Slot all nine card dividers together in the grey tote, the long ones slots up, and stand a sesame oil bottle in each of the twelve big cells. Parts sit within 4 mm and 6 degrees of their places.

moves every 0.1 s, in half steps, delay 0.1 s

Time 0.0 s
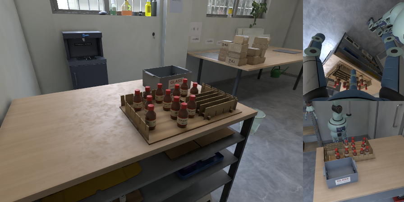C526 R673535377500600501423501436142t500418647i571541647m429541647e632448304

hold
R500494500
R499478502e500480500
R498462501e502458501
R497454503502500501500e504446499
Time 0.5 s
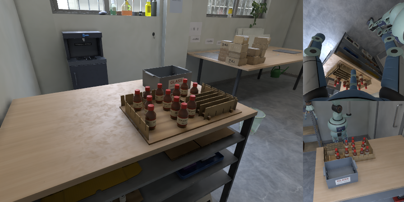C526 R673531377500600501423501436142t500418647i571541647m429541647e632447304

R497460503e504450501
R500468500e505454504
R503484497498500499500e505470504
R503498497
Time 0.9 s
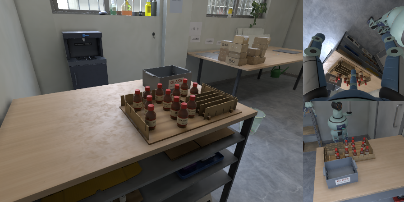C526 R673523377500600502423501436142t500418647i571541647m429541647e633436303

hold
hold
hold
R494498505t500501500i499500500m501500500
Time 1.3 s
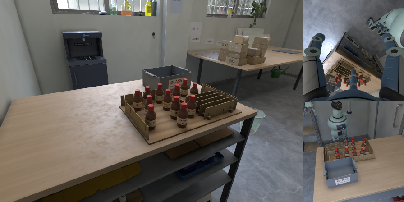C526 R673524376500600501423501436142t500418647i571541647m429541647e633434304

R475500514500508500500t500512500i490494500m510494500
R453500524501518502500
R434498535503526505500t500510499i491495499m509495499
R416500544505532506500t500507499i491495499m509495499
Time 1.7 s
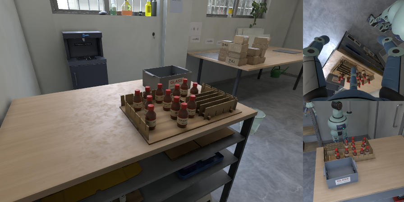C526 R666523380499600502417500444125t500429647i561535647m439535647e632434304

R407500546505534506500t500506500i490495500m510495500
R407500546504534507500t500505500i490494500m510494500
R407500548504536507500t500506500i489494500m511494500
R409500546504534507500t500507500i496497500m504497500
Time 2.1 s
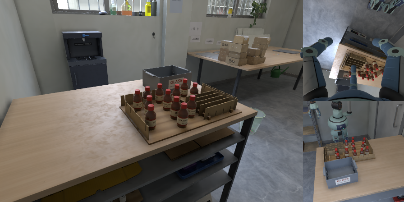C526 R646523391496600505406498467103t500437647i550529647m450529647e629435307

R407500548503534509500t500508500i496497500m504497500
R407500548503534509500t500509500i497498500m503498500
R409500548503534509500t500499500i495497500m505497500
R409500548503536509500t500509499i482490497m518490497
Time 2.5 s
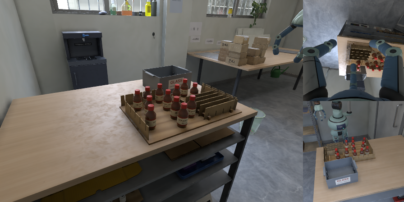C526 R625524402492599509401493492087t500447646i544525647m456525647e625437312

R407502546503536511500t500503500i499500500m501500500
R407500546503534511500i501501500m499501500
R409500548501534511500i508505501m492505501
R409502548501534511500
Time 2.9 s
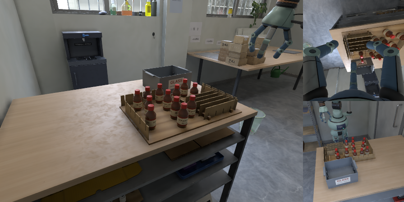C526 R604523412488598513403486519078t500450646i539523646m461523646e621440319

R409508548501534511500
R407512546501534511500
R409518546501532511500i501500500
R412528545500532513500m499500500
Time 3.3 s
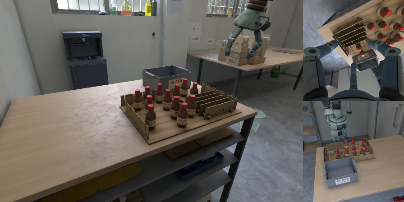C526 R584525423485597517412479543083t500449646i543525646m457525646e614446328

R417540542500530513500
R421552541501528511500
R433566537501526511500
R445580530500522508500
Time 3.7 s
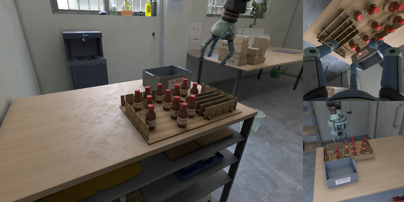C526 R566535432481596520426472562084t500449647i543525646m457525646e606456338

R461590520500514506500
R475594514501510504500
R488578507
R495558503501502502500
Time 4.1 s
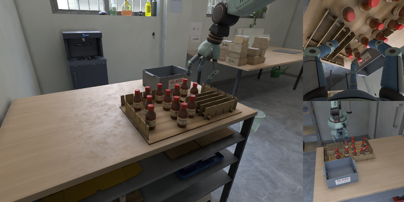C526 R558554437480595522434470569084t500449647i543525646m457525646e600465346

R500532500
hold
hold
hold
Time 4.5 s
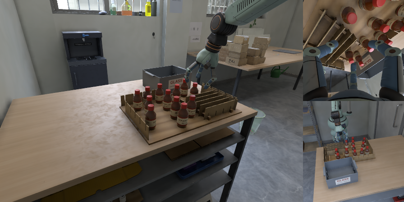C526 R557560437479595523435469569084t500449647i543525646m457525646e599468348

hold
B506502497
B516505493
B528509488
B538513483
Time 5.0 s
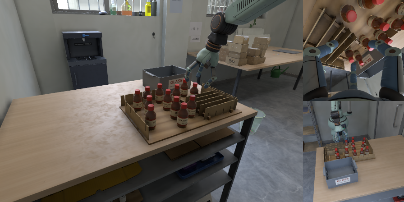C526 R557559439479595523436469570084t500449647i543525646m457525646e597468349

B547516479
B553517476
R498502501 B557518474
B560519473
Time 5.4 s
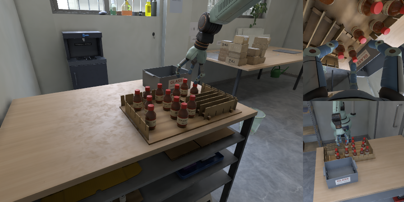C526 R549560454480595524440469574084t500449647i543525646m457525646e584468362

B560519473
B558519473
B555518475
B548516478
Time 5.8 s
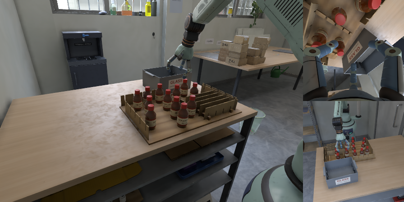C526 R540560476483595526446469578084t500449647i543525646m457525646e568468381

B539513482
B530510486
B519506492
B508502497
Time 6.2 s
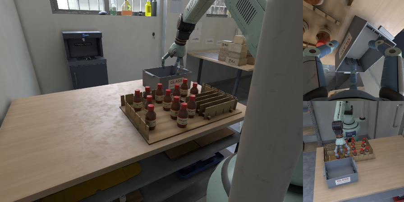C526 R535560491484595526451469582084t500449647i543525646m457525646e557468395

hold
hold
hold
hold
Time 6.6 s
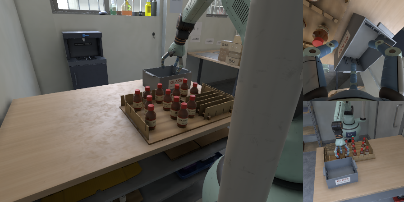C526 R535560492484595527451469582084t500449647i543525646m457525646e556468396

hold
hold
hold
R497512491
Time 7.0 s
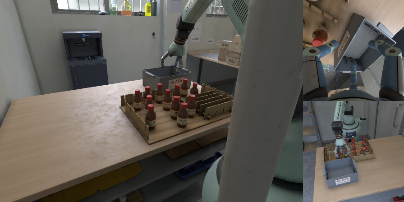C526 R535560492484595527451469582084t500449647i543525646m457525646e556468396

R492526485
R495538488
R499546496
R500550500
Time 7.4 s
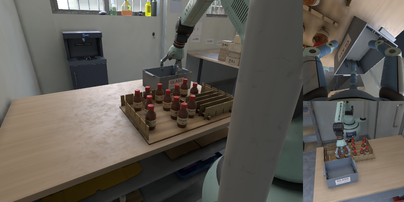C526 R534565490484595527451469582084t500449647i543525646m457525646e556468396

R500550500
R500538500
R500522500
R501510498
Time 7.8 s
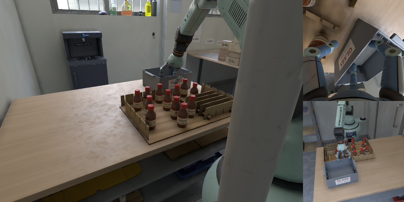C526 R534575490484595527451469582084t500449647i543525646m457525646e555473399

hold
R500500500
hold
Rt500511500i491495500m509495500
Rt500516502i488493501m513493501
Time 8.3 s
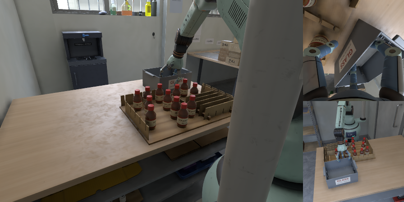C526 R534577490484595527451469582084t500449647i543525646m457525646e555473400

Rt500517502i488493501m512493501
Rt500526494i488493500m512493500
Rt500528490i490494499m510494499
Rt500526490i490494499m510494499
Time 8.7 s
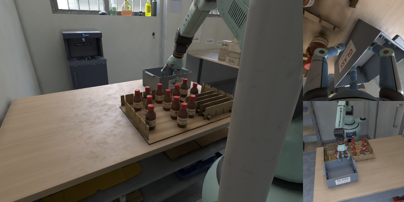C526 R534577490484595527451469582049t500472647i530517647m470517647e555473400

Rt500520491i488493498m512493498
Rt500518491i489493497m511493497
Rt500517490m508494497
Rt500516491i497496498m503495498
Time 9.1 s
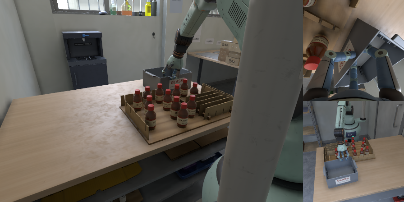C526 R534577490484595527451469582015t500499636i519512646m481513646e555473400

Rt500516491i502496498m498494498
hold
hold
hold
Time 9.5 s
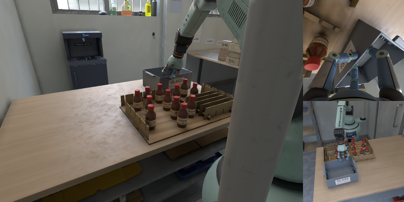C526 R534577490484595527451469582021t500505637i519517646m481517646e555473400

hold
hold
R500496500
hold
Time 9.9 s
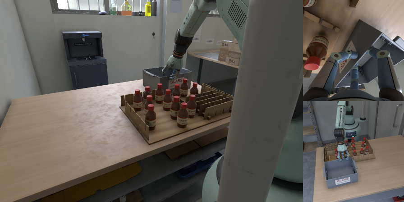C526 R534577490484595526451469582021t500504638i519518646m481518646e555473400

hold
hold
R486498498
R471498493
R457498489
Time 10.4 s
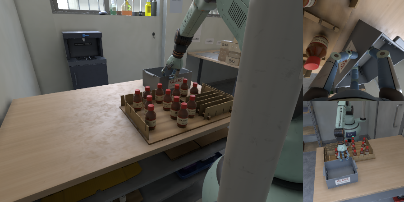C526 R533577490484595526451469582022t500504638i519518646m481518646e554473400

R445498488i507490501m494492501
R432498482i508488501m491489500
R421498477m490489500
R417498471i506487500m493487499
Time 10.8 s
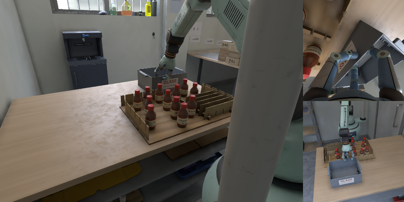C526 R521577488485595526452469582025t500504638i521519647m477517647e549473398

R416498467i504486499m496486498
R417498463i502485498m500484497
R420498462
R422498460
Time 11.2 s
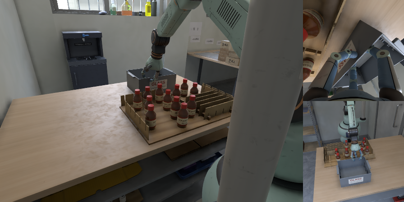C526 R502577481485595526452469582025t500502639i522518648m473514648e540473395

R421498458i501492498m507498498
R419498457i502488497m510497497
R419498457i502485495m513496495
R421498458i500484495m513492494
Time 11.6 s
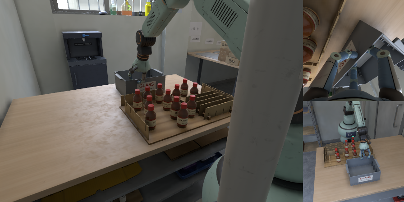C526 R485577472484595526452469582025t500503638i522519647m475517647e531473390

R421498456i498483496m511487494
R423498458i496482496m507483494
R423498458
R423496458
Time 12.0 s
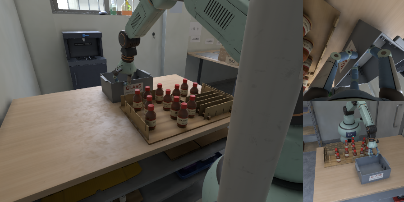C526 R467577463484595526452469582023t500504638i523517646m480517646e523474386

R421498456i500493500m495494501
R421498458i500490500m492491501
R423498458i500486500m491489501
R423498458i499483498m492488500
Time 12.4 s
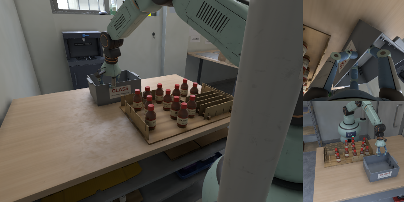C526 R450577453484595526452469582024t500503638i523518647m478517647e514478382

R423498458i498482497m496486498
R421500458502498501500i497482494m499485496
R421500456
R425500451
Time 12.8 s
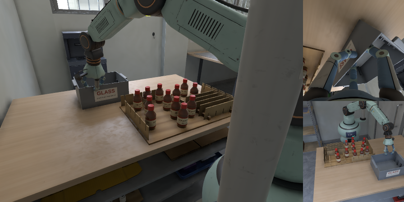C526 R432577444484595526452469582024t500502639i522517648m474515648e505485377

R429500444i501496499m505498498
R438500436i502493498m508496497
R449498431i503489498m510494496
R460498424i502484497m511489495
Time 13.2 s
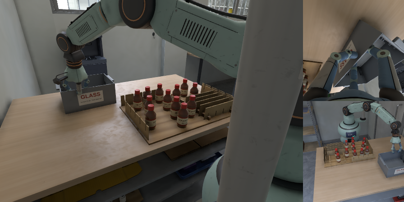C526 R417577432484595527452469582027t500504638i523519647m475518647e497492371

R469498416i499483497m512485494
R482496413i497482496m511481493
R494498413
R509498413
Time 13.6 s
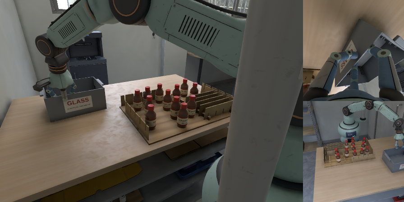C526 R409577414484595527452469582025t500504638i523517647m477518647e493488362

R520498412
R531498417
R538498420i499496499m499495499
R542498421i499494499m499493499
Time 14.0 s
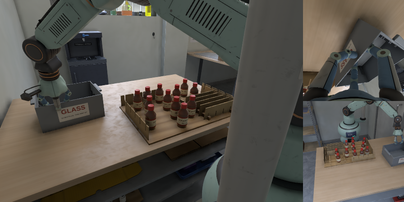C526 R413577395483595527451469581023t500503638i524516647m478517647e496476353

R542498421i498491499m499489498
R543498419i498486498m499484497
R544498421i497482497m502482497
R544498421i495481496m504481496
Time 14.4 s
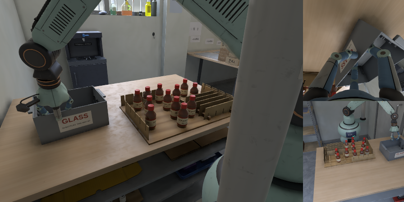C526 R422577377483595527451469581026t500504638i524518647m476518647e500466345

R544498421
R542500421
R540500426501502498500
R536500435
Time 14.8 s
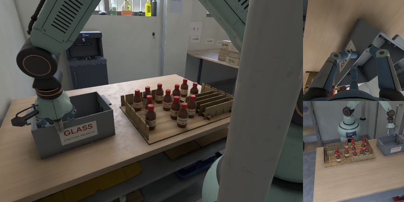C526 R431577360483595526451469582024t500503638i523516648m477516648e505458337

R528500448
R521500458
R516500467
R509500482
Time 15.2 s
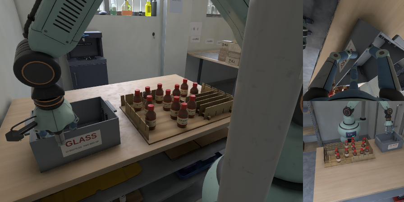C526 R438577348484595527452469582023t500503638i523516648m476516648e508455332

hold
hold
hold
hold
hold
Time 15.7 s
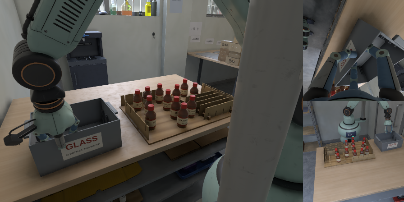C526 R439577345484595526452469582023t500502639i523515648m476516648e509454331

R500502500
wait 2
Rt500480509i513508501m487508501
Rt500484505i514508501m486508501
Rt500487503m486507501
Rt500487501i512506499m488506499
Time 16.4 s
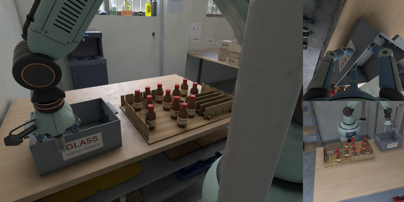C526 R439577345484595526452469582044t500489644i533521649m466521649e508454331

Rt500488500i509504498m492503498
Rt500485501i505502498m496502498
Rt500478503i502500499m499500499
Rt500476503
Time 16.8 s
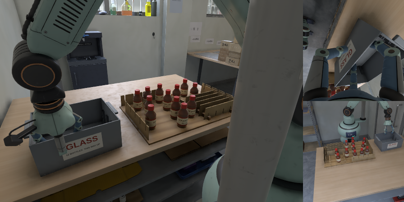C526 R439577345484595527452469582067t500473644i542525647m458525647e508454331

Rt500482501i500499500
hold
hold
hold
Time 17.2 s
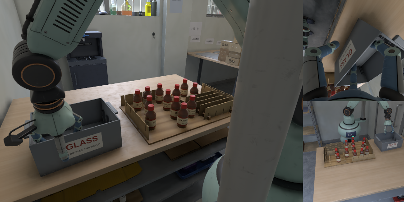C526 R439577345484595527452469582081t500452646i543524647m458525647e508454331

R500486500t500506500i495497500m505497500
R500470500t500512500i490494500m510494500
R500446500t500512500i489494500m510494500
R502432507t500512500i489494500m511494500
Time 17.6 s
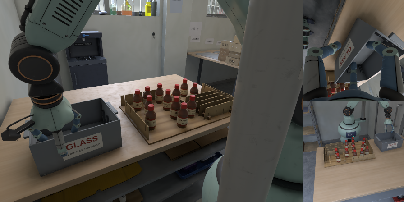C526 R439572346484595527452469582066t500460647i536521647m464521647e510453330

R513450533498500499500t500512500i489494500m511494500
R525476564495500496500t500512500i488494500m511494500
R533492585493502496500t500503499i494497498m505497498
R537498594493502496500t500513495i483490492m517490493
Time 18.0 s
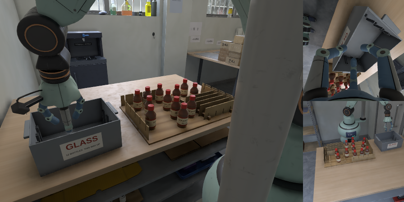C526 R443563355485596524451472583037t500475647i523514647m476514647e518448334

R540498597493502496500t500504499i494496498m505497498
R541498595495502496500t500512496i486491494m514492494
R540500597495502496500t500496503i506503504m495503504
R538500597493502496500t500503499i496498499m504497499
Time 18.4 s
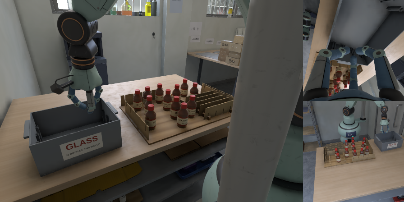C526 R452563376488597519452477585012t500484643i511506642m488507642e523446343

R538500597493502496500t500493503i509505504m492504504
R540500597495502496500
R540500597495502496500
R541500595495502494500
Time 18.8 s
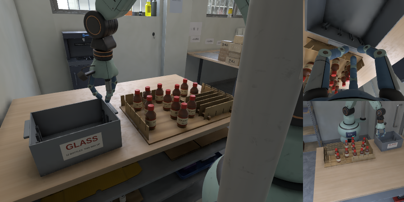C526 R461563398491599514453483586027t500478646i518510646m482510646e526448353

R538500597495502494500
R540502597493502496500
R538500597493502496500
R540500597495502496500
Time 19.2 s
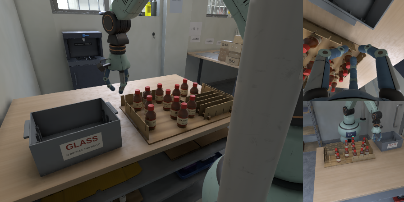C526 R470563419494599508453490588030t500477646i520511646m480511646e527452364

R539500595495502496500
R538502597495502496500
R540508599495502496500
R537518592495502496500
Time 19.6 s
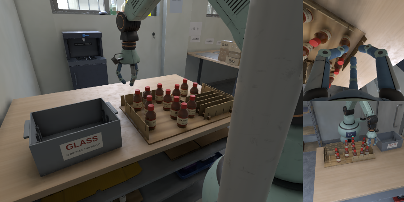C526 R479563440497600504454495589030t500477647i520511646m480511646e528460376

R533540580495502496500
R526560562497502497500
R515562536
R506552514
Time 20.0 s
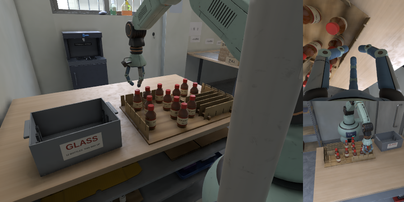C526 R486573456500600500456500590030t500477647i520511646m480511646e528473389

R499528502
R500510500
hold
hold
R499514498t500505500i496498500m504498500
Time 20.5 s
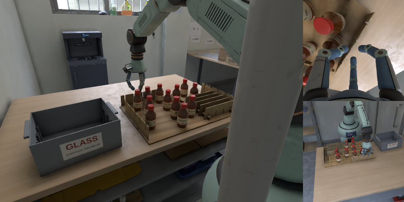C526 R486578457500600500456500590030t500477647i520511646m480511646e527477391

R499528496501502498500
R501530498t500505500i496498500m504498500
R501524498500500500500t500505500i496498500m504498500
R501516498t500505500i496498500m504498500
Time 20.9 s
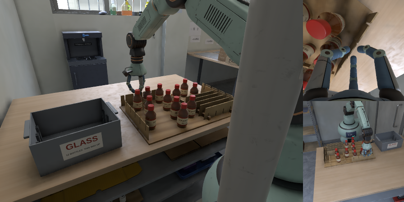C526 R486583457500600500456500590021t500482647i517509646m484509646e527479392

Rt500505500i496498500m504498500
Rt500505500i496498500m504498500
Rt500505500i496498500m504497500
Rt500505500i496498500m504497500
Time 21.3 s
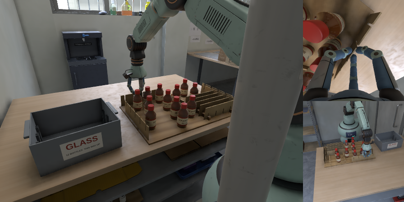C526 R486585456500600500456500590011t500488647i512507647m488507647e526479392

Rt500500499i496497500m505497500
Rt500499500i500499500m505497500
Rm506496499
Rt500504498i496498498m503498498
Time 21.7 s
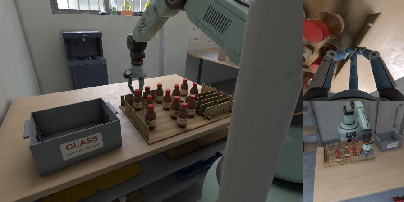C526 R486585456500600500456500590005t500488647i509506647m492505648e526479392

Rt500509496i492495496m505496496
Rt500511494i488493493m508494493
Ri490493494
R499496502i492493494m508493494
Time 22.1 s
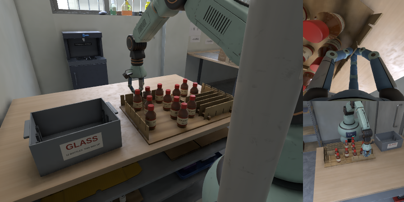C526 R486585456500600500456500590001t500490646i507505646m494504646e526479392

R500474500t500509496i492493495
R499448498i493493495
R492426491
R482412482500502500500
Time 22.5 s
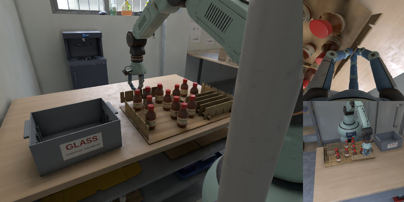C526 R486579456500600500456500590001t500490646i506505646m494504646e527476391

R468412466
R458424452500504500500
R447440440500504500500
R439458432500504500500i493492495m507492495
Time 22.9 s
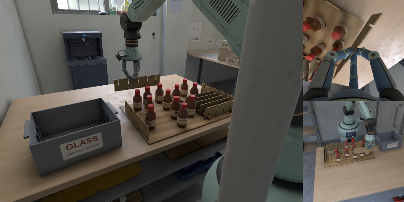C526 R480561449500600501458499591001t500490646i506505646m494504646e527467383

R434472426500506500500
R432484426500506500500
R430492425500506500500
R431496423500506500500
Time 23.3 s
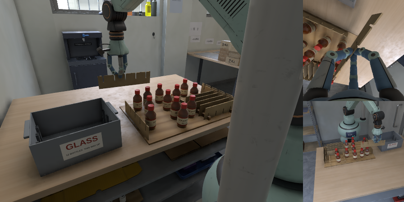C526 R465554434500600502461498592001t500490647i507504646m494504646e522462374

R431500423500506500500
R431502423502506501500i494492495
R431500423501504502500
R431500423499504502500
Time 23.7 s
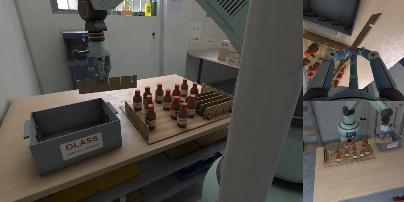C526 R450553417500600503466498594001t500490647i507504646m494504646e515462366

R431500423500506500500
R429502423502506501500
R430502425501506502500t500510495m506492496
R434504426499506502500
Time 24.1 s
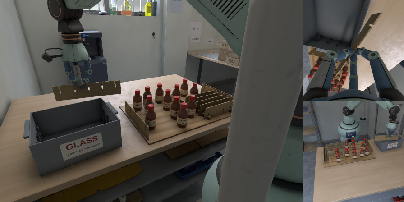C526 R434553400500600504470496595001t500490647i507504646m494504646e508465359

R450510444i495491496
R466514461500502500500
R483510480
hold
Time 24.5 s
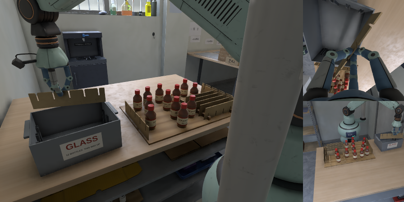C526 R423555387500600504473496596001t500490647i507504646m494504647e501470354

R500500500499500502500
hold
Rm505492495
hold
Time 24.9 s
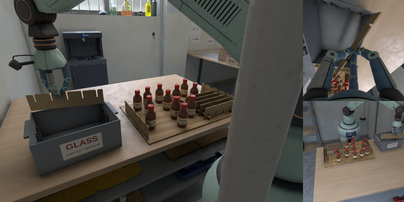C526 R422556386499600504473496596001t500490647i507504646m494504647e500470354

R500502500502498501500
R502508501502498499500
R502520499504500499500
R502532499506498502500
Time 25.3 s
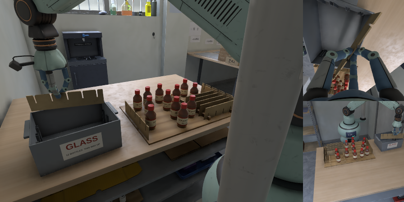C526 R422557386499600505472495596001t500490647i507504646m494503646e500470354

R500536500504484501500
R496536505502472501500
R495538509502468501500
R496536507502468501500
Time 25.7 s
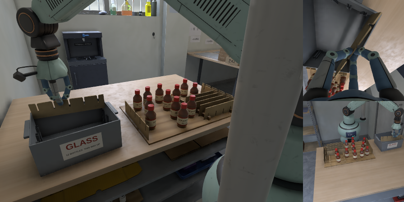C526 R422564387498600507462492592001t500490647i507504646m494503646e499471354

R497522503502480501500
hold
hold
hold
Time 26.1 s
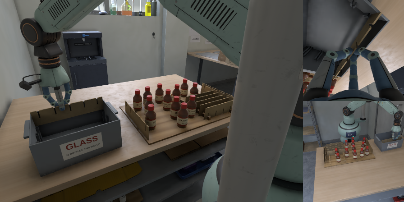C526 R421569388497600508448491585001t500490647i507504646m494503646e498473354

hold
R500508500499498502500
R501516502
R499524504496500499500
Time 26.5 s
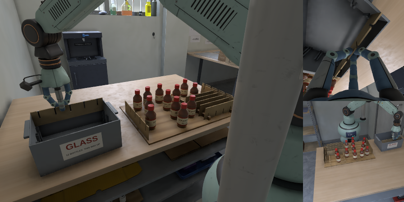C526 R421570388496600508448491585001t500490647i507504646m494503646e498473354

R496532505
R499540504509500505500t500511494i496492496m504493496
R499542502521500513500
R501538498523500515500
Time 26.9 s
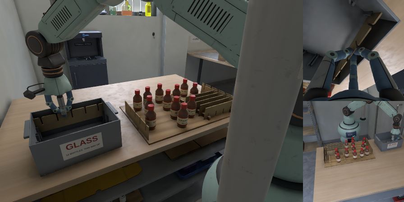C526 R421578389494599512448487585001t500490647i507504646m494504646e497476355

R501534498519500512500
R501532498512500508500t500509496i490495494m510494494
R501526498505500504500
R500514500
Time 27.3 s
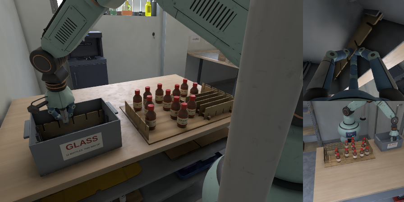C526 R421585389487596523450473582001t500490646i506505646m494504646e497474352

hold
hold
R500498500502500501500
R500494500t500503497i496496496m504496495
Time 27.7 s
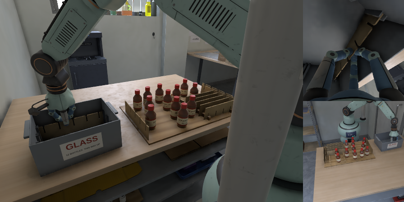C526 R421586389486596523450473582001t500490646i506505646m494505647e496475352

R502478499t500494499i506502499m494502498
R504462495t500488500i513506500m487506500
R508446488t500487501i514506501m486507501
R511434484500498500500t500492501i511505502m489506502
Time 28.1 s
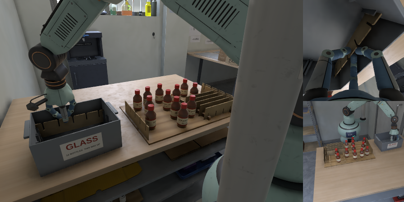C526 R421580388486596524450472582017t500482646i514508645m486508645e498472351

R521430494499490498500i504502501m495502501
R532434505498480493500m499500500
R558452515498464487500
R584472520497446482500
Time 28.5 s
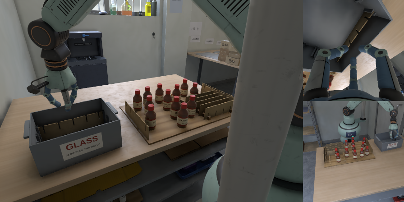C526 R427565387486597522440474576031t500476647i520512647m479512647e505462350

R595488524497438482500
R597496524497436482500
R597500524495436482500
R599500525494434484500
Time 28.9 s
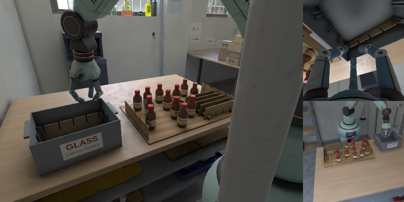C526 R448563392490598515409485540031t500476647i520511647m480512646e517453352

R595500524494436486500
R597500524494436486500
R595506524491436487500
R593516523491436489500
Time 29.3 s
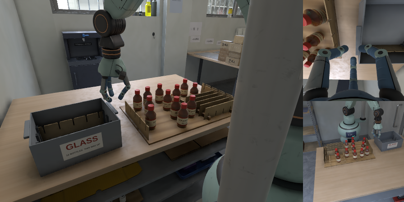C526 R470563397495600507400496493031t500476647i520511647m480512646e528447355

R580540519492444491500
R563560514493456494500
R537564509497474497500
R513552504499490498500
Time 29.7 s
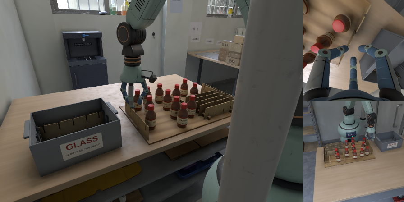C526 R486573401499600500410499456031t500476647i520511647m480512646e532447360

R502528501
R500508500
R500500500502500501500
hold
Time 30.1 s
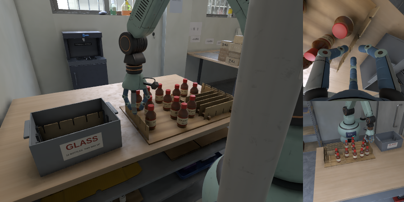C526 R487578401500600500411500454031t500476647i520511647m480512646e530450363

hold
R500514500t500505500i496498500m504498500
R500528500
R500530500t500505500i495498500m504498500
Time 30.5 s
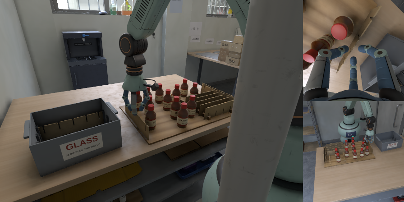C526 R487581401500600500411500454027t500479647i519511647m481511646e529451364

R500524500t500505500i495497500m504498500
R500514500t500505500i495497500m504498500
Rt500505500i495497500m504498500
Rt500505500i495497500m504498500
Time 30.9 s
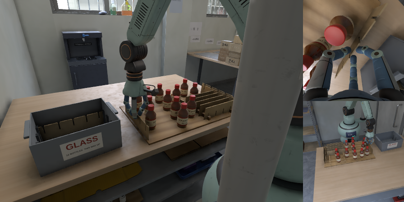C526 R487585401500600500411500454015t500485647i513508647m486508647e527453366

Rt500505500i495497500m504498500
Rt500505500i495497500m504497500
Rt500500499i499499499m504497500
Rm505497500
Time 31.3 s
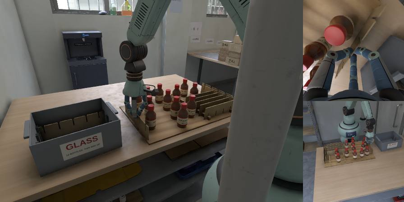C526 R487585401500600500411500454006t500490647i509506648m490506647e527453366

Rt500500499m505497499
Ri499499499m501499499
Rt500505498i494496497m504497497
Rt500508496i490494495m507495495
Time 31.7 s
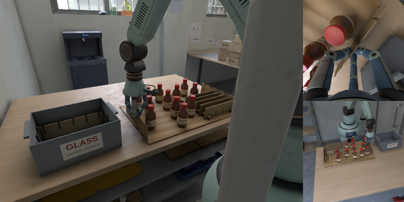C526 R487585401500600500411500454004t500488647i509505646m493505647e527453366

Rt500510496i489493494m510494494
R500496500t500509496i491494495m509494494
R500476500i492494495
R499450498500498500500m509493494
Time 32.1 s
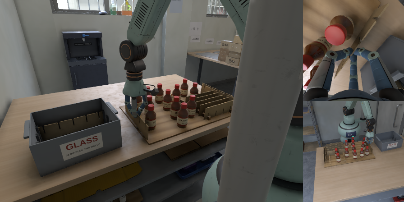C526 R487584401500600500411500454001t500490646i506505646m494504646e527453366

R493426494500494500500
R487412488498486499500
R474410476498474499500
R460418465498462499500
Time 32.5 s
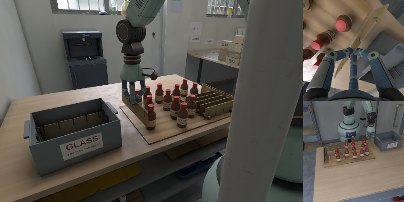C526 R485567399500600500415500447001t500490646i506504646m494504646e533447359

R447436453498448499500
R437454444498438499500
R431472438498432501500
R431488438496432501500i493493495m508493494
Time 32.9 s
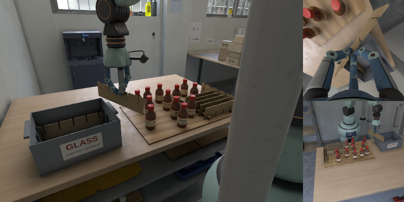C526 R473554388500600499444500417001t500490646i506504646m494504646e534443351

R433496438496434501500
R430500440496432501500
R432502440497432503500
R436506442497438503500
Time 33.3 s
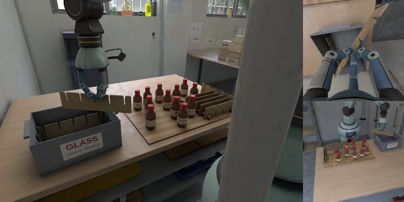C526 R457553374502600497493497400001t500490646i506504646m494504646e526446348

R449508454497450503500
R464512466498464501500
R482508482498480501500
hold
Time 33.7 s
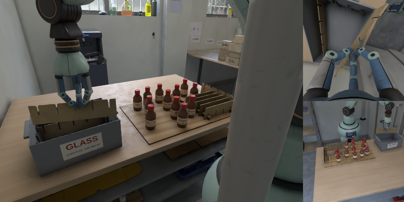C526 R447555365502600496527496404001t500490646i506504646m494504646e519449345

R500500500
hold
hold
R500506500502500501500
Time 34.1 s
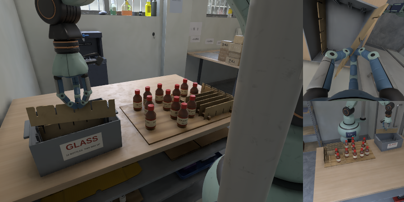C526 R447555364501600496528496404001t500490646i506504646m494504646e518450345

R502512501502498499500t500509495i494493495m507493495
R501524502499498498500
R499532504496496499500
R502536499496486499500
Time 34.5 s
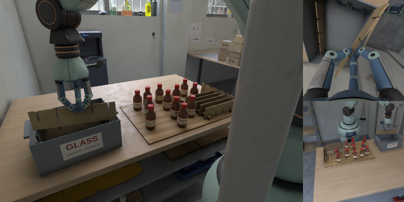C526 R447559365502600496529495404001t500490646i506504645m494504646e517451345

R507536492496474499500
R508536488498466499500
R505534489500468500500
R502522494500480500500
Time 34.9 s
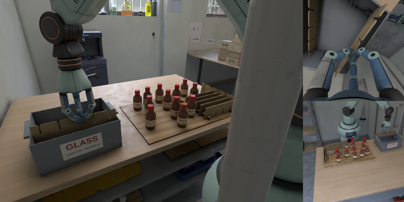C526 R448567363504600495548493412001t500490646i506504645m494504646e514454346

R501508498
hold
hold
hold
hold
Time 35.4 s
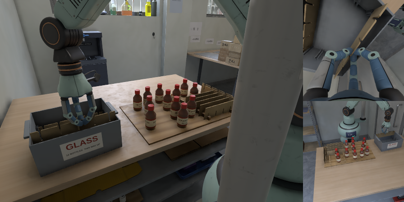C526 R448569362504600495553493415001t500490646i506504645m494504646e512455346

hold
R500502500498500499500i495493496m506493495
R500508500
R500514500
R501524498504500501500
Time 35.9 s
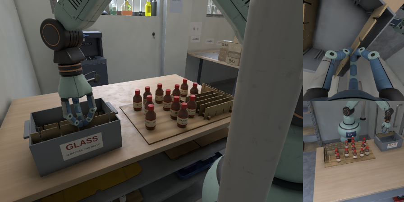C526 R448570362504600494553492415001t500490646i506504645m494504646e512455347

R503532497
R503540497491500495500
R502548499477500487500
R500548500475500484500t500511494i496494497m505494497
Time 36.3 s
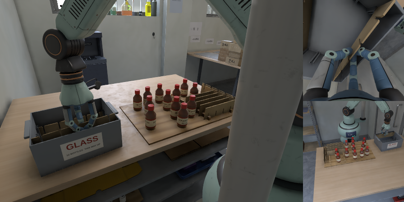C526 R449576362507599490553488416000t500489646i506503645m494503645e509458348

R498546499481500488500
R500540500488500492500t500509495i491494495m509494495
R501534498493500496500
R501522498
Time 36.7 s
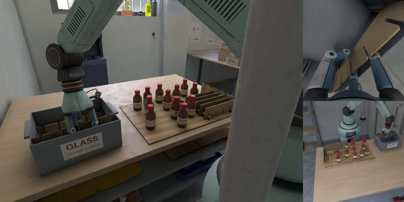C526 R449584362514597478551474418000t500492644i506506646m494505646e503467353

hold
Rt500506498i492491494m509491494
R500508500i491492494m509492494
Rt500505499i493494496m507494496
Rt500502499i498498499m502498499
Rt500499499i501500500m499500500
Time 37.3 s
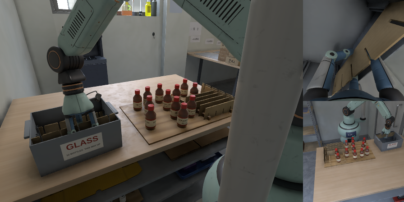C526 R449585362514596478551473418001t500492645i506506646m494506646e502468354

Rt500497499i503501500m497501500
Rt500495500i504502500m496502500
Rt500489502i510504500m490504500
Rt500493502i509503500
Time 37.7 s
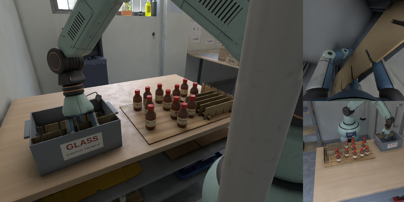C526 R449586361514596478551473418009t500487644i509508646m491508646e501469354

Rt500495501m494502500
Ri503500501m496502501
hold
Rt500499501m497502501
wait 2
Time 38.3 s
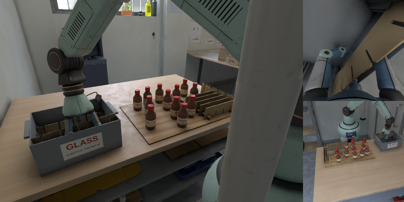C526 R449586362514596477551473418024t500480647i517510647m482510647e501469354

hold
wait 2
R492484498
R485466495m500501500
R479456492504500501500m501500500
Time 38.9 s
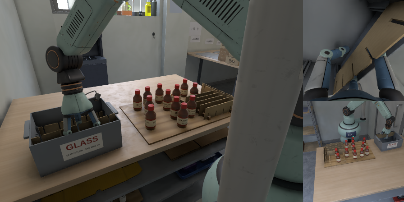C526 R448584361515596477551473418025t500480647i517510647m481511647e501468353

R478452491510500503500
R479456492519502508500m501499500
R482462491526502512500
R490478493519500508500
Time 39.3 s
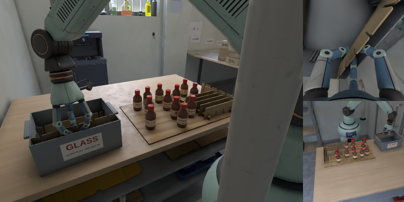C526 R443574360510599487551484416025t500480647i517510647m482510647e504463349

R497492497508500502500
hold
hold
Rt500506500i495497500m505497500
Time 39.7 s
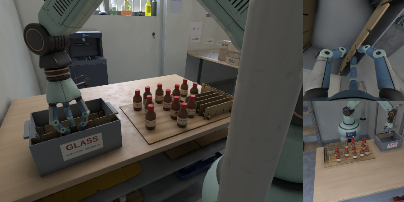C526 R442572359508599493551490415024t500480647i517510647m482510647e506460346

hold
Rt500506500i495497500m505497500
Rt500506500i495497500m505497500
Rt500506500i495497500m505497500
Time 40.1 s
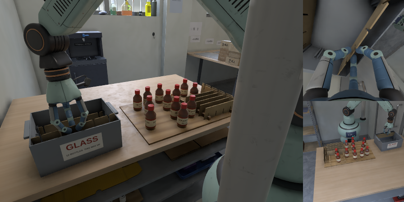C526 R442572359508599493551490415013t500486647i513507647m487507647e506460346

Rt500506499i494497499m506497499
Rt500501499i499499499m506496499
Rm506496499
Rt500505498i496496498m503497498
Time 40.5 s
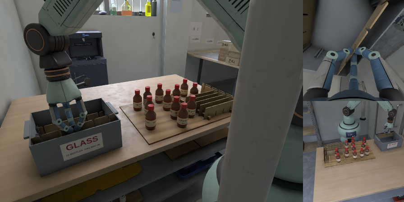C526 R442572359508599493551490415005t500489647i509506647m492506648e506460346

Rt500509496i491494495m506495495
Rt500512495i488492493m509493493
R500500500
Rm509492494
Rt500509495i491492495
hold
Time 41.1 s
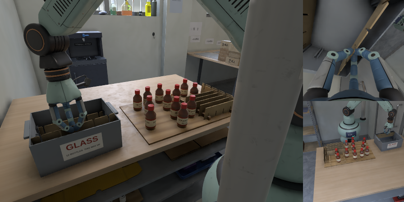C526 R442572359508599493551490415001t500491647i506505646m494505647e506460346

hold
R502494499498500506500
R504488499499500510500
R504484499t500510495i490493493m510493493
R502486501
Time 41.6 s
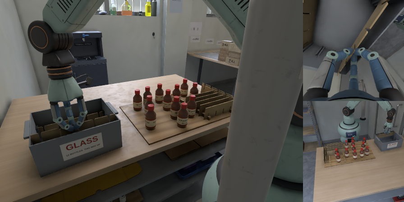C526 R443570359504600493552492415001t500490647i506505646m494505647e508458346

R500492500
hold
hold
hold
R501502498504500501500
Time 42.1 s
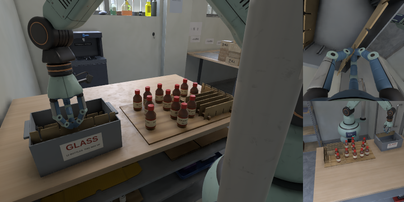C526 R443569359504600493552492415001t500491647i506505646m494505646e509457345

R501502498508500500500
R501506498508500500500
R501512498
R500516500
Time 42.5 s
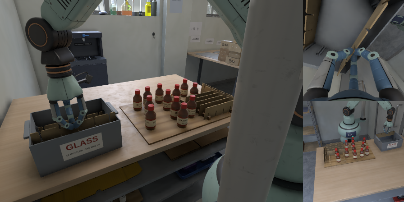C526 R443570359503600497552496415001t500491647i506505646m494505646e509457344

R500514500
R502516499501500502500
R503522497
R501522496493500496500
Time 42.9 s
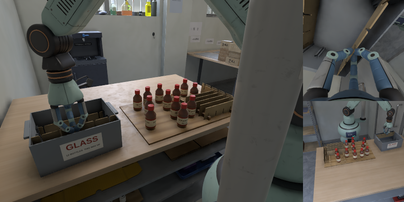C526 R443573359503600498552497415001t500491647i506505646m494505646e508457344

R500522500486500492500
R499522502483500489500
R499524502483500489500
R498530501482500491500
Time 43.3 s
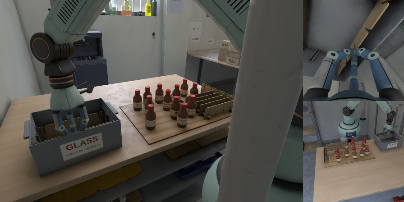C526 R443578358508599490552487415001t500491647i506505646m494505646e504462347

R498534501484500491500
R500532500490500493500
R500526500493500496500
R502514501
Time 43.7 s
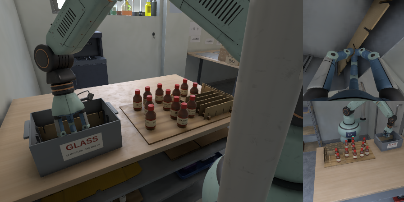C526 R443584358514597479550475417001t500491646i506506646m494506646e499470351

hold
hold
R500498500
R498494499t500505497i495494495m506495495
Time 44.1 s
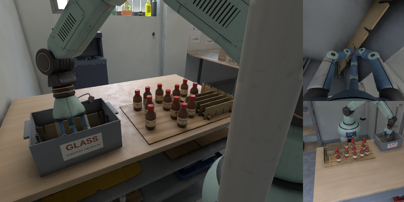C526 R443586358515596478550473418001t500491646i506506646m494506646e498471352

R498478501t500498499i502499498m498499498
R496460507t500493500i507502500m493502500
R492444512t500493501i508502501m492502501
R491434516500502500500i507502501m493502501
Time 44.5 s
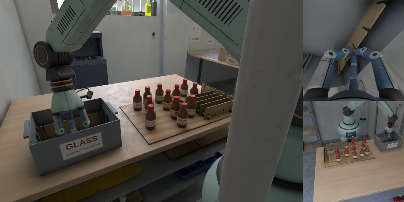C526 R443580359515596478550473418009t500487646i510507646m490507646e500469351

R508432517502512499500i503501500m497501500
R527434522503524497500i501500500
R552454534506542495500m501500500
R574476547507560492500
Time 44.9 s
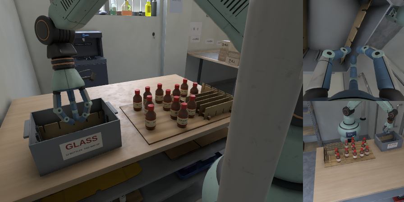C526 R446566363513597478538474411017t500484647i514508646m486508646e506462351

R580490553507566492500
R580496553507568492500i499500500
R581500551507568492500
R581500551505566491500
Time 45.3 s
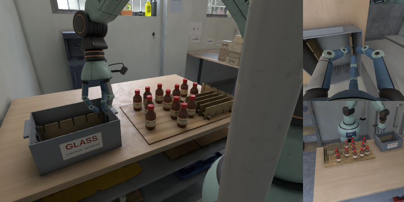C526 R464564375506597477488478403016t500484647i514508646m486508646e520452355

R582500553503566490500
R582500553502568492500
R578500552502566492500
R581500551500566492500
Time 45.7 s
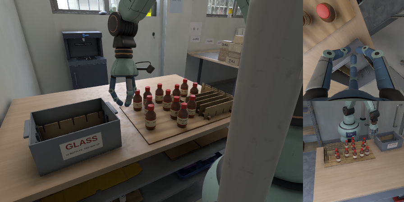C526 R482564386500597477440481422016t500484647i514508646m486508646e531447358

R581500551498568491500
R580500553498566491500
R580500553497566491500
R580500553497568491500
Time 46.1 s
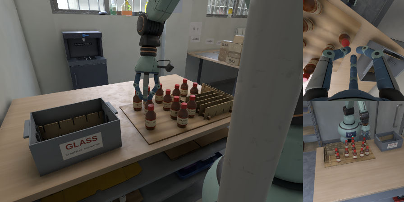C526 R500564398493597477409485463016t500484647i514508646m486508646e541444361

R580500553494568492500
R581500551492566491500
R580500553492566491500
R578500552492566491500
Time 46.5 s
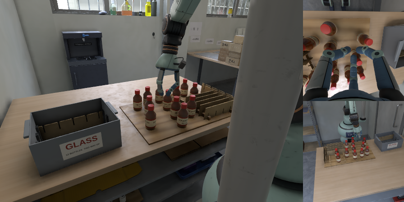C526 R518564409487596477402490514016t500484647i514508646m486508646e550444365

R581500551490566491500
R580500553488566490500
R580502553488566492500
R580502553488566492500
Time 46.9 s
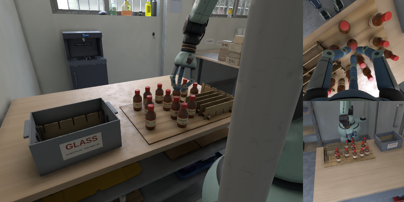C526 R536564421480595477421499562016t500484647i514508646m486508646e558445371

R582500553486566492500
R578500552484564491500
R580502553484564491500
R580502553482564491500
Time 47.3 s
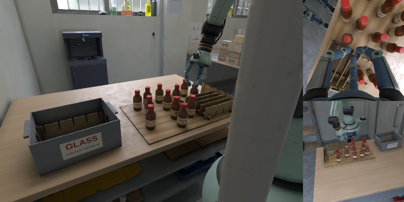C526 R554563433474594477461511592016t500484647i514508646m486508646e566449378

R580500553481564492500
R580500553479566492500
R581502551479564492500
R580502553478564491500
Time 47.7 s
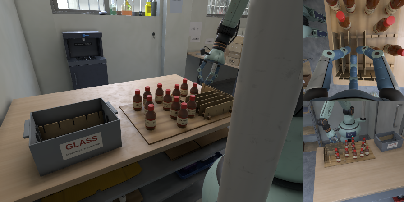C526 R572563444468592477510527596016t500484647i514508646m486508646e576456387

R582502553478564491500
R580504553477562493500
R582510553475564493500
R578522552473562492500
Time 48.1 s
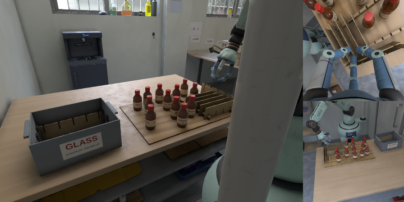C526 R590564456462590478554541573016t500484647i514508646m486508646e587467395

R566546544477552493500
R554566535483542495500
R532566520490524497500
R512556508496510499500
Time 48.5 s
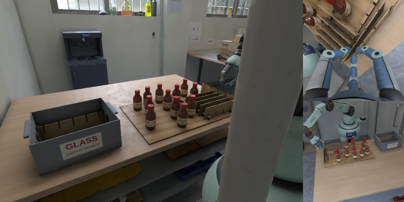C526 R604575464457588478577548541016t500484647i514508646m486508646e598485403

R499530502
R498510499
hold
hold
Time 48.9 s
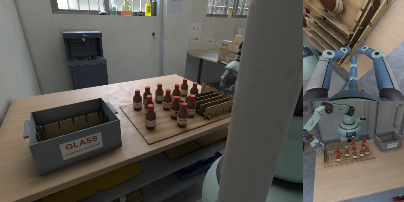C526 R604580465457587478578548539016t500484647i514508646m486508646e600491405

R501508502
R503518503
R501518502
R500512500
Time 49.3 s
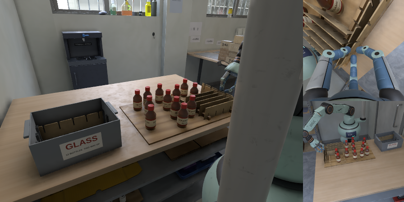C526 R605583465457588478578548540016t500484647i514508646m486508646e600493406

hold
R500502500
R505500504
R509500505t500501499
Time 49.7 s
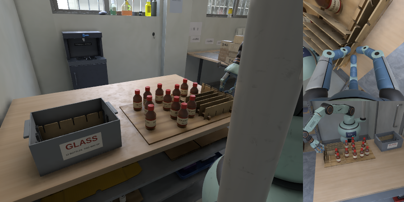C526 R605584465457588478578548540016t500483647i514508646m486508646e600494406

R507502504
hold
hold
hold
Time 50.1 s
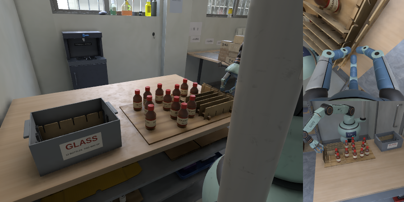C526 R606584466457588478578548540015t500484646i514508646m486508646e601495406

R500496500
R500494500
hold
R498500499501500496500
R497506497506500487500
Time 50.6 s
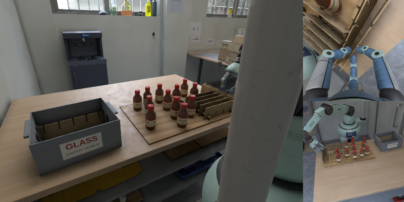C526 R606583466457588478578548540015t500485646i514508646m486508646e601495406

R493508496511500478500
R489508495514500473500
R491508495514500475500
R495506496509500484500
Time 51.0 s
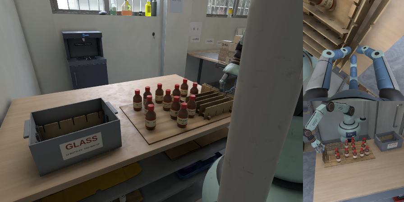C526 R605585465470594485584534542015t500485646i514508646m486508646e595485404

hold
hold
hold
Rt500504500i496498500m504497500
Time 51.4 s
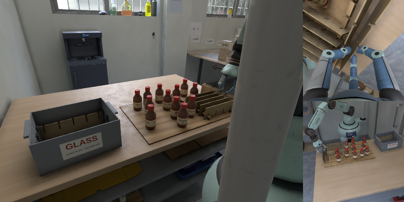C526 R604586465477597489586526543015t500485646i514508646m486508646e593481403

hold
Ri496497500m504497500
Rt500504501i496497500m504497500
Ri496497500m504497500
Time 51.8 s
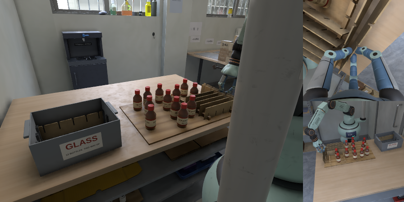C526 R604586465477597489586526543008t500488646i510506646m490506647e593481403

Rt500499500i496497500m505497500
Ri495497499m505497499
Rt500506497i496497497m504497497
Rt500511496i493496494m508495494
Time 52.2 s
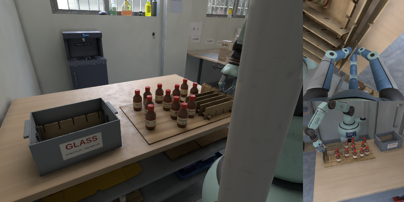C526 R604586465477597488586526543004t500487647i507504647m493504648e593481403

Rt500513495i489494492m511494492
Rt500511495
Rm510492493
Ri491493494
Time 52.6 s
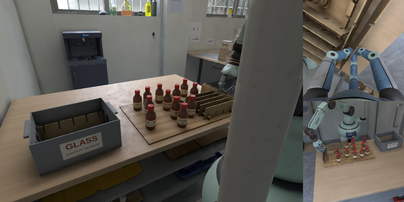C526 R604586465477597488586526543001t500491647i506505646m494505646e593481403

Rm509493493
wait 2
R503496503
R505492504
R509478505
R511460505
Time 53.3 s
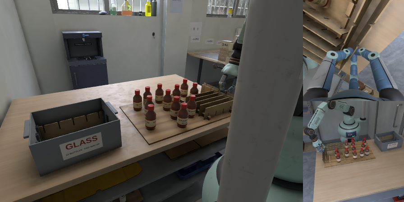C526 R605585466477597488586526543001t500491647i506505646m494505646e593481403

R511438505
R509424505
R504428501
R497436497500498500500
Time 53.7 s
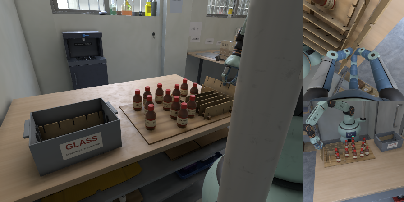C526 R607572467477597489586526544001t500491647i506505646m494505646e593476400

R477432487500494500500
R454428474502488501500
R431446459504484499500
R417470450504480499500
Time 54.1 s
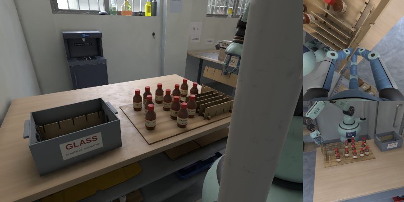C526 R602557464477597489584525548001t500491647i506505646m494505646e589467394

R410486446504478499500
R410496446504478499500
R410500446504478499500
R411500447504478499500
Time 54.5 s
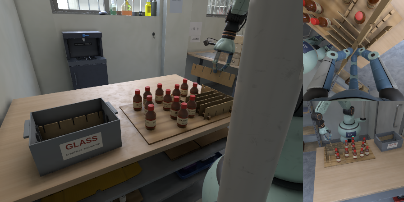C526 R583553452481598489576522562001t500491647i506505646m494505646e578453383

R410500446504478499500
R408498446504478499500
R408498446504478499500
R410500446504478499500
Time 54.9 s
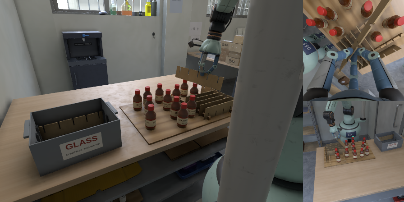C526 R562553441484598490564518574001t500491647i506505646m494505646e568446373

R410500446504478499500
R410500446504478499500
R410498446504478499500
R410500446504478499500
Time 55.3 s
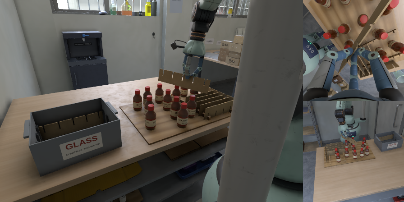C526 R542553429487599492551514585001t500491647i506505646m494505646e561441364

R411500447502478499500
R411500447502478499500
R409500448502478499500
R410500446502478499500
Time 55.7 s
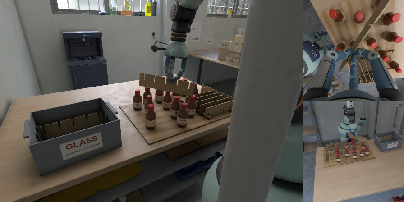C526 R522553417490599493536510593001t500491647i506505646m494505646e555439358

R410500446502478499500
R411500447502478499500
R411500449502478501500
R411500449502478501500
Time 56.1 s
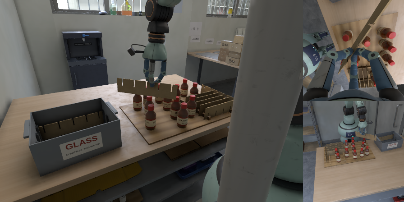C526 R502553405494600494520507598001t500491647i506505646m494505646e548439354

R409500448502478499500
R410500446502478499500
R410500446501478498500
R409500448501478498500
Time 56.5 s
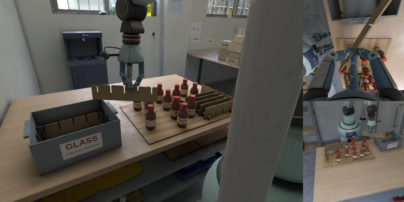C526 R482553394496600495503505600001t500491647i506505646m494505646e539441352

R411500449502478499500
R410500446502478499500
R411502447501478498500
R415504450501478498500
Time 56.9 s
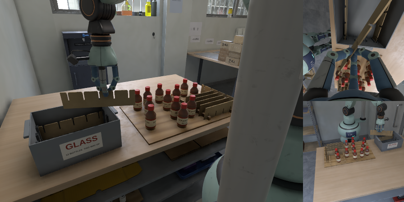C526 R461553382499600497486503599001t500491647i506505646m494505646e528446350

R432508461500482500500
R452512471500488500500
R477508485
R493504496
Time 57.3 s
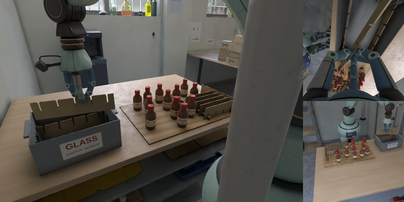C526 R446555373501600497473503596001t500491647i506505646m494505646e517452348

hold
hold
R499506504495500503500
R496514505493500504500
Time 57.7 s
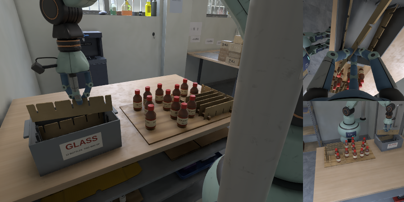C526 R445555373501600497473503596001t500491647i506505646m494505646e516452348

R497524503
R498532501498498501500
R499536502500484500500
R498536506500472500500
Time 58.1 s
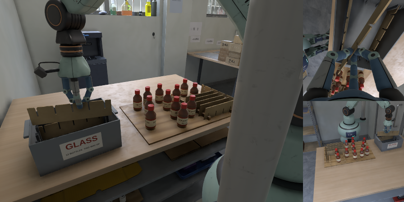C526 R445560373499600493472506596001t500491647i506505646m494505646e515454350

R496536505500468500500
R496534505500468500500
R497522503500480500500
hold
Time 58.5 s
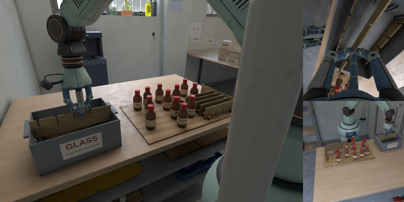C526 R444568374501600493451506587001t500491647i506505646m494505646e511458352

hold
hold
hold
R500506500
R500516500
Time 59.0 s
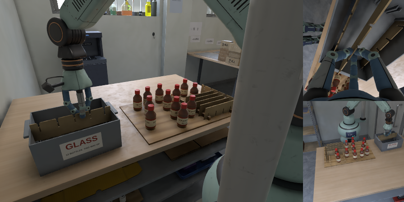C526 R444569375501600494449506585001t500491647i506505646m494505646e510459352

R500528500
R500538500
R500552500
R501560498
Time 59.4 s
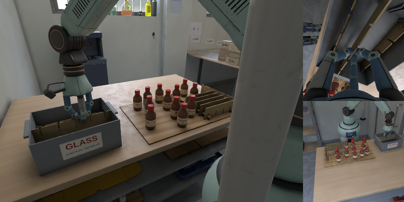C526 R444575375502600494449506586001t500491647i506505646m494505646e508461353

R501552498
R500536500
R500518500
hold
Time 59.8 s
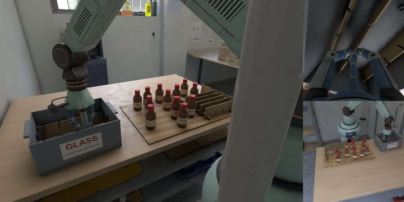C526 R444586374502600493449506586001t500491647i506505646m494505646e504467355

hold
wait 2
R500498500t500505498i495496497m505496497
R500494500t500499500i499500500m501500500
R500480500t500498500i502501500m498501500
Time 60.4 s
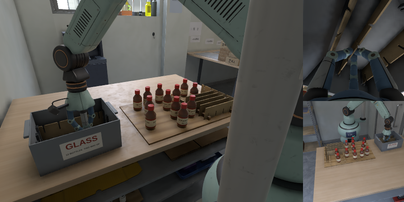C526 R444586374501600494449506586001t500490647i506505646m494505646e504467355

R502462501t500496500i504502500m496502500
R505438504500498500500t500490500i509505500m491505500
R514422510500496500500t500488499i511505500m489505500
R536426527500490500500t500492499i509504500m491504500
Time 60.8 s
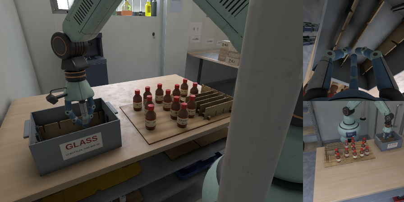C526 R445576375501600494448506585015t500482647i512508646m488508646e507462354

R558438544500482500500
R575462557499476502500
R583484564499474502500
R585496565502474501500i501500500m499500500
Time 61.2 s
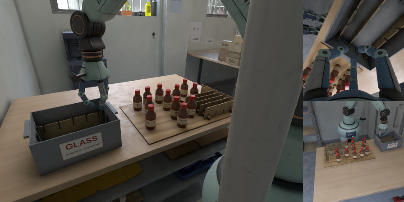C526 R459565385501600494436505576029t500477646i519511646m481511646e519453355

R585498565502474501500
R587500565502472501500
R585500565502472501500
R587500565500474500500
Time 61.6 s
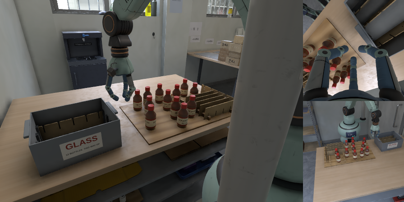C526 R478564400501600495421503561030t500477646i520511646m480511646e529448359

R585500565500474500500
R587500565502472501500
R585500565502472501500
R587500565502474501500
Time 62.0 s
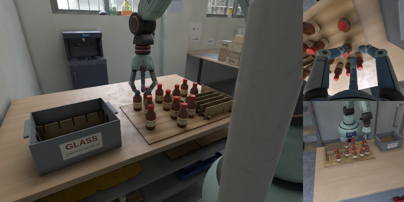C526 R497564414500600496410502544030t500477646i520511646m480511646e538447364

R587502565502474501500
R587500565502472501500
R587500565502472501500
R585500565502474499500
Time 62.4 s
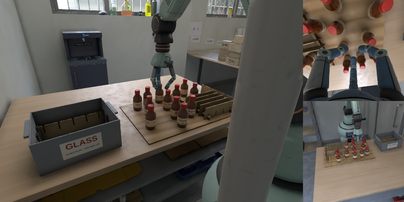C526 R517564428500600496403501525030t500477646i520511646m480511646e546447369

R587500565502474499500
R587500565502472501500
R585500565502472501500
R585500565502474501500
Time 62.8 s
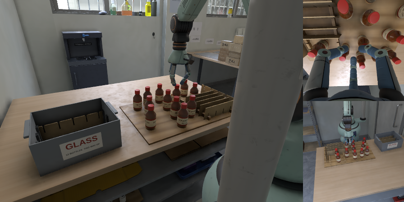C526 R536564443500600498400500504030t500477646i520511646m480511646e553449376

R585502565502474501500
R587502565502472499500
R587500567502472499500
R587500567502474501500
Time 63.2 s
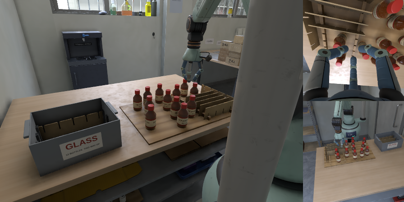C526 R556564457500600498401500484030t500477646i520511646m480511646e560454384

R587502565502474501500
R585504565502472499500
R585512565502472499500
R575534557502478501500
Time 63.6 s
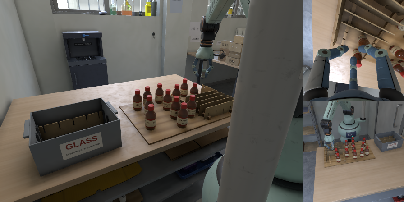C526 R575565471500600499407500463030t500477646i520511646m480511646e569463393

R562554545502482501500
R538562528502488499500
R513554512
R501530502
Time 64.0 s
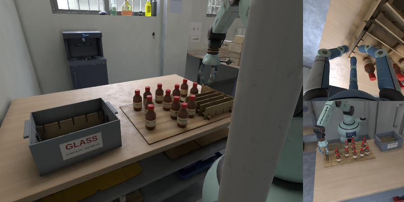C526 R586576480500600499412500453030t500477646i520511646m480511646e576475402

hold
R501500498500500500500
hold
R500504500t500504500i497498500m504498500
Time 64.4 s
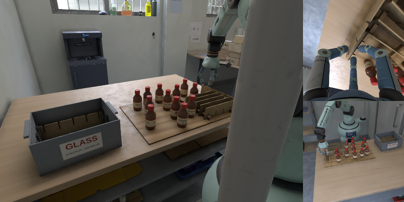C526 R587578480500600500412500453030t500477646i520511646m480511646e576477403

R500516500
R500526500t500504500i497498500
R500530500t500504500i496498500m504498500
R500524500t500504500m504498500
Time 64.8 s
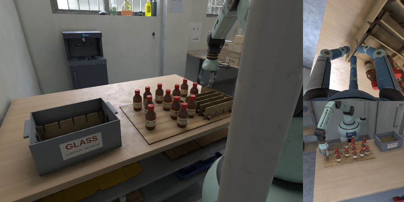C526 R587582480500600500412500453022t500481646i517509646m484509646e576478404

R501514498t500504500i496498500m504498500
Rt500504500i496498500m504498500
Rt500504500i496498500m504498500
Rt500504500i496498500m504497500
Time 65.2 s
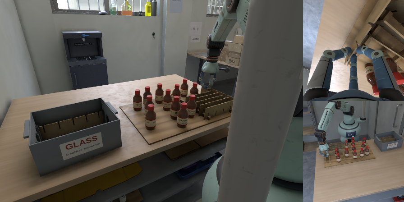C526 R587585480500600500412500453012t500486646i512507646m488507646e576480405

Rt500504500i496498500m504497500
Rt500504500i496498500m504497500
Rt500499500i496497500m505497500
Rt500501499i499499499m502498498
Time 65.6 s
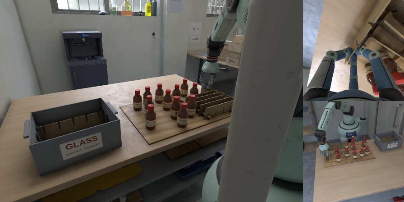C526 R587585480500600500412500453005t500489647i509506647m492505648e576480405

Rt500505497i496497497m505496496
Rt500510496i492495495m508494494
Rt500510495i491494494m509493494
hold
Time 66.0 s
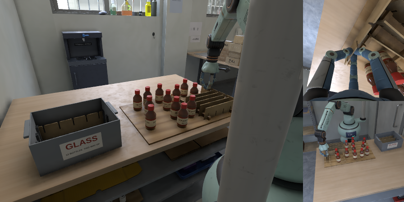C526 R587585480500600500412500453001t500490646i507505646m494505646e576480405

R500496500
R500474500t500508496
R500448500
R498420499
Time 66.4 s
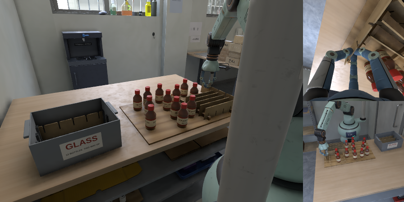C526 R587581480500600500412500453001t500490646i506505646m494505646e576479404

R494406498
R477404487500506500500
R457414475500512500500
R435436460498516499500i493493495m508492494
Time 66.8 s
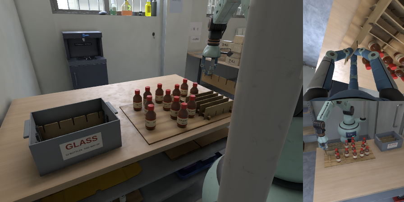C526 R583561478500600501410500456001t500490646i506505646m494505646e574469398

R420458452498520499500
R413480447498522499500
R410492446498522499500
R408498446498524499500
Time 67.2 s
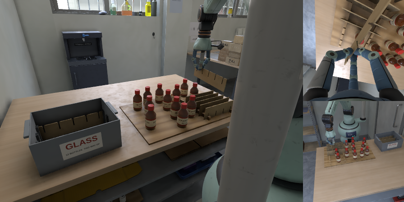C526 R565553467501600500405501470001t500490646i507504646m494504646e567458388

R410500446498524499500
R410500444498524499500
R410500444500524500500
R410500444500524500500
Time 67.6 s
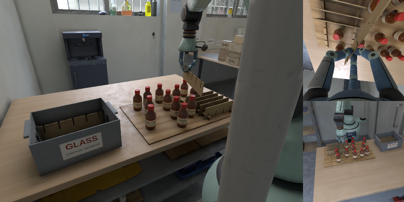C526 R545553455502600500401502488001t500490646i507504646m494504646e558452380

R410500444498522499500
R410500446498522501500t500509496m507492495
R408498446499524502500
R410500444500524500500
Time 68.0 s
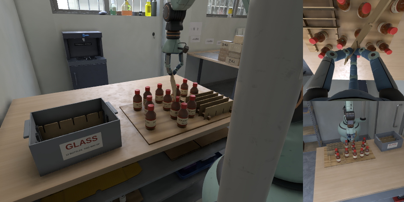C526 R525553443502600499400502506001t500490646i507504646m494504646e551448374

R410500444498524499500t500509495i494493495
R410500446498524499500
R410500446500524500500
R410500446500524500500
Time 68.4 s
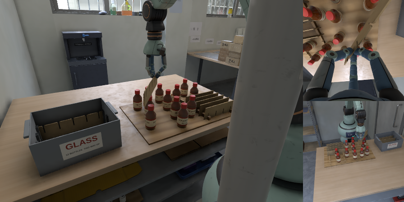C526 R504553431502600499403503524001t500490646i507504645m494504646e544447368

R410500446500522500500
R411500447498522499500
R410500444498524499500
R408500444500524500500
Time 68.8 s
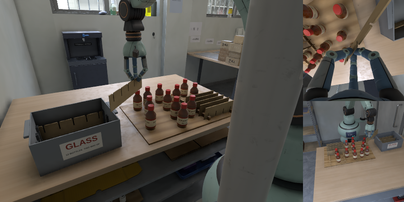C526 R484553419503600498409504541001t500490646i507504645m494504646e535448365

R408500444500524500500i495493496m506491495
R411500447500524500500
R411500447500524500500
R410502446500524500500
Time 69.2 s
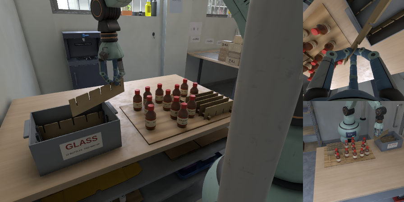C526 R464553407503600498418504557001t500489646i507504645m494503646e526452362

R413504447500522500500
R431508459499518502500
R454512472499512502500
R477508487
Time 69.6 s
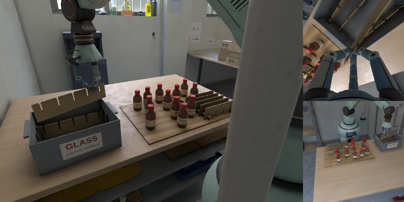C526 R447554397503600497427504569001t500489646i507504645m494503646e515458359

R493502496
hold
hold
R501508502499498502500
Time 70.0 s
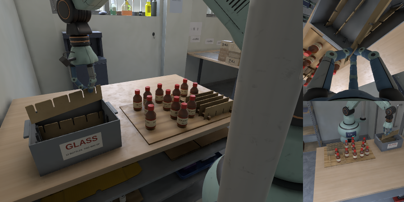C526 R445555395503600497428504569001t500489646i507504645m494503646e513459358

R501516504499498504500
R501526502
R500532500499502502500
R506536493500514500500t500511495i496493497m505492496
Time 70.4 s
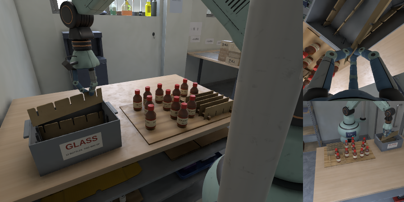C526 R445559396501600497428503569001t500489646i507504645m494503646e513460359

R512536487500526500500
R516536482500532500500
R515534484500532500500
R509522490500520500500
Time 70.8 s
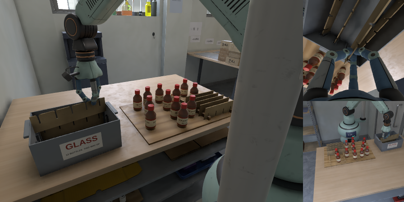C526 R448568393501600496442503582001t500490647i507504646m494504646e513460359

hold
hold
R500498500500500500500
hold
hold
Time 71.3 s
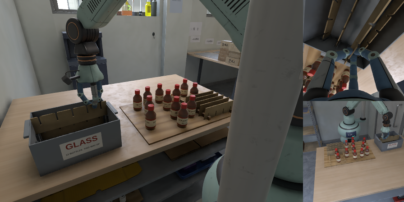C526 R449569392500600496448503585001t500490647i507504646m494504646e513460359

R498500501499500502500
R498506501
R500514500
R502528499
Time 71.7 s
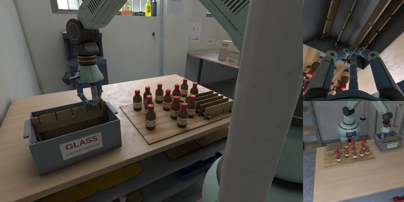C526 R448570392499600496448503585001t500490647i507504646m494504646e513460359

R500540500
R500552500
R500558500
R500550500
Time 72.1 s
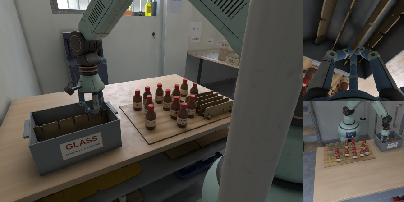C526 R449580392500600496448503585001t500490647i507504646m494504646e510464361

R500534500
R500518500
hold
hold
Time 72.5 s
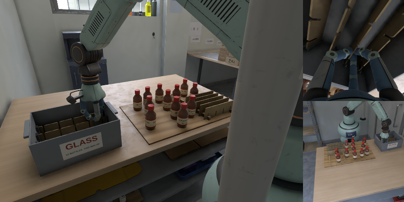C526 R448586392499600496448503585001t500490647i507504646m494504646e507468363

R500498500t500508496i497495498m504494497
R500494500t500503499i499498499m501498499
R500480500t500499500i501500500m499500500
R500462500t500497500i503501500m497501500
R502438501t500495500i505502500m495502500
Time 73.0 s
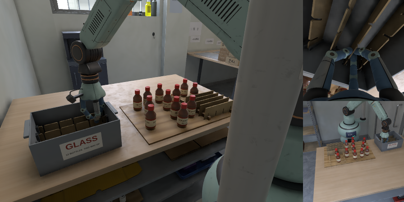C526 R448584392499600496448503585003t500488647i507505646m493504647e508467362

R508420502t500487499i513507500m486508500
R537424509t500490499i511506500m489507500
R570440517500502500500t500494499m492505500
R593464523
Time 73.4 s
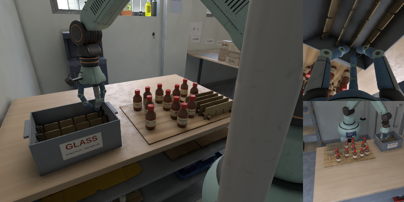C526 R452569393499600496448503585025t500477646i517510646m483510646e515458359

R603486526t500501500
R605496527501502498500
R605500527
R605500527501502498500
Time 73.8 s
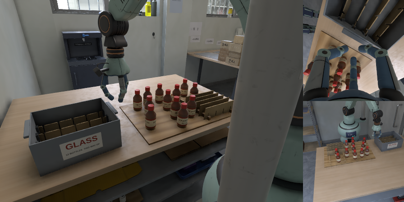C526 R474564398499600497449502586030t500477646i520511646m480512646e529448359

R607500527
R605500527501502498500
R607500527
R605500527
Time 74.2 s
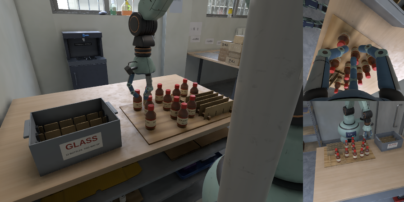C526 R498564404499600497450502587030t500477646i520511646m480512646e541443359

R605500527502502499500
R603500526
R605500527
R605500527501502498500
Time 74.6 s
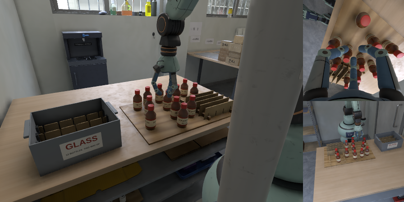C526 R521564410499600498451501587030t500477646i520511646m480512646e551440358

R605500527
R605500527
R606500529502502499500
R606500529
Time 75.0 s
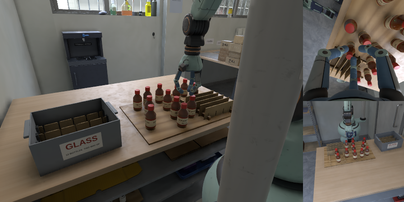C526 R544564415499600498452501587030t500477646i520511646m480512646e559439359

R604500529
R604504529501502496500
R602512528
R595534526
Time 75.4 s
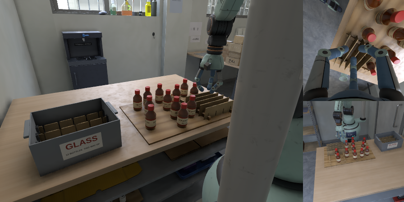C526 R568565421499600499453500588030t500477646i520511646m480512646e566439362

R577554523502502499500
R548560514
R519554506501500498500
R504532501
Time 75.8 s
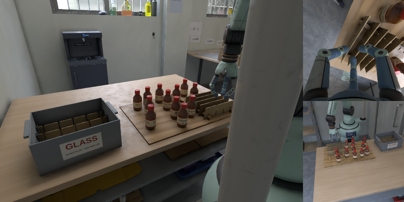C526 R585574425499600500454500589030t500477646i520511646m480512646e573445372

hold
R498502499
hold
R499502502t500504500i496498500m504498500
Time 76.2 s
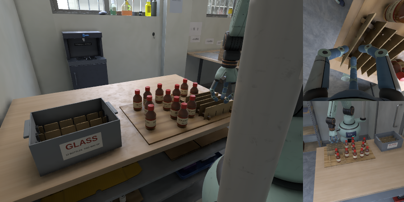C526 R585579425500600500454500589030t500477646i520511646m480512646e574447375

R499514502
R499526502m504498500
R500528500t500504500i496498500m504497500
R500524500m504497500
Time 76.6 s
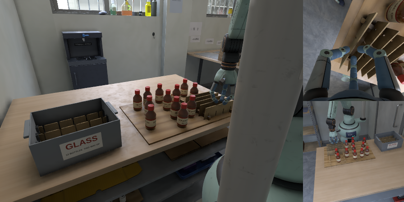C526 R585582426500600500454500589023t500481646i517510646m483510646e574448377

R500514500t500504500i496498500m504497500
Rt500504500i496498500m504498500
R500500500i496498500m504498500
Rt500504500i496498500m504498500
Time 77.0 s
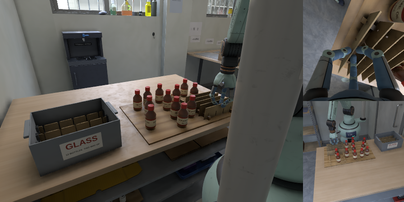C526 R585585426500600500454500589013t500486646i513507646m488507647e574450379

Rt500504501i496498500m505497500
Ri496498500m505497500
Rt500499500i496497500m500500499
Ri495497500m499500499
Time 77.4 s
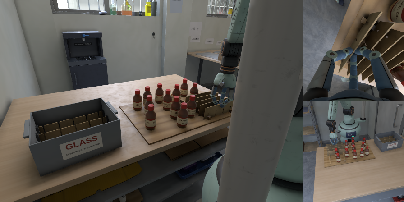C526 R585585426500600500454500589005t500489647i509506647m492505648e574450379

Rt500503499i499499499m502498499
Rt500507497i496497496m507495497
Rt500510495i493495494m511493494
Rt500511495i490493493m512493493
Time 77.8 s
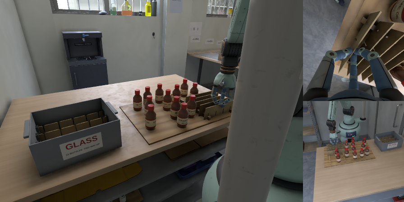C526 R585585426500600500454500589003t500489647i507505647m493505647e574450379

R500496500
R498474499m510493494
R496446499
R487422496500504500500
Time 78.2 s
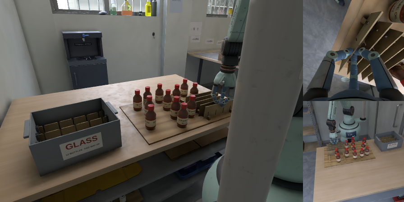C526 R585583426500600500454500589001t500490647i506505646m494505646e574449377

R473408492500508500500
R452412486500512500500
R433424480500518500500
R419442476498522499500
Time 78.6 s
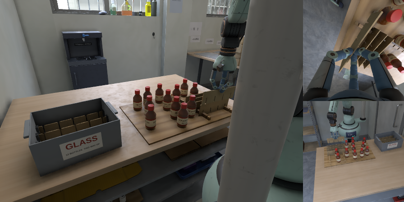C526 R579564424500600501459499591001t500490647i506505646m494505646e570440363

R408458473498526499500
R402474471500526500500
R397486468499528502500m510492493
R395494467499528502500
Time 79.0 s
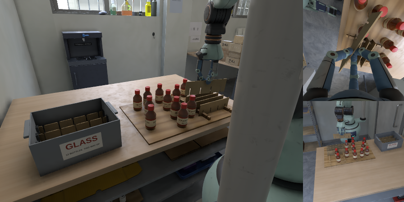C526 R559554418501600501476500597001t500490647i506505646m494505646e564436351

R396498469500528500500
R396502469500528500500
R396502469501528502500
R396502469501528502500
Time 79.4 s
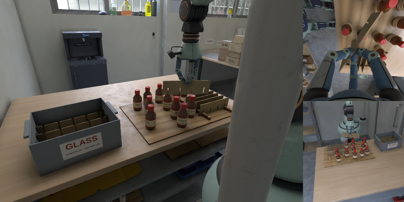C526 R536553411502600501498499600001t500490647i506505646m494504646e559435348

R396502469499528502500i491492494m510491493
R394502469499528502500
R394502469499528502500
R394502469501528502500i492493495
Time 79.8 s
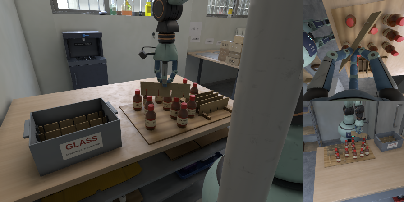C526 R513553405502600501519498598000t500490647i506504646m494504646e552436349

R394502469502528501500
R396502471500528500500
R394502471499528502500
R396502469501528502500
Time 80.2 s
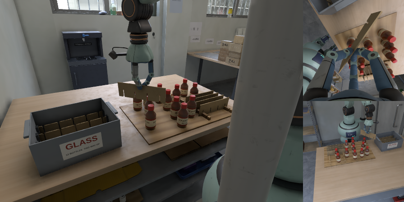C526 R490553398503600502539497592001t500490647i507504646m494504646e542440351

R396502469501528502500
R396504469501528502500
R402506471499528502500
R422510475499522502500
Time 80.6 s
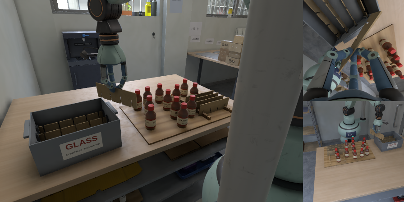C526 R467553391502600502558497581001t500490647i507504646m494504646e529445352

R445512482502514501500
R473508492
R492502500499502502500
hold
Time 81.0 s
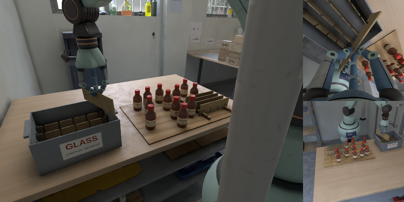C526 R454555387503600503567496574001t500490647i507504646m494504646e521451352

R502500501
hold
hold
R501508498502500499500
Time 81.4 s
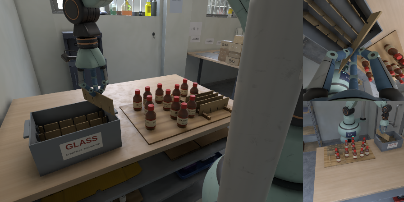C526 R454555387502600502568497574001t500490647i507504646m494504646e521450352

R501516498505500497500
R499526498506500495500
R497532497506504495500
R500534500505514497500
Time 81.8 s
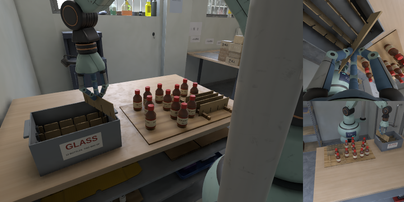C526 R454559387505600505568493573001t500490647i507504646m494504646e519452352

R507536506502526499500
R510538509500534500500
R510540509500534500500
R509542505500522500500t501510495m509491494
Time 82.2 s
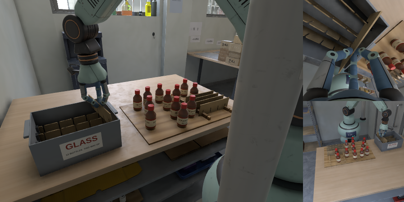C526 R456568388507600505581491558001t500490647i507504646m494504646e516455354

R505542504500510500500t501510495
R503542503500504500500t501510495
R503536503t501510495
R504532501504500493500t501510495
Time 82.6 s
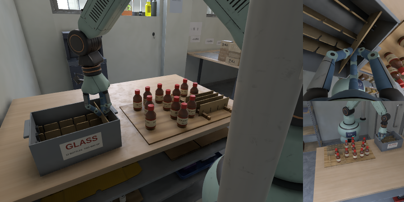C526 R457577389507600505586491551001t500490647i506504646m494504646e513459357

R502528501508500486500t501510495
R498526499511500484500t501510495i493493495
R498522499511500484500i490494493m511493493
R500520500508500488500
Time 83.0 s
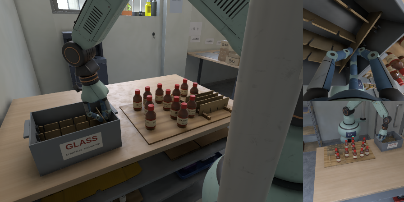C526 R457583389517598511584480550001t500490647i506504646m494504647e507464357

R500518500504500493500
R500510500
hold
hold
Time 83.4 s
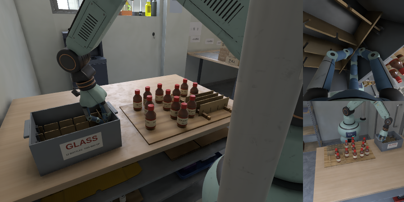C526 R457585389521597513583475549001t500490647i506505646m495505647e504467356

R500500500t500508496i492494495m509493494
R500496500t500500498i500499498m500498497
R499480498t500491500i509504500m490504500
R495462496t500487500i513506500m486506500
R488444492t500488501i514506501m486506501
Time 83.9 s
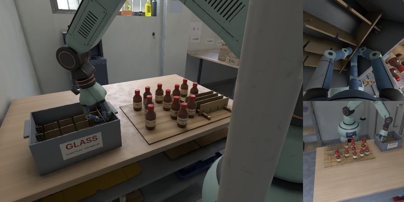C526 R457582389521597513583475549010t500485646i510507645m490507646e505466356

R490434493t500494501i508504501
R508430502498494499500t500498500m497502500
R532434512496488499500i500500501
R566454524494478500500i499500500
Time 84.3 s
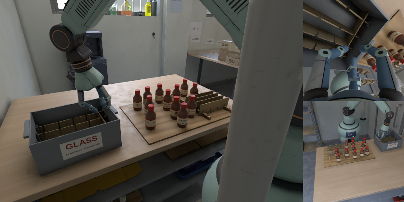C526 R457568389521597513582475552031t500477647i521512646m480512646e509460353

R592476533490470499500i499500500
R601490538489466501500
R601498538489466501500
R601500538492466500500
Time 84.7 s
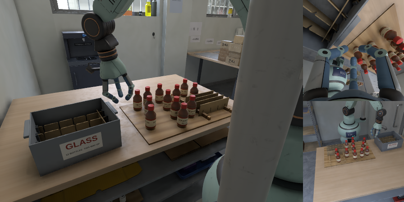C526 R477563396517598511568480571031t500477646i520512647m480512646e524450354

R601500538492466500500
R604500537491464502500
R604500537491464502500
R601498538491464502500
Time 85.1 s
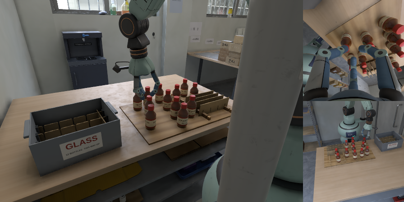C526 R500563404513599509547486587031t500477646i520512647m480512646e537443356

R601498538493464502500
R601500538494466500500
R601500538494464500500
R601500538493464502500
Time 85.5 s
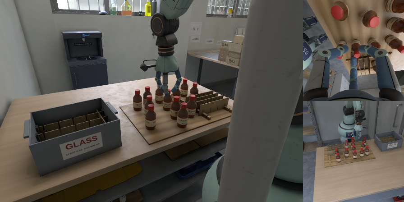C526 R523563412510599506522492597031t500477646i520512647m480512646e548440356

R602500536493464502500
R601500538495464503500
R601500538495464503500
R601500538495464503500
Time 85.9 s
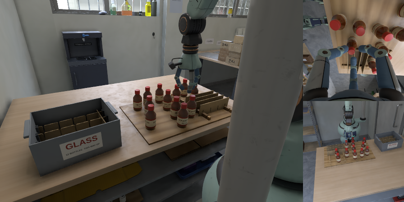C526 R546563420505600504495497600031t500477646i520512647m480512646e557439359

R601502538497464503500
R603506539497464503500
R599514540497464503500
R586538534497468503500
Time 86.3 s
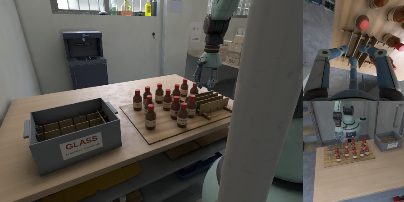C526 R568564428501600501468499595031t500477646i520512647m480512646e565441364

R567560526498474501500
R541566516500484500500
R517556505
R502530499
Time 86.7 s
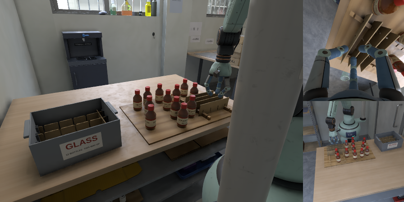C526 R581576433499600500454500589031t500477646i520512647m480512646e572448376

R498510499
hold
hold
R499512502t500505500i496497500m504498500
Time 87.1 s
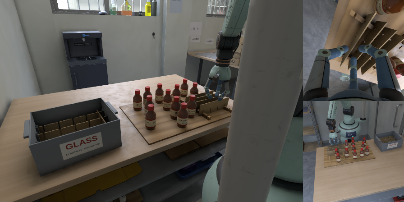C526 R581579433500600500454500589031t500477646i520512647m480512646e572449379

R499526502
R500528500t500505500i495497500m504498500
R500522500t500505500i495497500m504498500
R500512500t500505500i495497500m504498500
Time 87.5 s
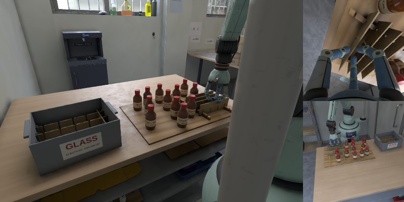C526 R581584433500600500454500589021t500482646i516509647m484510646e572452381

Rt500505500i495497500m504498500
Rt500505500i495497499m504497500
Rt500505500i495497499m504497500
Rt500505500i495497500m504497500
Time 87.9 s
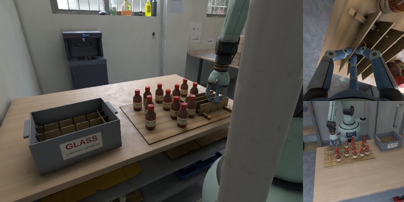C526 R581585433500600500454500589009t500488647i510506647m488507647e572452382

Rt500499500i500500499m504497500
Ri501500500m505497500
Ri501500499m505497499
Rt500502499i499499500m501499499
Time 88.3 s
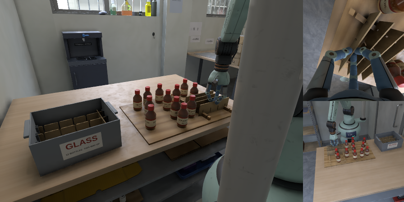C526 R581585433500600500454500589005t500487647i509506647m492505647e572452382

Rt500506497i495497497m504497497
Rt500510496i491495495m507495495
Rt500510496i490494494m510493494
Rt500509496m510493494
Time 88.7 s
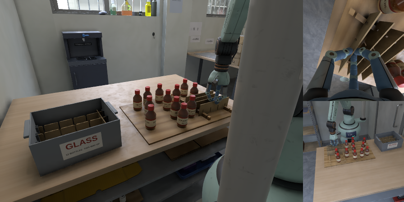C526 R581585433500600500454500589001t500490646i507505646m494505646e572452382

R500498500
R500492500
R500472500
R498446499
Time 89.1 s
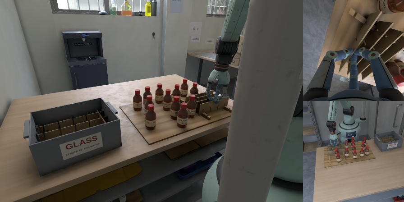C526 R581583433500600500454500589001t500490646i506505645m494504646e572452382

R498420499
R494404498498498499500
R476404491498494499500
R452414480500488500500
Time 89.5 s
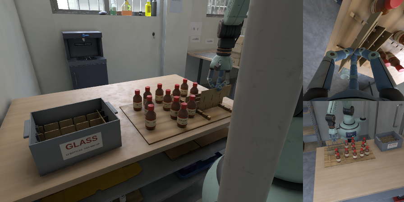C526 R580565433500600500453500588001t500490646i506505645m494504646e571445372

R429440471499484502500
R413464464498480501500
R405482462498478499500
R402494459499476502500
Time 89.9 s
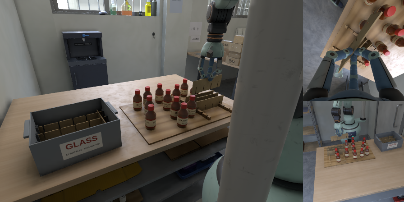C526 R563553426500600500442500581001t500490646i506505645m494504646e566438359

R404500457499476502500
R404500459499476502500
R402500459499476502500
R402500459499478502500
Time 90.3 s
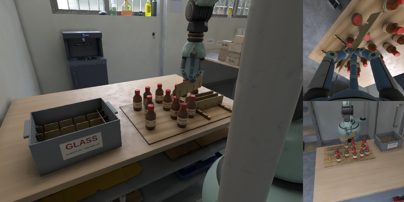C526 R541553417500600500428500569001t500490646i506505645m494504646e560436352

R402502459499478504500
R401502460499476504500
R401502460499476502500
R402502459499476502500
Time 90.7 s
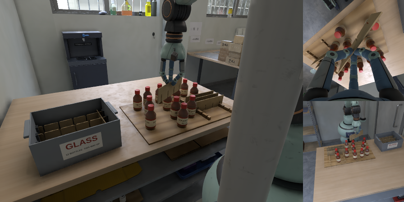C526 R520553408499600500417500555001t500490646i506505645m494504646e555436349

R400502458499476502500
R399500460499476502500
R401502460499476504500
R400502458499478504500
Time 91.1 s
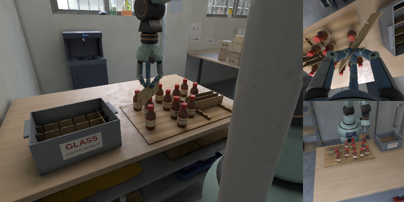C526 R498553399499600500408499539001t500490646i506505645m494504646e548438350

R402502459499478502500
R400500458499476502500
R399500460499476502500
R401502460499476502500
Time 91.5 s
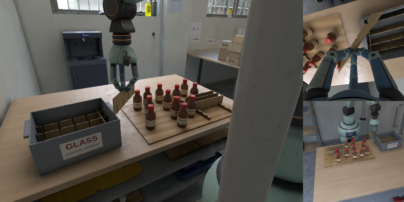C526 R476553389499600500403499523001t500490646i506505645m494504646e538441350

R402502459499476502500
R402500459499478504500
R402500459499478504500
R404502459501476502500
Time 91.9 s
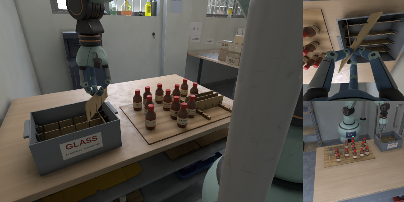C526 R454553380498600499400498505001t500490646i506505645m494504646e525447350

R402502459501476502500
R402500459499476502500
R404502459499478502500
R407504460499478502500
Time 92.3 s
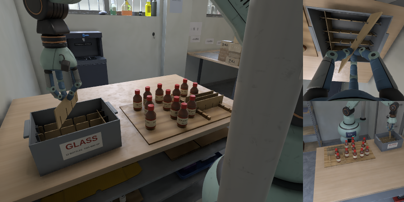C526 R432553371498600499401498487001t500490646i506505645m494504646e512456348

R427510470499482502500
R448512478501488502500
R474508488501494502500
hold
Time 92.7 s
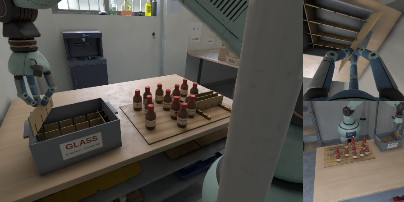C526 R417555365497600499403497475001t500490646i506505645m494504646e500466345

hold
hold
R500506500498500506500
R502516499500498508500
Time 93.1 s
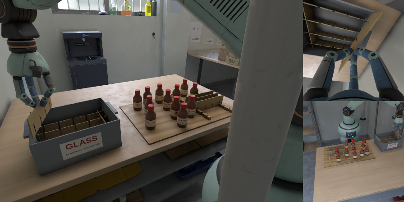C526 R417555365496600499403496475001t500490646i506505645m494504646e500467345

R506526500500498508500
R504532501498498508500
R498534499498486506500
R493536496499474502500
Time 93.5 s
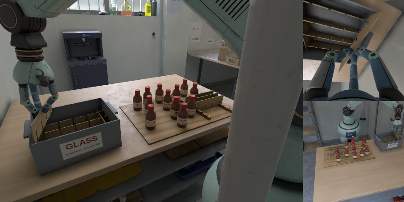C526 R418561365490599498404490472001t500490646i506505645m494504646e501465346

R489538495500468500500
R489540495500466500500
R493542496500476500500
R494542498500488500500
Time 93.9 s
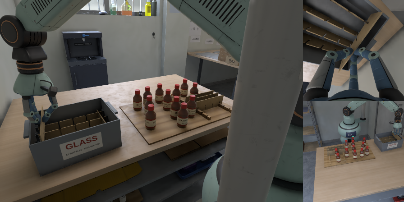C526 R416570364491599496414490451001t500490646i506505645m494504646e498470347

R494540498
R497538497499500502500
R499534498496500505500
R500528500493500510500
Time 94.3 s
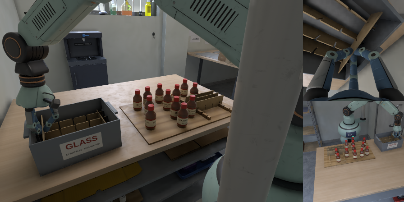C526 R415578363490599495415489448001t500490646i506505645m494504646e495474347

R500524500492500514500t500509495m508493494
R500522500491500516500
R502520501492500512500
R502518501496500507500
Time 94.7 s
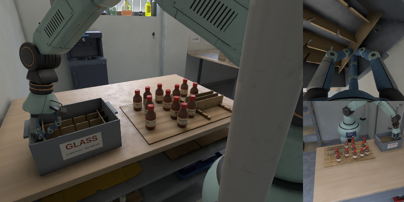C526 R414584363480597489417477449001t500491646i506505645m494505646e496474350

hold
R500504500499500502500
Rt500508496m510493493
hold
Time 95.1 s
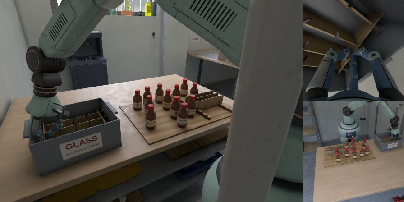C526 R414585363477597488418474449001t500491646i506505645m494505646e496474351

Rm509493494
R498500499t500502498i497497497m504496496
R498496499t500493500i506502500m494502499
R502480501t500488501i513506501m487506501
R507460504t500488501i514507502m486507501
R512444508
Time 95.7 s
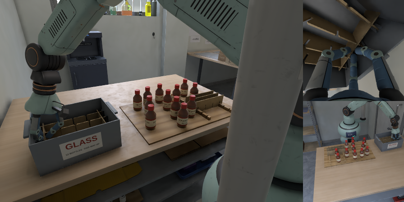C526 R415582363477597488418474449017t500481646i514508646m487508646e497473351

R516434509i504502500
R523432513499504498500i501500500m499501500
R534434518497510497500
R560454528497518495500
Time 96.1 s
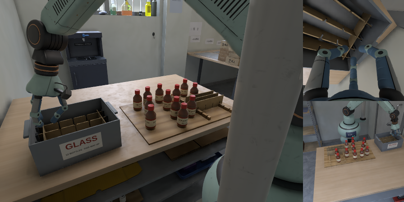C526 R419568366478597488416475451031t500477647i520512646m480512646e503465350

R582478539498524493500
R593492546496528493500
R595498547497528491500
R597500547497526491500
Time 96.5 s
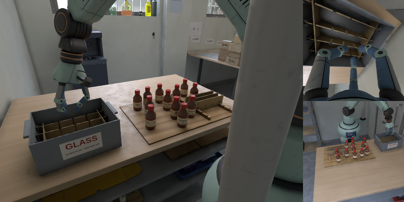C526 R437563375480597489408477469031t500476647i520512647m480512646e515455352

R595500547496526493500
R595500547498528491500
R595500545498528491500
R595500545498528491500
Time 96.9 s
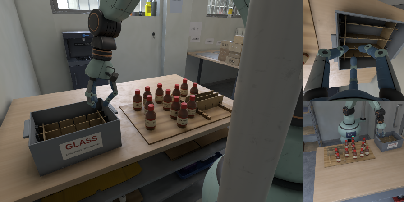C526 R459563385483598491402482489031t500476647i520512647m480512646e526448355

R595500547498528491500
R595500547498528493500
R593500546498528493500
R595500547498528491500
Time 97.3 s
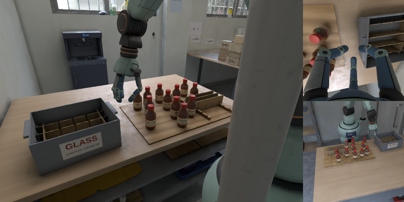C526 R480563395485599492402486511031t500476647i520512647m480512646e536444356

R593500546500526492500
R593500546500526494500
R597500547500528494500
R595500545500528492500
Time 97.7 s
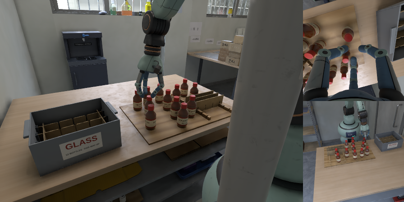C526 R501563405488599494405491531031t500476647i520511647m480512646e545442358

R595500547500528492500
R593500546500528494500
R595500547500528494500
R595500547500528494500
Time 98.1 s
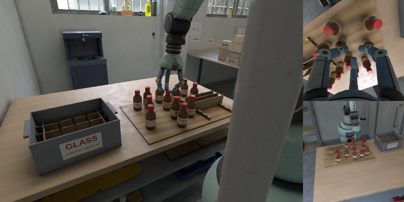C526 R523563415491600495414495551031t500476647i520511647m480512646e552441360

R595500547500528494500
R593500546502528492500
R593500546502528492500
R594500549502528494500
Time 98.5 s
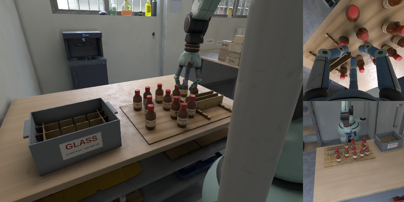C526 R544563425495600497427498568031t500476647i520511647m480512646e558441364

R594502549502528494500
R593508546502528494500
R591516544502528494500
R579538538504524495500
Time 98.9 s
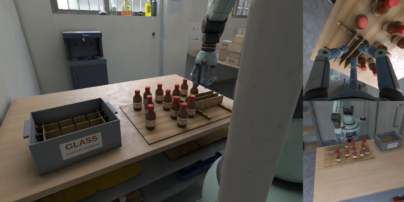C526 R565564435497600498444500583031t500476647i520511647m480512646e565444370

R562560531504518495500
R536564519501510496500
R512554508501504498500
R502532501
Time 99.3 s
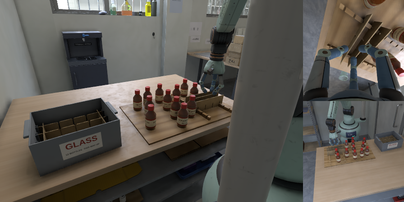C526 R577576441500600499453500589031t500476647i520511647m480512646e570451380

hold
hold
hold
R498514499t500505500i496498500m503498500
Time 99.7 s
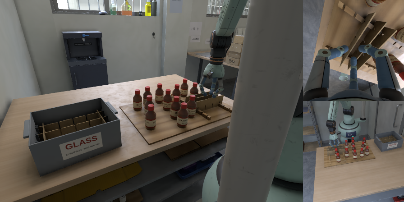C526 R577579441500600500454500589031t500476647i520511647m480512646e570452383

R498526499
R500528500t500505500i496498500m503498500
R500522500t500505500i495497500m503498500
R500512500t500505500m503498500
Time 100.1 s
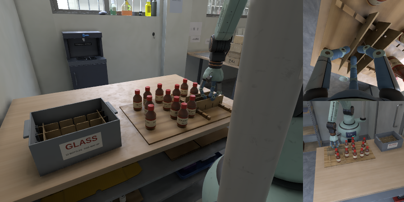C526 R577584441500600500454500589022t500482647i516509647m483510646e570455385

Rt500505500i495497500m503498500
R500500500t500505500i495497500m504498500
Rt500505500i495497500m504498500
Rt500505500i495497500m504498500
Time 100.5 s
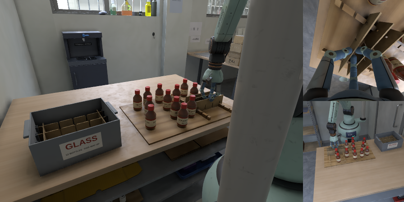C526 R577585441500600500454500589010t500488647i511506647m487508646e570455386

Rt500500499i499499499m504498500
Rt500499499m504497500
Rm504497500
Rm504497500
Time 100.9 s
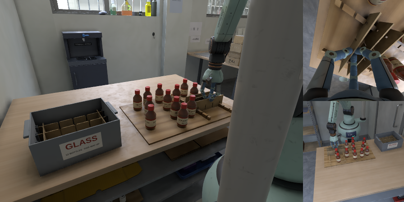C526 R577585441500600500454500589006t500488646i509506647m491506647e570455386

Ri498499499m501499499
Rt500505498i494497497m504497497
Rt500508496i491494495m508495494
Rt500509496i491494495m509494494
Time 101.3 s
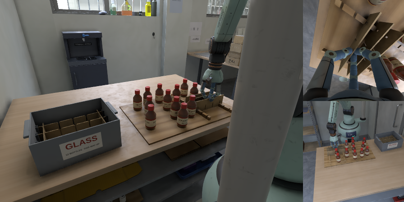C526 R577585441500600500454500589003t500489646i507505645m493505646e570455386

R500498500
R500492500
R500472500
R498448499m508494495
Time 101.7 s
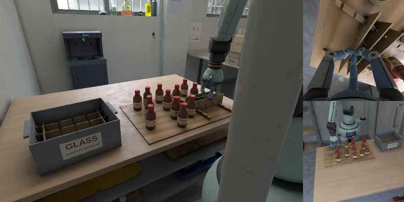C526 R577583441500600500454500589001t500490646i506504645m494504646e570455385

R489426495500504500500
R476412489500508500500
R458414481500512500500
R441424474498516499500
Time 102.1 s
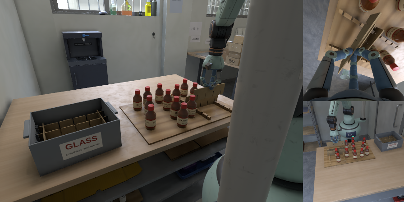C526 R573566439500600500457500590001t500490646i506504645m494504646e569447376

R424440467498520499500t500508496i493494496
R415458462498522501500
R412474459499524502500
R408484458500526500500
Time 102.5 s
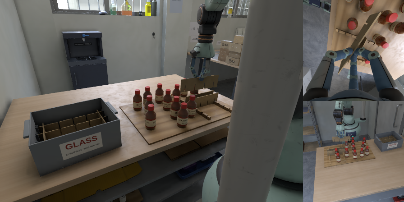C526 R556554432500600500472500596001t500490646i506504645m494504646e563441364

R406492458498526501500
R406498458498526501500i494493495m507493495
R406500458499526502500
R404500457499526502500
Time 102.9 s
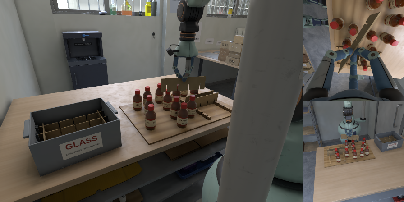C526 R535553422500600499491501600001t500489646i506504645m494504646e558438357

R404500457499526502500
R406502458499526502500
R406502458498526501500
R406500460498524501500
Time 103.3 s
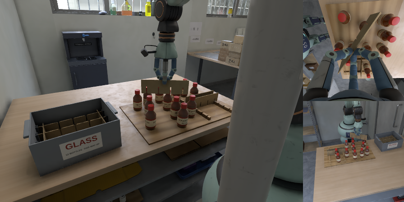C526 R514553413500600499511501599001t500489646i506504645m494504646e552438354

R404500459499526502500
R404500457499526502500
R406500458498526501500
R404500457498526501500
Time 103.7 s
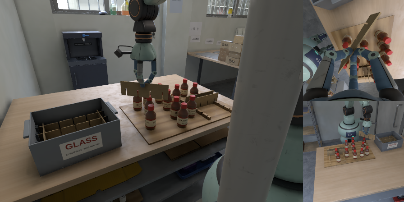C526 R493553403499600499530501595001t500489646i506504645m494504646e544440354

R406502458500526500500
R406502458500526500500
R404500457499526502500
R406500460499526502500
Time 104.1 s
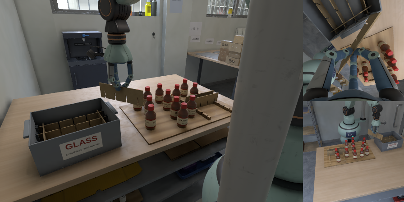C526 R471553394499600499549502587001t500489646i506504645m494504646e534444353

R407502460499526502500
R412504459498524501500
R430510467498518501500i495493496m506493496
R452512478499514502500
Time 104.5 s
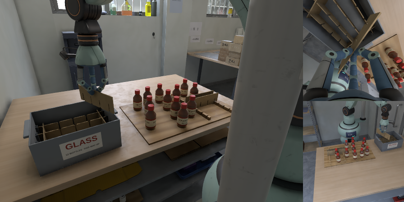C526 R452554385499600498564502577001t500489646i506504645m494504646e522450353

R474508488
R492502498
hold
hold
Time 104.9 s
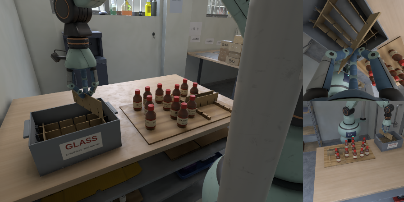C526 R447555383498600498568503574001t500489646i506503645m494503646e518453352

R499508502502500501500
R499516504503500503500
R499526502
R502532501502502501500
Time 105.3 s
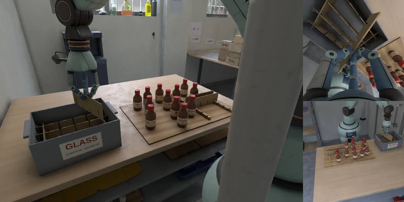C526 R447557384497600499568503574001t500489646i506503645m494503646e518453352

R502536501500512500500
R500536500500526500500
R500538500500534500500
R501540498500534500500
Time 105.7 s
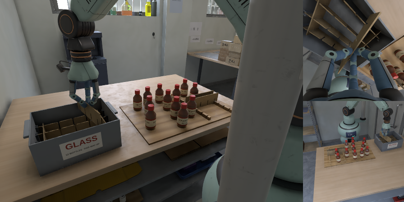C526 R447565384497600500577503564001t500489646i506503645m494503646e515455354

R502542501500522500500t500509495i496493496m505494496
R502546501500512500500
R500544500
R500542500
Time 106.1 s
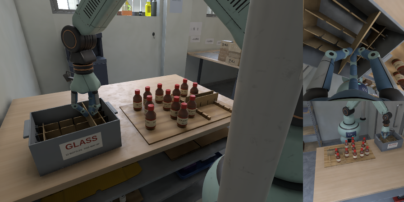C526 R447575384497600500586503552001t500489646i507503645m494503646e512459355

R500538500
R500536500
R500530500
R500524500
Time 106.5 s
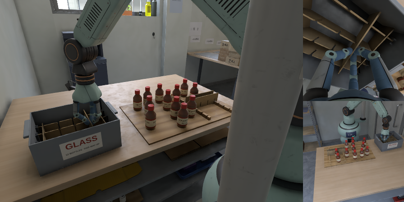C526 R447583384497600500585503552001t500489646i507503645m494503646e508463357

R500512500
R500504500
hold
hold
R500498500t500507496i497495497m503495497
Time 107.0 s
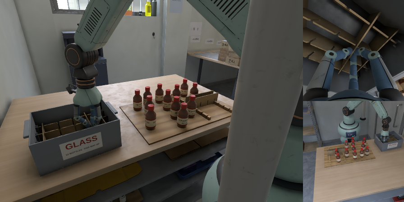C526 R447586384497600500585503552001t500489646i506503645m494503646e507464357

R500494500t500503499i499498499m501498499
R500480500t500499500i501500500m499501500
R500462500t500497500i503501500m497502500
R505440504500498500500t500495500i504502500m495502500
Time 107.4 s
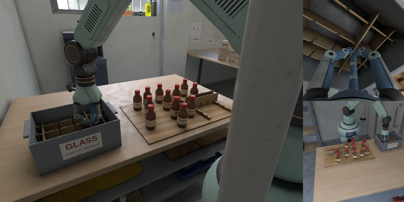C526 R447582384497600500585503552004t500487647i507504645m493504646e508463357

R514424508500494500500t500488500i512507501m487507501
R541426523501486498500t500491500m489506501
R569442535501476498500t500495500
R586466546500470500500
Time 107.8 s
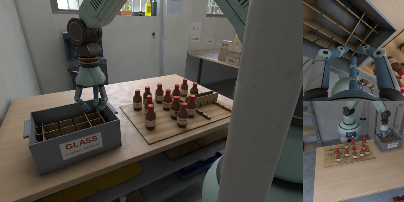C526 R453567387497600500581502559027t500477646i518510646m482510646e516455355

R594486550501468498500m499501500
R595498551501468498500
R596500549501466498500
R598500550501466498500
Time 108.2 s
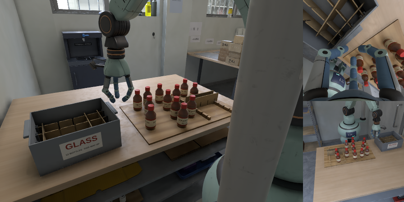C526 R474564398497600500565502576030t500477647i520511646m480511647e529448357

R597500552501466498500
R595500551501466498500
R595500551501466498500
R594500549501468498500
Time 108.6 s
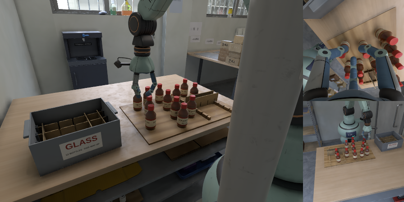C526 R496564409498600500543501591030t500477647i520511646m480511647e539444360

R594500549502468499500
R595500551502466499500
R597500552501466498500
R596500549501466498500
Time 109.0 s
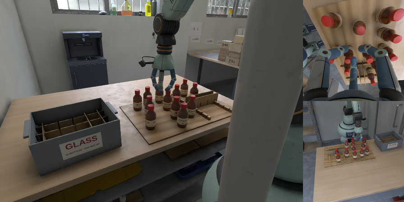C526 R517564420498600500519500598030t500477647i520511646m480511647e547443363

R594500549501466498500
R595502551501466498500
R595502551501466498500
R595500551501466498500
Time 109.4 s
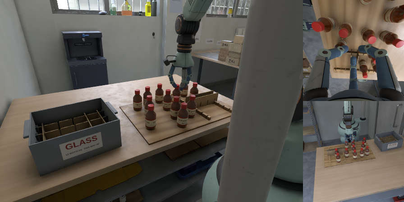C526 R539565431498600500493500600030t500477647i520511646m480511647e555444368

R595500551501466498500
R594504550501466498500
R592510550502468499500
R583534543501472498500
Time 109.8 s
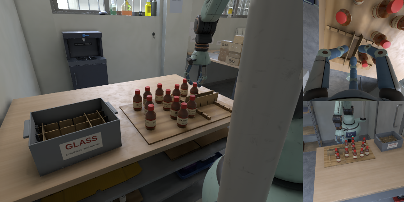C526 R560565442499600500468500595030t500477647i520511646m480511647e562447374

R568554537501476498500
R541562523501484498500
R516554509
R502530501502498499500
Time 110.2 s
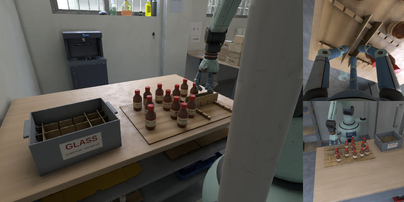C526 R573576448500600499454501589030t500477647i520511646m480511647e568454384

hold
R500500500
hold
R500502500t500505500i496498500m504498500
R498512499
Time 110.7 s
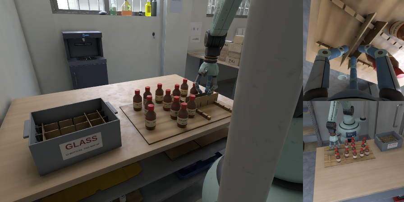C526 R573579448500600500453500588030t500477647i520511646m480511647e569456386

R498524499t500505500m504498500
R499528502t500505500i496498500m504497500
R500524500t500505500i496498500m504497500
R500514500t500505500i496498500m505497500
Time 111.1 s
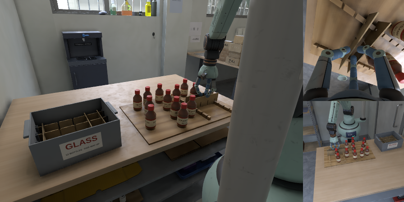C526 R573583448500600500453500588019t500483647i516509646m485509647e569458388

Rt500505500i496498500m505498500
Rt500505500i496498500m505498500
Rt500505500i496498500m505497500
Rt500500499i496497500m501499500
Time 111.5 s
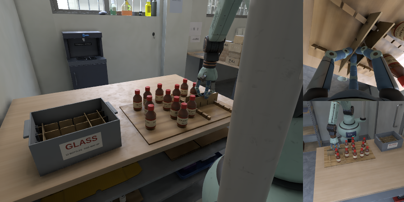C526 R573585448500600500453500588008t500489647i511507647m490506647e569459389

Rt500499499i496497500m500499499
Ri495496500
Rt500503499i498498498m504497498
Rt500508497i495496496m508495496
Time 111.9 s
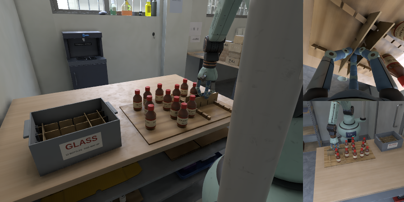C526 R573585448500600500453500588005t500488647i507505647m491506647e569459389

Rt500511496i492495494m511493494
Rt500510495i491494493
Ri491493494
R500496500t500508496m508493495
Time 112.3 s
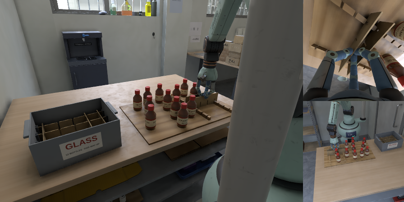C526 R573585448500600500453500588001t500490646i506505646m494505646e569459389

R500474500
R498448499500502500500
R489424495500504500500
R477410487500506500500i491494494m510493494
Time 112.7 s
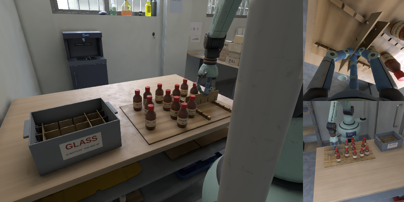C526 R573579448500600500454500589001t500490646i506505646m494505646e568456386

R459414477498510499500
R442424470498514499500
R428440462500518500500
R419456457499522502500
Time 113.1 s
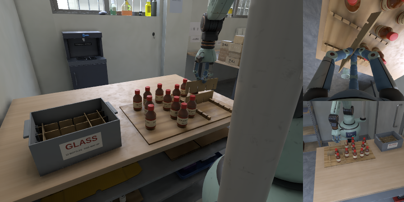C526 R564561444500600500461500592001t500490646i506505646m494504646e565446374

R414472454498522501500
R408482452498524501500
R410492453498524501500
R408498452498524501500
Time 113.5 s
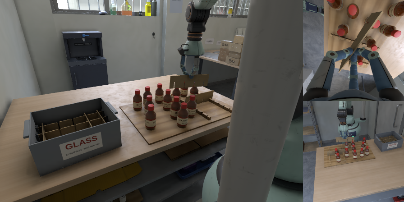C526 R545553434500600500477500597001t500490646i506505646m494504646e559441364

R408500452500524500500
R408500452500524500500
R408500450499524502500
R408500450499524502500
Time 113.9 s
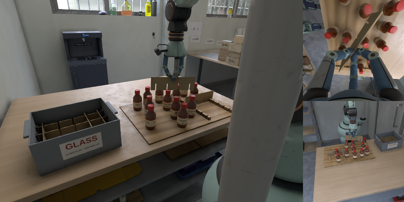C526 R524553423500600500495500600001t500490646i506505646m494504646e553440359

R406500451498524501500
R408500452498524501500
R408500452499524502500
R410500453499524502500
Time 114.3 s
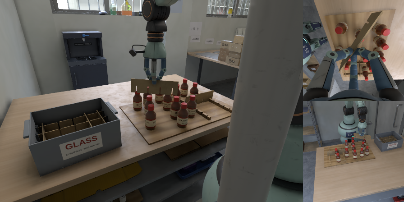C526 R504553412500600499514501599001t500490646i506505646m494504646e546440356

R410500453499524502500
R408500452499524502500
R410500453498522501500
R410500453498522501500
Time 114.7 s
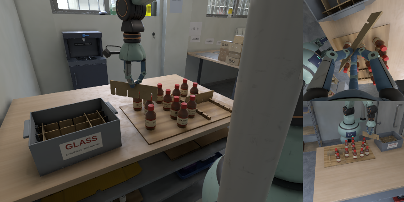C526 R483553402499600499532501595001t500490646i506505646m494504646e538442355

R408502452500524500500
R406502451500524500500
R408500452499524502500
R410500453499524502500
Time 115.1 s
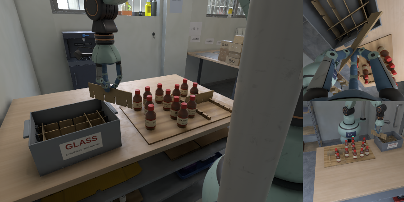C526 R462553391500600499548501588001t500490646i506505646m494504646e527447353

R408502452499524502500
R414504454499522502500
R432508463499518502500
R453512476499512502500
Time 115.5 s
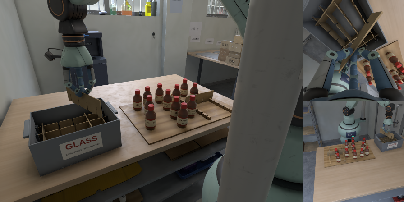C526 R442553380499600499563502578001t500490646i506505646m494504646e515454351

R477508487498506501500
hold
R500500500
hold
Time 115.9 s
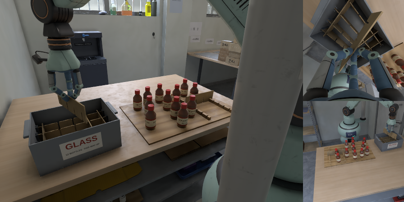C526 R436555377498600498567503574001t500490646i506505646m494504646e511457350

hold
R500506500501500498500
R500516500
R500526500501500498500
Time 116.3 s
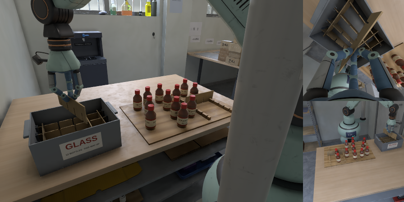C526 R436556377499600498567502574001t500490646i506505646m494504646e511457350

R500534500501502498500
R501536498500514500500
R501536498500526500500
R502538501500534500500
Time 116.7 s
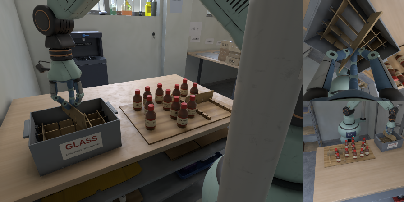C526 R436563377499600498573502569001t500490646i506505646m494504646e508460351

R502540501500534500500
R500542500500524500500
R500546500500512500500
R500544500
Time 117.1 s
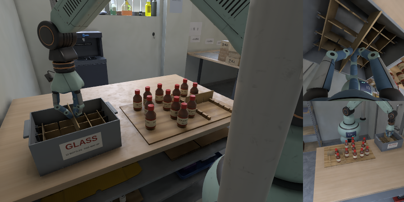C526 R436572377499600498585502552001t500490646i506504646m494505646e506463352

R500542500
R500538500
R500534500
R502530501
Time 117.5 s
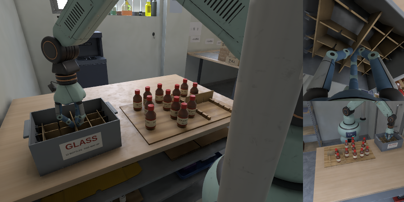C526 R436581377499600498586502551001t500490646i506505646m494504646e503467354

R499524502
R500514500
hold
hold
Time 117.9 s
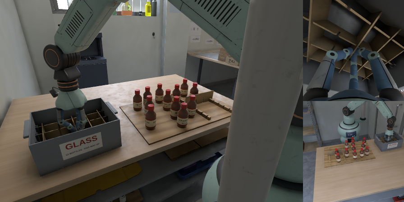C526 R436586377499600498586502551001t500490646i506504646m494504646e501470354

hold
R500498500t500504498i495497497m505497497
R500494500t500501500i500500501m501500500
R500480500t500498500i502501500m498501500
R499464502t500496500i503502500m496502500
R505440504500502500500t500490499i509505499m490505500
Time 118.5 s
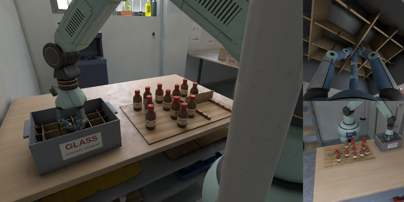C526 R436584377499600498586502551004t500489647i508506647m493506646e502469354

R516422509500504500500t500488499i511506500m488506500
R543426525500514500500t500492500
R567442541501522498500
R583468550501528498500i503501500
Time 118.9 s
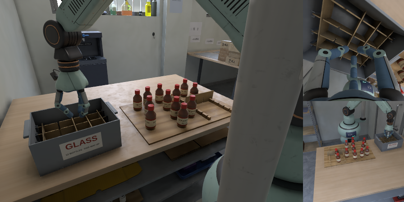C526 R441569379498600498588502547026t500477646i517511646m483511646e509460353

R591488552501530498500
R594496555501530498500
R592498554501530498500
R594500555499530498500
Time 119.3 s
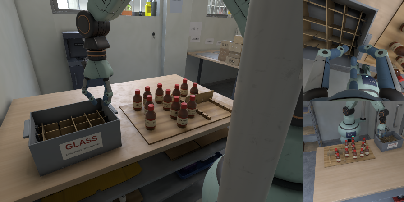C526 R460564391499600499596502527030t500476647i520512646m481512646e522451356

R594500555501530498500
R594500555501530498500
R592500554501530498500
R592500554501532498500
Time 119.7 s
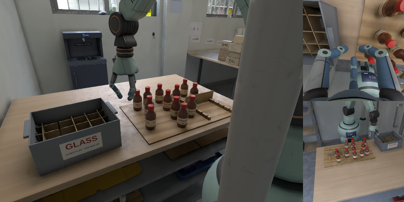C526 R482564403499600498600501503030t500476647i520512646m481512646e533447360

R594500557501532498500
R594500555501530498500
R592500554501530498500
R592500554501530496500
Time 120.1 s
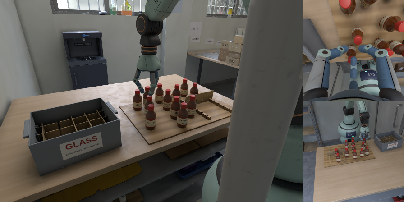C526 R503564415499600498598501479030t500476647i520512646m481512646e542445363

R594500555501530496500
R592500554501530498500
R592502554501530498500
R594502557502530499500
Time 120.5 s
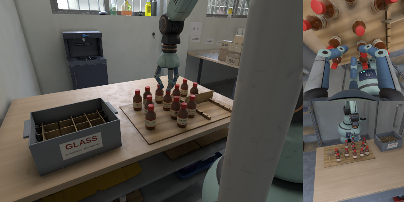C526 R524564427499600499590500457030t500476647i520512646m481512646e550445368

R592500556502530499500
R594500557501532498500
R592500554501530498500
R594500555501530498500
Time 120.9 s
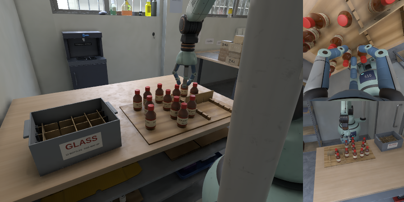C526 R545565439499600499578500437030t500476647i520512646m481512646e557447374

R592500554501530498500
R592504554501530498500
R590510554502530499500
R581532549502528499500
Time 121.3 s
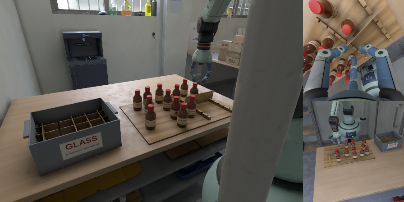C526 R566565451499600499561500421030t500476647i520512646m481512646e566452381

R569554541501522498500
R541562525501514498500
R516554511
R504530501
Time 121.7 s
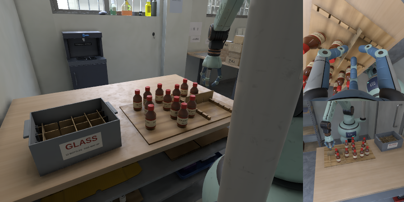C526 R581575460499600499547500412030t500476647i520512646m481512646e572460391

hold
R498500499
hold
R500502500t500505500i496498500m503497500
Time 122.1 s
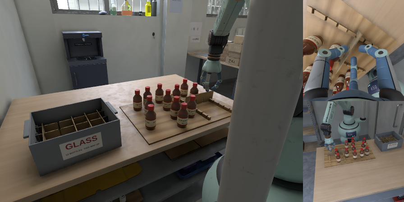C526 R581579460500600500546500411030t500476647i520512646m481512646e573462393

R500514500
R499526502t500505500i496498500
R499528502t500505500i496497500m504498500
R500522500t500505500
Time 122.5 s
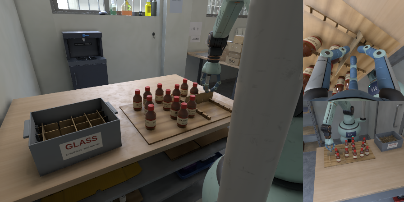C526 R581582460500600500546500411022t500481647i517510646m483509646e573464394

R500514500t500505500i496497500m504498500
Rt500505500i496498500m504498500
Rt500505500i496498500m504498500
Rt500505500i496498500m504498500
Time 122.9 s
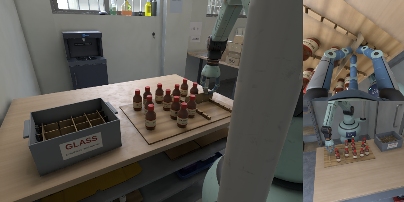C526 R581585461500600500546500411012t500488647i512507647m487507646e573465395

Ri496497500m504498500
Rt500500499i500499500m504497500
Rm505496499
Rt500500499i501500499m505496499
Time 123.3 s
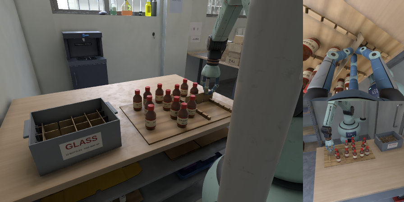C526 R581585461500600500546500411006t500490647i510506647m491506647e573465395

Rt500504498i496498498m502498498
Rt500508497i492495496m505496496
Rt500511495i489493494m508494494
Rm509493494
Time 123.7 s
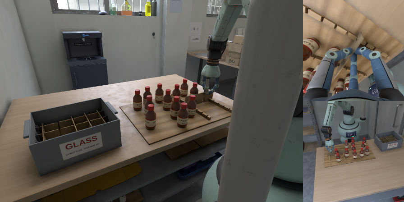C526 R581585461500600500546500411003t500490647i508505646m493505646e573465395

R500496500
R498474499
R497448497
R489424495500498500500
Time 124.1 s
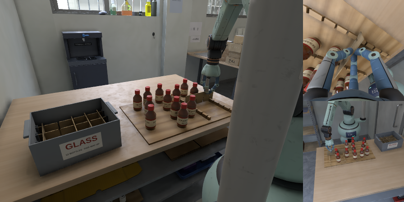C526 R581583461500600500546500411001t500490646i507505645m494505646e573464394

R478412489500494500500i493493495m508492494
R458412479500490500500
R442424470498486499500
R427440464498482499500
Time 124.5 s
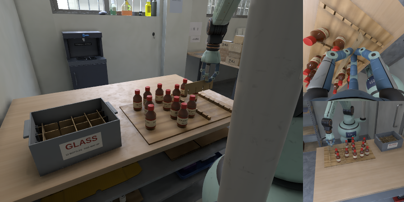C526 R576565458500600501550501414001t500490647i507505645m494505646e570455385

R418456459499480502500
R411472455499478502500
R411484455498478501500
R407492454498478501500i494492496m507492495
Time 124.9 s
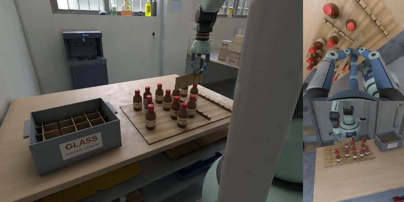C526 R558554449500600501563501422001t500490647i507505645m494505646e563447375

R407496454499478502500
R407498454499478502500i491494495m509494494
R409500454499478502500
R409500454499476502500
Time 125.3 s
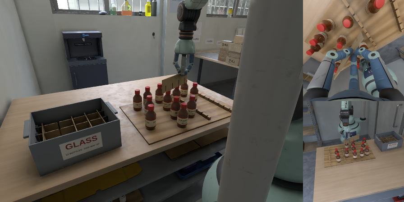C526 R537553439500600500575500434001t500490647i507504646m494505646e556444368

R407500454499476502500
R407500454499478502500
R409502454499478502500
R409502454499478502500
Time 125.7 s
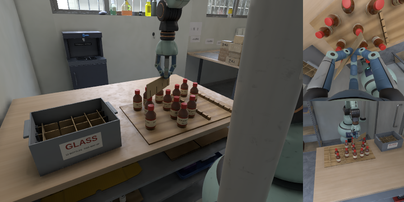C526 R516553429499600500586501448001t500490647i506505646m494505646e549443364

R407500454499478502500
R405500453499478502500
R407500454499478502500
R407500454499476502500
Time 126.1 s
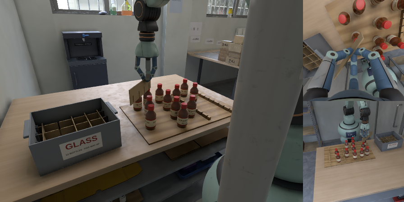C526 R496553419499600500593501464001t500490647i506505646m494505646e542444361

R407500454500476500500
R407500454500478500500
R407500454499478502500
R407500454499478502500
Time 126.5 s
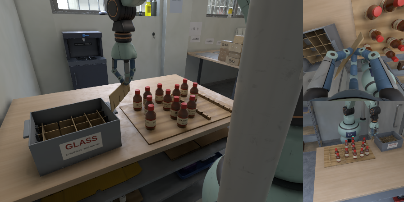C526 R475553408500600500598501481001t500490647i506505646m494505646e532447359

R408500452499478502500
R409500454499478502500
R405500453499476502500
R405502453499476502500
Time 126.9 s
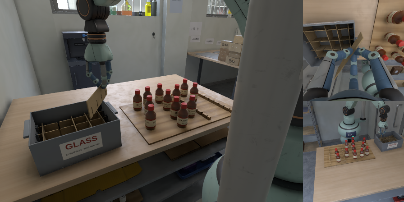C526 R454553398499600500600501498001t500490647i506505646m494505646e521452357

R405502453499476502500
R409502454499478502500
R413504456499480502500
R431508465499484502500
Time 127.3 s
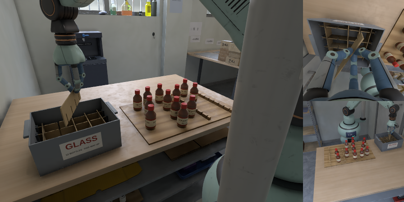C526 R433553388499600500599501516001t500490647i506505646m494505646e509461355

R453512476499488502500
R476508489499494502500
hold
hold
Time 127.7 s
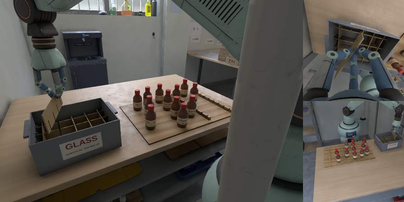C526 R422555382498600499597502525001t500490647i506505646m494505646e501469353

hold
R502506501499500504500
R504514501500500508500
R504524501
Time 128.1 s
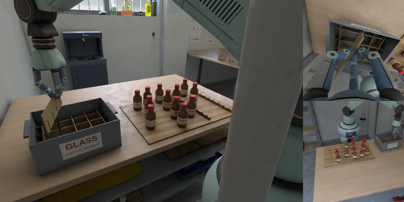C526 R422556382497600499597503525001t500490647i506505646m494505646e502468353

R500532500499498502500
R494538498498486499500
R488536497500474500500
R487538496500466500500
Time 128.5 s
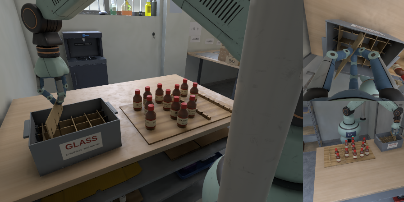C526 R422562382495600498595506529001t500490647i506505646m494505646e501469354

R487540494500466500500
R490544497500476500500
R494544498500488500500
R498544499
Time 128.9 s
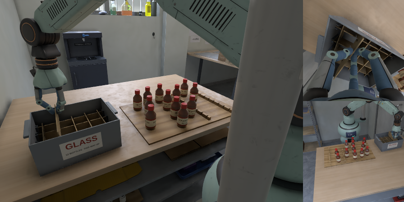C526 R419571381495600497586505550001t500490647i506505646m494505646e497475355

R500542500
R500540500
R500536500
R500530500
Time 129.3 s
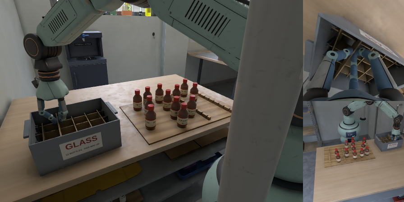C526 R419580381496600497586505551001t500490647i506505646m494505646e495480355

R500524500
R500514500
hold
hold
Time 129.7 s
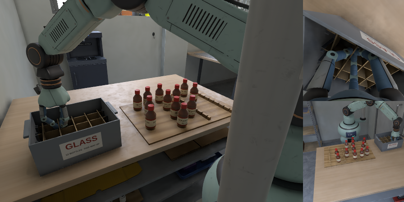C526 R419586381496600497586505551001t500490647i506505645m494505646e493482356

R500498500t500505498i496497497m505497497
R500494500t500501500i499500500m501500500
R500480500t500498500i502501500m498501500
R499462502t500496500i503502500m496502500
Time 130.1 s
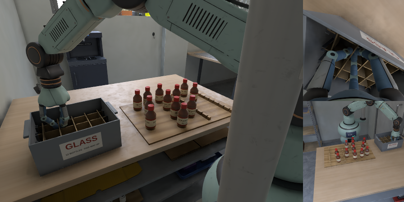C526 R419585381496600497586505551003t500489647i507506646m493506646e494482356

R500440500t500490499i509504500m491505500
R508424502t500482499i516508500m484508500
R538428507t500486500i514507501
R571444515
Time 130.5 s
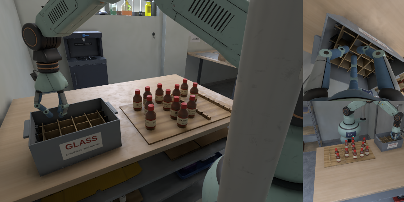C526 R421571382495600497586505551028t500475646i518511646m482511646e497475355

R592466521501500498500t500499500
R604486522i502501500m498501500
R605496520501500496500
R605498520i501500500
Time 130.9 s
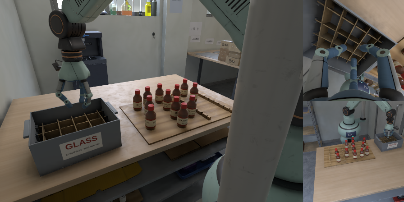C526 R441565386496600498586505551040t500472647i524514647m476514646e510460355

R602500522
R604500522501500496500
R606500523
R602500522501500496500
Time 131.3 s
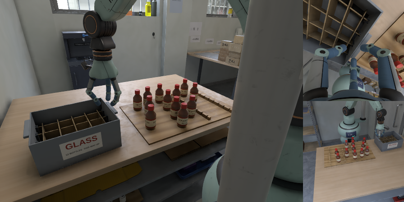C526 R465565390497600499586503551040t500472647i524514646m476515646e524450355

R602500522
R604500522
R602502522501500496500
R597504518
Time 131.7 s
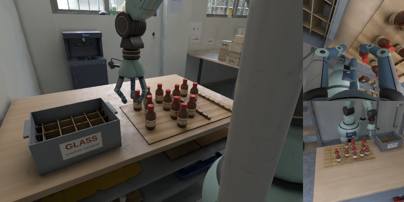C526 R488565395498600499586502551040t500472647i524514646m476515646e536444355

R577510514
R553514511
R525510507
hold
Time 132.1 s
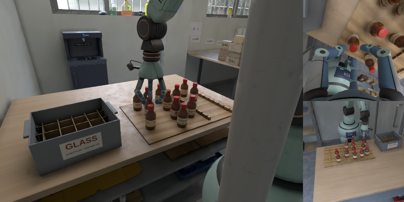C526 R503567398499600500586501551040t500472647i524514646m476515646e543441355

R500500500
hold
R500502500t500505500i496498500m503498500
R497516497
R495528496t500505500i496497500m503498500
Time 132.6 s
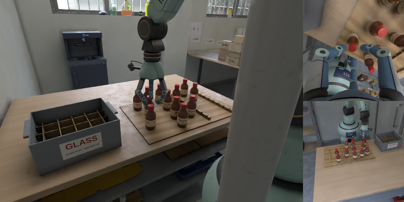C526 R503567398500600500586500552039t500473647i524514647m476514646e543441355

R496530499t500505500i496497500m503498500
R500526500t500505500i496497500m503498500
R501514498t500505500i496498500m503498500
R500504500t500505500i496498500m503498500
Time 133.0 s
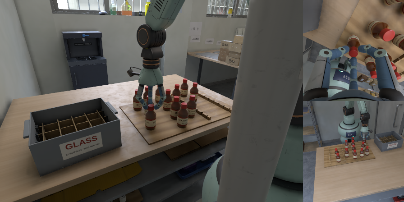C526 R502573398500600500586500551027t500480647i519510647m480512646e540443358

Rt500505500i496498500m503498500
Rt500499500i498499500m503498500
Rt500503498i495497497m503498498
Rt500510495i489493493m510494494
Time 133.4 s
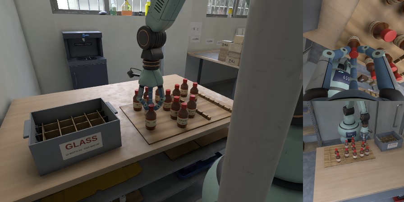C526 R502574398500600500586500552021t500483647i516509647m482510647e540443358

Rt500515493i484491490m515491491
Ri485491491
Ri485491491m515491492
R500498500i484491491m516491492
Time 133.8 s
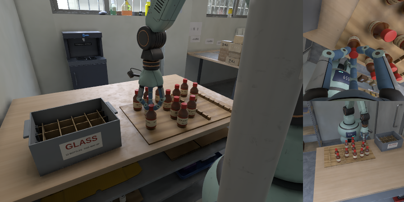C526 R502574398500600500586500551018t500484646i514508646m483510645e540444359

R500492500
R500468500m516490491
R496442499t500514493i483490490
R485418495m517490491
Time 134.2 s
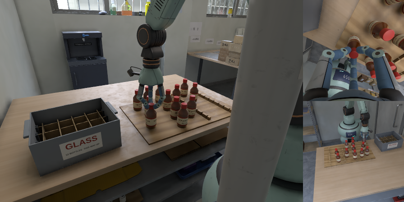C526 R502571398500600500586500551018t500484646i514508646m483510646e541442357

R469406493
R447410489501502498500
R428424483501504498500
R412444480500504500500
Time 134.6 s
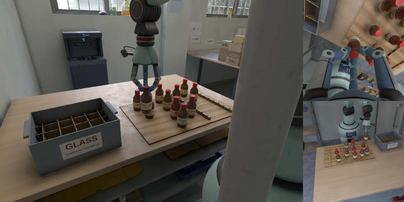C526 R495552396500600500586500551018t500485646i514508646m484510646e547438349

R400462479500504500500
R397478476498504499500
R393488475498504501500
R393496475499506502500
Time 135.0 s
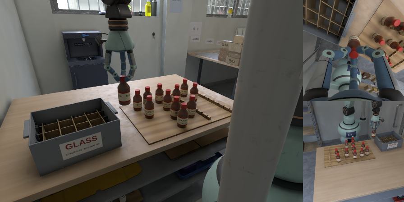C526 R474542391501600500588499548018t500485646i515508646m484510646e538440349

R395500475
R394500477499504502500
R390500476499504502500
R393502475502504501500
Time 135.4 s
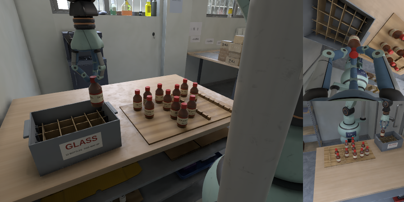C526 R450542386501600500589500545018t500485646i515508646m484510646e523449351

R391502474502506501500m516489490
R393502475499506502500
R399502476
R418508482499502502500
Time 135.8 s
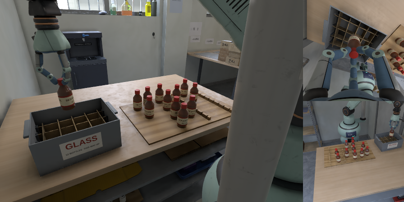C526 R427542380501600500591499541018t500484646i515508646m484510645e506463351

R441512487
R468506495501502502500
hold
R500498500
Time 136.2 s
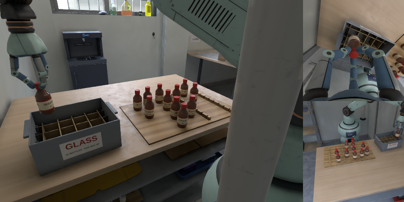C526 R413544378501600500592499540018t500484646i515508646m484510645e495476350

hold
R500502500
R500514500499500504500
R501530498498500506500
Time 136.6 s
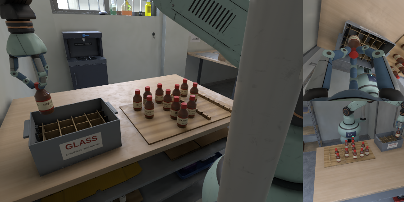C526 R413545378500600500592500540018t500484646i515508646m484510645e495475350

R501548498
R500562500
R500560500
R500548500
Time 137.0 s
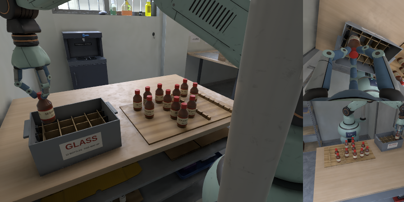C526 R413555377498600499592502540018t500484646i515508646m484510645e495476351

R500548500
R500556500
R500558500
R502552501
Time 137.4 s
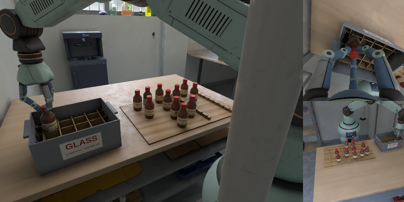C526 R413566377498600500592502540018t500484646i515508646m484510645e493479352

R502534501
R500518500
R500508500
hold
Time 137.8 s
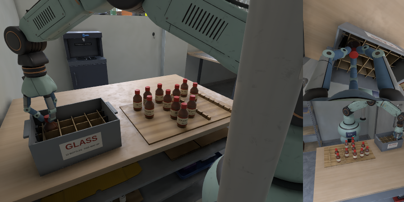C526 R413575377498600500592502540018t500484646i515508646m484510645e492482352

hold
Rt500508497i491495496m508494496
Rt500501500i499500500m501500500
Rt500498500i502501500m498501500
Rt500496500i503502500m497502500
Rt500489500i508505500m491505500
R500500500t500488500i509505500
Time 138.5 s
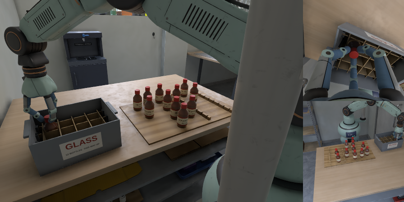C526 R413575377498600500592502540023t500482647i517509646m482511646e492482352

Rt500493500i506504500m496502501
hold
R500490500
R500472500
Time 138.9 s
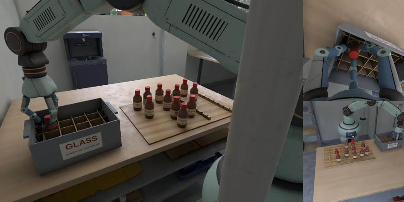C526 R413575377498600500592502540041t500471647i524514646m475515646e492482352

R512458510
R533456529
R557464548
R574480559
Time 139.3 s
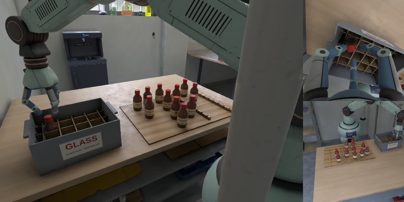C526 R416567380498600500592502540041t500471647i525514646m476514647e495477353

R581492565499500498500
R580498567
R581500565501500498500
R581500565
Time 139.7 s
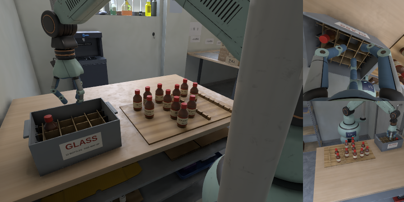C526 R433565394498600499592502540041t500471647i525514646m476514647e506467359

R582500568
R580500567501500498500
R582500568
R581500565
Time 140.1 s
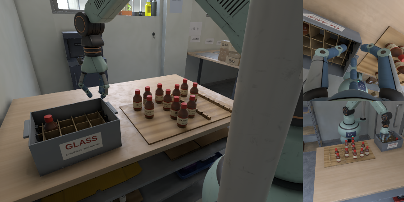C526 R452565409498600499592502540041t500472647i525514646m476514647e515461365

R582500568501500498500
R580498567
R583500566
R583504566
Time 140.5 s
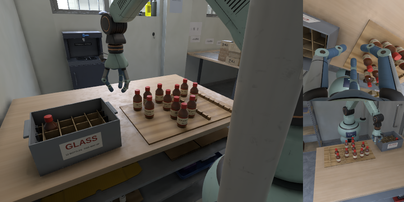C526 R470565423499600500592501540041t500472647i525514646m476514647e524459371

R570508558
R550512542
R530512526
R512508510
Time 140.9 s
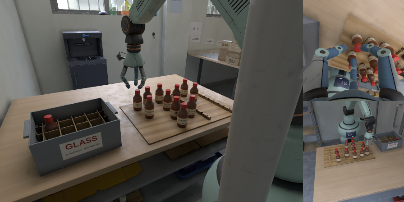C526 R485566436499600499592501540041t500472647i525514646m476514647e530459377

R501502502
R500500500501500498500
hold
hold
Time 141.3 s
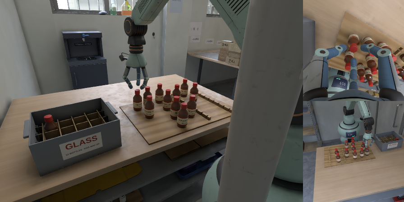C526 R487567437500600500592500540041t500472647i525514646m476514647e531460378

R498514499t500505500i497498500m504497500
R500528500
R500532500t500505500i497498500m504497500
R500526500t500505500i497498500m504498500
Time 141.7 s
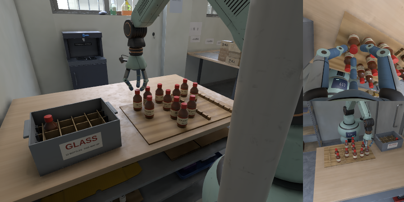C526 R487570437500600500592500540035t500475647i523513646m478512647e530461378

R501516498t500505500i497498500m504498500
Rt500505500i497498500m505498500
Rt500505500i496498500m505498500
Rt500505500i496498500m502499500
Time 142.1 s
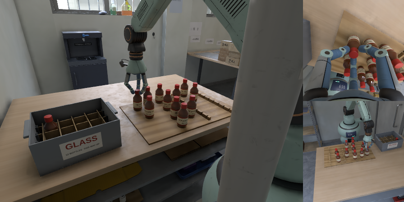C526 R487574437500600500592500540025t500481647i519511646m482510647e529462380

Rt500500499m500500499
Rt500502499i500499500m502498499
Rt500508497i493496497m510493496
Rt500513495i488493494m515491493
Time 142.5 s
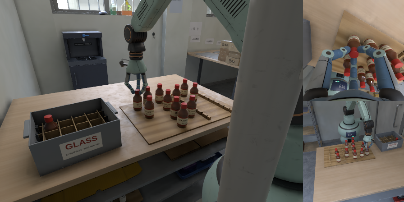C526 R487574437500600500592500540022t500482647i517510647m483510647e529462379

Ri487493493m515491492
R499498502
R499492502
R500470500
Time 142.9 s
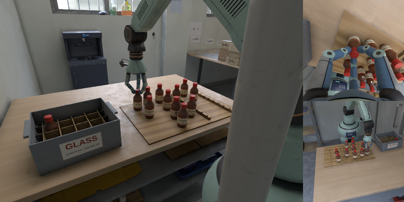C526 R487574437500600500592500540019t500485647i516510646m485510647e529462380

R499446498
R491422489
R481408480t500512494i486492492m515490491
R466410465t500513493i484491491m517489490
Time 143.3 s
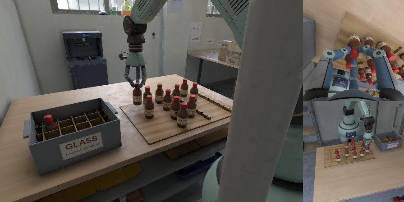C526 R486563436500600500592500540019t500485647i516510646m485510647e531458376

R454424451t500515492i482490489m519488488
R443442439i482490490
R436458433
R432472428
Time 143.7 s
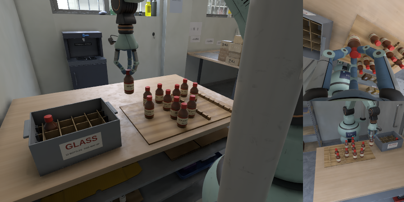C526 R476546426500600500592500540018t500485646i516509646m485509646e531452367

R428484425
R428492425
R428498425
R429500423
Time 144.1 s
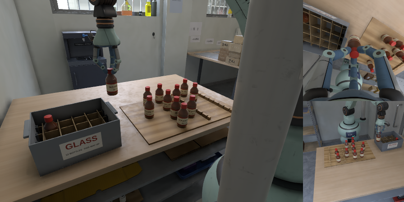C526 R461542410500600500592500540018t500485646i516509646m485509646e526451360

R428500425
R426498424
R428500425
R428500425
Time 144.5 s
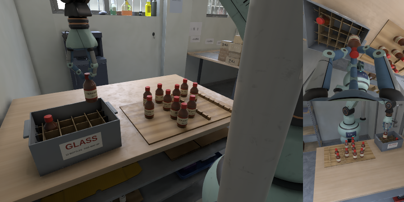C526 R444542393500600500592500540018t500485646i516509646m485509646e517454354

R429500423
R430502425500500500500
R432504428
R446508442
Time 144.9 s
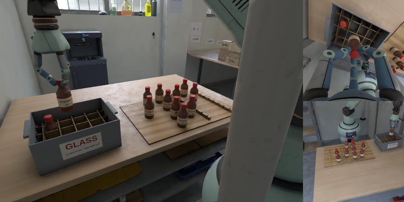C526 R428542376501600500592499540018t500485646i516509646m485509646e508460349

R462510460
R481508480
hold
hold
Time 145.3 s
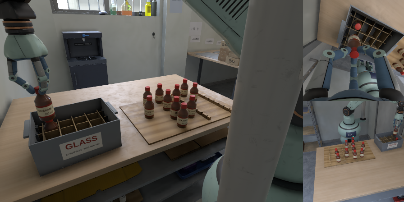C526 R419544367501600500592499540018t500485646i516509646m485509646e501465345

hold
R498514499499500502500
R498532499
R500550500
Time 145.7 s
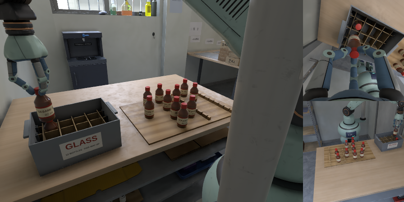C526 R419546366500600500592500540018t500485646i516509646m485509646e501465345

R500562500
R500556500
R500546500
R500548500
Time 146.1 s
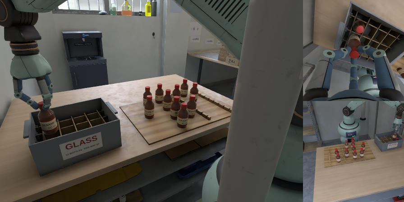C526 R419558366500600500592500540018t500485646i516509646m485509646e499468346

R502558499
R500558500
R500550500
R502534501
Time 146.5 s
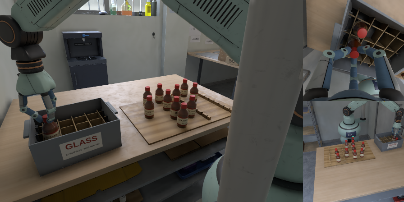C526 R419570366500600500592500540018t500485646i516509646m485509646e496472347

R502518501
R500508500
hold
hold
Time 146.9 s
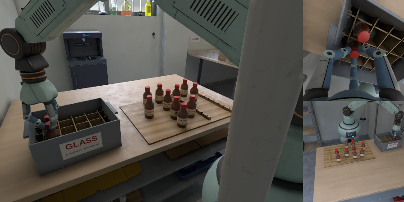C526 R419575366500600500592501540018t500485646i516509646m485509646e495474347

Rt500507497i490495495m510494495
Rt500501500i499500500m501500500
Rt500498500i502501500m498501500
Rt500496500i503502500m497502500
Rt500488500i509505500m491505500
Rt500488499i509505500
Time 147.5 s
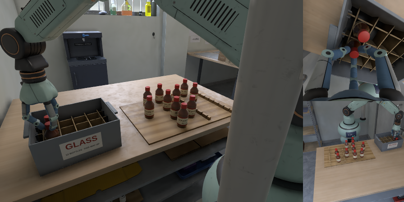C526 R419575366500600500592501540025t500481647i519511646m482511647e495474347

Rt500492500i504502501m494503500
Rt500498500i501500500m498500500
R500490500
R500472500
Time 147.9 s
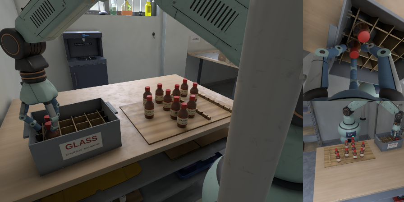C526 R419575366500600500592500540041t500471647i525514647m475515647e495474347

R512458508
R539456524
R563464541
R580480553
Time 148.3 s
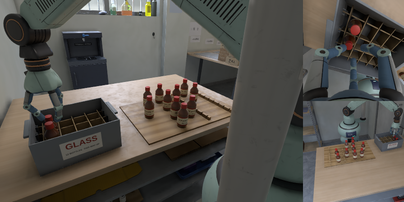C526 R425566370499600500592501540041t500472647i525514646m476514647e499468348

R589492560
R591496560
R591498560
R591500560
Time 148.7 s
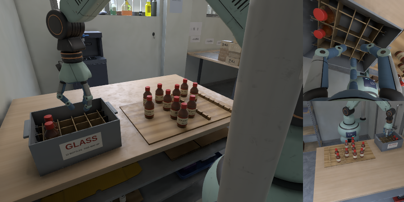C526 R444565383499600500592501540041t500472647i525514646m476514647e511458353

R591500560
R591500558
R591500560
R591500560
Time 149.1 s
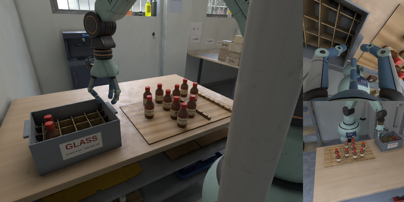C526 R465565396499600500592501540041t500472647i525514646m476514647e523452357

R589500560
R591500560
R589500558
R589502558
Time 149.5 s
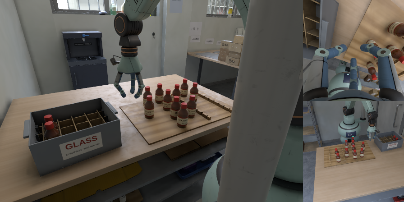C526 R485565409499600500592501540041t500472647i525514646m476514647e533448362

R579508550
R557512540
R535512523
R514506508
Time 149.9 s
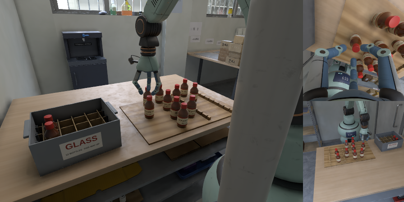C526 R500567419499600500592501540041t500472647i525514646m476514647e539447366

R502502501
hold
hold
R498516501t500505500i496498500m505497500
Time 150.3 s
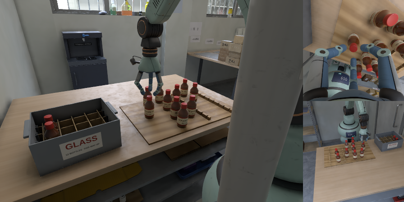C526 R501567419500600500592500540041t500472647i525514646m476514647e540448367

R498530501
R498532499t500505500m505497500
R500526500t500505500i496498500m505497499
R500514500t500505500i496498500m505497500
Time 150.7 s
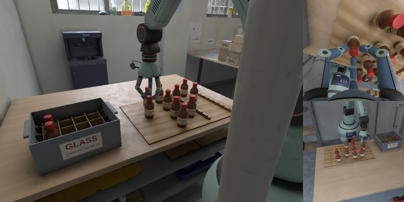C526 R501573420500600500592500540030t500477647i521512646m481511647e538450369

Rt500505500i496498500m505497500
R500500500t500505500i496498500m499500500
Rt500501500i496498500
Ri496498500m499501499
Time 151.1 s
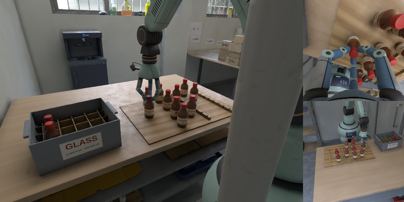C526 R501574420500600500592500540022t500482647i517510647m483510647e537450370

Rt500503499i498498499m505497498
Rt500510496i493495496m512493495
Rt500513494i489493493m516491492
Ri488493493m514491493
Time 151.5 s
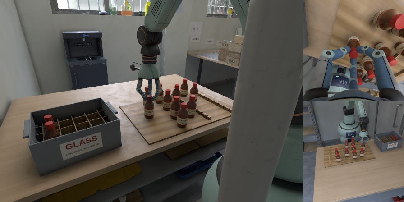C526 R501574420500600500592500540019t500483647i515509646m484510646e537450370

R500498500
R500492500
R500470500t500512494i487493493m514490492
R497446497
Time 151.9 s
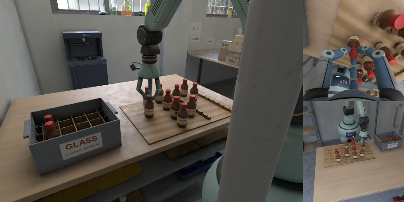C526 R501573420500600500592500540018t500484646i515508646m484510646e538450369

R488420490m515490492
R478408481t500514493i485491491m517489490
R463410468500498500500t500515492i483490490m518488489
R448424458500496500500
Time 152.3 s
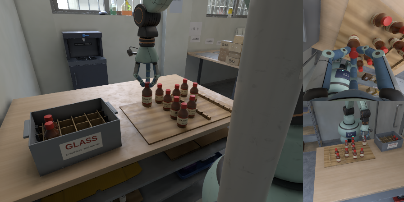C526 R498555417500600500592500540018t500484646i515508646m484510646e542444362

R437442446498496499500i483491490
R428458439498496499500t500515493
R422474433
R420484433500496500500
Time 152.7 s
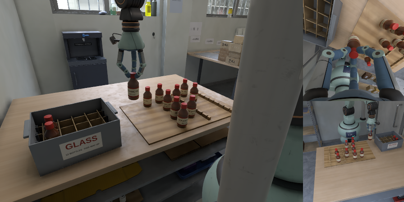C526 R483543404500600500590500543018t500484646i514509646m484510646e541441354

R420492431
R420498433498496499500
R418500432498496501500
R420500431499496502500
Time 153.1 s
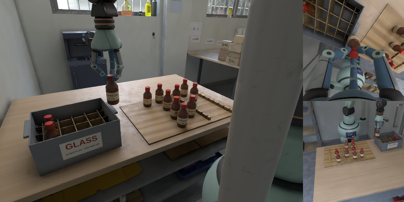C526 R465542389501600500589499546018t500484646i514509646m484510646e534443350

R420500431499496502500
R420500431499496502500
R420500431500496500500
R420500433500496500500
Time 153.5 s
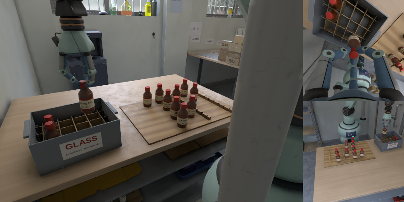C526 R447542374500600500588499548018t500484646i514509646m484510646e524447346

R420502433499496502500m518487489
R425502436499496502500
R440508449
R459512463499498502500
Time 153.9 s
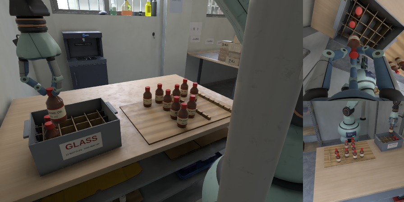C526 R430543359500600501586499551018t500484646i514509646m484509646e512454342

R480508482
hold
R499498502
hold
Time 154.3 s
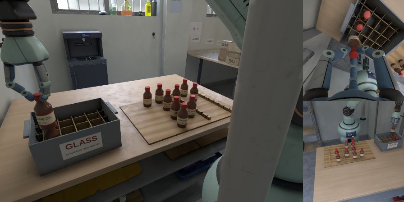C526 R426544356500600500586500551018t500484646i514509646m484509646e507457340

R500502500
R500514500498500499500
R499530502496500501500
R499552502
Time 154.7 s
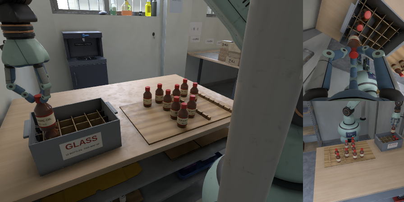C526 R425547356500600499586501551018t500484646i514509646m484509646e507457340

R500564500
R501556498
R502546499
R501548498
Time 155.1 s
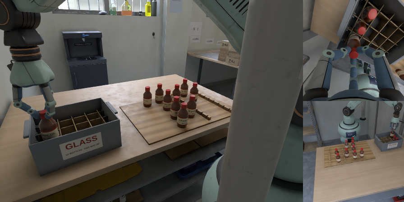C526 R425559356500600498586501551018t500484646i514509646m484509646e504461342

R501556498
R500556500
R500548500m517486489
R502534501
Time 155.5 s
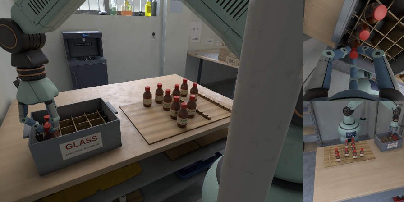C526 R425571356500600498586501551018t500484646i514509646m484509646e500465342

R502520501
R500508500
hold
hold
Rt500508497i492495496m509493496
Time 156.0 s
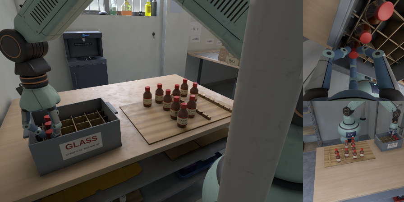C526 R426575356499600498586501551018t500484647i514509645m483509646e499467343

Rt500499500i499500500m501500500
Rt500498500i502501500m498501500
Rt500496500i503502500m497502500
Rt500489500i509505500m492505500
Ri511506501m492505500
Ri507504501m496503500
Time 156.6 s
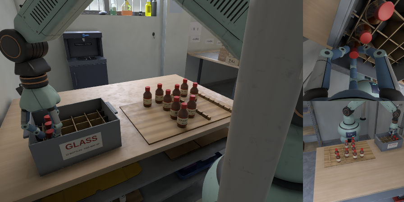C526 R426575356499600498586501551028t500478647i518511646m479511647e499467343

Rt500498500i503501501
R500490500
R500472500i500499500
R509458511
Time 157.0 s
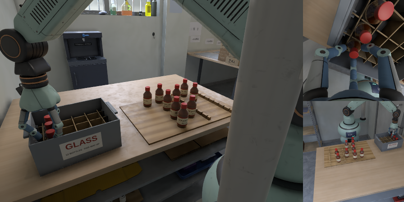C526 R426574356499600498586501551042t500471647i525515647m475514647e499467343

R526454533
R544464557
R558480573
R562492581
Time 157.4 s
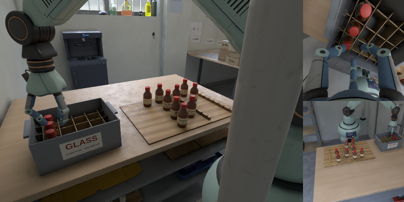C526 R431566363499600498586502551041t500471647i525514647m475514647e505461345

R566498582
R566500582
R565500584
R564500581502500499500
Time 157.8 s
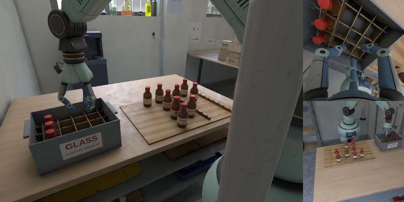C526 R445565381499600498586502551041t500471647i525514647m475514647e514456353

R564500581
R564500581
R564500581
R564500581
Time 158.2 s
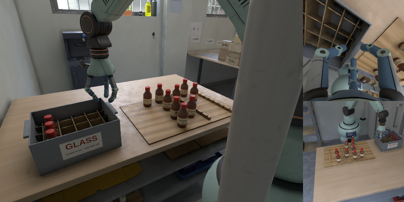C526 R460565399499600499586501551041t500471647i525514647m475514647e521454360

R564500581
R565500584
R565500584
R564500581
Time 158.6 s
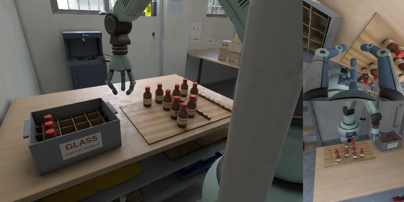C526 R475565417499600499586501551041t500471647i525514647m475514647e527454368

R566500582
R564502581
R564504581
R554508570
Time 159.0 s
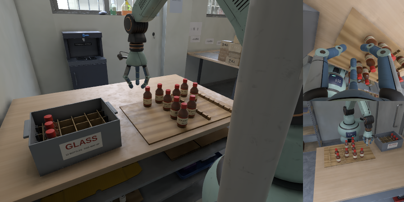C526 R489565435499600499586501551041t500471647i525514647m475514647e533457376

R541514552
R524512532
R509506513
hold
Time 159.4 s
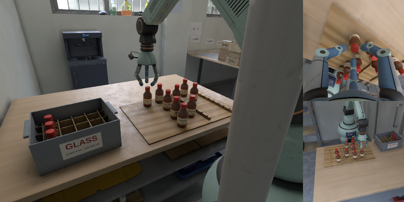C526 R499567447500600499586501551041t500471647i525514647m475514647e536461382

hold
hold
hold
R501516498t500506500i495497500m505497500
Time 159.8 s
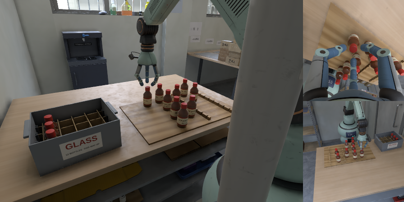C526 R499567448500600500586500551041t500471647i525514647m475514647e536461383

R501530498
R501532498t500506500i495497500
R500526500t500506500i495497500m505497500
R500514500t500506500i495497500m505497500
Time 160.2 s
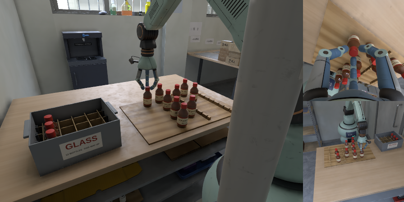C526 R499573447500600499586500551029t500478647i520511647m480512647e535463384

Rt500506500i495497500m505497500
Rt500506500i495497500m501500500
Rt500502499i498499499m502499499
Rt500507496i492495495m509494495
Rt500511494i486492492m515491492
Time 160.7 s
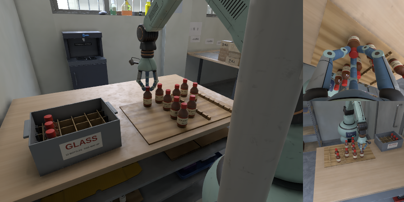C526 R499574447500600500586500551021t500483648i516509648m482511647e535464384

Ri486492492m515491492
Rt500511495
hold
R500496500
R500490500
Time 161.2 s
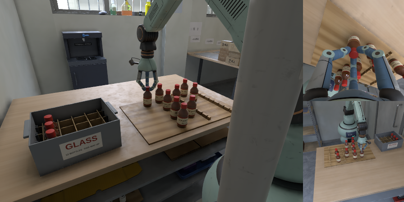C526 R499574447500600500586500551019t500484647i515508646m484509646e535464385

R500470500
R499446498
R490422491
R478408483500502500500t500512494i485492491m516490491
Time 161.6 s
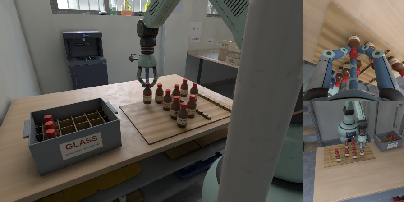C526 R499568447500600500586500551019t500484647i515508646m484509646e536461382

R462412468500506500500t500514493i483491490m518489490
R447422455501508498500t500515492i481490489m520488489
R435440445501510498500
R428456439500512500500
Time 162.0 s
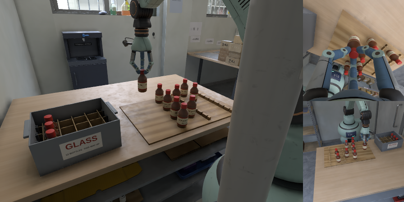C526 R491549441500600500588500548018t500484646i515508646m484509646e536454374

R424474434498512499500
R422484433498512499500
R420494433500512500500
R418498430499512502500
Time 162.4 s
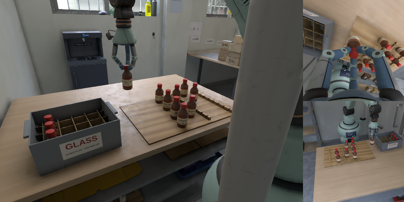C526 R474542426501600500592499540018t500484646i515508646m484509647e530452367

R418500430499512502500
R418498430500512500500
R420500431500512500500
R420500433499512502500
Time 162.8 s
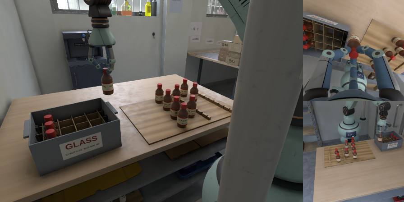C526 R456542411501600500595499531018t500484646i515509646m484509647e522454362

R420500433499512502500
R420498431500512500500
R420502431500512500500
R425504436499512502500
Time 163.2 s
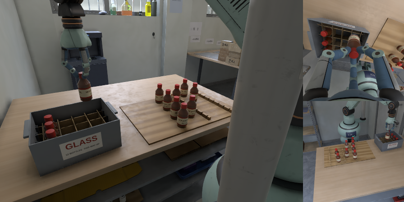C526 R438542396501600501598499522018t500484646i515509646m484509647e512459357

R440508449499508502500
R458512465500506500500
R478508481
hold
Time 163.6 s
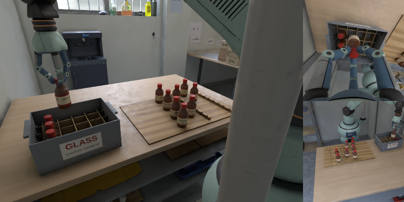C526 R424544385501600501599499515018t500484646i515509646m484509647e503466353

R500498500499500502500
hold
R502502501
R500514500498500501500
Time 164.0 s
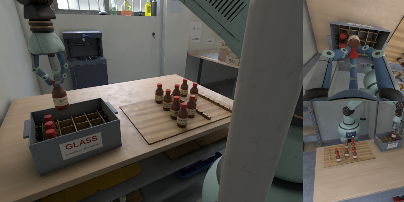C526 R423544384500600500599500515018t500484646i515509646m484509647e503466353

R500532500496500501500
R500552500
R500562500
R500556500
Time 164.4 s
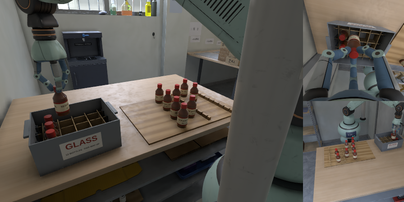C526 R423551384500600498599501515018t500484646i515509646m484509647e502468354

R502546501
R502550501
R500556500
R501556498
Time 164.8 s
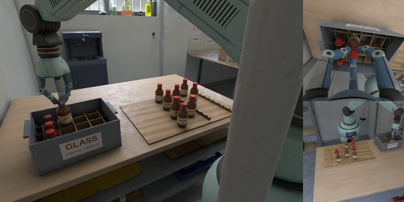C526 R423563384500600498599501515018t500484646i515509646m484509647e500472355

R502550499
R502534501
R500520500
R500508500
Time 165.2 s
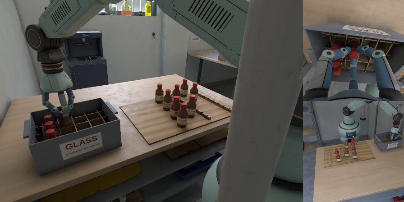C526 R424574384500600498599500515018t500484646i515509646m484509647e497476356

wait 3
Rt500507497i490495496m511494495
Rt500499500i499500500m501500500
Rt500498500i502501500m498501500
Rt500496500i503502500m496502500
Rt500490500i509505500m491505500
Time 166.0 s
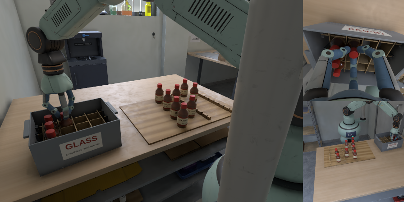C526 R424575384500600498599501515021t500482647i516509647m483510647e497476356

Rt500489500i509505500
Rt500493500i506504500m495503500
Rm499501500
hold
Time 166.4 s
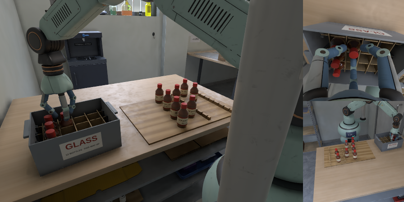C526 R424575384500600498599501515041t500471647i525514647m475514647e497476356

hold
R500490500
R500472500
R513458504
R538454513
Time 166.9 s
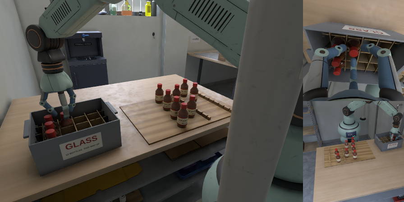C526 R424573384500600498599501515042t500471647i525515647m475515647e498475356

R565462521
R584478527
R595492532
R597498533
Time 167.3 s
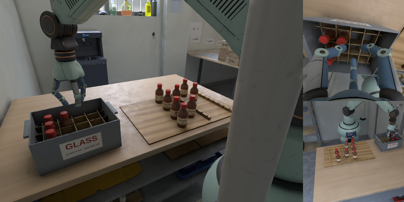C526 R436565388499600499599501515042t500471647i525515647m475515647e507463356

R597498531
R595500530
R595500530
R597500533
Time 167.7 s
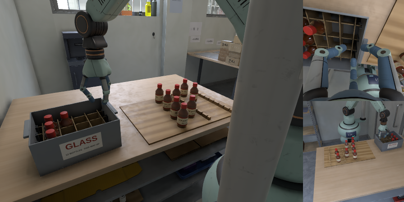C526 R458565395499600499599501515042t500471647i525515647m475515647e520454358

R595500532
R595500530
R597500531
R597500533
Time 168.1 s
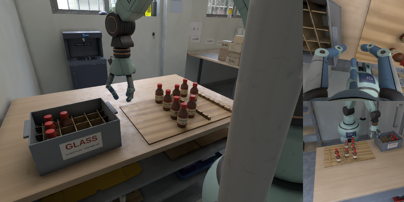C526 R479565401499600499599501515042t500471647i525515647m475515647e532447359

R595498532502500499500
R595498530
R595500530
R597500533
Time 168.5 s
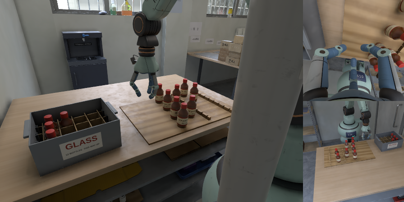C526 R501565408499600500599501515042t500471647i525515647m475515647e542443360

R595502532
R593504532
R580508526
R561512520
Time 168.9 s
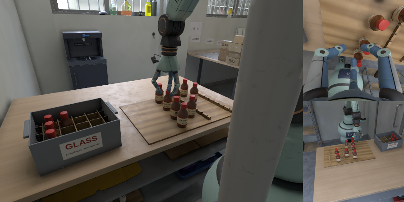C526 R522565415499600499599501515042t500471647i525515647m475515647e550441361

R534512512
R513506504
hold
R500500500
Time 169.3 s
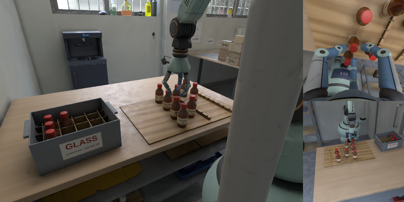C526 R531567418500600500599500515042t500471647i525515647m475515647e553442363

hold
R499508502t500505500i496497500m505497500
R499522502
R500532500t500505500i496497500m505497500
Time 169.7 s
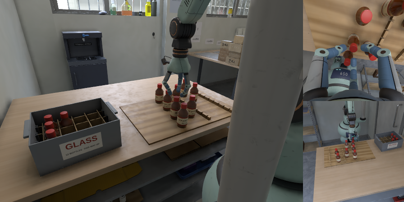C526 R531568418500600500599500515040t500472647i524514647m476514647e553442363

R500530500t500505500i495497500m505497500
R500520500t500505500i495498500m505497500
R500508500t500505500i495498500m505497500
Rt500505500i495497500m501499499
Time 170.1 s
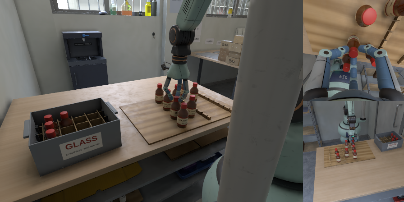C526 R531574418500600500599500515026t500479647i519511647m482510647e551444367

Rt500503500i495497500
Rt500501499i498499499m503498498
Rt500506497i492495495m512493495
Rt500511495i487492492m517490492
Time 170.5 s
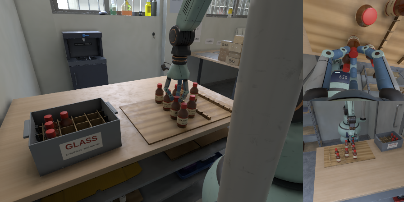C526 R531574418500600500599500515021t500482647i515510647m483510647e551444367

Rt500511495m515491493
Rt500512495m514492493
Ri486492492
R500496500t500512494m515491492
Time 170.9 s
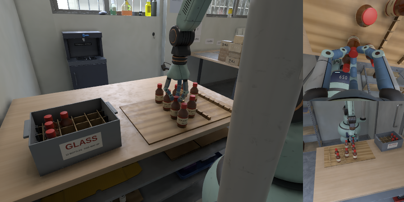C526 R531574418500600500599500515019t500482647i515509646m485509646e551444367

R500482500i485492492
R498458499t500512494m516491491
R492434498i485491491m516490491
R481412492t500513493i484490490m517490490
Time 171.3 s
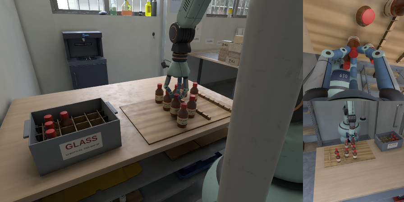C526 R531570418500600500599500515018t500483646i515509646m485509647e552443364

R465408484t500515493i482489489m519489489
R447416476
R430434469m519488489
R415448462500500500500
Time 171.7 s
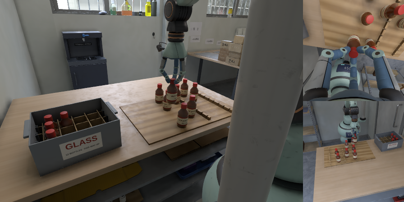C526 R523551415500600500599500515018t500483646i515509646m485509646e555437352

R410466459
R406480458
R404490457
R402496457
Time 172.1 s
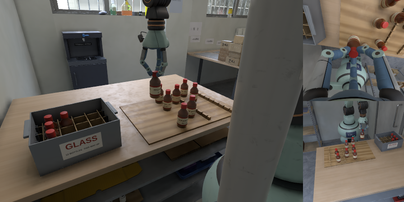C526 R504542406500600501599499515018t500483646i515508646m485509646e551436348

R402500457
R402500457
R404500457
R404500457
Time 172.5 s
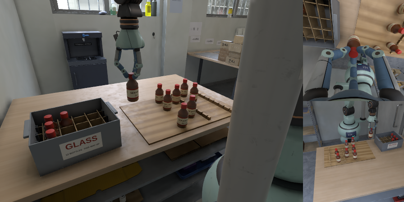C526 R482542397501600500599499515018t500483646i515508646m485509646e542439349

R405500455
R404500457
R404500457
R404500457
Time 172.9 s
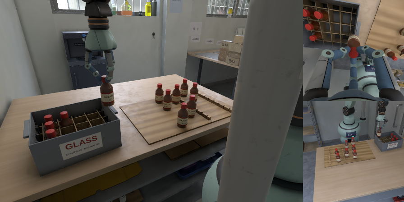C526 R461542387500600500599500515018t500483646i515508646m485509646e530444349

R405502455
R405502455
R417506463
R437512473
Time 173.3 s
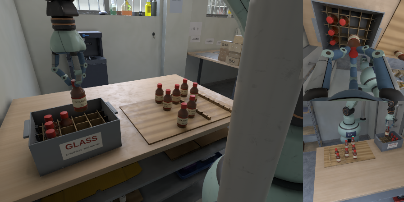C526 R439542377500600500599500515018t500483646i515508646m485509646e516452348

R463510483
R486504492
hold
R502500501500500500500
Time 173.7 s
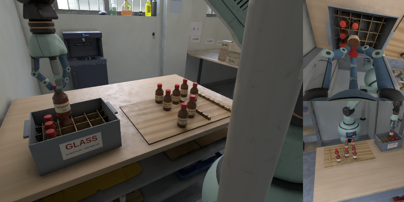C526 R430544373500600500599500515018t500483646i515508646m485509646e509458347

hold
R501506502
R504520501498500501500
R502540501497500503500
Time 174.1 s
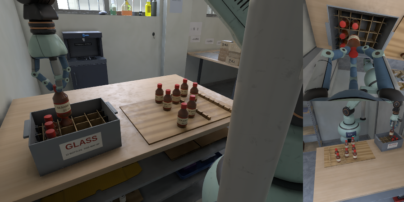C526 R430545373500600500599500515018t500483646i515508646m485509646e509458348

R500558500
R500562500
R500550500
R502546499
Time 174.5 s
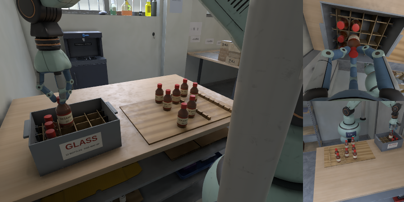C526 R430556373499600498599501515018t500483646i515508646m485509646e507460349

R502552499
R502558499
R500554500
R500542500t500515492i482490489m518488489
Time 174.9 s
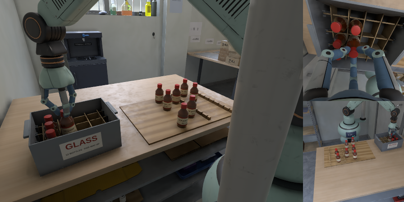C526 R430568373499600498599501515018t500483646i515508646m485509647e504464350

R500528500
R500512500
hold
R501500498
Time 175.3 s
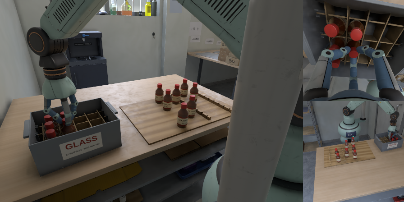C526 R430575373499600499599502515018t500483646i515509646m485508646e502467351

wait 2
Rt500508496i491495495m509494495
Rt500501500i499500500m501500500
Rt500498500i502501500m498501500
Rt500496500i503502500m497502500
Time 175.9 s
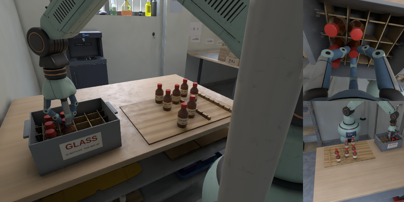C526 R430575373499600499599502515020t500482647i516509646m484509647e502467351

Rt500490500i508505500m491505500
Rt500490500i509505500m491505500
Rt500494500i506503500m494503500
hold
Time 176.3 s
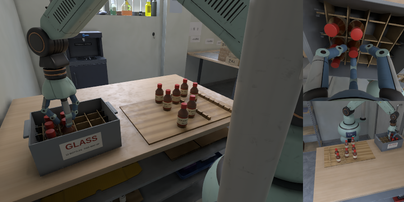C526 R430575373499600499599502515039t500472647i523514646m476514647e502467351

R500490500
R500472500
R515458505
R544454513
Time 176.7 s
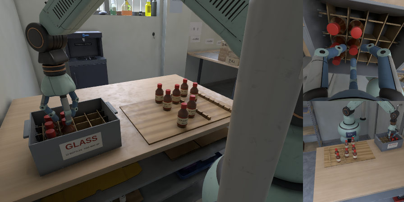C526 R431571373499600499599502515041t500471647i525514646m475514647e502466350

R573464521
R594480528
R602492530501500498500
R606498531
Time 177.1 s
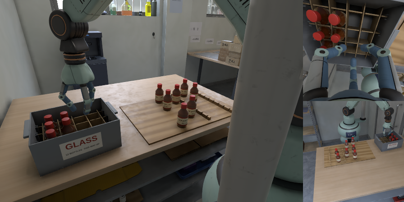C526 R448565378498600499599502515041t500471647i525514646m475514647e514455351

R604500529
R606500529
R604498529
R604498531
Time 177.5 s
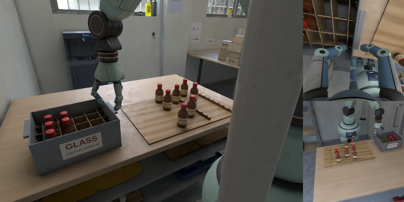C526 R471565384498600499599502515041t500471647i525514646m475514647e528446352

R604500531
R604500529
R604500529
R604500531
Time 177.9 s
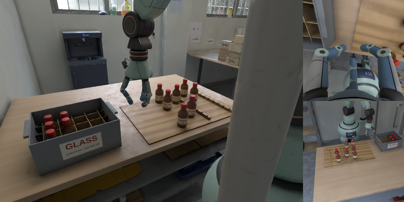C526 R494565391498600499599502515041t500471647i525514646m475514647e540441352

R604500531
R602500528501500496500
R604500529
R602502530
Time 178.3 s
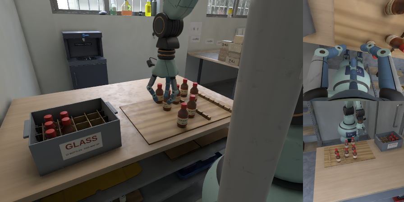C526 R517565397499600499599501515041t500471647i525514646m475514647e551437351

R590508527
R567514520
R540512514
R515506506
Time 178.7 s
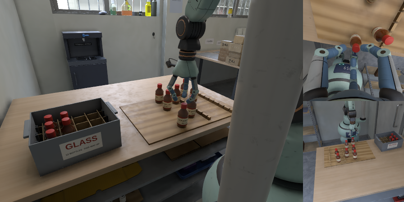C526 R535567402500600499599501515041t500471647i525514646m475514647e557436352

R502502501
hold
hold
R500516500t500505500i496498500m505498500
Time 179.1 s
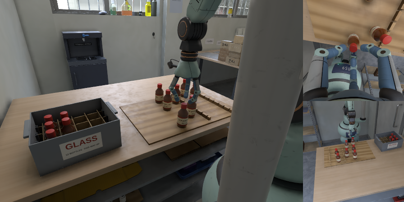C526 R536567402500600500599500515041t500471647i525514646m475514647e557437352

R500530500
R500532500t500505500i496498500m505497500
R500526500502500501500t500505500i496498500m505497500
R500516500t500505500i496498500m505497500
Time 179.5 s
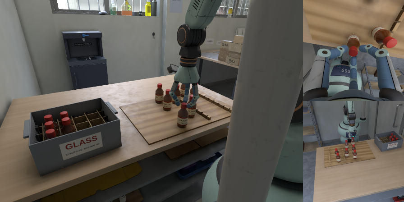C526 R536573402500600500599500515031t500477647i521512646m480512647e555438356

Rt500505500i496498500m505497500
Rt500505500i496498500m501499499
Rt500501500i496497500
Rt500499500i496497500m500500499
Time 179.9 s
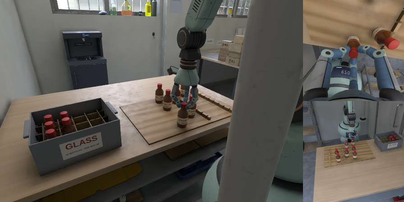C526 R536574402500600500599500515022t500482647i516510647m483510647e554439358

Rt500502499i499499499m502499499
Rt500508497i494496496m509495496
Rt500514494i488493492m516491492
Rt500514493i485491491m517490490
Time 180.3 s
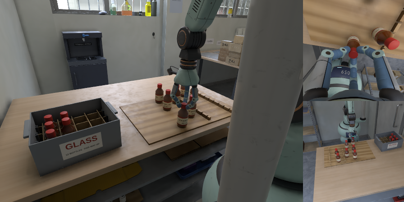C526 R536574402500600500599500515020t500483647i515508646m483510646e554439358

Ri485491492m517489491
R500498500t500513494i485491492
R500496500i484491491m517489490
R500490500t500514494
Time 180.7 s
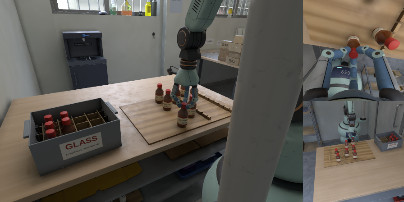C526 R536574402500600500599500515018t500484646i514508646m484510646e554439358

R498470499t500514493m518488490
R496448499i483491490m518488489
R489424495500494500500t500515492
R478410489500490500500
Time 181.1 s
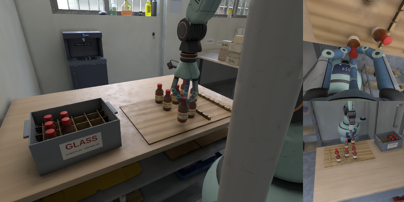C526 R535566402500600500599500516018t500484646i514508646m484509646e556437353

R459414484498484499500
R440424478498476499500
R427442472498470499500
R418458467499466502500
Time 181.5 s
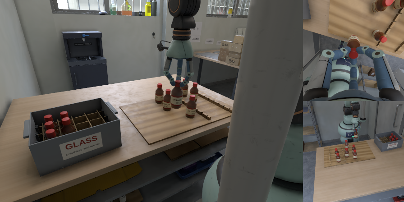C526 R525548398500600501595499530018t500484646i514508646m484510646e561433339

R414474466499464502500
R414484466498464501500
R414492466498464501500
R414498466499464502500
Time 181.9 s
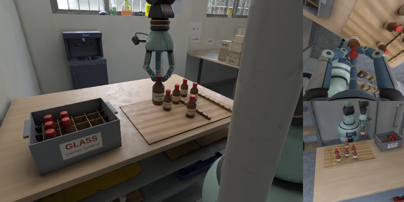C526 R506542390500600500584500555018t500484646i514509646m484510646e559433338

R415500464500464500500
R415500464500464500500
R414502466499464502500
R416502467498464501500
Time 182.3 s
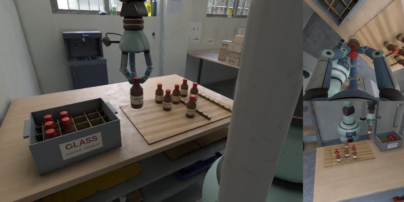C526 R487542383501600501566499575018t500484646i514509646m484510646e550435341

R414500466498464501500
R414500466499466502500
R416500465499466502500
R416500465499464502500
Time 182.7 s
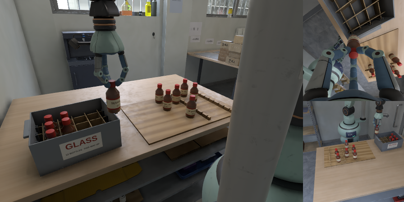C526 R468542375501600500543499590018t500484646i514509646m484510646e539439343

R414500466499464502500
R416500467499464502500
R416502467499464502500
R422504469499468502500
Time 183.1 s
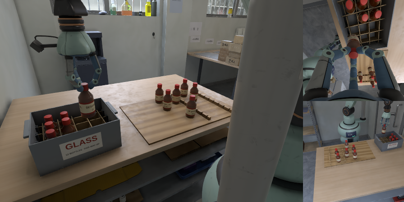C526 R449542368500600500516499599018t500484646i514509646m484510646e527444343

R437508473500474500500
R456510481500482500500
R478508491499490502500
hold
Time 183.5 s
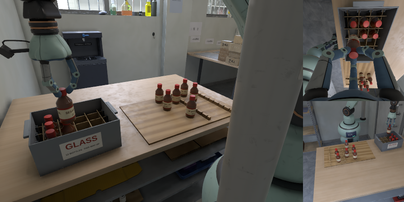C526 R437544363501600501499499600018t500484646i514509646m484510646e516451342

hold
hold
R501516496t500514493i484491491m519487489
R500534494
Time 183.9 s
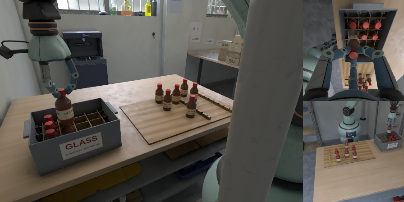C526 R437545363500600500498500600018t500484646i514509646m484510646e515451342

R499552496
R501562498
R502558501
R500548500
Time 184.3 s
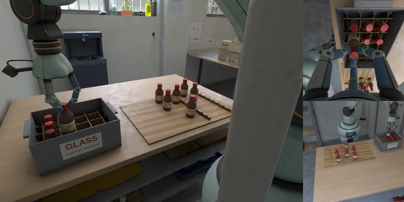C526 R437557362500600500498500600018t500484646i514509646m484509646e512454343

R501548498
R501556498
R500556500
R502550501
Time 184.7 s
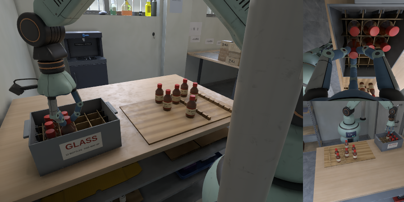C526 R436569362500600500498500600018t500484646i514509646m484509646e508458344

R501534498
R501520498
hold
hold
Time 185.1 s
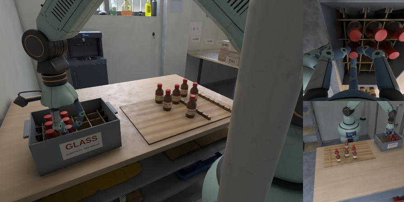C526 R436575361500600500498500600018t500484646i514509646m484509646e505461345

R500502500t499511495i488493494m515490492
Rt500504498i496498498m505496497
Rt500499500i501501500m499500500
Rt500497500i503502500m497502500
Rt500495500i504502500m496502500
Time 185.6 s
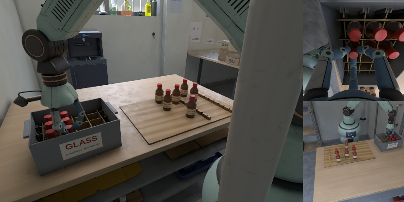C526 R437575361500600500498500600021t500482646i515509646m483510647e505461345

Rt500489500i509505500m491505500
Rt500491500m494503500
Ri506503501
hold
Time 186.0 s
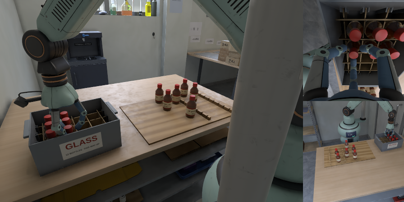C526 R437575361500600500498500600039t500472646i523514646m476514647e505461345

hold
R500496500
R500480500
R503464503
R522456519
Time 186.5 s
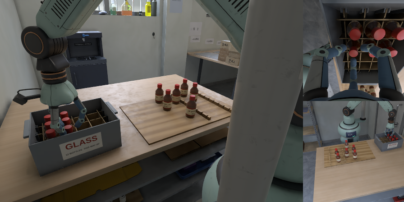C526 R437572361500600500498500600041t500471646i525514647m475514647e505460345

R541458537
R559470553
R573486565
R579496571
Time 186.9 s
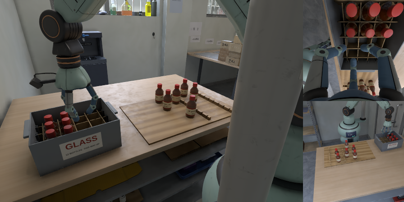C526 R447565371499600500498500600041t500471646i525514647m475514647e514454347

R579498571
R576498568
R576500566
R578500569
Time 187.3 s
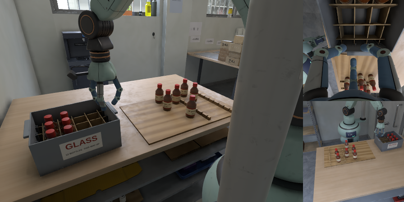C526 R464564386499600500498500600041t500471646i525514647m475514647e524449353

R577500571
R578500569
R576500568
R576500568
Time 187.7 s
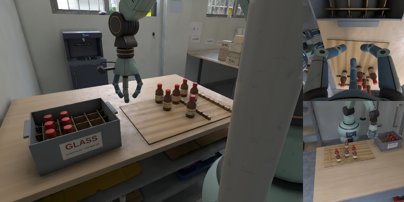C526 R482564401499600500498500600041t500471646i525514647m475514647e532446358

R576500568
R576500568500500500500
R578500569
R578500569
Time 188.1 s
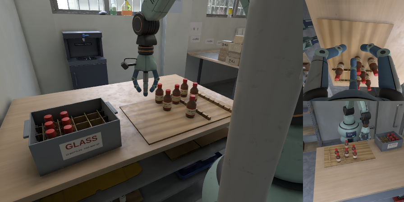C526 R499564417499600500498500600041t500471646i525514647m475514647e539446363

R578502569
R574504568
R571506565
R558510552
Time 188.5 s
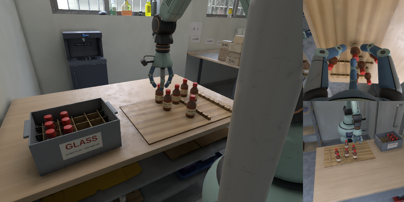C526 R516565432499600500498500600041t500471646i525514647m475514647e545447370

R538516534
R518510516501500498500
hold
R500500500
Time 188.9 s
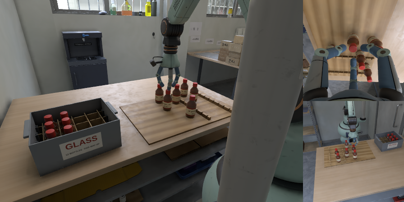C526 R524567438500600500498500600041t500471646i525514647m475514647e548450375

hold
R500502500t500504500i495497500m504498500
R500514500
R501528498t500504500i495497500m504498500
R500532500t500504500i495497500m504498500
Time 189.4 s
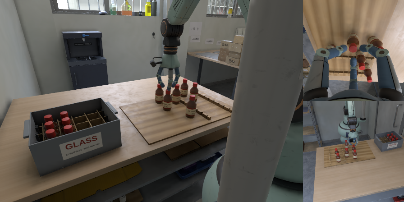C526 R524569438500600500498500600035t500474646i522513647m478513647e548451376

R500526500t500504500i495497500m504498500
R500514500t500504500i495497500m504498500
Rt500504500i495497500m504497500
Rt500504500i495497500m504497500
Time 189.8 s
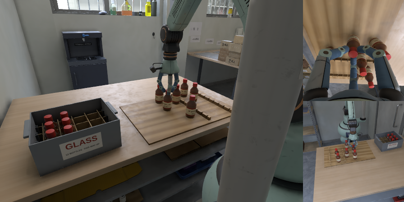C526 R524574438500600500498500600024t500479646i516509647m482511647e547453378

Rt500499500i499500499m504497500
Rt500503499i495497497m504498498
Rt500509496i487492493m511494494
Rt500512495i485491492m513493492
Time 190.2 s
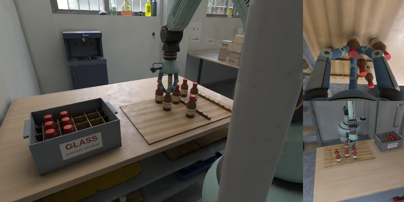C526 R524574438500600500498500600020t500480647i515508647m485509647e547453378

hold
hold
R500498500
R500492500
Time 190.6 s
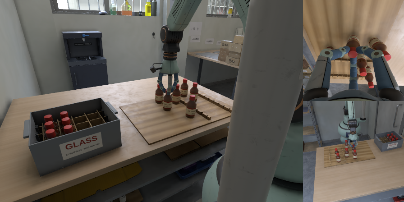C526 R524574438500600500498500600018t500481646i514508647m485508646e547453378

R498470499
R497444497
R488420492
R475406486t500512494i485490491m514492492
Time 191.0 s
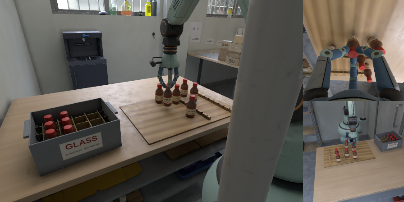C526 R523565437500600500498500600018t500481646i514508647m485508646e548450375

R455410476t500514493i483489489m515491491
R437424467t500515493i481488489m517490490
R423442458i481488488
R414458454
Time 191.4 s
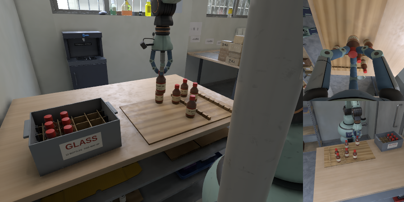C526 R512547432500600501498499600018t500481646i513508647m485508646e548444365

R408476452
R405486449
R405494449
R406498450
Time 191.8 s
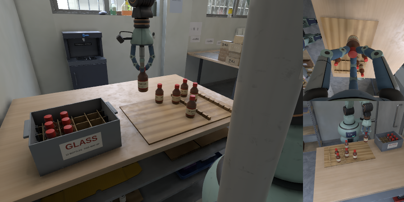C526 R491542421500600500498500600018t500481646i513508647m485508646e542443360

R406500450
R405500447
R407500448
R406500450
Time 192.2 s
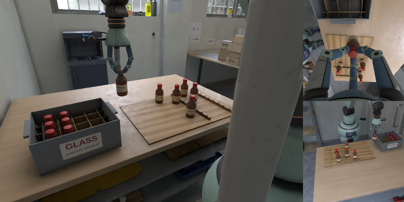C526 R470542409500600500498500600018t500481646i513508647m485508646e533446358

R405500449
R406500450
R406500450
R410504453
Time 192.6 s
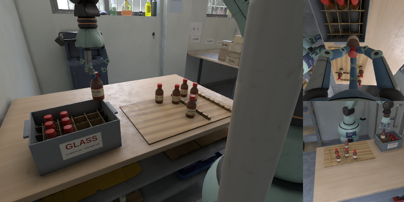C526 R449542398500600500498500600018t500481646i513508647m485508646e522452357

R426508460
R450512473
R475508486
hold
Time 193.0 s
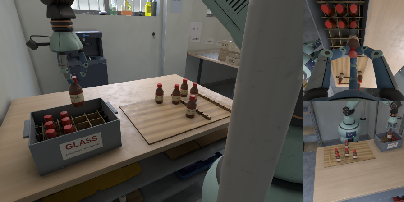C526 R434544390500600500498500600018t500481646i513508647m485508646e511459355

hold
Ri482488489m516489490
R500500500
R500514500499500502500
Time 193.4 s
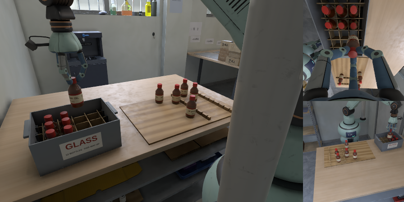C526 R434544390500600500498500600018t500481646i513508647m485508646e511460355

R499530502499500504500
R501550502
R502562501
R500558500
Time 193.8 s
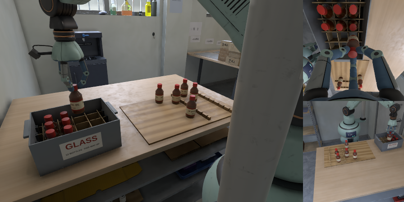C526 R434553390498600499498501600018t500481646i513508647m485508646e510461356

R500546500
R502550499
R502556499
R500556500
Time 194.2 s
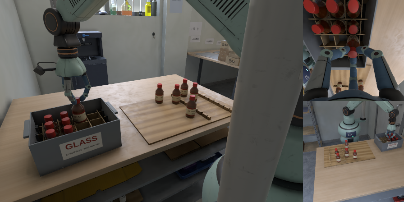C526 R434565390498600499498501600018t500481646i513508647m485508646e507465357

R500552500
R500534500t500516492i483487489m517490490
R500518500
R500506500
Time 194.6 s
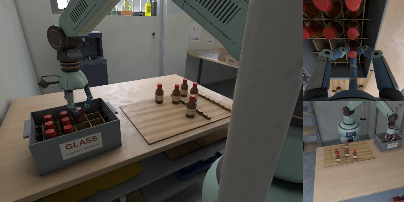C526 R434575390498600499498501600018t500481646i513507647m485508646e504469359

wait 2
R500500500t500512494i487490492m512492493
Rt500504498i495497498m504497498
Rt500499500i501500500m499501500
Rt500497500i503502500m497502500
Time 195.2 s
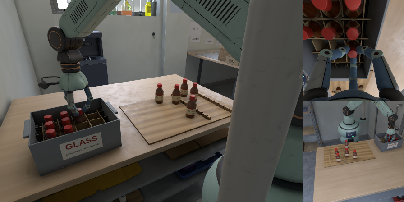C526 R434575390498600499498501600019t500480646i514508647m485508646e504469359

Rt500495500i504502500m496502500
Rt500490500i511507499m491505500
Rt500494500i509505500m493504500
hold
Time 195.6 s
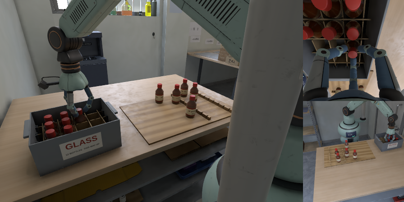C526 R434575390498600499498501600035t500472646i521512646m478512646e504469359

R500496500i502501500
R500480500
R503464503
R522456519
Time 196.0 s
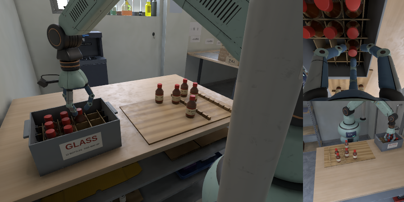C526 R434572390498600499498501600041t500471646i525514646m475514646e504468359

R543458538
R564472552
R575488564
R580496567
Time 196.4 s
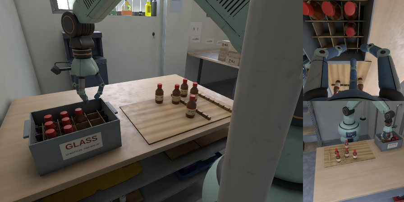C526 R445565400498600499498501600041t500471646i525514646m475514646e511462360

R578498567
R580500567
R580502569501500498500
R578500569
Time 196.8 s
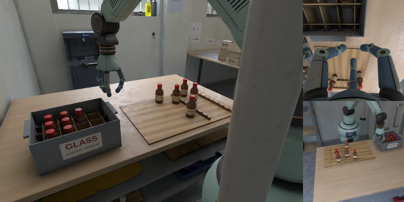C526 R463565414498600499498501600041t500471646i525514646m475514646e521458366

R580500567
R578500567501500498500
R578500567
R578500567
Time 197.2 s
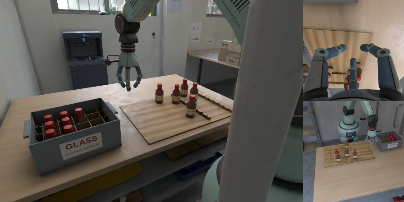C526 R481564429498600499498501600041t500471646i525514646m475514646e529457372

R578500567
R578500567
R580500569
R578502567
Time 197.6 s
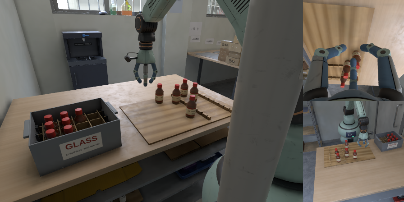C526 R499564444499600499498501600041t500471646i525514646m475514646e536458379

R573506563
R558512550501500496500
R540516535
R520510516
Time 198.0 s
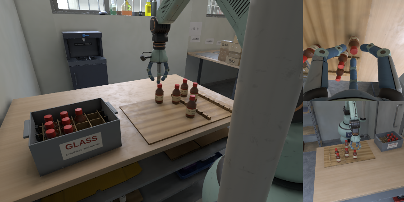C526 R513566457500600499498501600041t500471646i525514646m475514646e542462386

hold
R500500500502500501500
R498500499
hold
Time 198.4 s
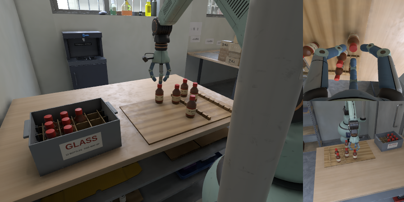C526 R515567458500600500498500600041t500471646i525514646m475514646e543463388

R500502500t500504500i496498500m504498500
R498514499
R498528499t500504500i496498500
R498530499t500504500i496498500m504498500
R500526500t500504500i496498500
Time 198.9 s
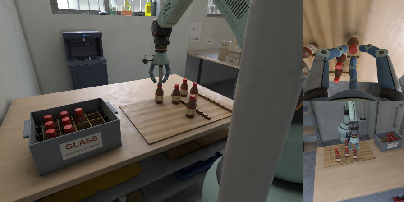C526 R515570458500600500498500600033t500475646i521512646m479512646e542464388

R500514500t500504500i496498500m504498500
Rt500504500i496498500m504498500
Rt500504500i496498500m504498500
Rt500504500i496498500m499500500
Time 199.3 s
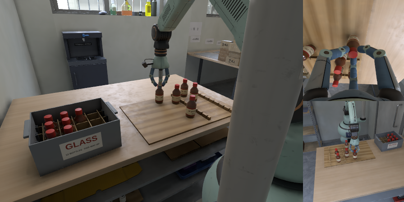C526 R515574458500600500498500600024t500480646i517510647m482510646e542465390

Rt500499500i496497500m499500500
Rt500503499i496497498m505497498
Rt500508496i491494494m512493494
Rt500512494i488493492m516491492
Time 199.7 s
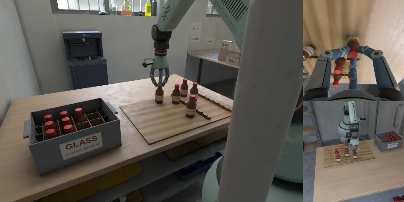C526 R515574458500600500498500600021t500481647i514508647m482510647e542465389

Rt500511495i488494493m514492493
R500498500
R500492500
R500470500
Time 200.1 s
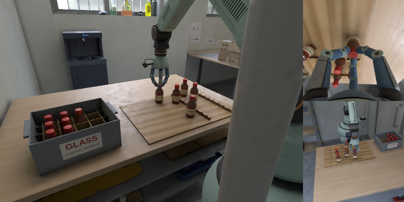C526 R515574458500600500498500600019t500482646i514508646m484510646e542465390

R499446498
R492422491
R483410480t500512495i486493493m515490492
R468412466t500513494i485492491m517489490
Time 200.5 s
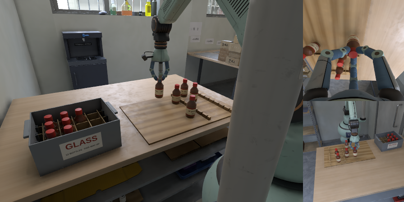C526 R514563457500600500498500600019t500482646i514508646m484510646e543460385

R454424451t500514493i483491490m519488489
R443442439
R437456431m518488489
R434472428
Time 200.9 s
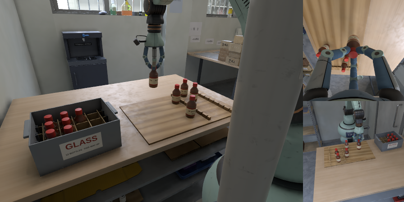C526 R504546447500600501498499600018t500483646i513508646m484510646e542452375

R430482425
R430492425
R428496425
R429498423
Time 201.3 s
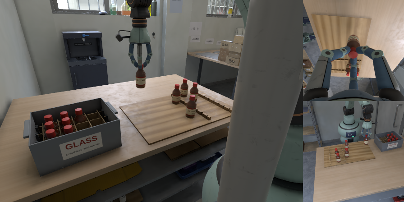C526 R489542431500600501498499600018t500483646i513508646m484509646e538448366

R429498423
R430500425
R428500425
R429500423
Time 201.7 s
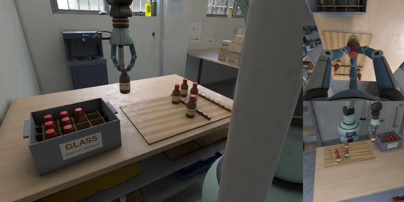C526 R473542414500600500498500600018t500483646i513508646m484509646e533447360

R430498425
R430498425
R430500425
R432502426
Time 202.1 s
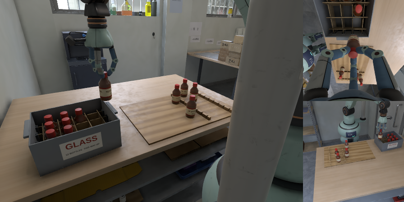C526 R457542397500600500498500600018t500483646i513508646m484509646e526448354

R434504428500500500500
R448508443
R464510460
R483506480
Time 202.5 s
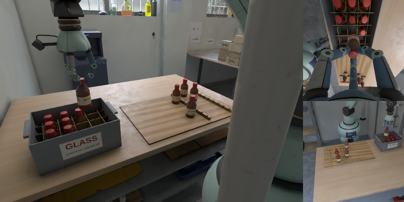C526 R443543382501600501498499600018t500483646i513508646m484509646e518451350

R495502494
Ri483492490m518487489
hold
R500502500
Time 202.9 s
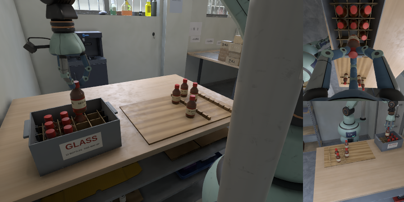C526 R441544379500600500498500600018t500483646i513508646m484509646e517452349

R500516500498500499500
R500532500
R499550502
R500562500
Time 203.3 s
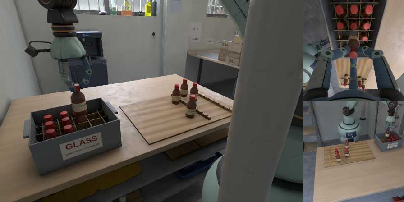C526 R441548379500600499498501600018t500483646i513508646m484509646e515454350

R500558500
R500548500
R500548500
R500554500
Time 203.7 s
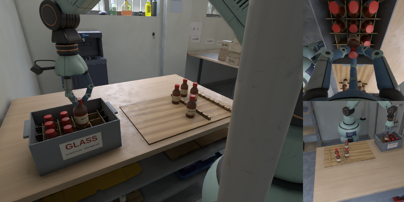C526 R440560380501600499498501600018t500483646i513508646m484509646e511457352

R501556498
R501550498
R500536500
R500518500
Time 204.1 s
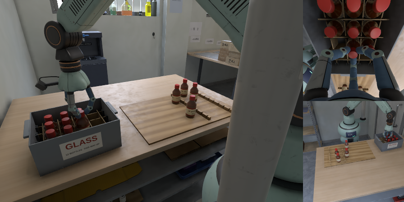C526 R440572379501600499498501600018t500483646i513508646m484509646e507462353

R502508501
hold
hold
hold
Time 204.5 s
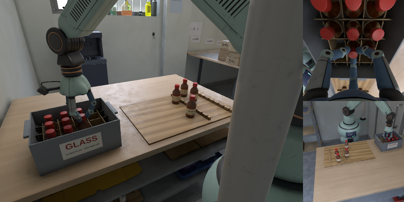C526 R441575380500600499498501600018t500482646i513508646m484509646e507463354

Rt500507497i491496496m509493495
Rt500499500i499500500m501500500
Rt500498500i502501500m498501500
Rt500496500i503502500m497502500
Rt500491500i510506500m492504500
Rt500491500i511506500m493504500
Rt500495500
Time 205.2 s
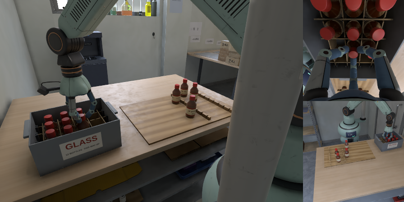C526 R441575380500600499498501600028t500477646i517510646m480511646e507463354

Ri503502500m498501500
R498488499
R498470499
R515460505
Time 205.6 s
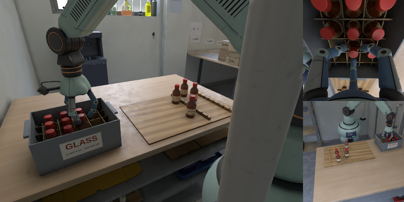C526 R440574380500600499498501600041t500472646i525515646m475514646e507463354

R542456514
R565464526
R584480535
R595492538
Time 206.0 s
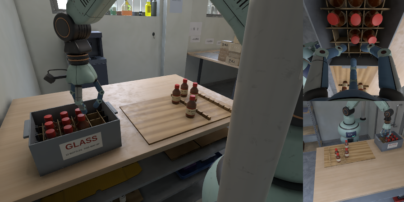C526 R449566383500600500498500600041t500472646i525515646m475514646e515455353

R599496540
R599498538
R598500537
R597500539
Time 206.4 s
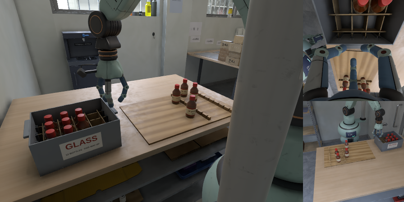C526 R470564391500600499498501600041t500472646i525515646m475514646e527448355

R599500540
R597500539
R598500537
R598500537
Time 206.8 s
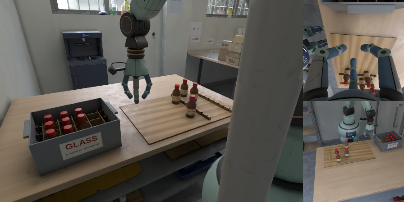C526 R492565399500600499498501600041t500472646i525515646m475514646e539443356

R597500539
R595500538
R595500538
R598500537
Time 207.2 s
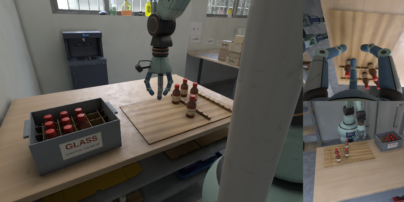C526 R513565408500600499498501600041t500472646i525515646m475514646e548440357

R597500539500500500500
R597500539
R595502538
R582508533
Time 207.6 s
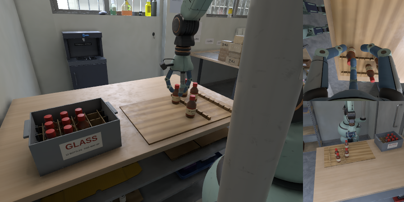C526 R535565416499600499498501600041t500472646i525515646m475514646e555440359

R559514526
R535512516502500499500
R515506506
hold
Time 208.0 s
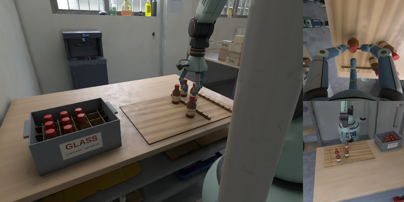C526 R549567421499600500498500600041t500472646i525515646m475514646e560441363

hold
hold
R498516499t500504500i497498500m504498500
R498532499
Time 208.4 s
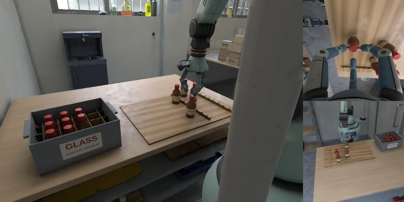C526 R549567421500600500498500600041t500472646i525515646m475514646e560441363

R500534500t500504500m504498500
R500526500t500504500i497498500m504498500
R500514500t500504500m504498500
Rt500504500i497498500m504498500
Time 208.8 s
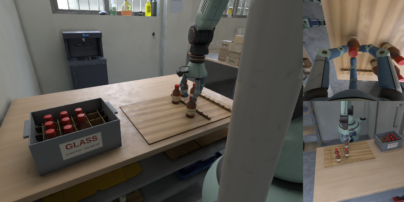C526 R549573421500600500498500600032t500477646i522513646m480512646e559443368

Rt500504500i497498500m504498500
Rt500504500i497498500m504498500
Rt500499500i497498501m499500500
Ri497498501m499500500
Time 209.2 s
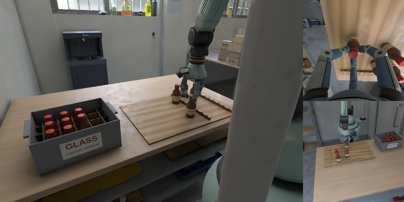C526 R549574421500600500498500600024t500481647i518511646m483510647e559443368

Ri496498500
Ri495497500
Ri495497499
Rt500503499i495497498m506497498
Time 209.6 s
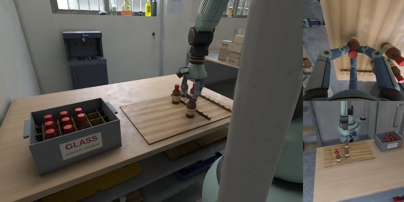C526 R549574421500600500498500600023t500479646i515508647m482510647e559443368

Rt500508497i491495495m511494495
R500498500t500507497i492496495
R500494500t500508497i490495494m511493494
R500476500t500509496i489494493m513492493
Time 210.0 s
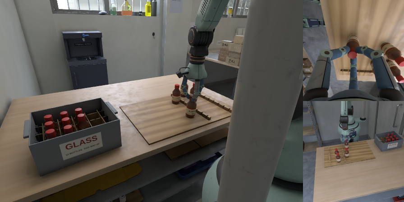C526 R549574421500600500498500600019t500481646i513507646m483510647e559443368

R498452499i488494493
R491424495
R478406489t500511495i487494493m514491492
R459406477t500512495i486493492m516490491
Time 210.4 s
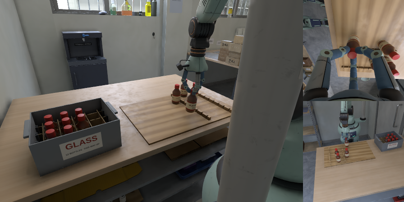C526 R548564421500600500498500600018t500481646i512506646m484510646e560440361

R441420468t500514494i484492490m518489490
R423438463
R413456456498500499500m518489489
R406472451
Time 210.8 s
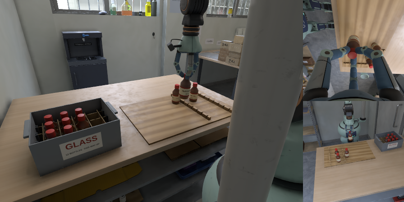C526 R536546415500600501498499600018t500482646i512507645m484510646e560435347

R404484451
R404494451
R401498448
R401500448
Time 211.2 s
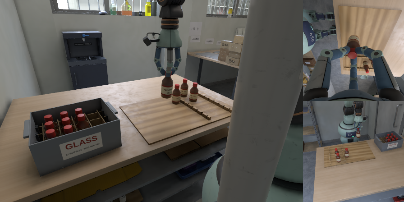C526 R515542404501600500498500600018t500482646i512507645m484510646e557434343

R402502450
R400502450
R402502450
R403502448
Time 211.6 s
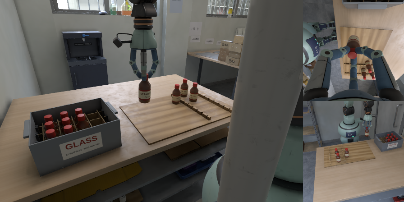C526 R493542393501600500498500600018t500482646i512507645m484510646e550436344

R401502448
R400500450
R402500450
R402502450
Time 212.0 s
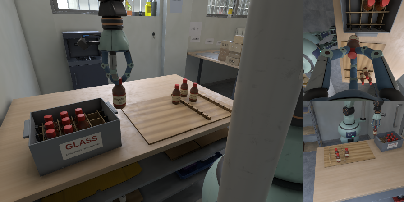C526 R472542381501600500498500600018t500482646i512507645m484510646e539439345

R404504451
R419508457
R441514468
R466510482
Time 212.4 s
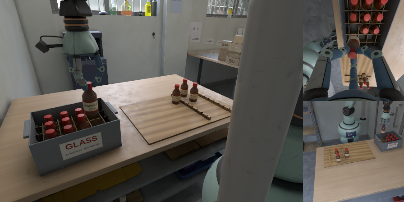C526 R451543371500600500498500600018t500482646i512507645m484510646e526445344

R489504495500500500500
hold
R502500501
hold
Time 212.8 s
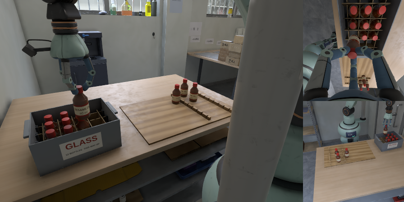C526 R447544369500600500498500600018t500482646i512507645m484510646e522447344

R500512500498500499500
R498528501495500496500
R497546503495500496500
R498562501
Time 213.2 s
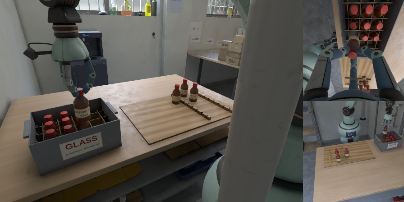C526 R447547369502600498498502600018t500482646i512507645m484510646e520448345

R500560500
R501550498t500514493i484493491m518488489
R500546500
R502556501
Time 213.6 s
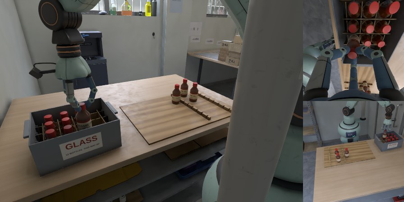C526 R446560369502600497498503600018t500482646i512507645m484510646e516452347

R500556500
R500554500
R502538501
R502524501
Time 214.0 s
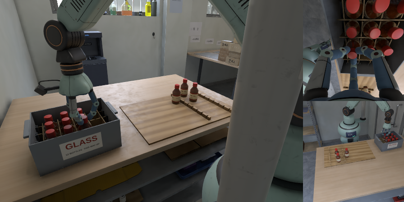C526 R446572369502600497498503600018t500482646i512507645m484510646e511457349

R500510500
hold
hold
R500502500t500509496i490495495m512492494
R500500500t500502499i497499499m503498499
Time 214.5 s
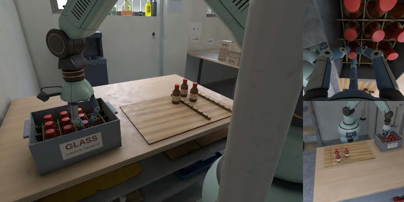C526 R446575369502600497498503600019t500481646i512507646m483510646e509458350

Rt500498500i501501500m499501500
Rt500497500i503502500m497502500
Rt500494500i508505500m495503500
Rt500490500i512507500m492504500
Rt500494500i509505500m494503500
Ri505503501m497501500
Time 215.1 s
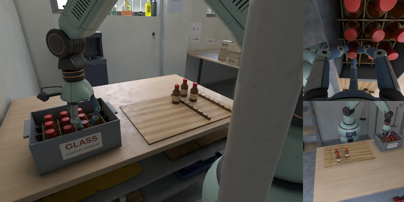C526 R446575369502600497498503600033t500474646i519511646m478513647e509458350

R500494500
R500478500t500500501
R507462506
R523454521
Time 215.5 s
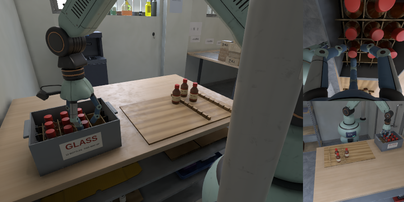C526 R446573369502600497498503600041t500472646i525514647m475514647e510457349

R542458542
R560474559
R571488569
R573496570
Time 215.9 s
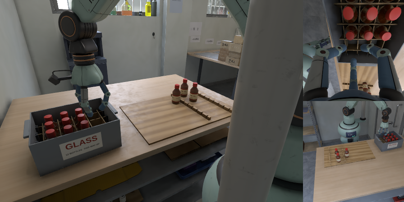C526 R455565377502600497498503600041t500472647i525514647m475514647e519452351

R575498572
R573500571502500501500
R573500571
R573500571
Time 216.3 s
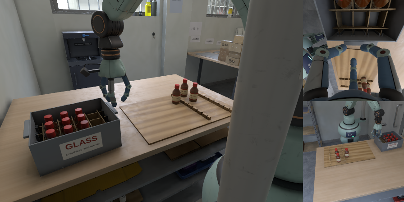C526 R472564393501600497498503600041t500472647i525514647m475514647e527448357

R573500571
R575500572
R575500572502500501500
R573500571
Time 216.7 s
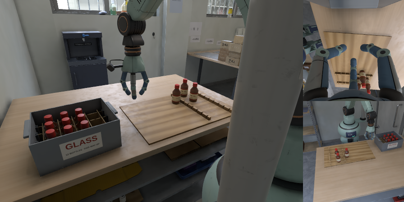C526 R488564409501600497498503600041t500472647i525514647m475514647e535447362

R573500571
R573502571
R575502572502500499500
R574500574
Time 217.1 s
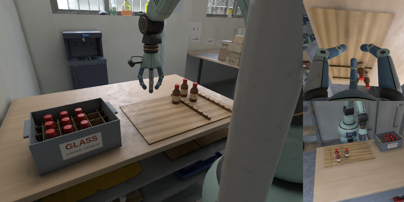C526 R505564425500600498498502600041t500472647i525514647m475514647e541448369

R574500574502500501500
R573500571
R573500571
R571502571502500501500
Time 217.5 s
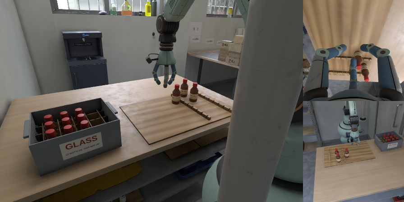C526 R521565441500600499498501600041t500472647i525514647m475514647e547451376

R566508565
R552514551
R532516532502500499500
R514510515
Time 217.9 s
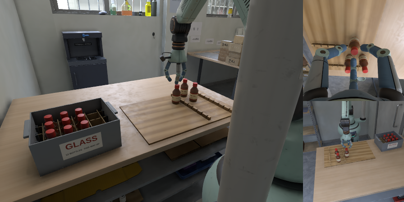C526 R536566455499600499498501600041t500472647i525514647m475514647e553456384

hold
hold
R499514498t500503500i497498500m502499500
R499528498t500506500i495497500m504498500
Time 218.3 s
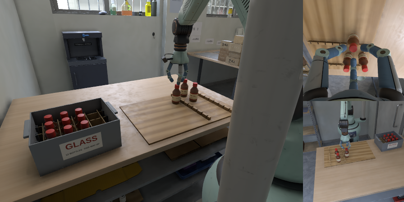C526 R538567456500600500498500600041t500472647i525514647m475514647e553457386

R499532498t500506500m504498500
R498524499t500506500i495497500m504497500
R500514500t500506500i495497500m504497500
Rt500506500i495497500m504497500
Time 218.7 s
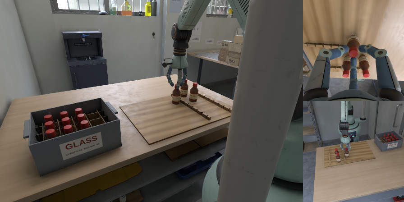C526 R537573456500600500498500600030t500478647i520511647m479512647e553459388

Rt500506500i495497500m505498500
Rt500500499i495497500m505498500
Rt500504498i495497497m505497498
Rt500510495i488493493m511493494
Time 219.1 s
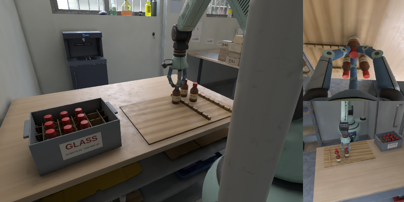C526 R537574456500600500498500600021t500482647i516509648m483510647e553460388

Rt500517492i482490488m517490489
Rt500517492i481490489m519490489
Rt500516492
R500496500i482489489
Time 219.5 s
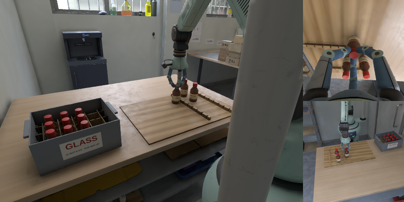C526 R537574456500600500498500600018t500484646i514509646m483509646e552460388

R500490500m518489489
R500470500
R496448499
R488422492
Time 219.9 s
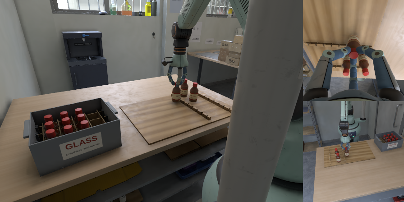C526 R537570456500600500498500600018t500484646i514509646m483509646e553459387

R478408483500496500500
R460410474500494500500
R444424463500492500500
R430442454498488499500
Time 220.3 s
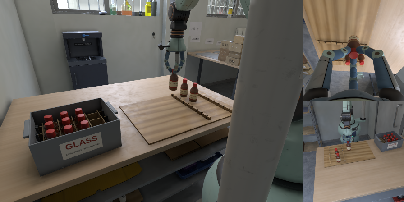C526 R530551452500600501495499600018t500484646i514509646m483509646e553451378

R422456448498486499500
R414472445500486500500
R411484442499486502500
R413494441498486501500
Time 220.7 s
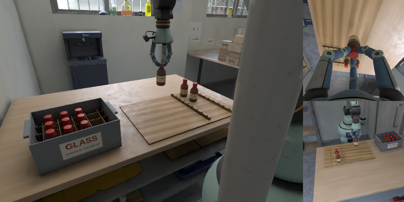C526 R513542440500600501485499599018t500484646i514509646m483509646e548446369

R413496443500486500500
R413498443500486500500
R411498442499484502500
R411500442499484502500
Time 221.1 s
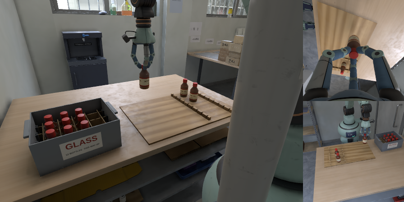C526 R493542427501600501474500596018t500484646i514509646m483509646e542445364

R413500443499486502500
R411500440498486499500
R411500440498486499500
R413498443499486502500
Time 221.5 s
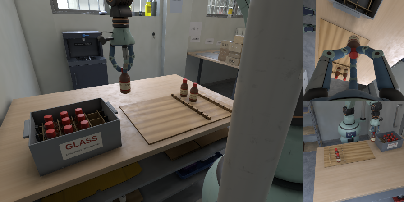C526 R473542415501600500463500593018t500484646i514509646m483509646e534447361

R413500443499484502500
R413500443499486502500
R418504447499486502500
R435508458499488502500
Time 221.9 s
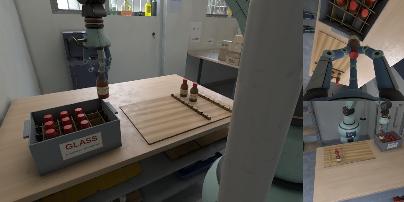C526 R453542402500600500453500588018t500484646i514509646m483509646e524451358

R453512469500492500500
R475508484
hold
R502498501499500502500
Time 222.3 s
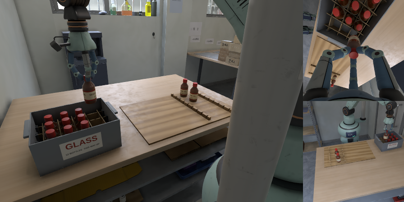C526 R445544396501600500449500586018t500484646i514509646m483509646e517455356

hold
R500502500
R501516498
R502532499501500498500
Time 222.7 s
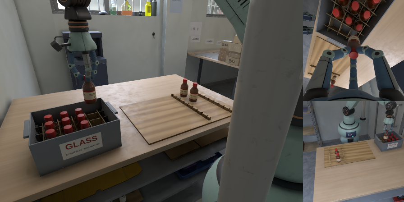C526 R445545396500600500449500586018t500484646i514509646m483509646e517455356

R502550499
R501564498
R500558500
R500546500
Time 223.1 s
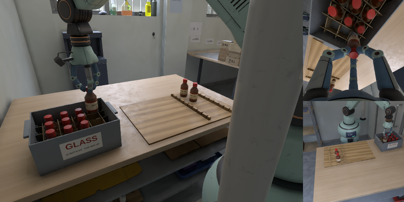C526 R445557396501600500449500586018t500484646i514509646m483509646e514458358

R501548498
R502556501
R502558501
R500550500
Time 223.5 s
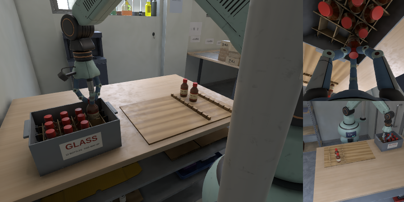C526 R445568396501600500449500586018t500484646i514509646m483509646e511462360

R500534500t500514493i483488489m519489488
R500520500
hold
hold
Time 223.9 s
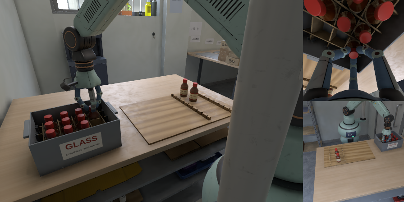C526 R445575396501600500449500586018t500484646i514508646m484509646e509465361

hold
R501502498t500511495i487492492m514491492
Rt500504499i495497498m505497498
R500500500t500499500i501500500m499500500
Rt500497500i503501500m498501500
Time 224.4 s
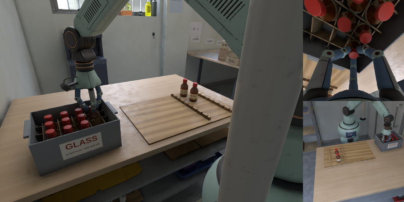C526 R445575396501600500449500586019t500484647i515509647m483510646e509465361

Rt500495500i504502500m496502500
Rt500488500i510506500m491506500
Rt500490500i508505500m490506500
Rt500494500m496503500
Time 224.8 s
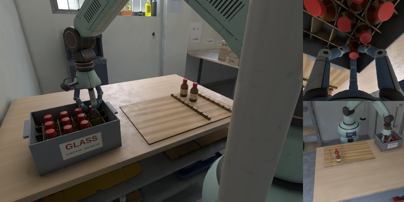C526 R445575396501600500449500586035t500474647i522512647m477513647e509465361

Rm501500500
Rm502499500
R500496500
R500480500
R503464503
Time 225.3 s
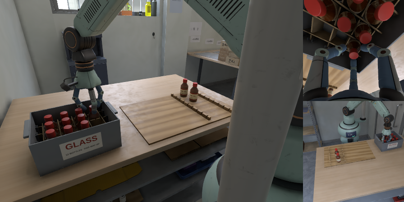C526 R445575396501600500449500586042t500471647i525514647m475515646e509465361

R527456514
R554456530
R577470543
R589488551498500499500
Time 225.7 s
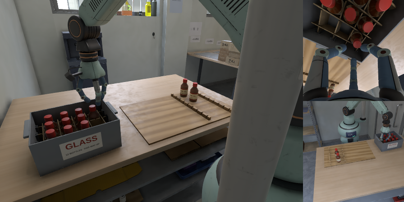C526 R451566399501600500449500586042t500471647i525514647m475515646e515459361

R592496554
R596498557
R596500557
R594500555
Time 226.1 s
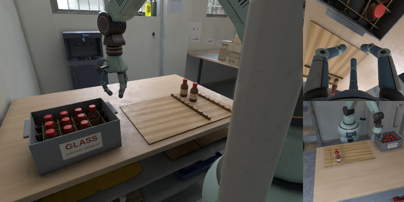C526 R472565411500600500449500586042t500471647i525514647m475515646e526453365

R595500553
R594500555
R596500555500500500500
R594500555
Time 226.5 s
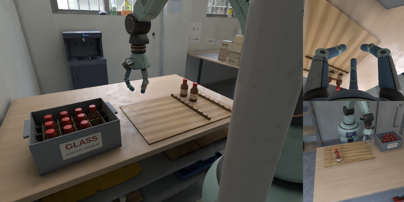C526 R493565423500600500449501586042t500471647i525514647m475515646e536450369

R594500555
R594500555
R594500555
R594500555
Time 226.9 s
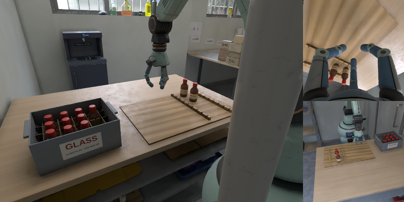C526 R514565435500600499448500586042t500471647i525514647m475515646e545450373

R596500557
R596500557
R592500554502500501500
R594502555
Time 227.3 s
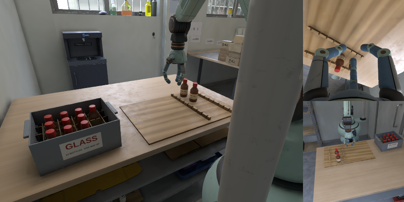C526 R535564448500600499448501586042t500471647i525514647m475515646e553452379

R594502555
R589506551
R571512542
R550516529
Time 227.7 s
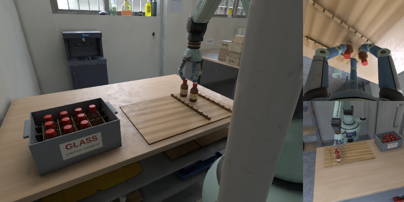C526 R556565459499600500448500586042t500471647i525514647m475515646e562456386

R525510514
R507502504
hold
hold
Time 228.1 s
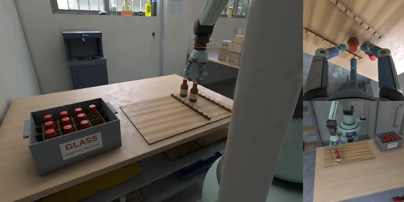C526 R563567463500600500448500586042t500471647i525514647m475515646e564459389

R498516499t500506500i496498500m504497500
R498530499
R500532500t500506500i496498500m504497500
R500524500t500506500i496498500m504498500
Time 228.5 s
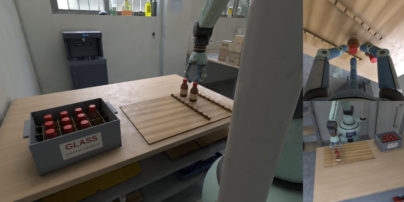C526 R563571463500600500448500586035t500476647i523513647m478513647e564460391

Rt500506500i496498500m504498500
R500504500t500506500i496497500m504498500
Rt500506499i496497500m504498500
Rt500501499i496497500m504497500
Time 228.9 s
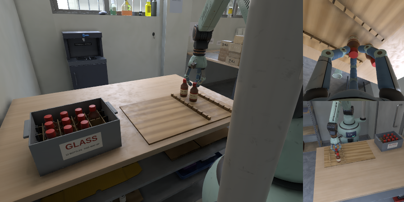C526 R563574463500600500448500586024t500482647i518511647m482511647e564462392

Ri495498500m500500499
Rt500505498i495498498m505497498
Rt500512495i489495494m512493494
Rt500513494i488493492m515492492
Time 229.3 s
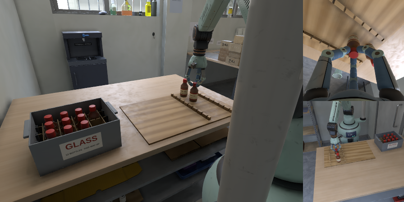C526 R563574463500600500448500586021t500483647i516509647m482510647e564462392

Rt500512495
R500498500t500511495
R500492500m513491493
R500470500
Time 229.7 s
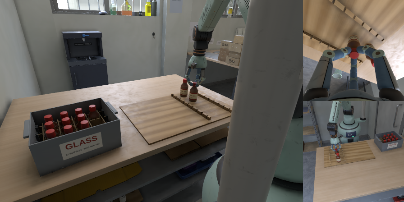C526 R563574463500600500448500586018t500485646i515509646m484510646e564462392

R498444499
R488420492
R476406482t500511495i487493493m514490492
R459408469t500513494i485492492m516489491
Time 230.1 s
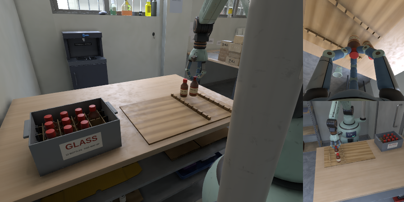C526 R562563463500600500448500586018t500485646i515509646m484510646e564457387

R443424460t500514493i483490491m518488490
R429440452t500515493i483490490m519488489
R421458443
R416474440
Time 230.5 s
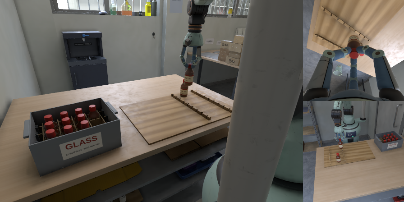C526 R550546454500600501448499586018t500485646i515508646m484510646e560448375

R414486439
R414494439
R414496439
R414498439
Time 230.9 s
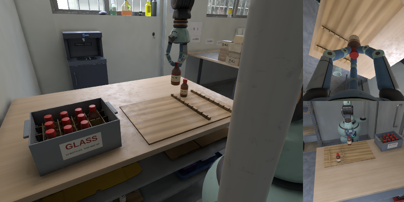C526 R531542441500600501449500586018t500485646i515508646m484510646e555443366

R412500439
R412500439
R414498439t500515492m518487489
R414498439
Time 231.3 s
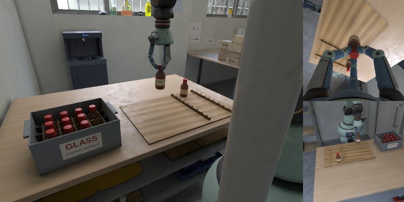C526 R511542427500600501449500586018t500485646i515508646m484510646e549441359

R414500439
R414500439
R412498439
R412498439
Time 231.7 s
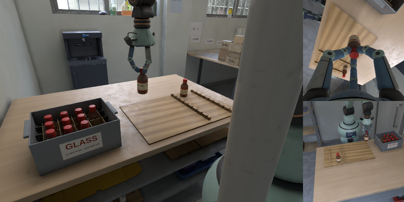C526 R492542414500600500449500586018t500485646i515509646m484510646e543441356

R414500439
R414500439
R412500439500500500500
R414500439
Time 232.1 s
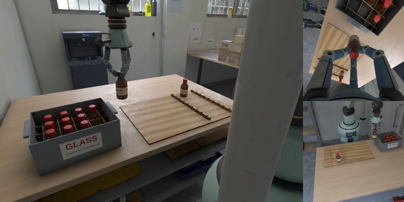C526 R472542400500600500449500586018t500485646i515509646m484510646e535443353

R417502442
R434508454
R455512468
R478508483
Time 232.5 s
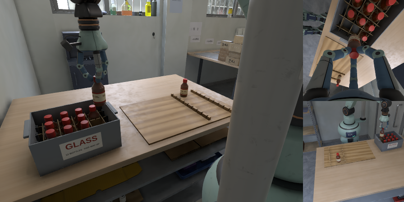C526 R455543388501600501449500586018t500485646i515509646m484510646e525447351

R493502494
R500498500
hold
R500502500
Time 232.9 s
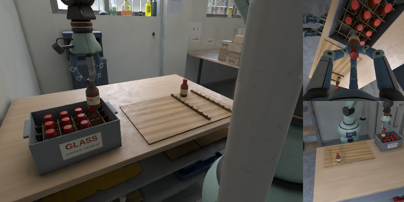C526 R451544386500600500449500586018t500485646i515509646m484510646e523448351

R501514498
R503532497501500498500
R503552497
R501562498
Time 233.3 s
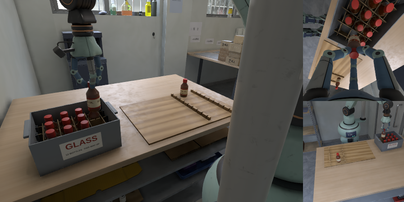C526 R452548386501600500449500586018t500485646i515509646m484510646e522449351

R500556500
R500546500m518486489
R500548500
R502558501
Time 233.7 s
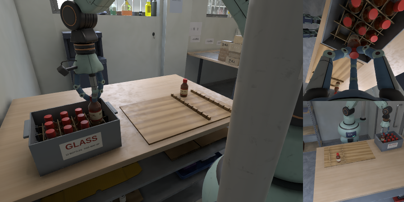C526 R452560385501600500449500586018t500485646i515509646m484510646e518453353

R500556500
R500550500
R500534500
R500520500
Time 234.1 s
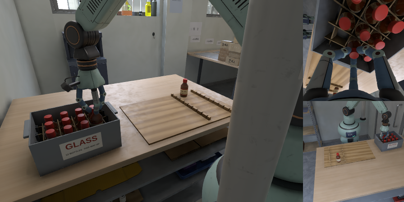C526 R452572385501600500449500586018t500485646i515509646m484510646e514457355

hold
R502502501
hold
R500500500
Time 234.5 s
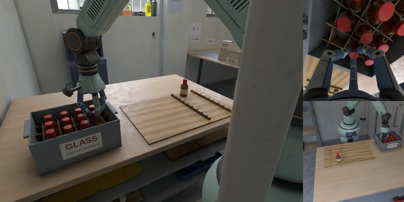C526 R452575385501600500449500586018t500485646i515509646m484510646e513459356

Rt499511495i487493493m514489492
Rt500504498i495497498m505496498
Rt500499500i501500500m499501500
Rt500497500i503502500m497502500
Rt500496500i504503500m496502500
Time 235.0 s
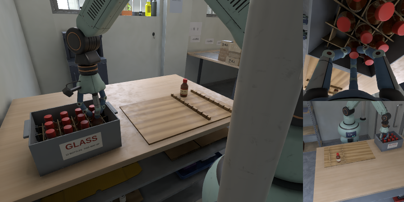C526 R452575385501600500449500586021t500483647i516509646m482511647e513458356

Rt500487500i510506500m490505500
Rt500489500i507504500m494503500
Rt500493500m497502500
hold
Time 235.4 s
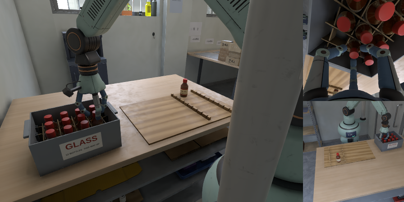C526 R452575385501600500449500586040t500472647i524514646m475514647e513459356

hold
R500496500
R500480500
R503464503
R520456518
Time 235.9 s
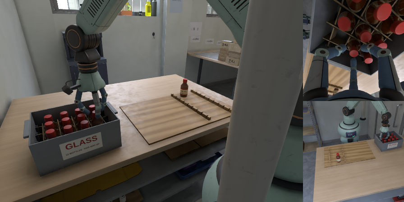C526 R452572386501600500449500586041t500471647i525514646m475515647e513458356

R541458537
R559472555
R570486567
R573496570
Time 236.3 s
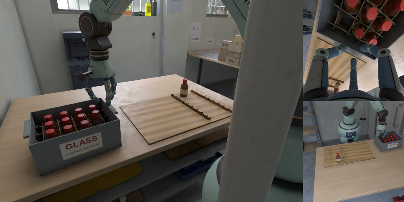C526 R462565395500600500448500586041t500471647i525514646m475515647e521452357

R575498572
R573500570
R575500570500500500500
R573500570
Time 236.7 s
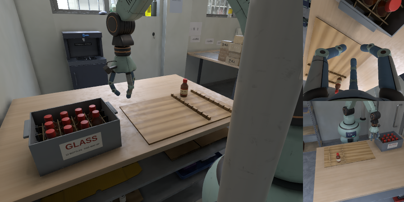C526 R479564410500600500448500586041t500471647i525514646m475515647e529450363

R573500570
R575500572
R573500571
R575502572
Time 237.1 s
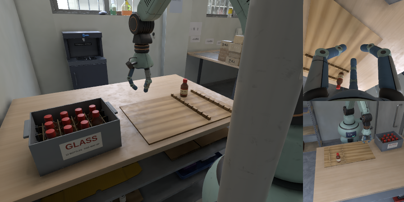C526 R495564426500600500449500586041t500471647i525514646m475515647e536450369

R575500570
R575500570500500500500
R573502570
R573502570
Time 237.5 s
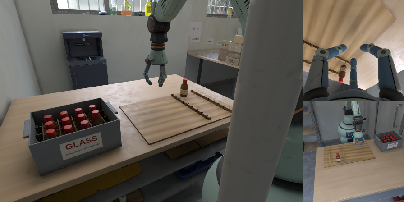C526 R512565442500600500448500586041t500471647i525514646m475515647e543453376

R575500570
R575500572
R573500570
R573500570
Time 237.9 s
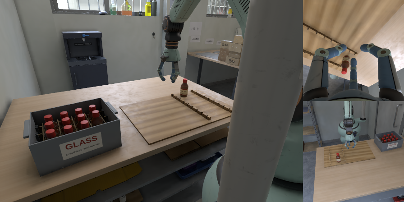C526 R529565457500600500448500586041t500471647i525514646m475515647e549457385

R573502570
R573504570
R570506567
R555510554
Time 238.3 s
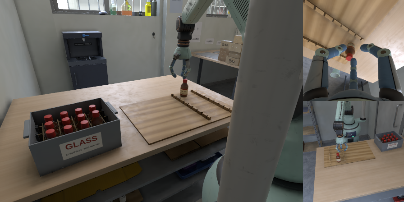C526 R546565473500600500448500586041t500471647i525514646m475515647e556465394

R537514536
R518510516
hold
hold
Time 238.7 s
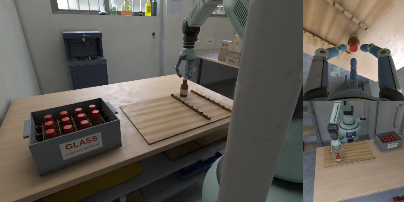C526 R553567479500600500448500586041t500471647i525514646m475515647e560472399

hold
R498514501t500506500i497498501m504497500
R498530501499500502500
R498532501t500506500i496498500m504497500
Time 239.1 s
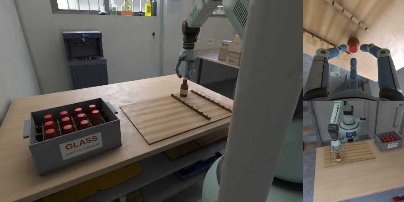C526 R553569479500600500448500586037t500474647i524514647m477513647e560472400

R500526500t500506500i495497500m505498500
Rt500506500i495497500m505498500
R501504498t500506500i495497500m505498500
R500500500t500500499i495497500m505497500
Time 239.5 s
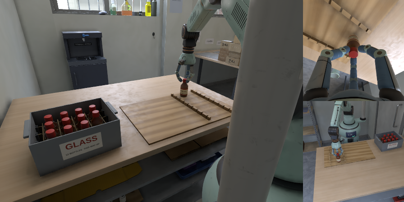C526 R553574479500600500448500586024t500482647i518511647m482511647e560474401

Ri495497500m502498500
Rt500505498i495497498m504497498
Rt500513496i489494494m511494494
Rt500517493i485492490m517492490
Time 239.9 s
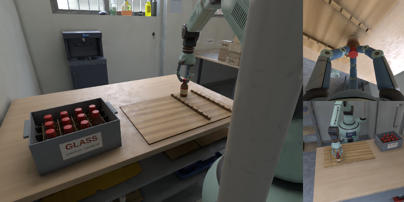C526 R553574479500600500448500586020t500482647i515509647m484509647e560474401

Rt500512495i488492493m513493493
Ri488491492m513492493
R500498500m512491493
R500492500
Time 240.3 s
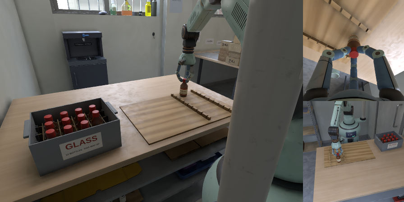C526 R553574479500600500448500586019t500484646i516509647m485510646e560474401

R498468499
R497442497
R491418489
R480402477t500513494i486491492m514490492
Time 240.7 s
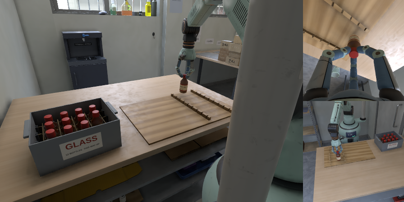C526 R552565479500600500448500586019t500484647i516509646m485509646e560471399

R464408458t500514493i484490490m516489490
R450424444t500516492i482489489m518488489
R439442432
R433460424
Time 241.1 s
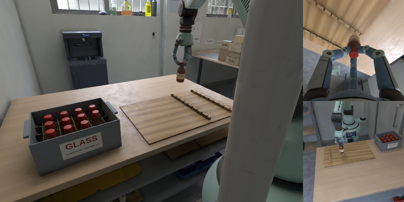C526 R543547469500600500448499586018t500484646i515509646m485509646e557459389

R429476421
R426486420
R426494418
R426498418
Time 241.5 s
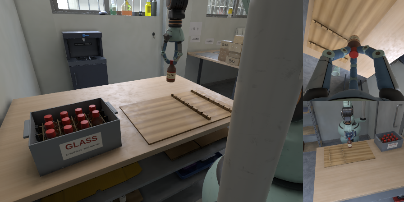C526 R527542451500600500449499586018t500484646i515509646m485509646e552449376

R428498418
R426498418
R426498418500500500500
R426498418
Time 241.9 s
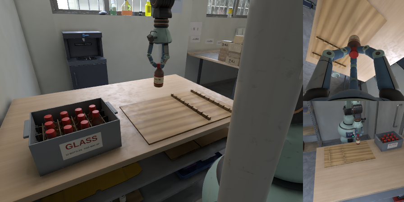C526 R510542433500600500449499586018t500484646i515509646m485509646e548444365

R428498418
R426500418
R428500418
R428498418
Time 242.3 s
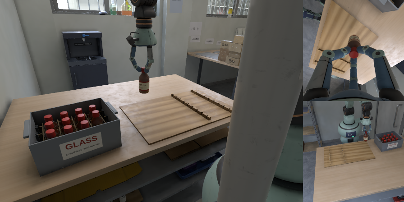C526 R494542415500600501449499586018t500484646i515509646m485509646e545441356

R428498418
R428498420
R426500418
R426500420
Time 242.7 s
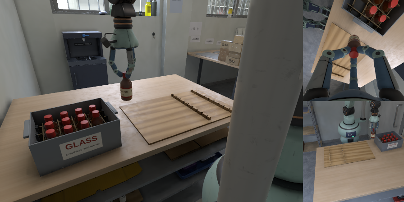C526 R477542397500600501449499586018t500484646i515509646m485509646e540440351

R426500420
R431502421i483488490m517488489
R445508438
R461512457
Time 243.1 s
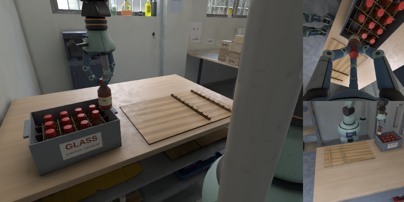C526 R462542379500600500449500586018t500484646i515509646m485509646e533442346

R479508479
R495502494
hold
hold
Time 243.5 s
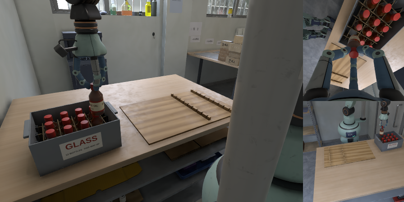C526 R458544375500600500449500586018t500484646i515509646m485509646e530443345

R502514499499500498500
R503534497497500497500
R502552499496500499500
R500562500
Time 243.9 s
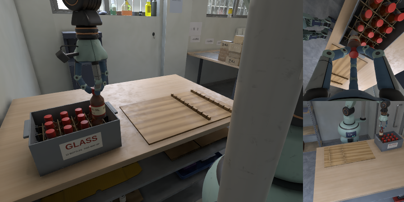C526 R458549375501600498449502586018t500484646i515509646m485509646e528444346

R500556500
R500548500
R500548500
R502558501
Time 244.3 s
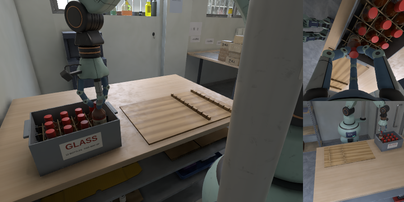C526 R458561375501600498449502586018t500484646i515509646m485509646e523448349

R502556501
R500548500
R501536498
R501520498
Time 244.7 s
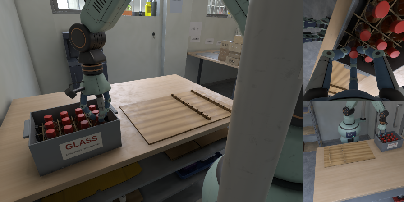C526 R458573375501600498449502586018t500484646i515509646m485509646e518452351

hold
R500500500
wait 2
Rt500508496i491494495m509493495
Rt500501500i499500500m501500500
Rt500498500i502501500m498501500
Rt500496500i503502500m497502500
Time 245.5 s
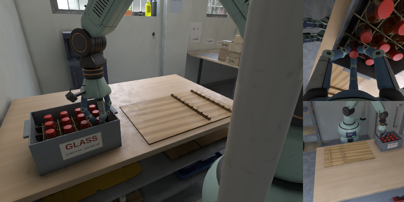C526 R458575375501600498449502586021t500483647i517509647m484510647e517453352

Rt500489499i509505499m491505499
Rt500488500i510506500m490505500
Rt500492500i507504500m493503500
Ri503502500
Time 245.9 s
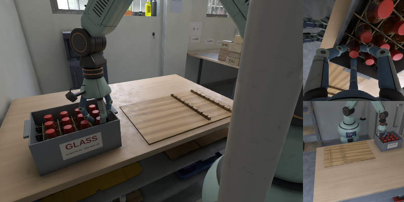C526 R458575375501600498449502586041t500471647i525514646m476514646e517453352

hold
hold
R500490500
R500472500
R502452499
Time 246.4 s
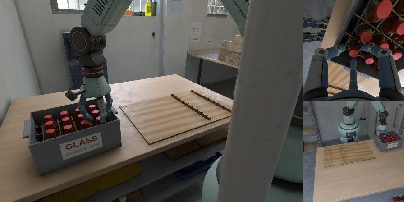C526 R458573375501600498449502586044t500470647i526515646m474515646e517453352

R507436498
R514424494
R527418485
R544424478
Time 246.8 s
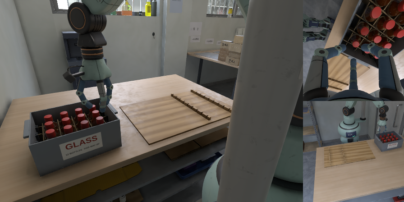C526 R461558374500600498449502586044t500470647i526515646m474515646e524447348

R561436470502500499500
R571454465
R576472462500500500500
R568486466500500500500
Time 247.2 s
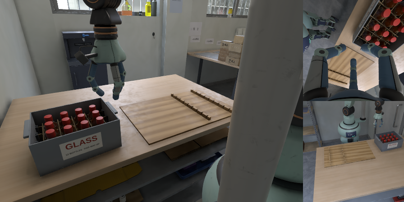C526 R475546367500600500448500586044t500470647i526515646m474515646e540438341

R554496474
R532500482
R512502493
hold
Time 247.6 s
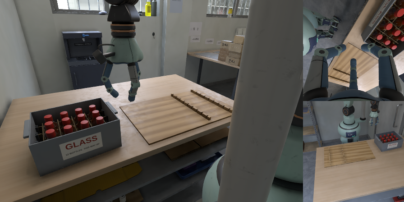C526 R485545361500600500448500586044t500470647i526515646m474515646e552434336

R499500502500500500500
hold
hold
hold
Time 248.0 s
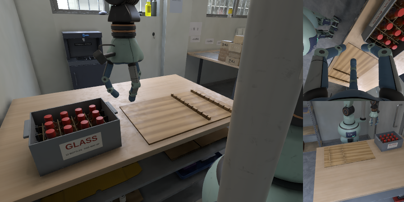C526 R485545362500600500448500586044t500470647i526515646m474515646e552434336

hold
hold
hold
hold
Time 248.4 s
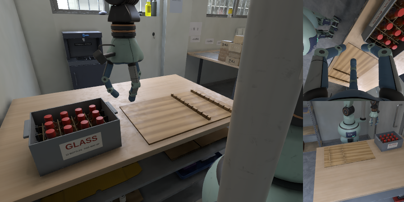C526 R485545362500600500448500586044t500470647i526515646m474515646e552434336

hold
hold
hold
hold
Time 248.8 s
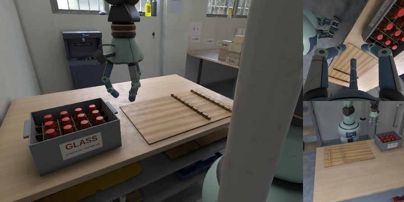C526 R485545362500600500448500586044t500470647i526515646m474515646e552434336

done
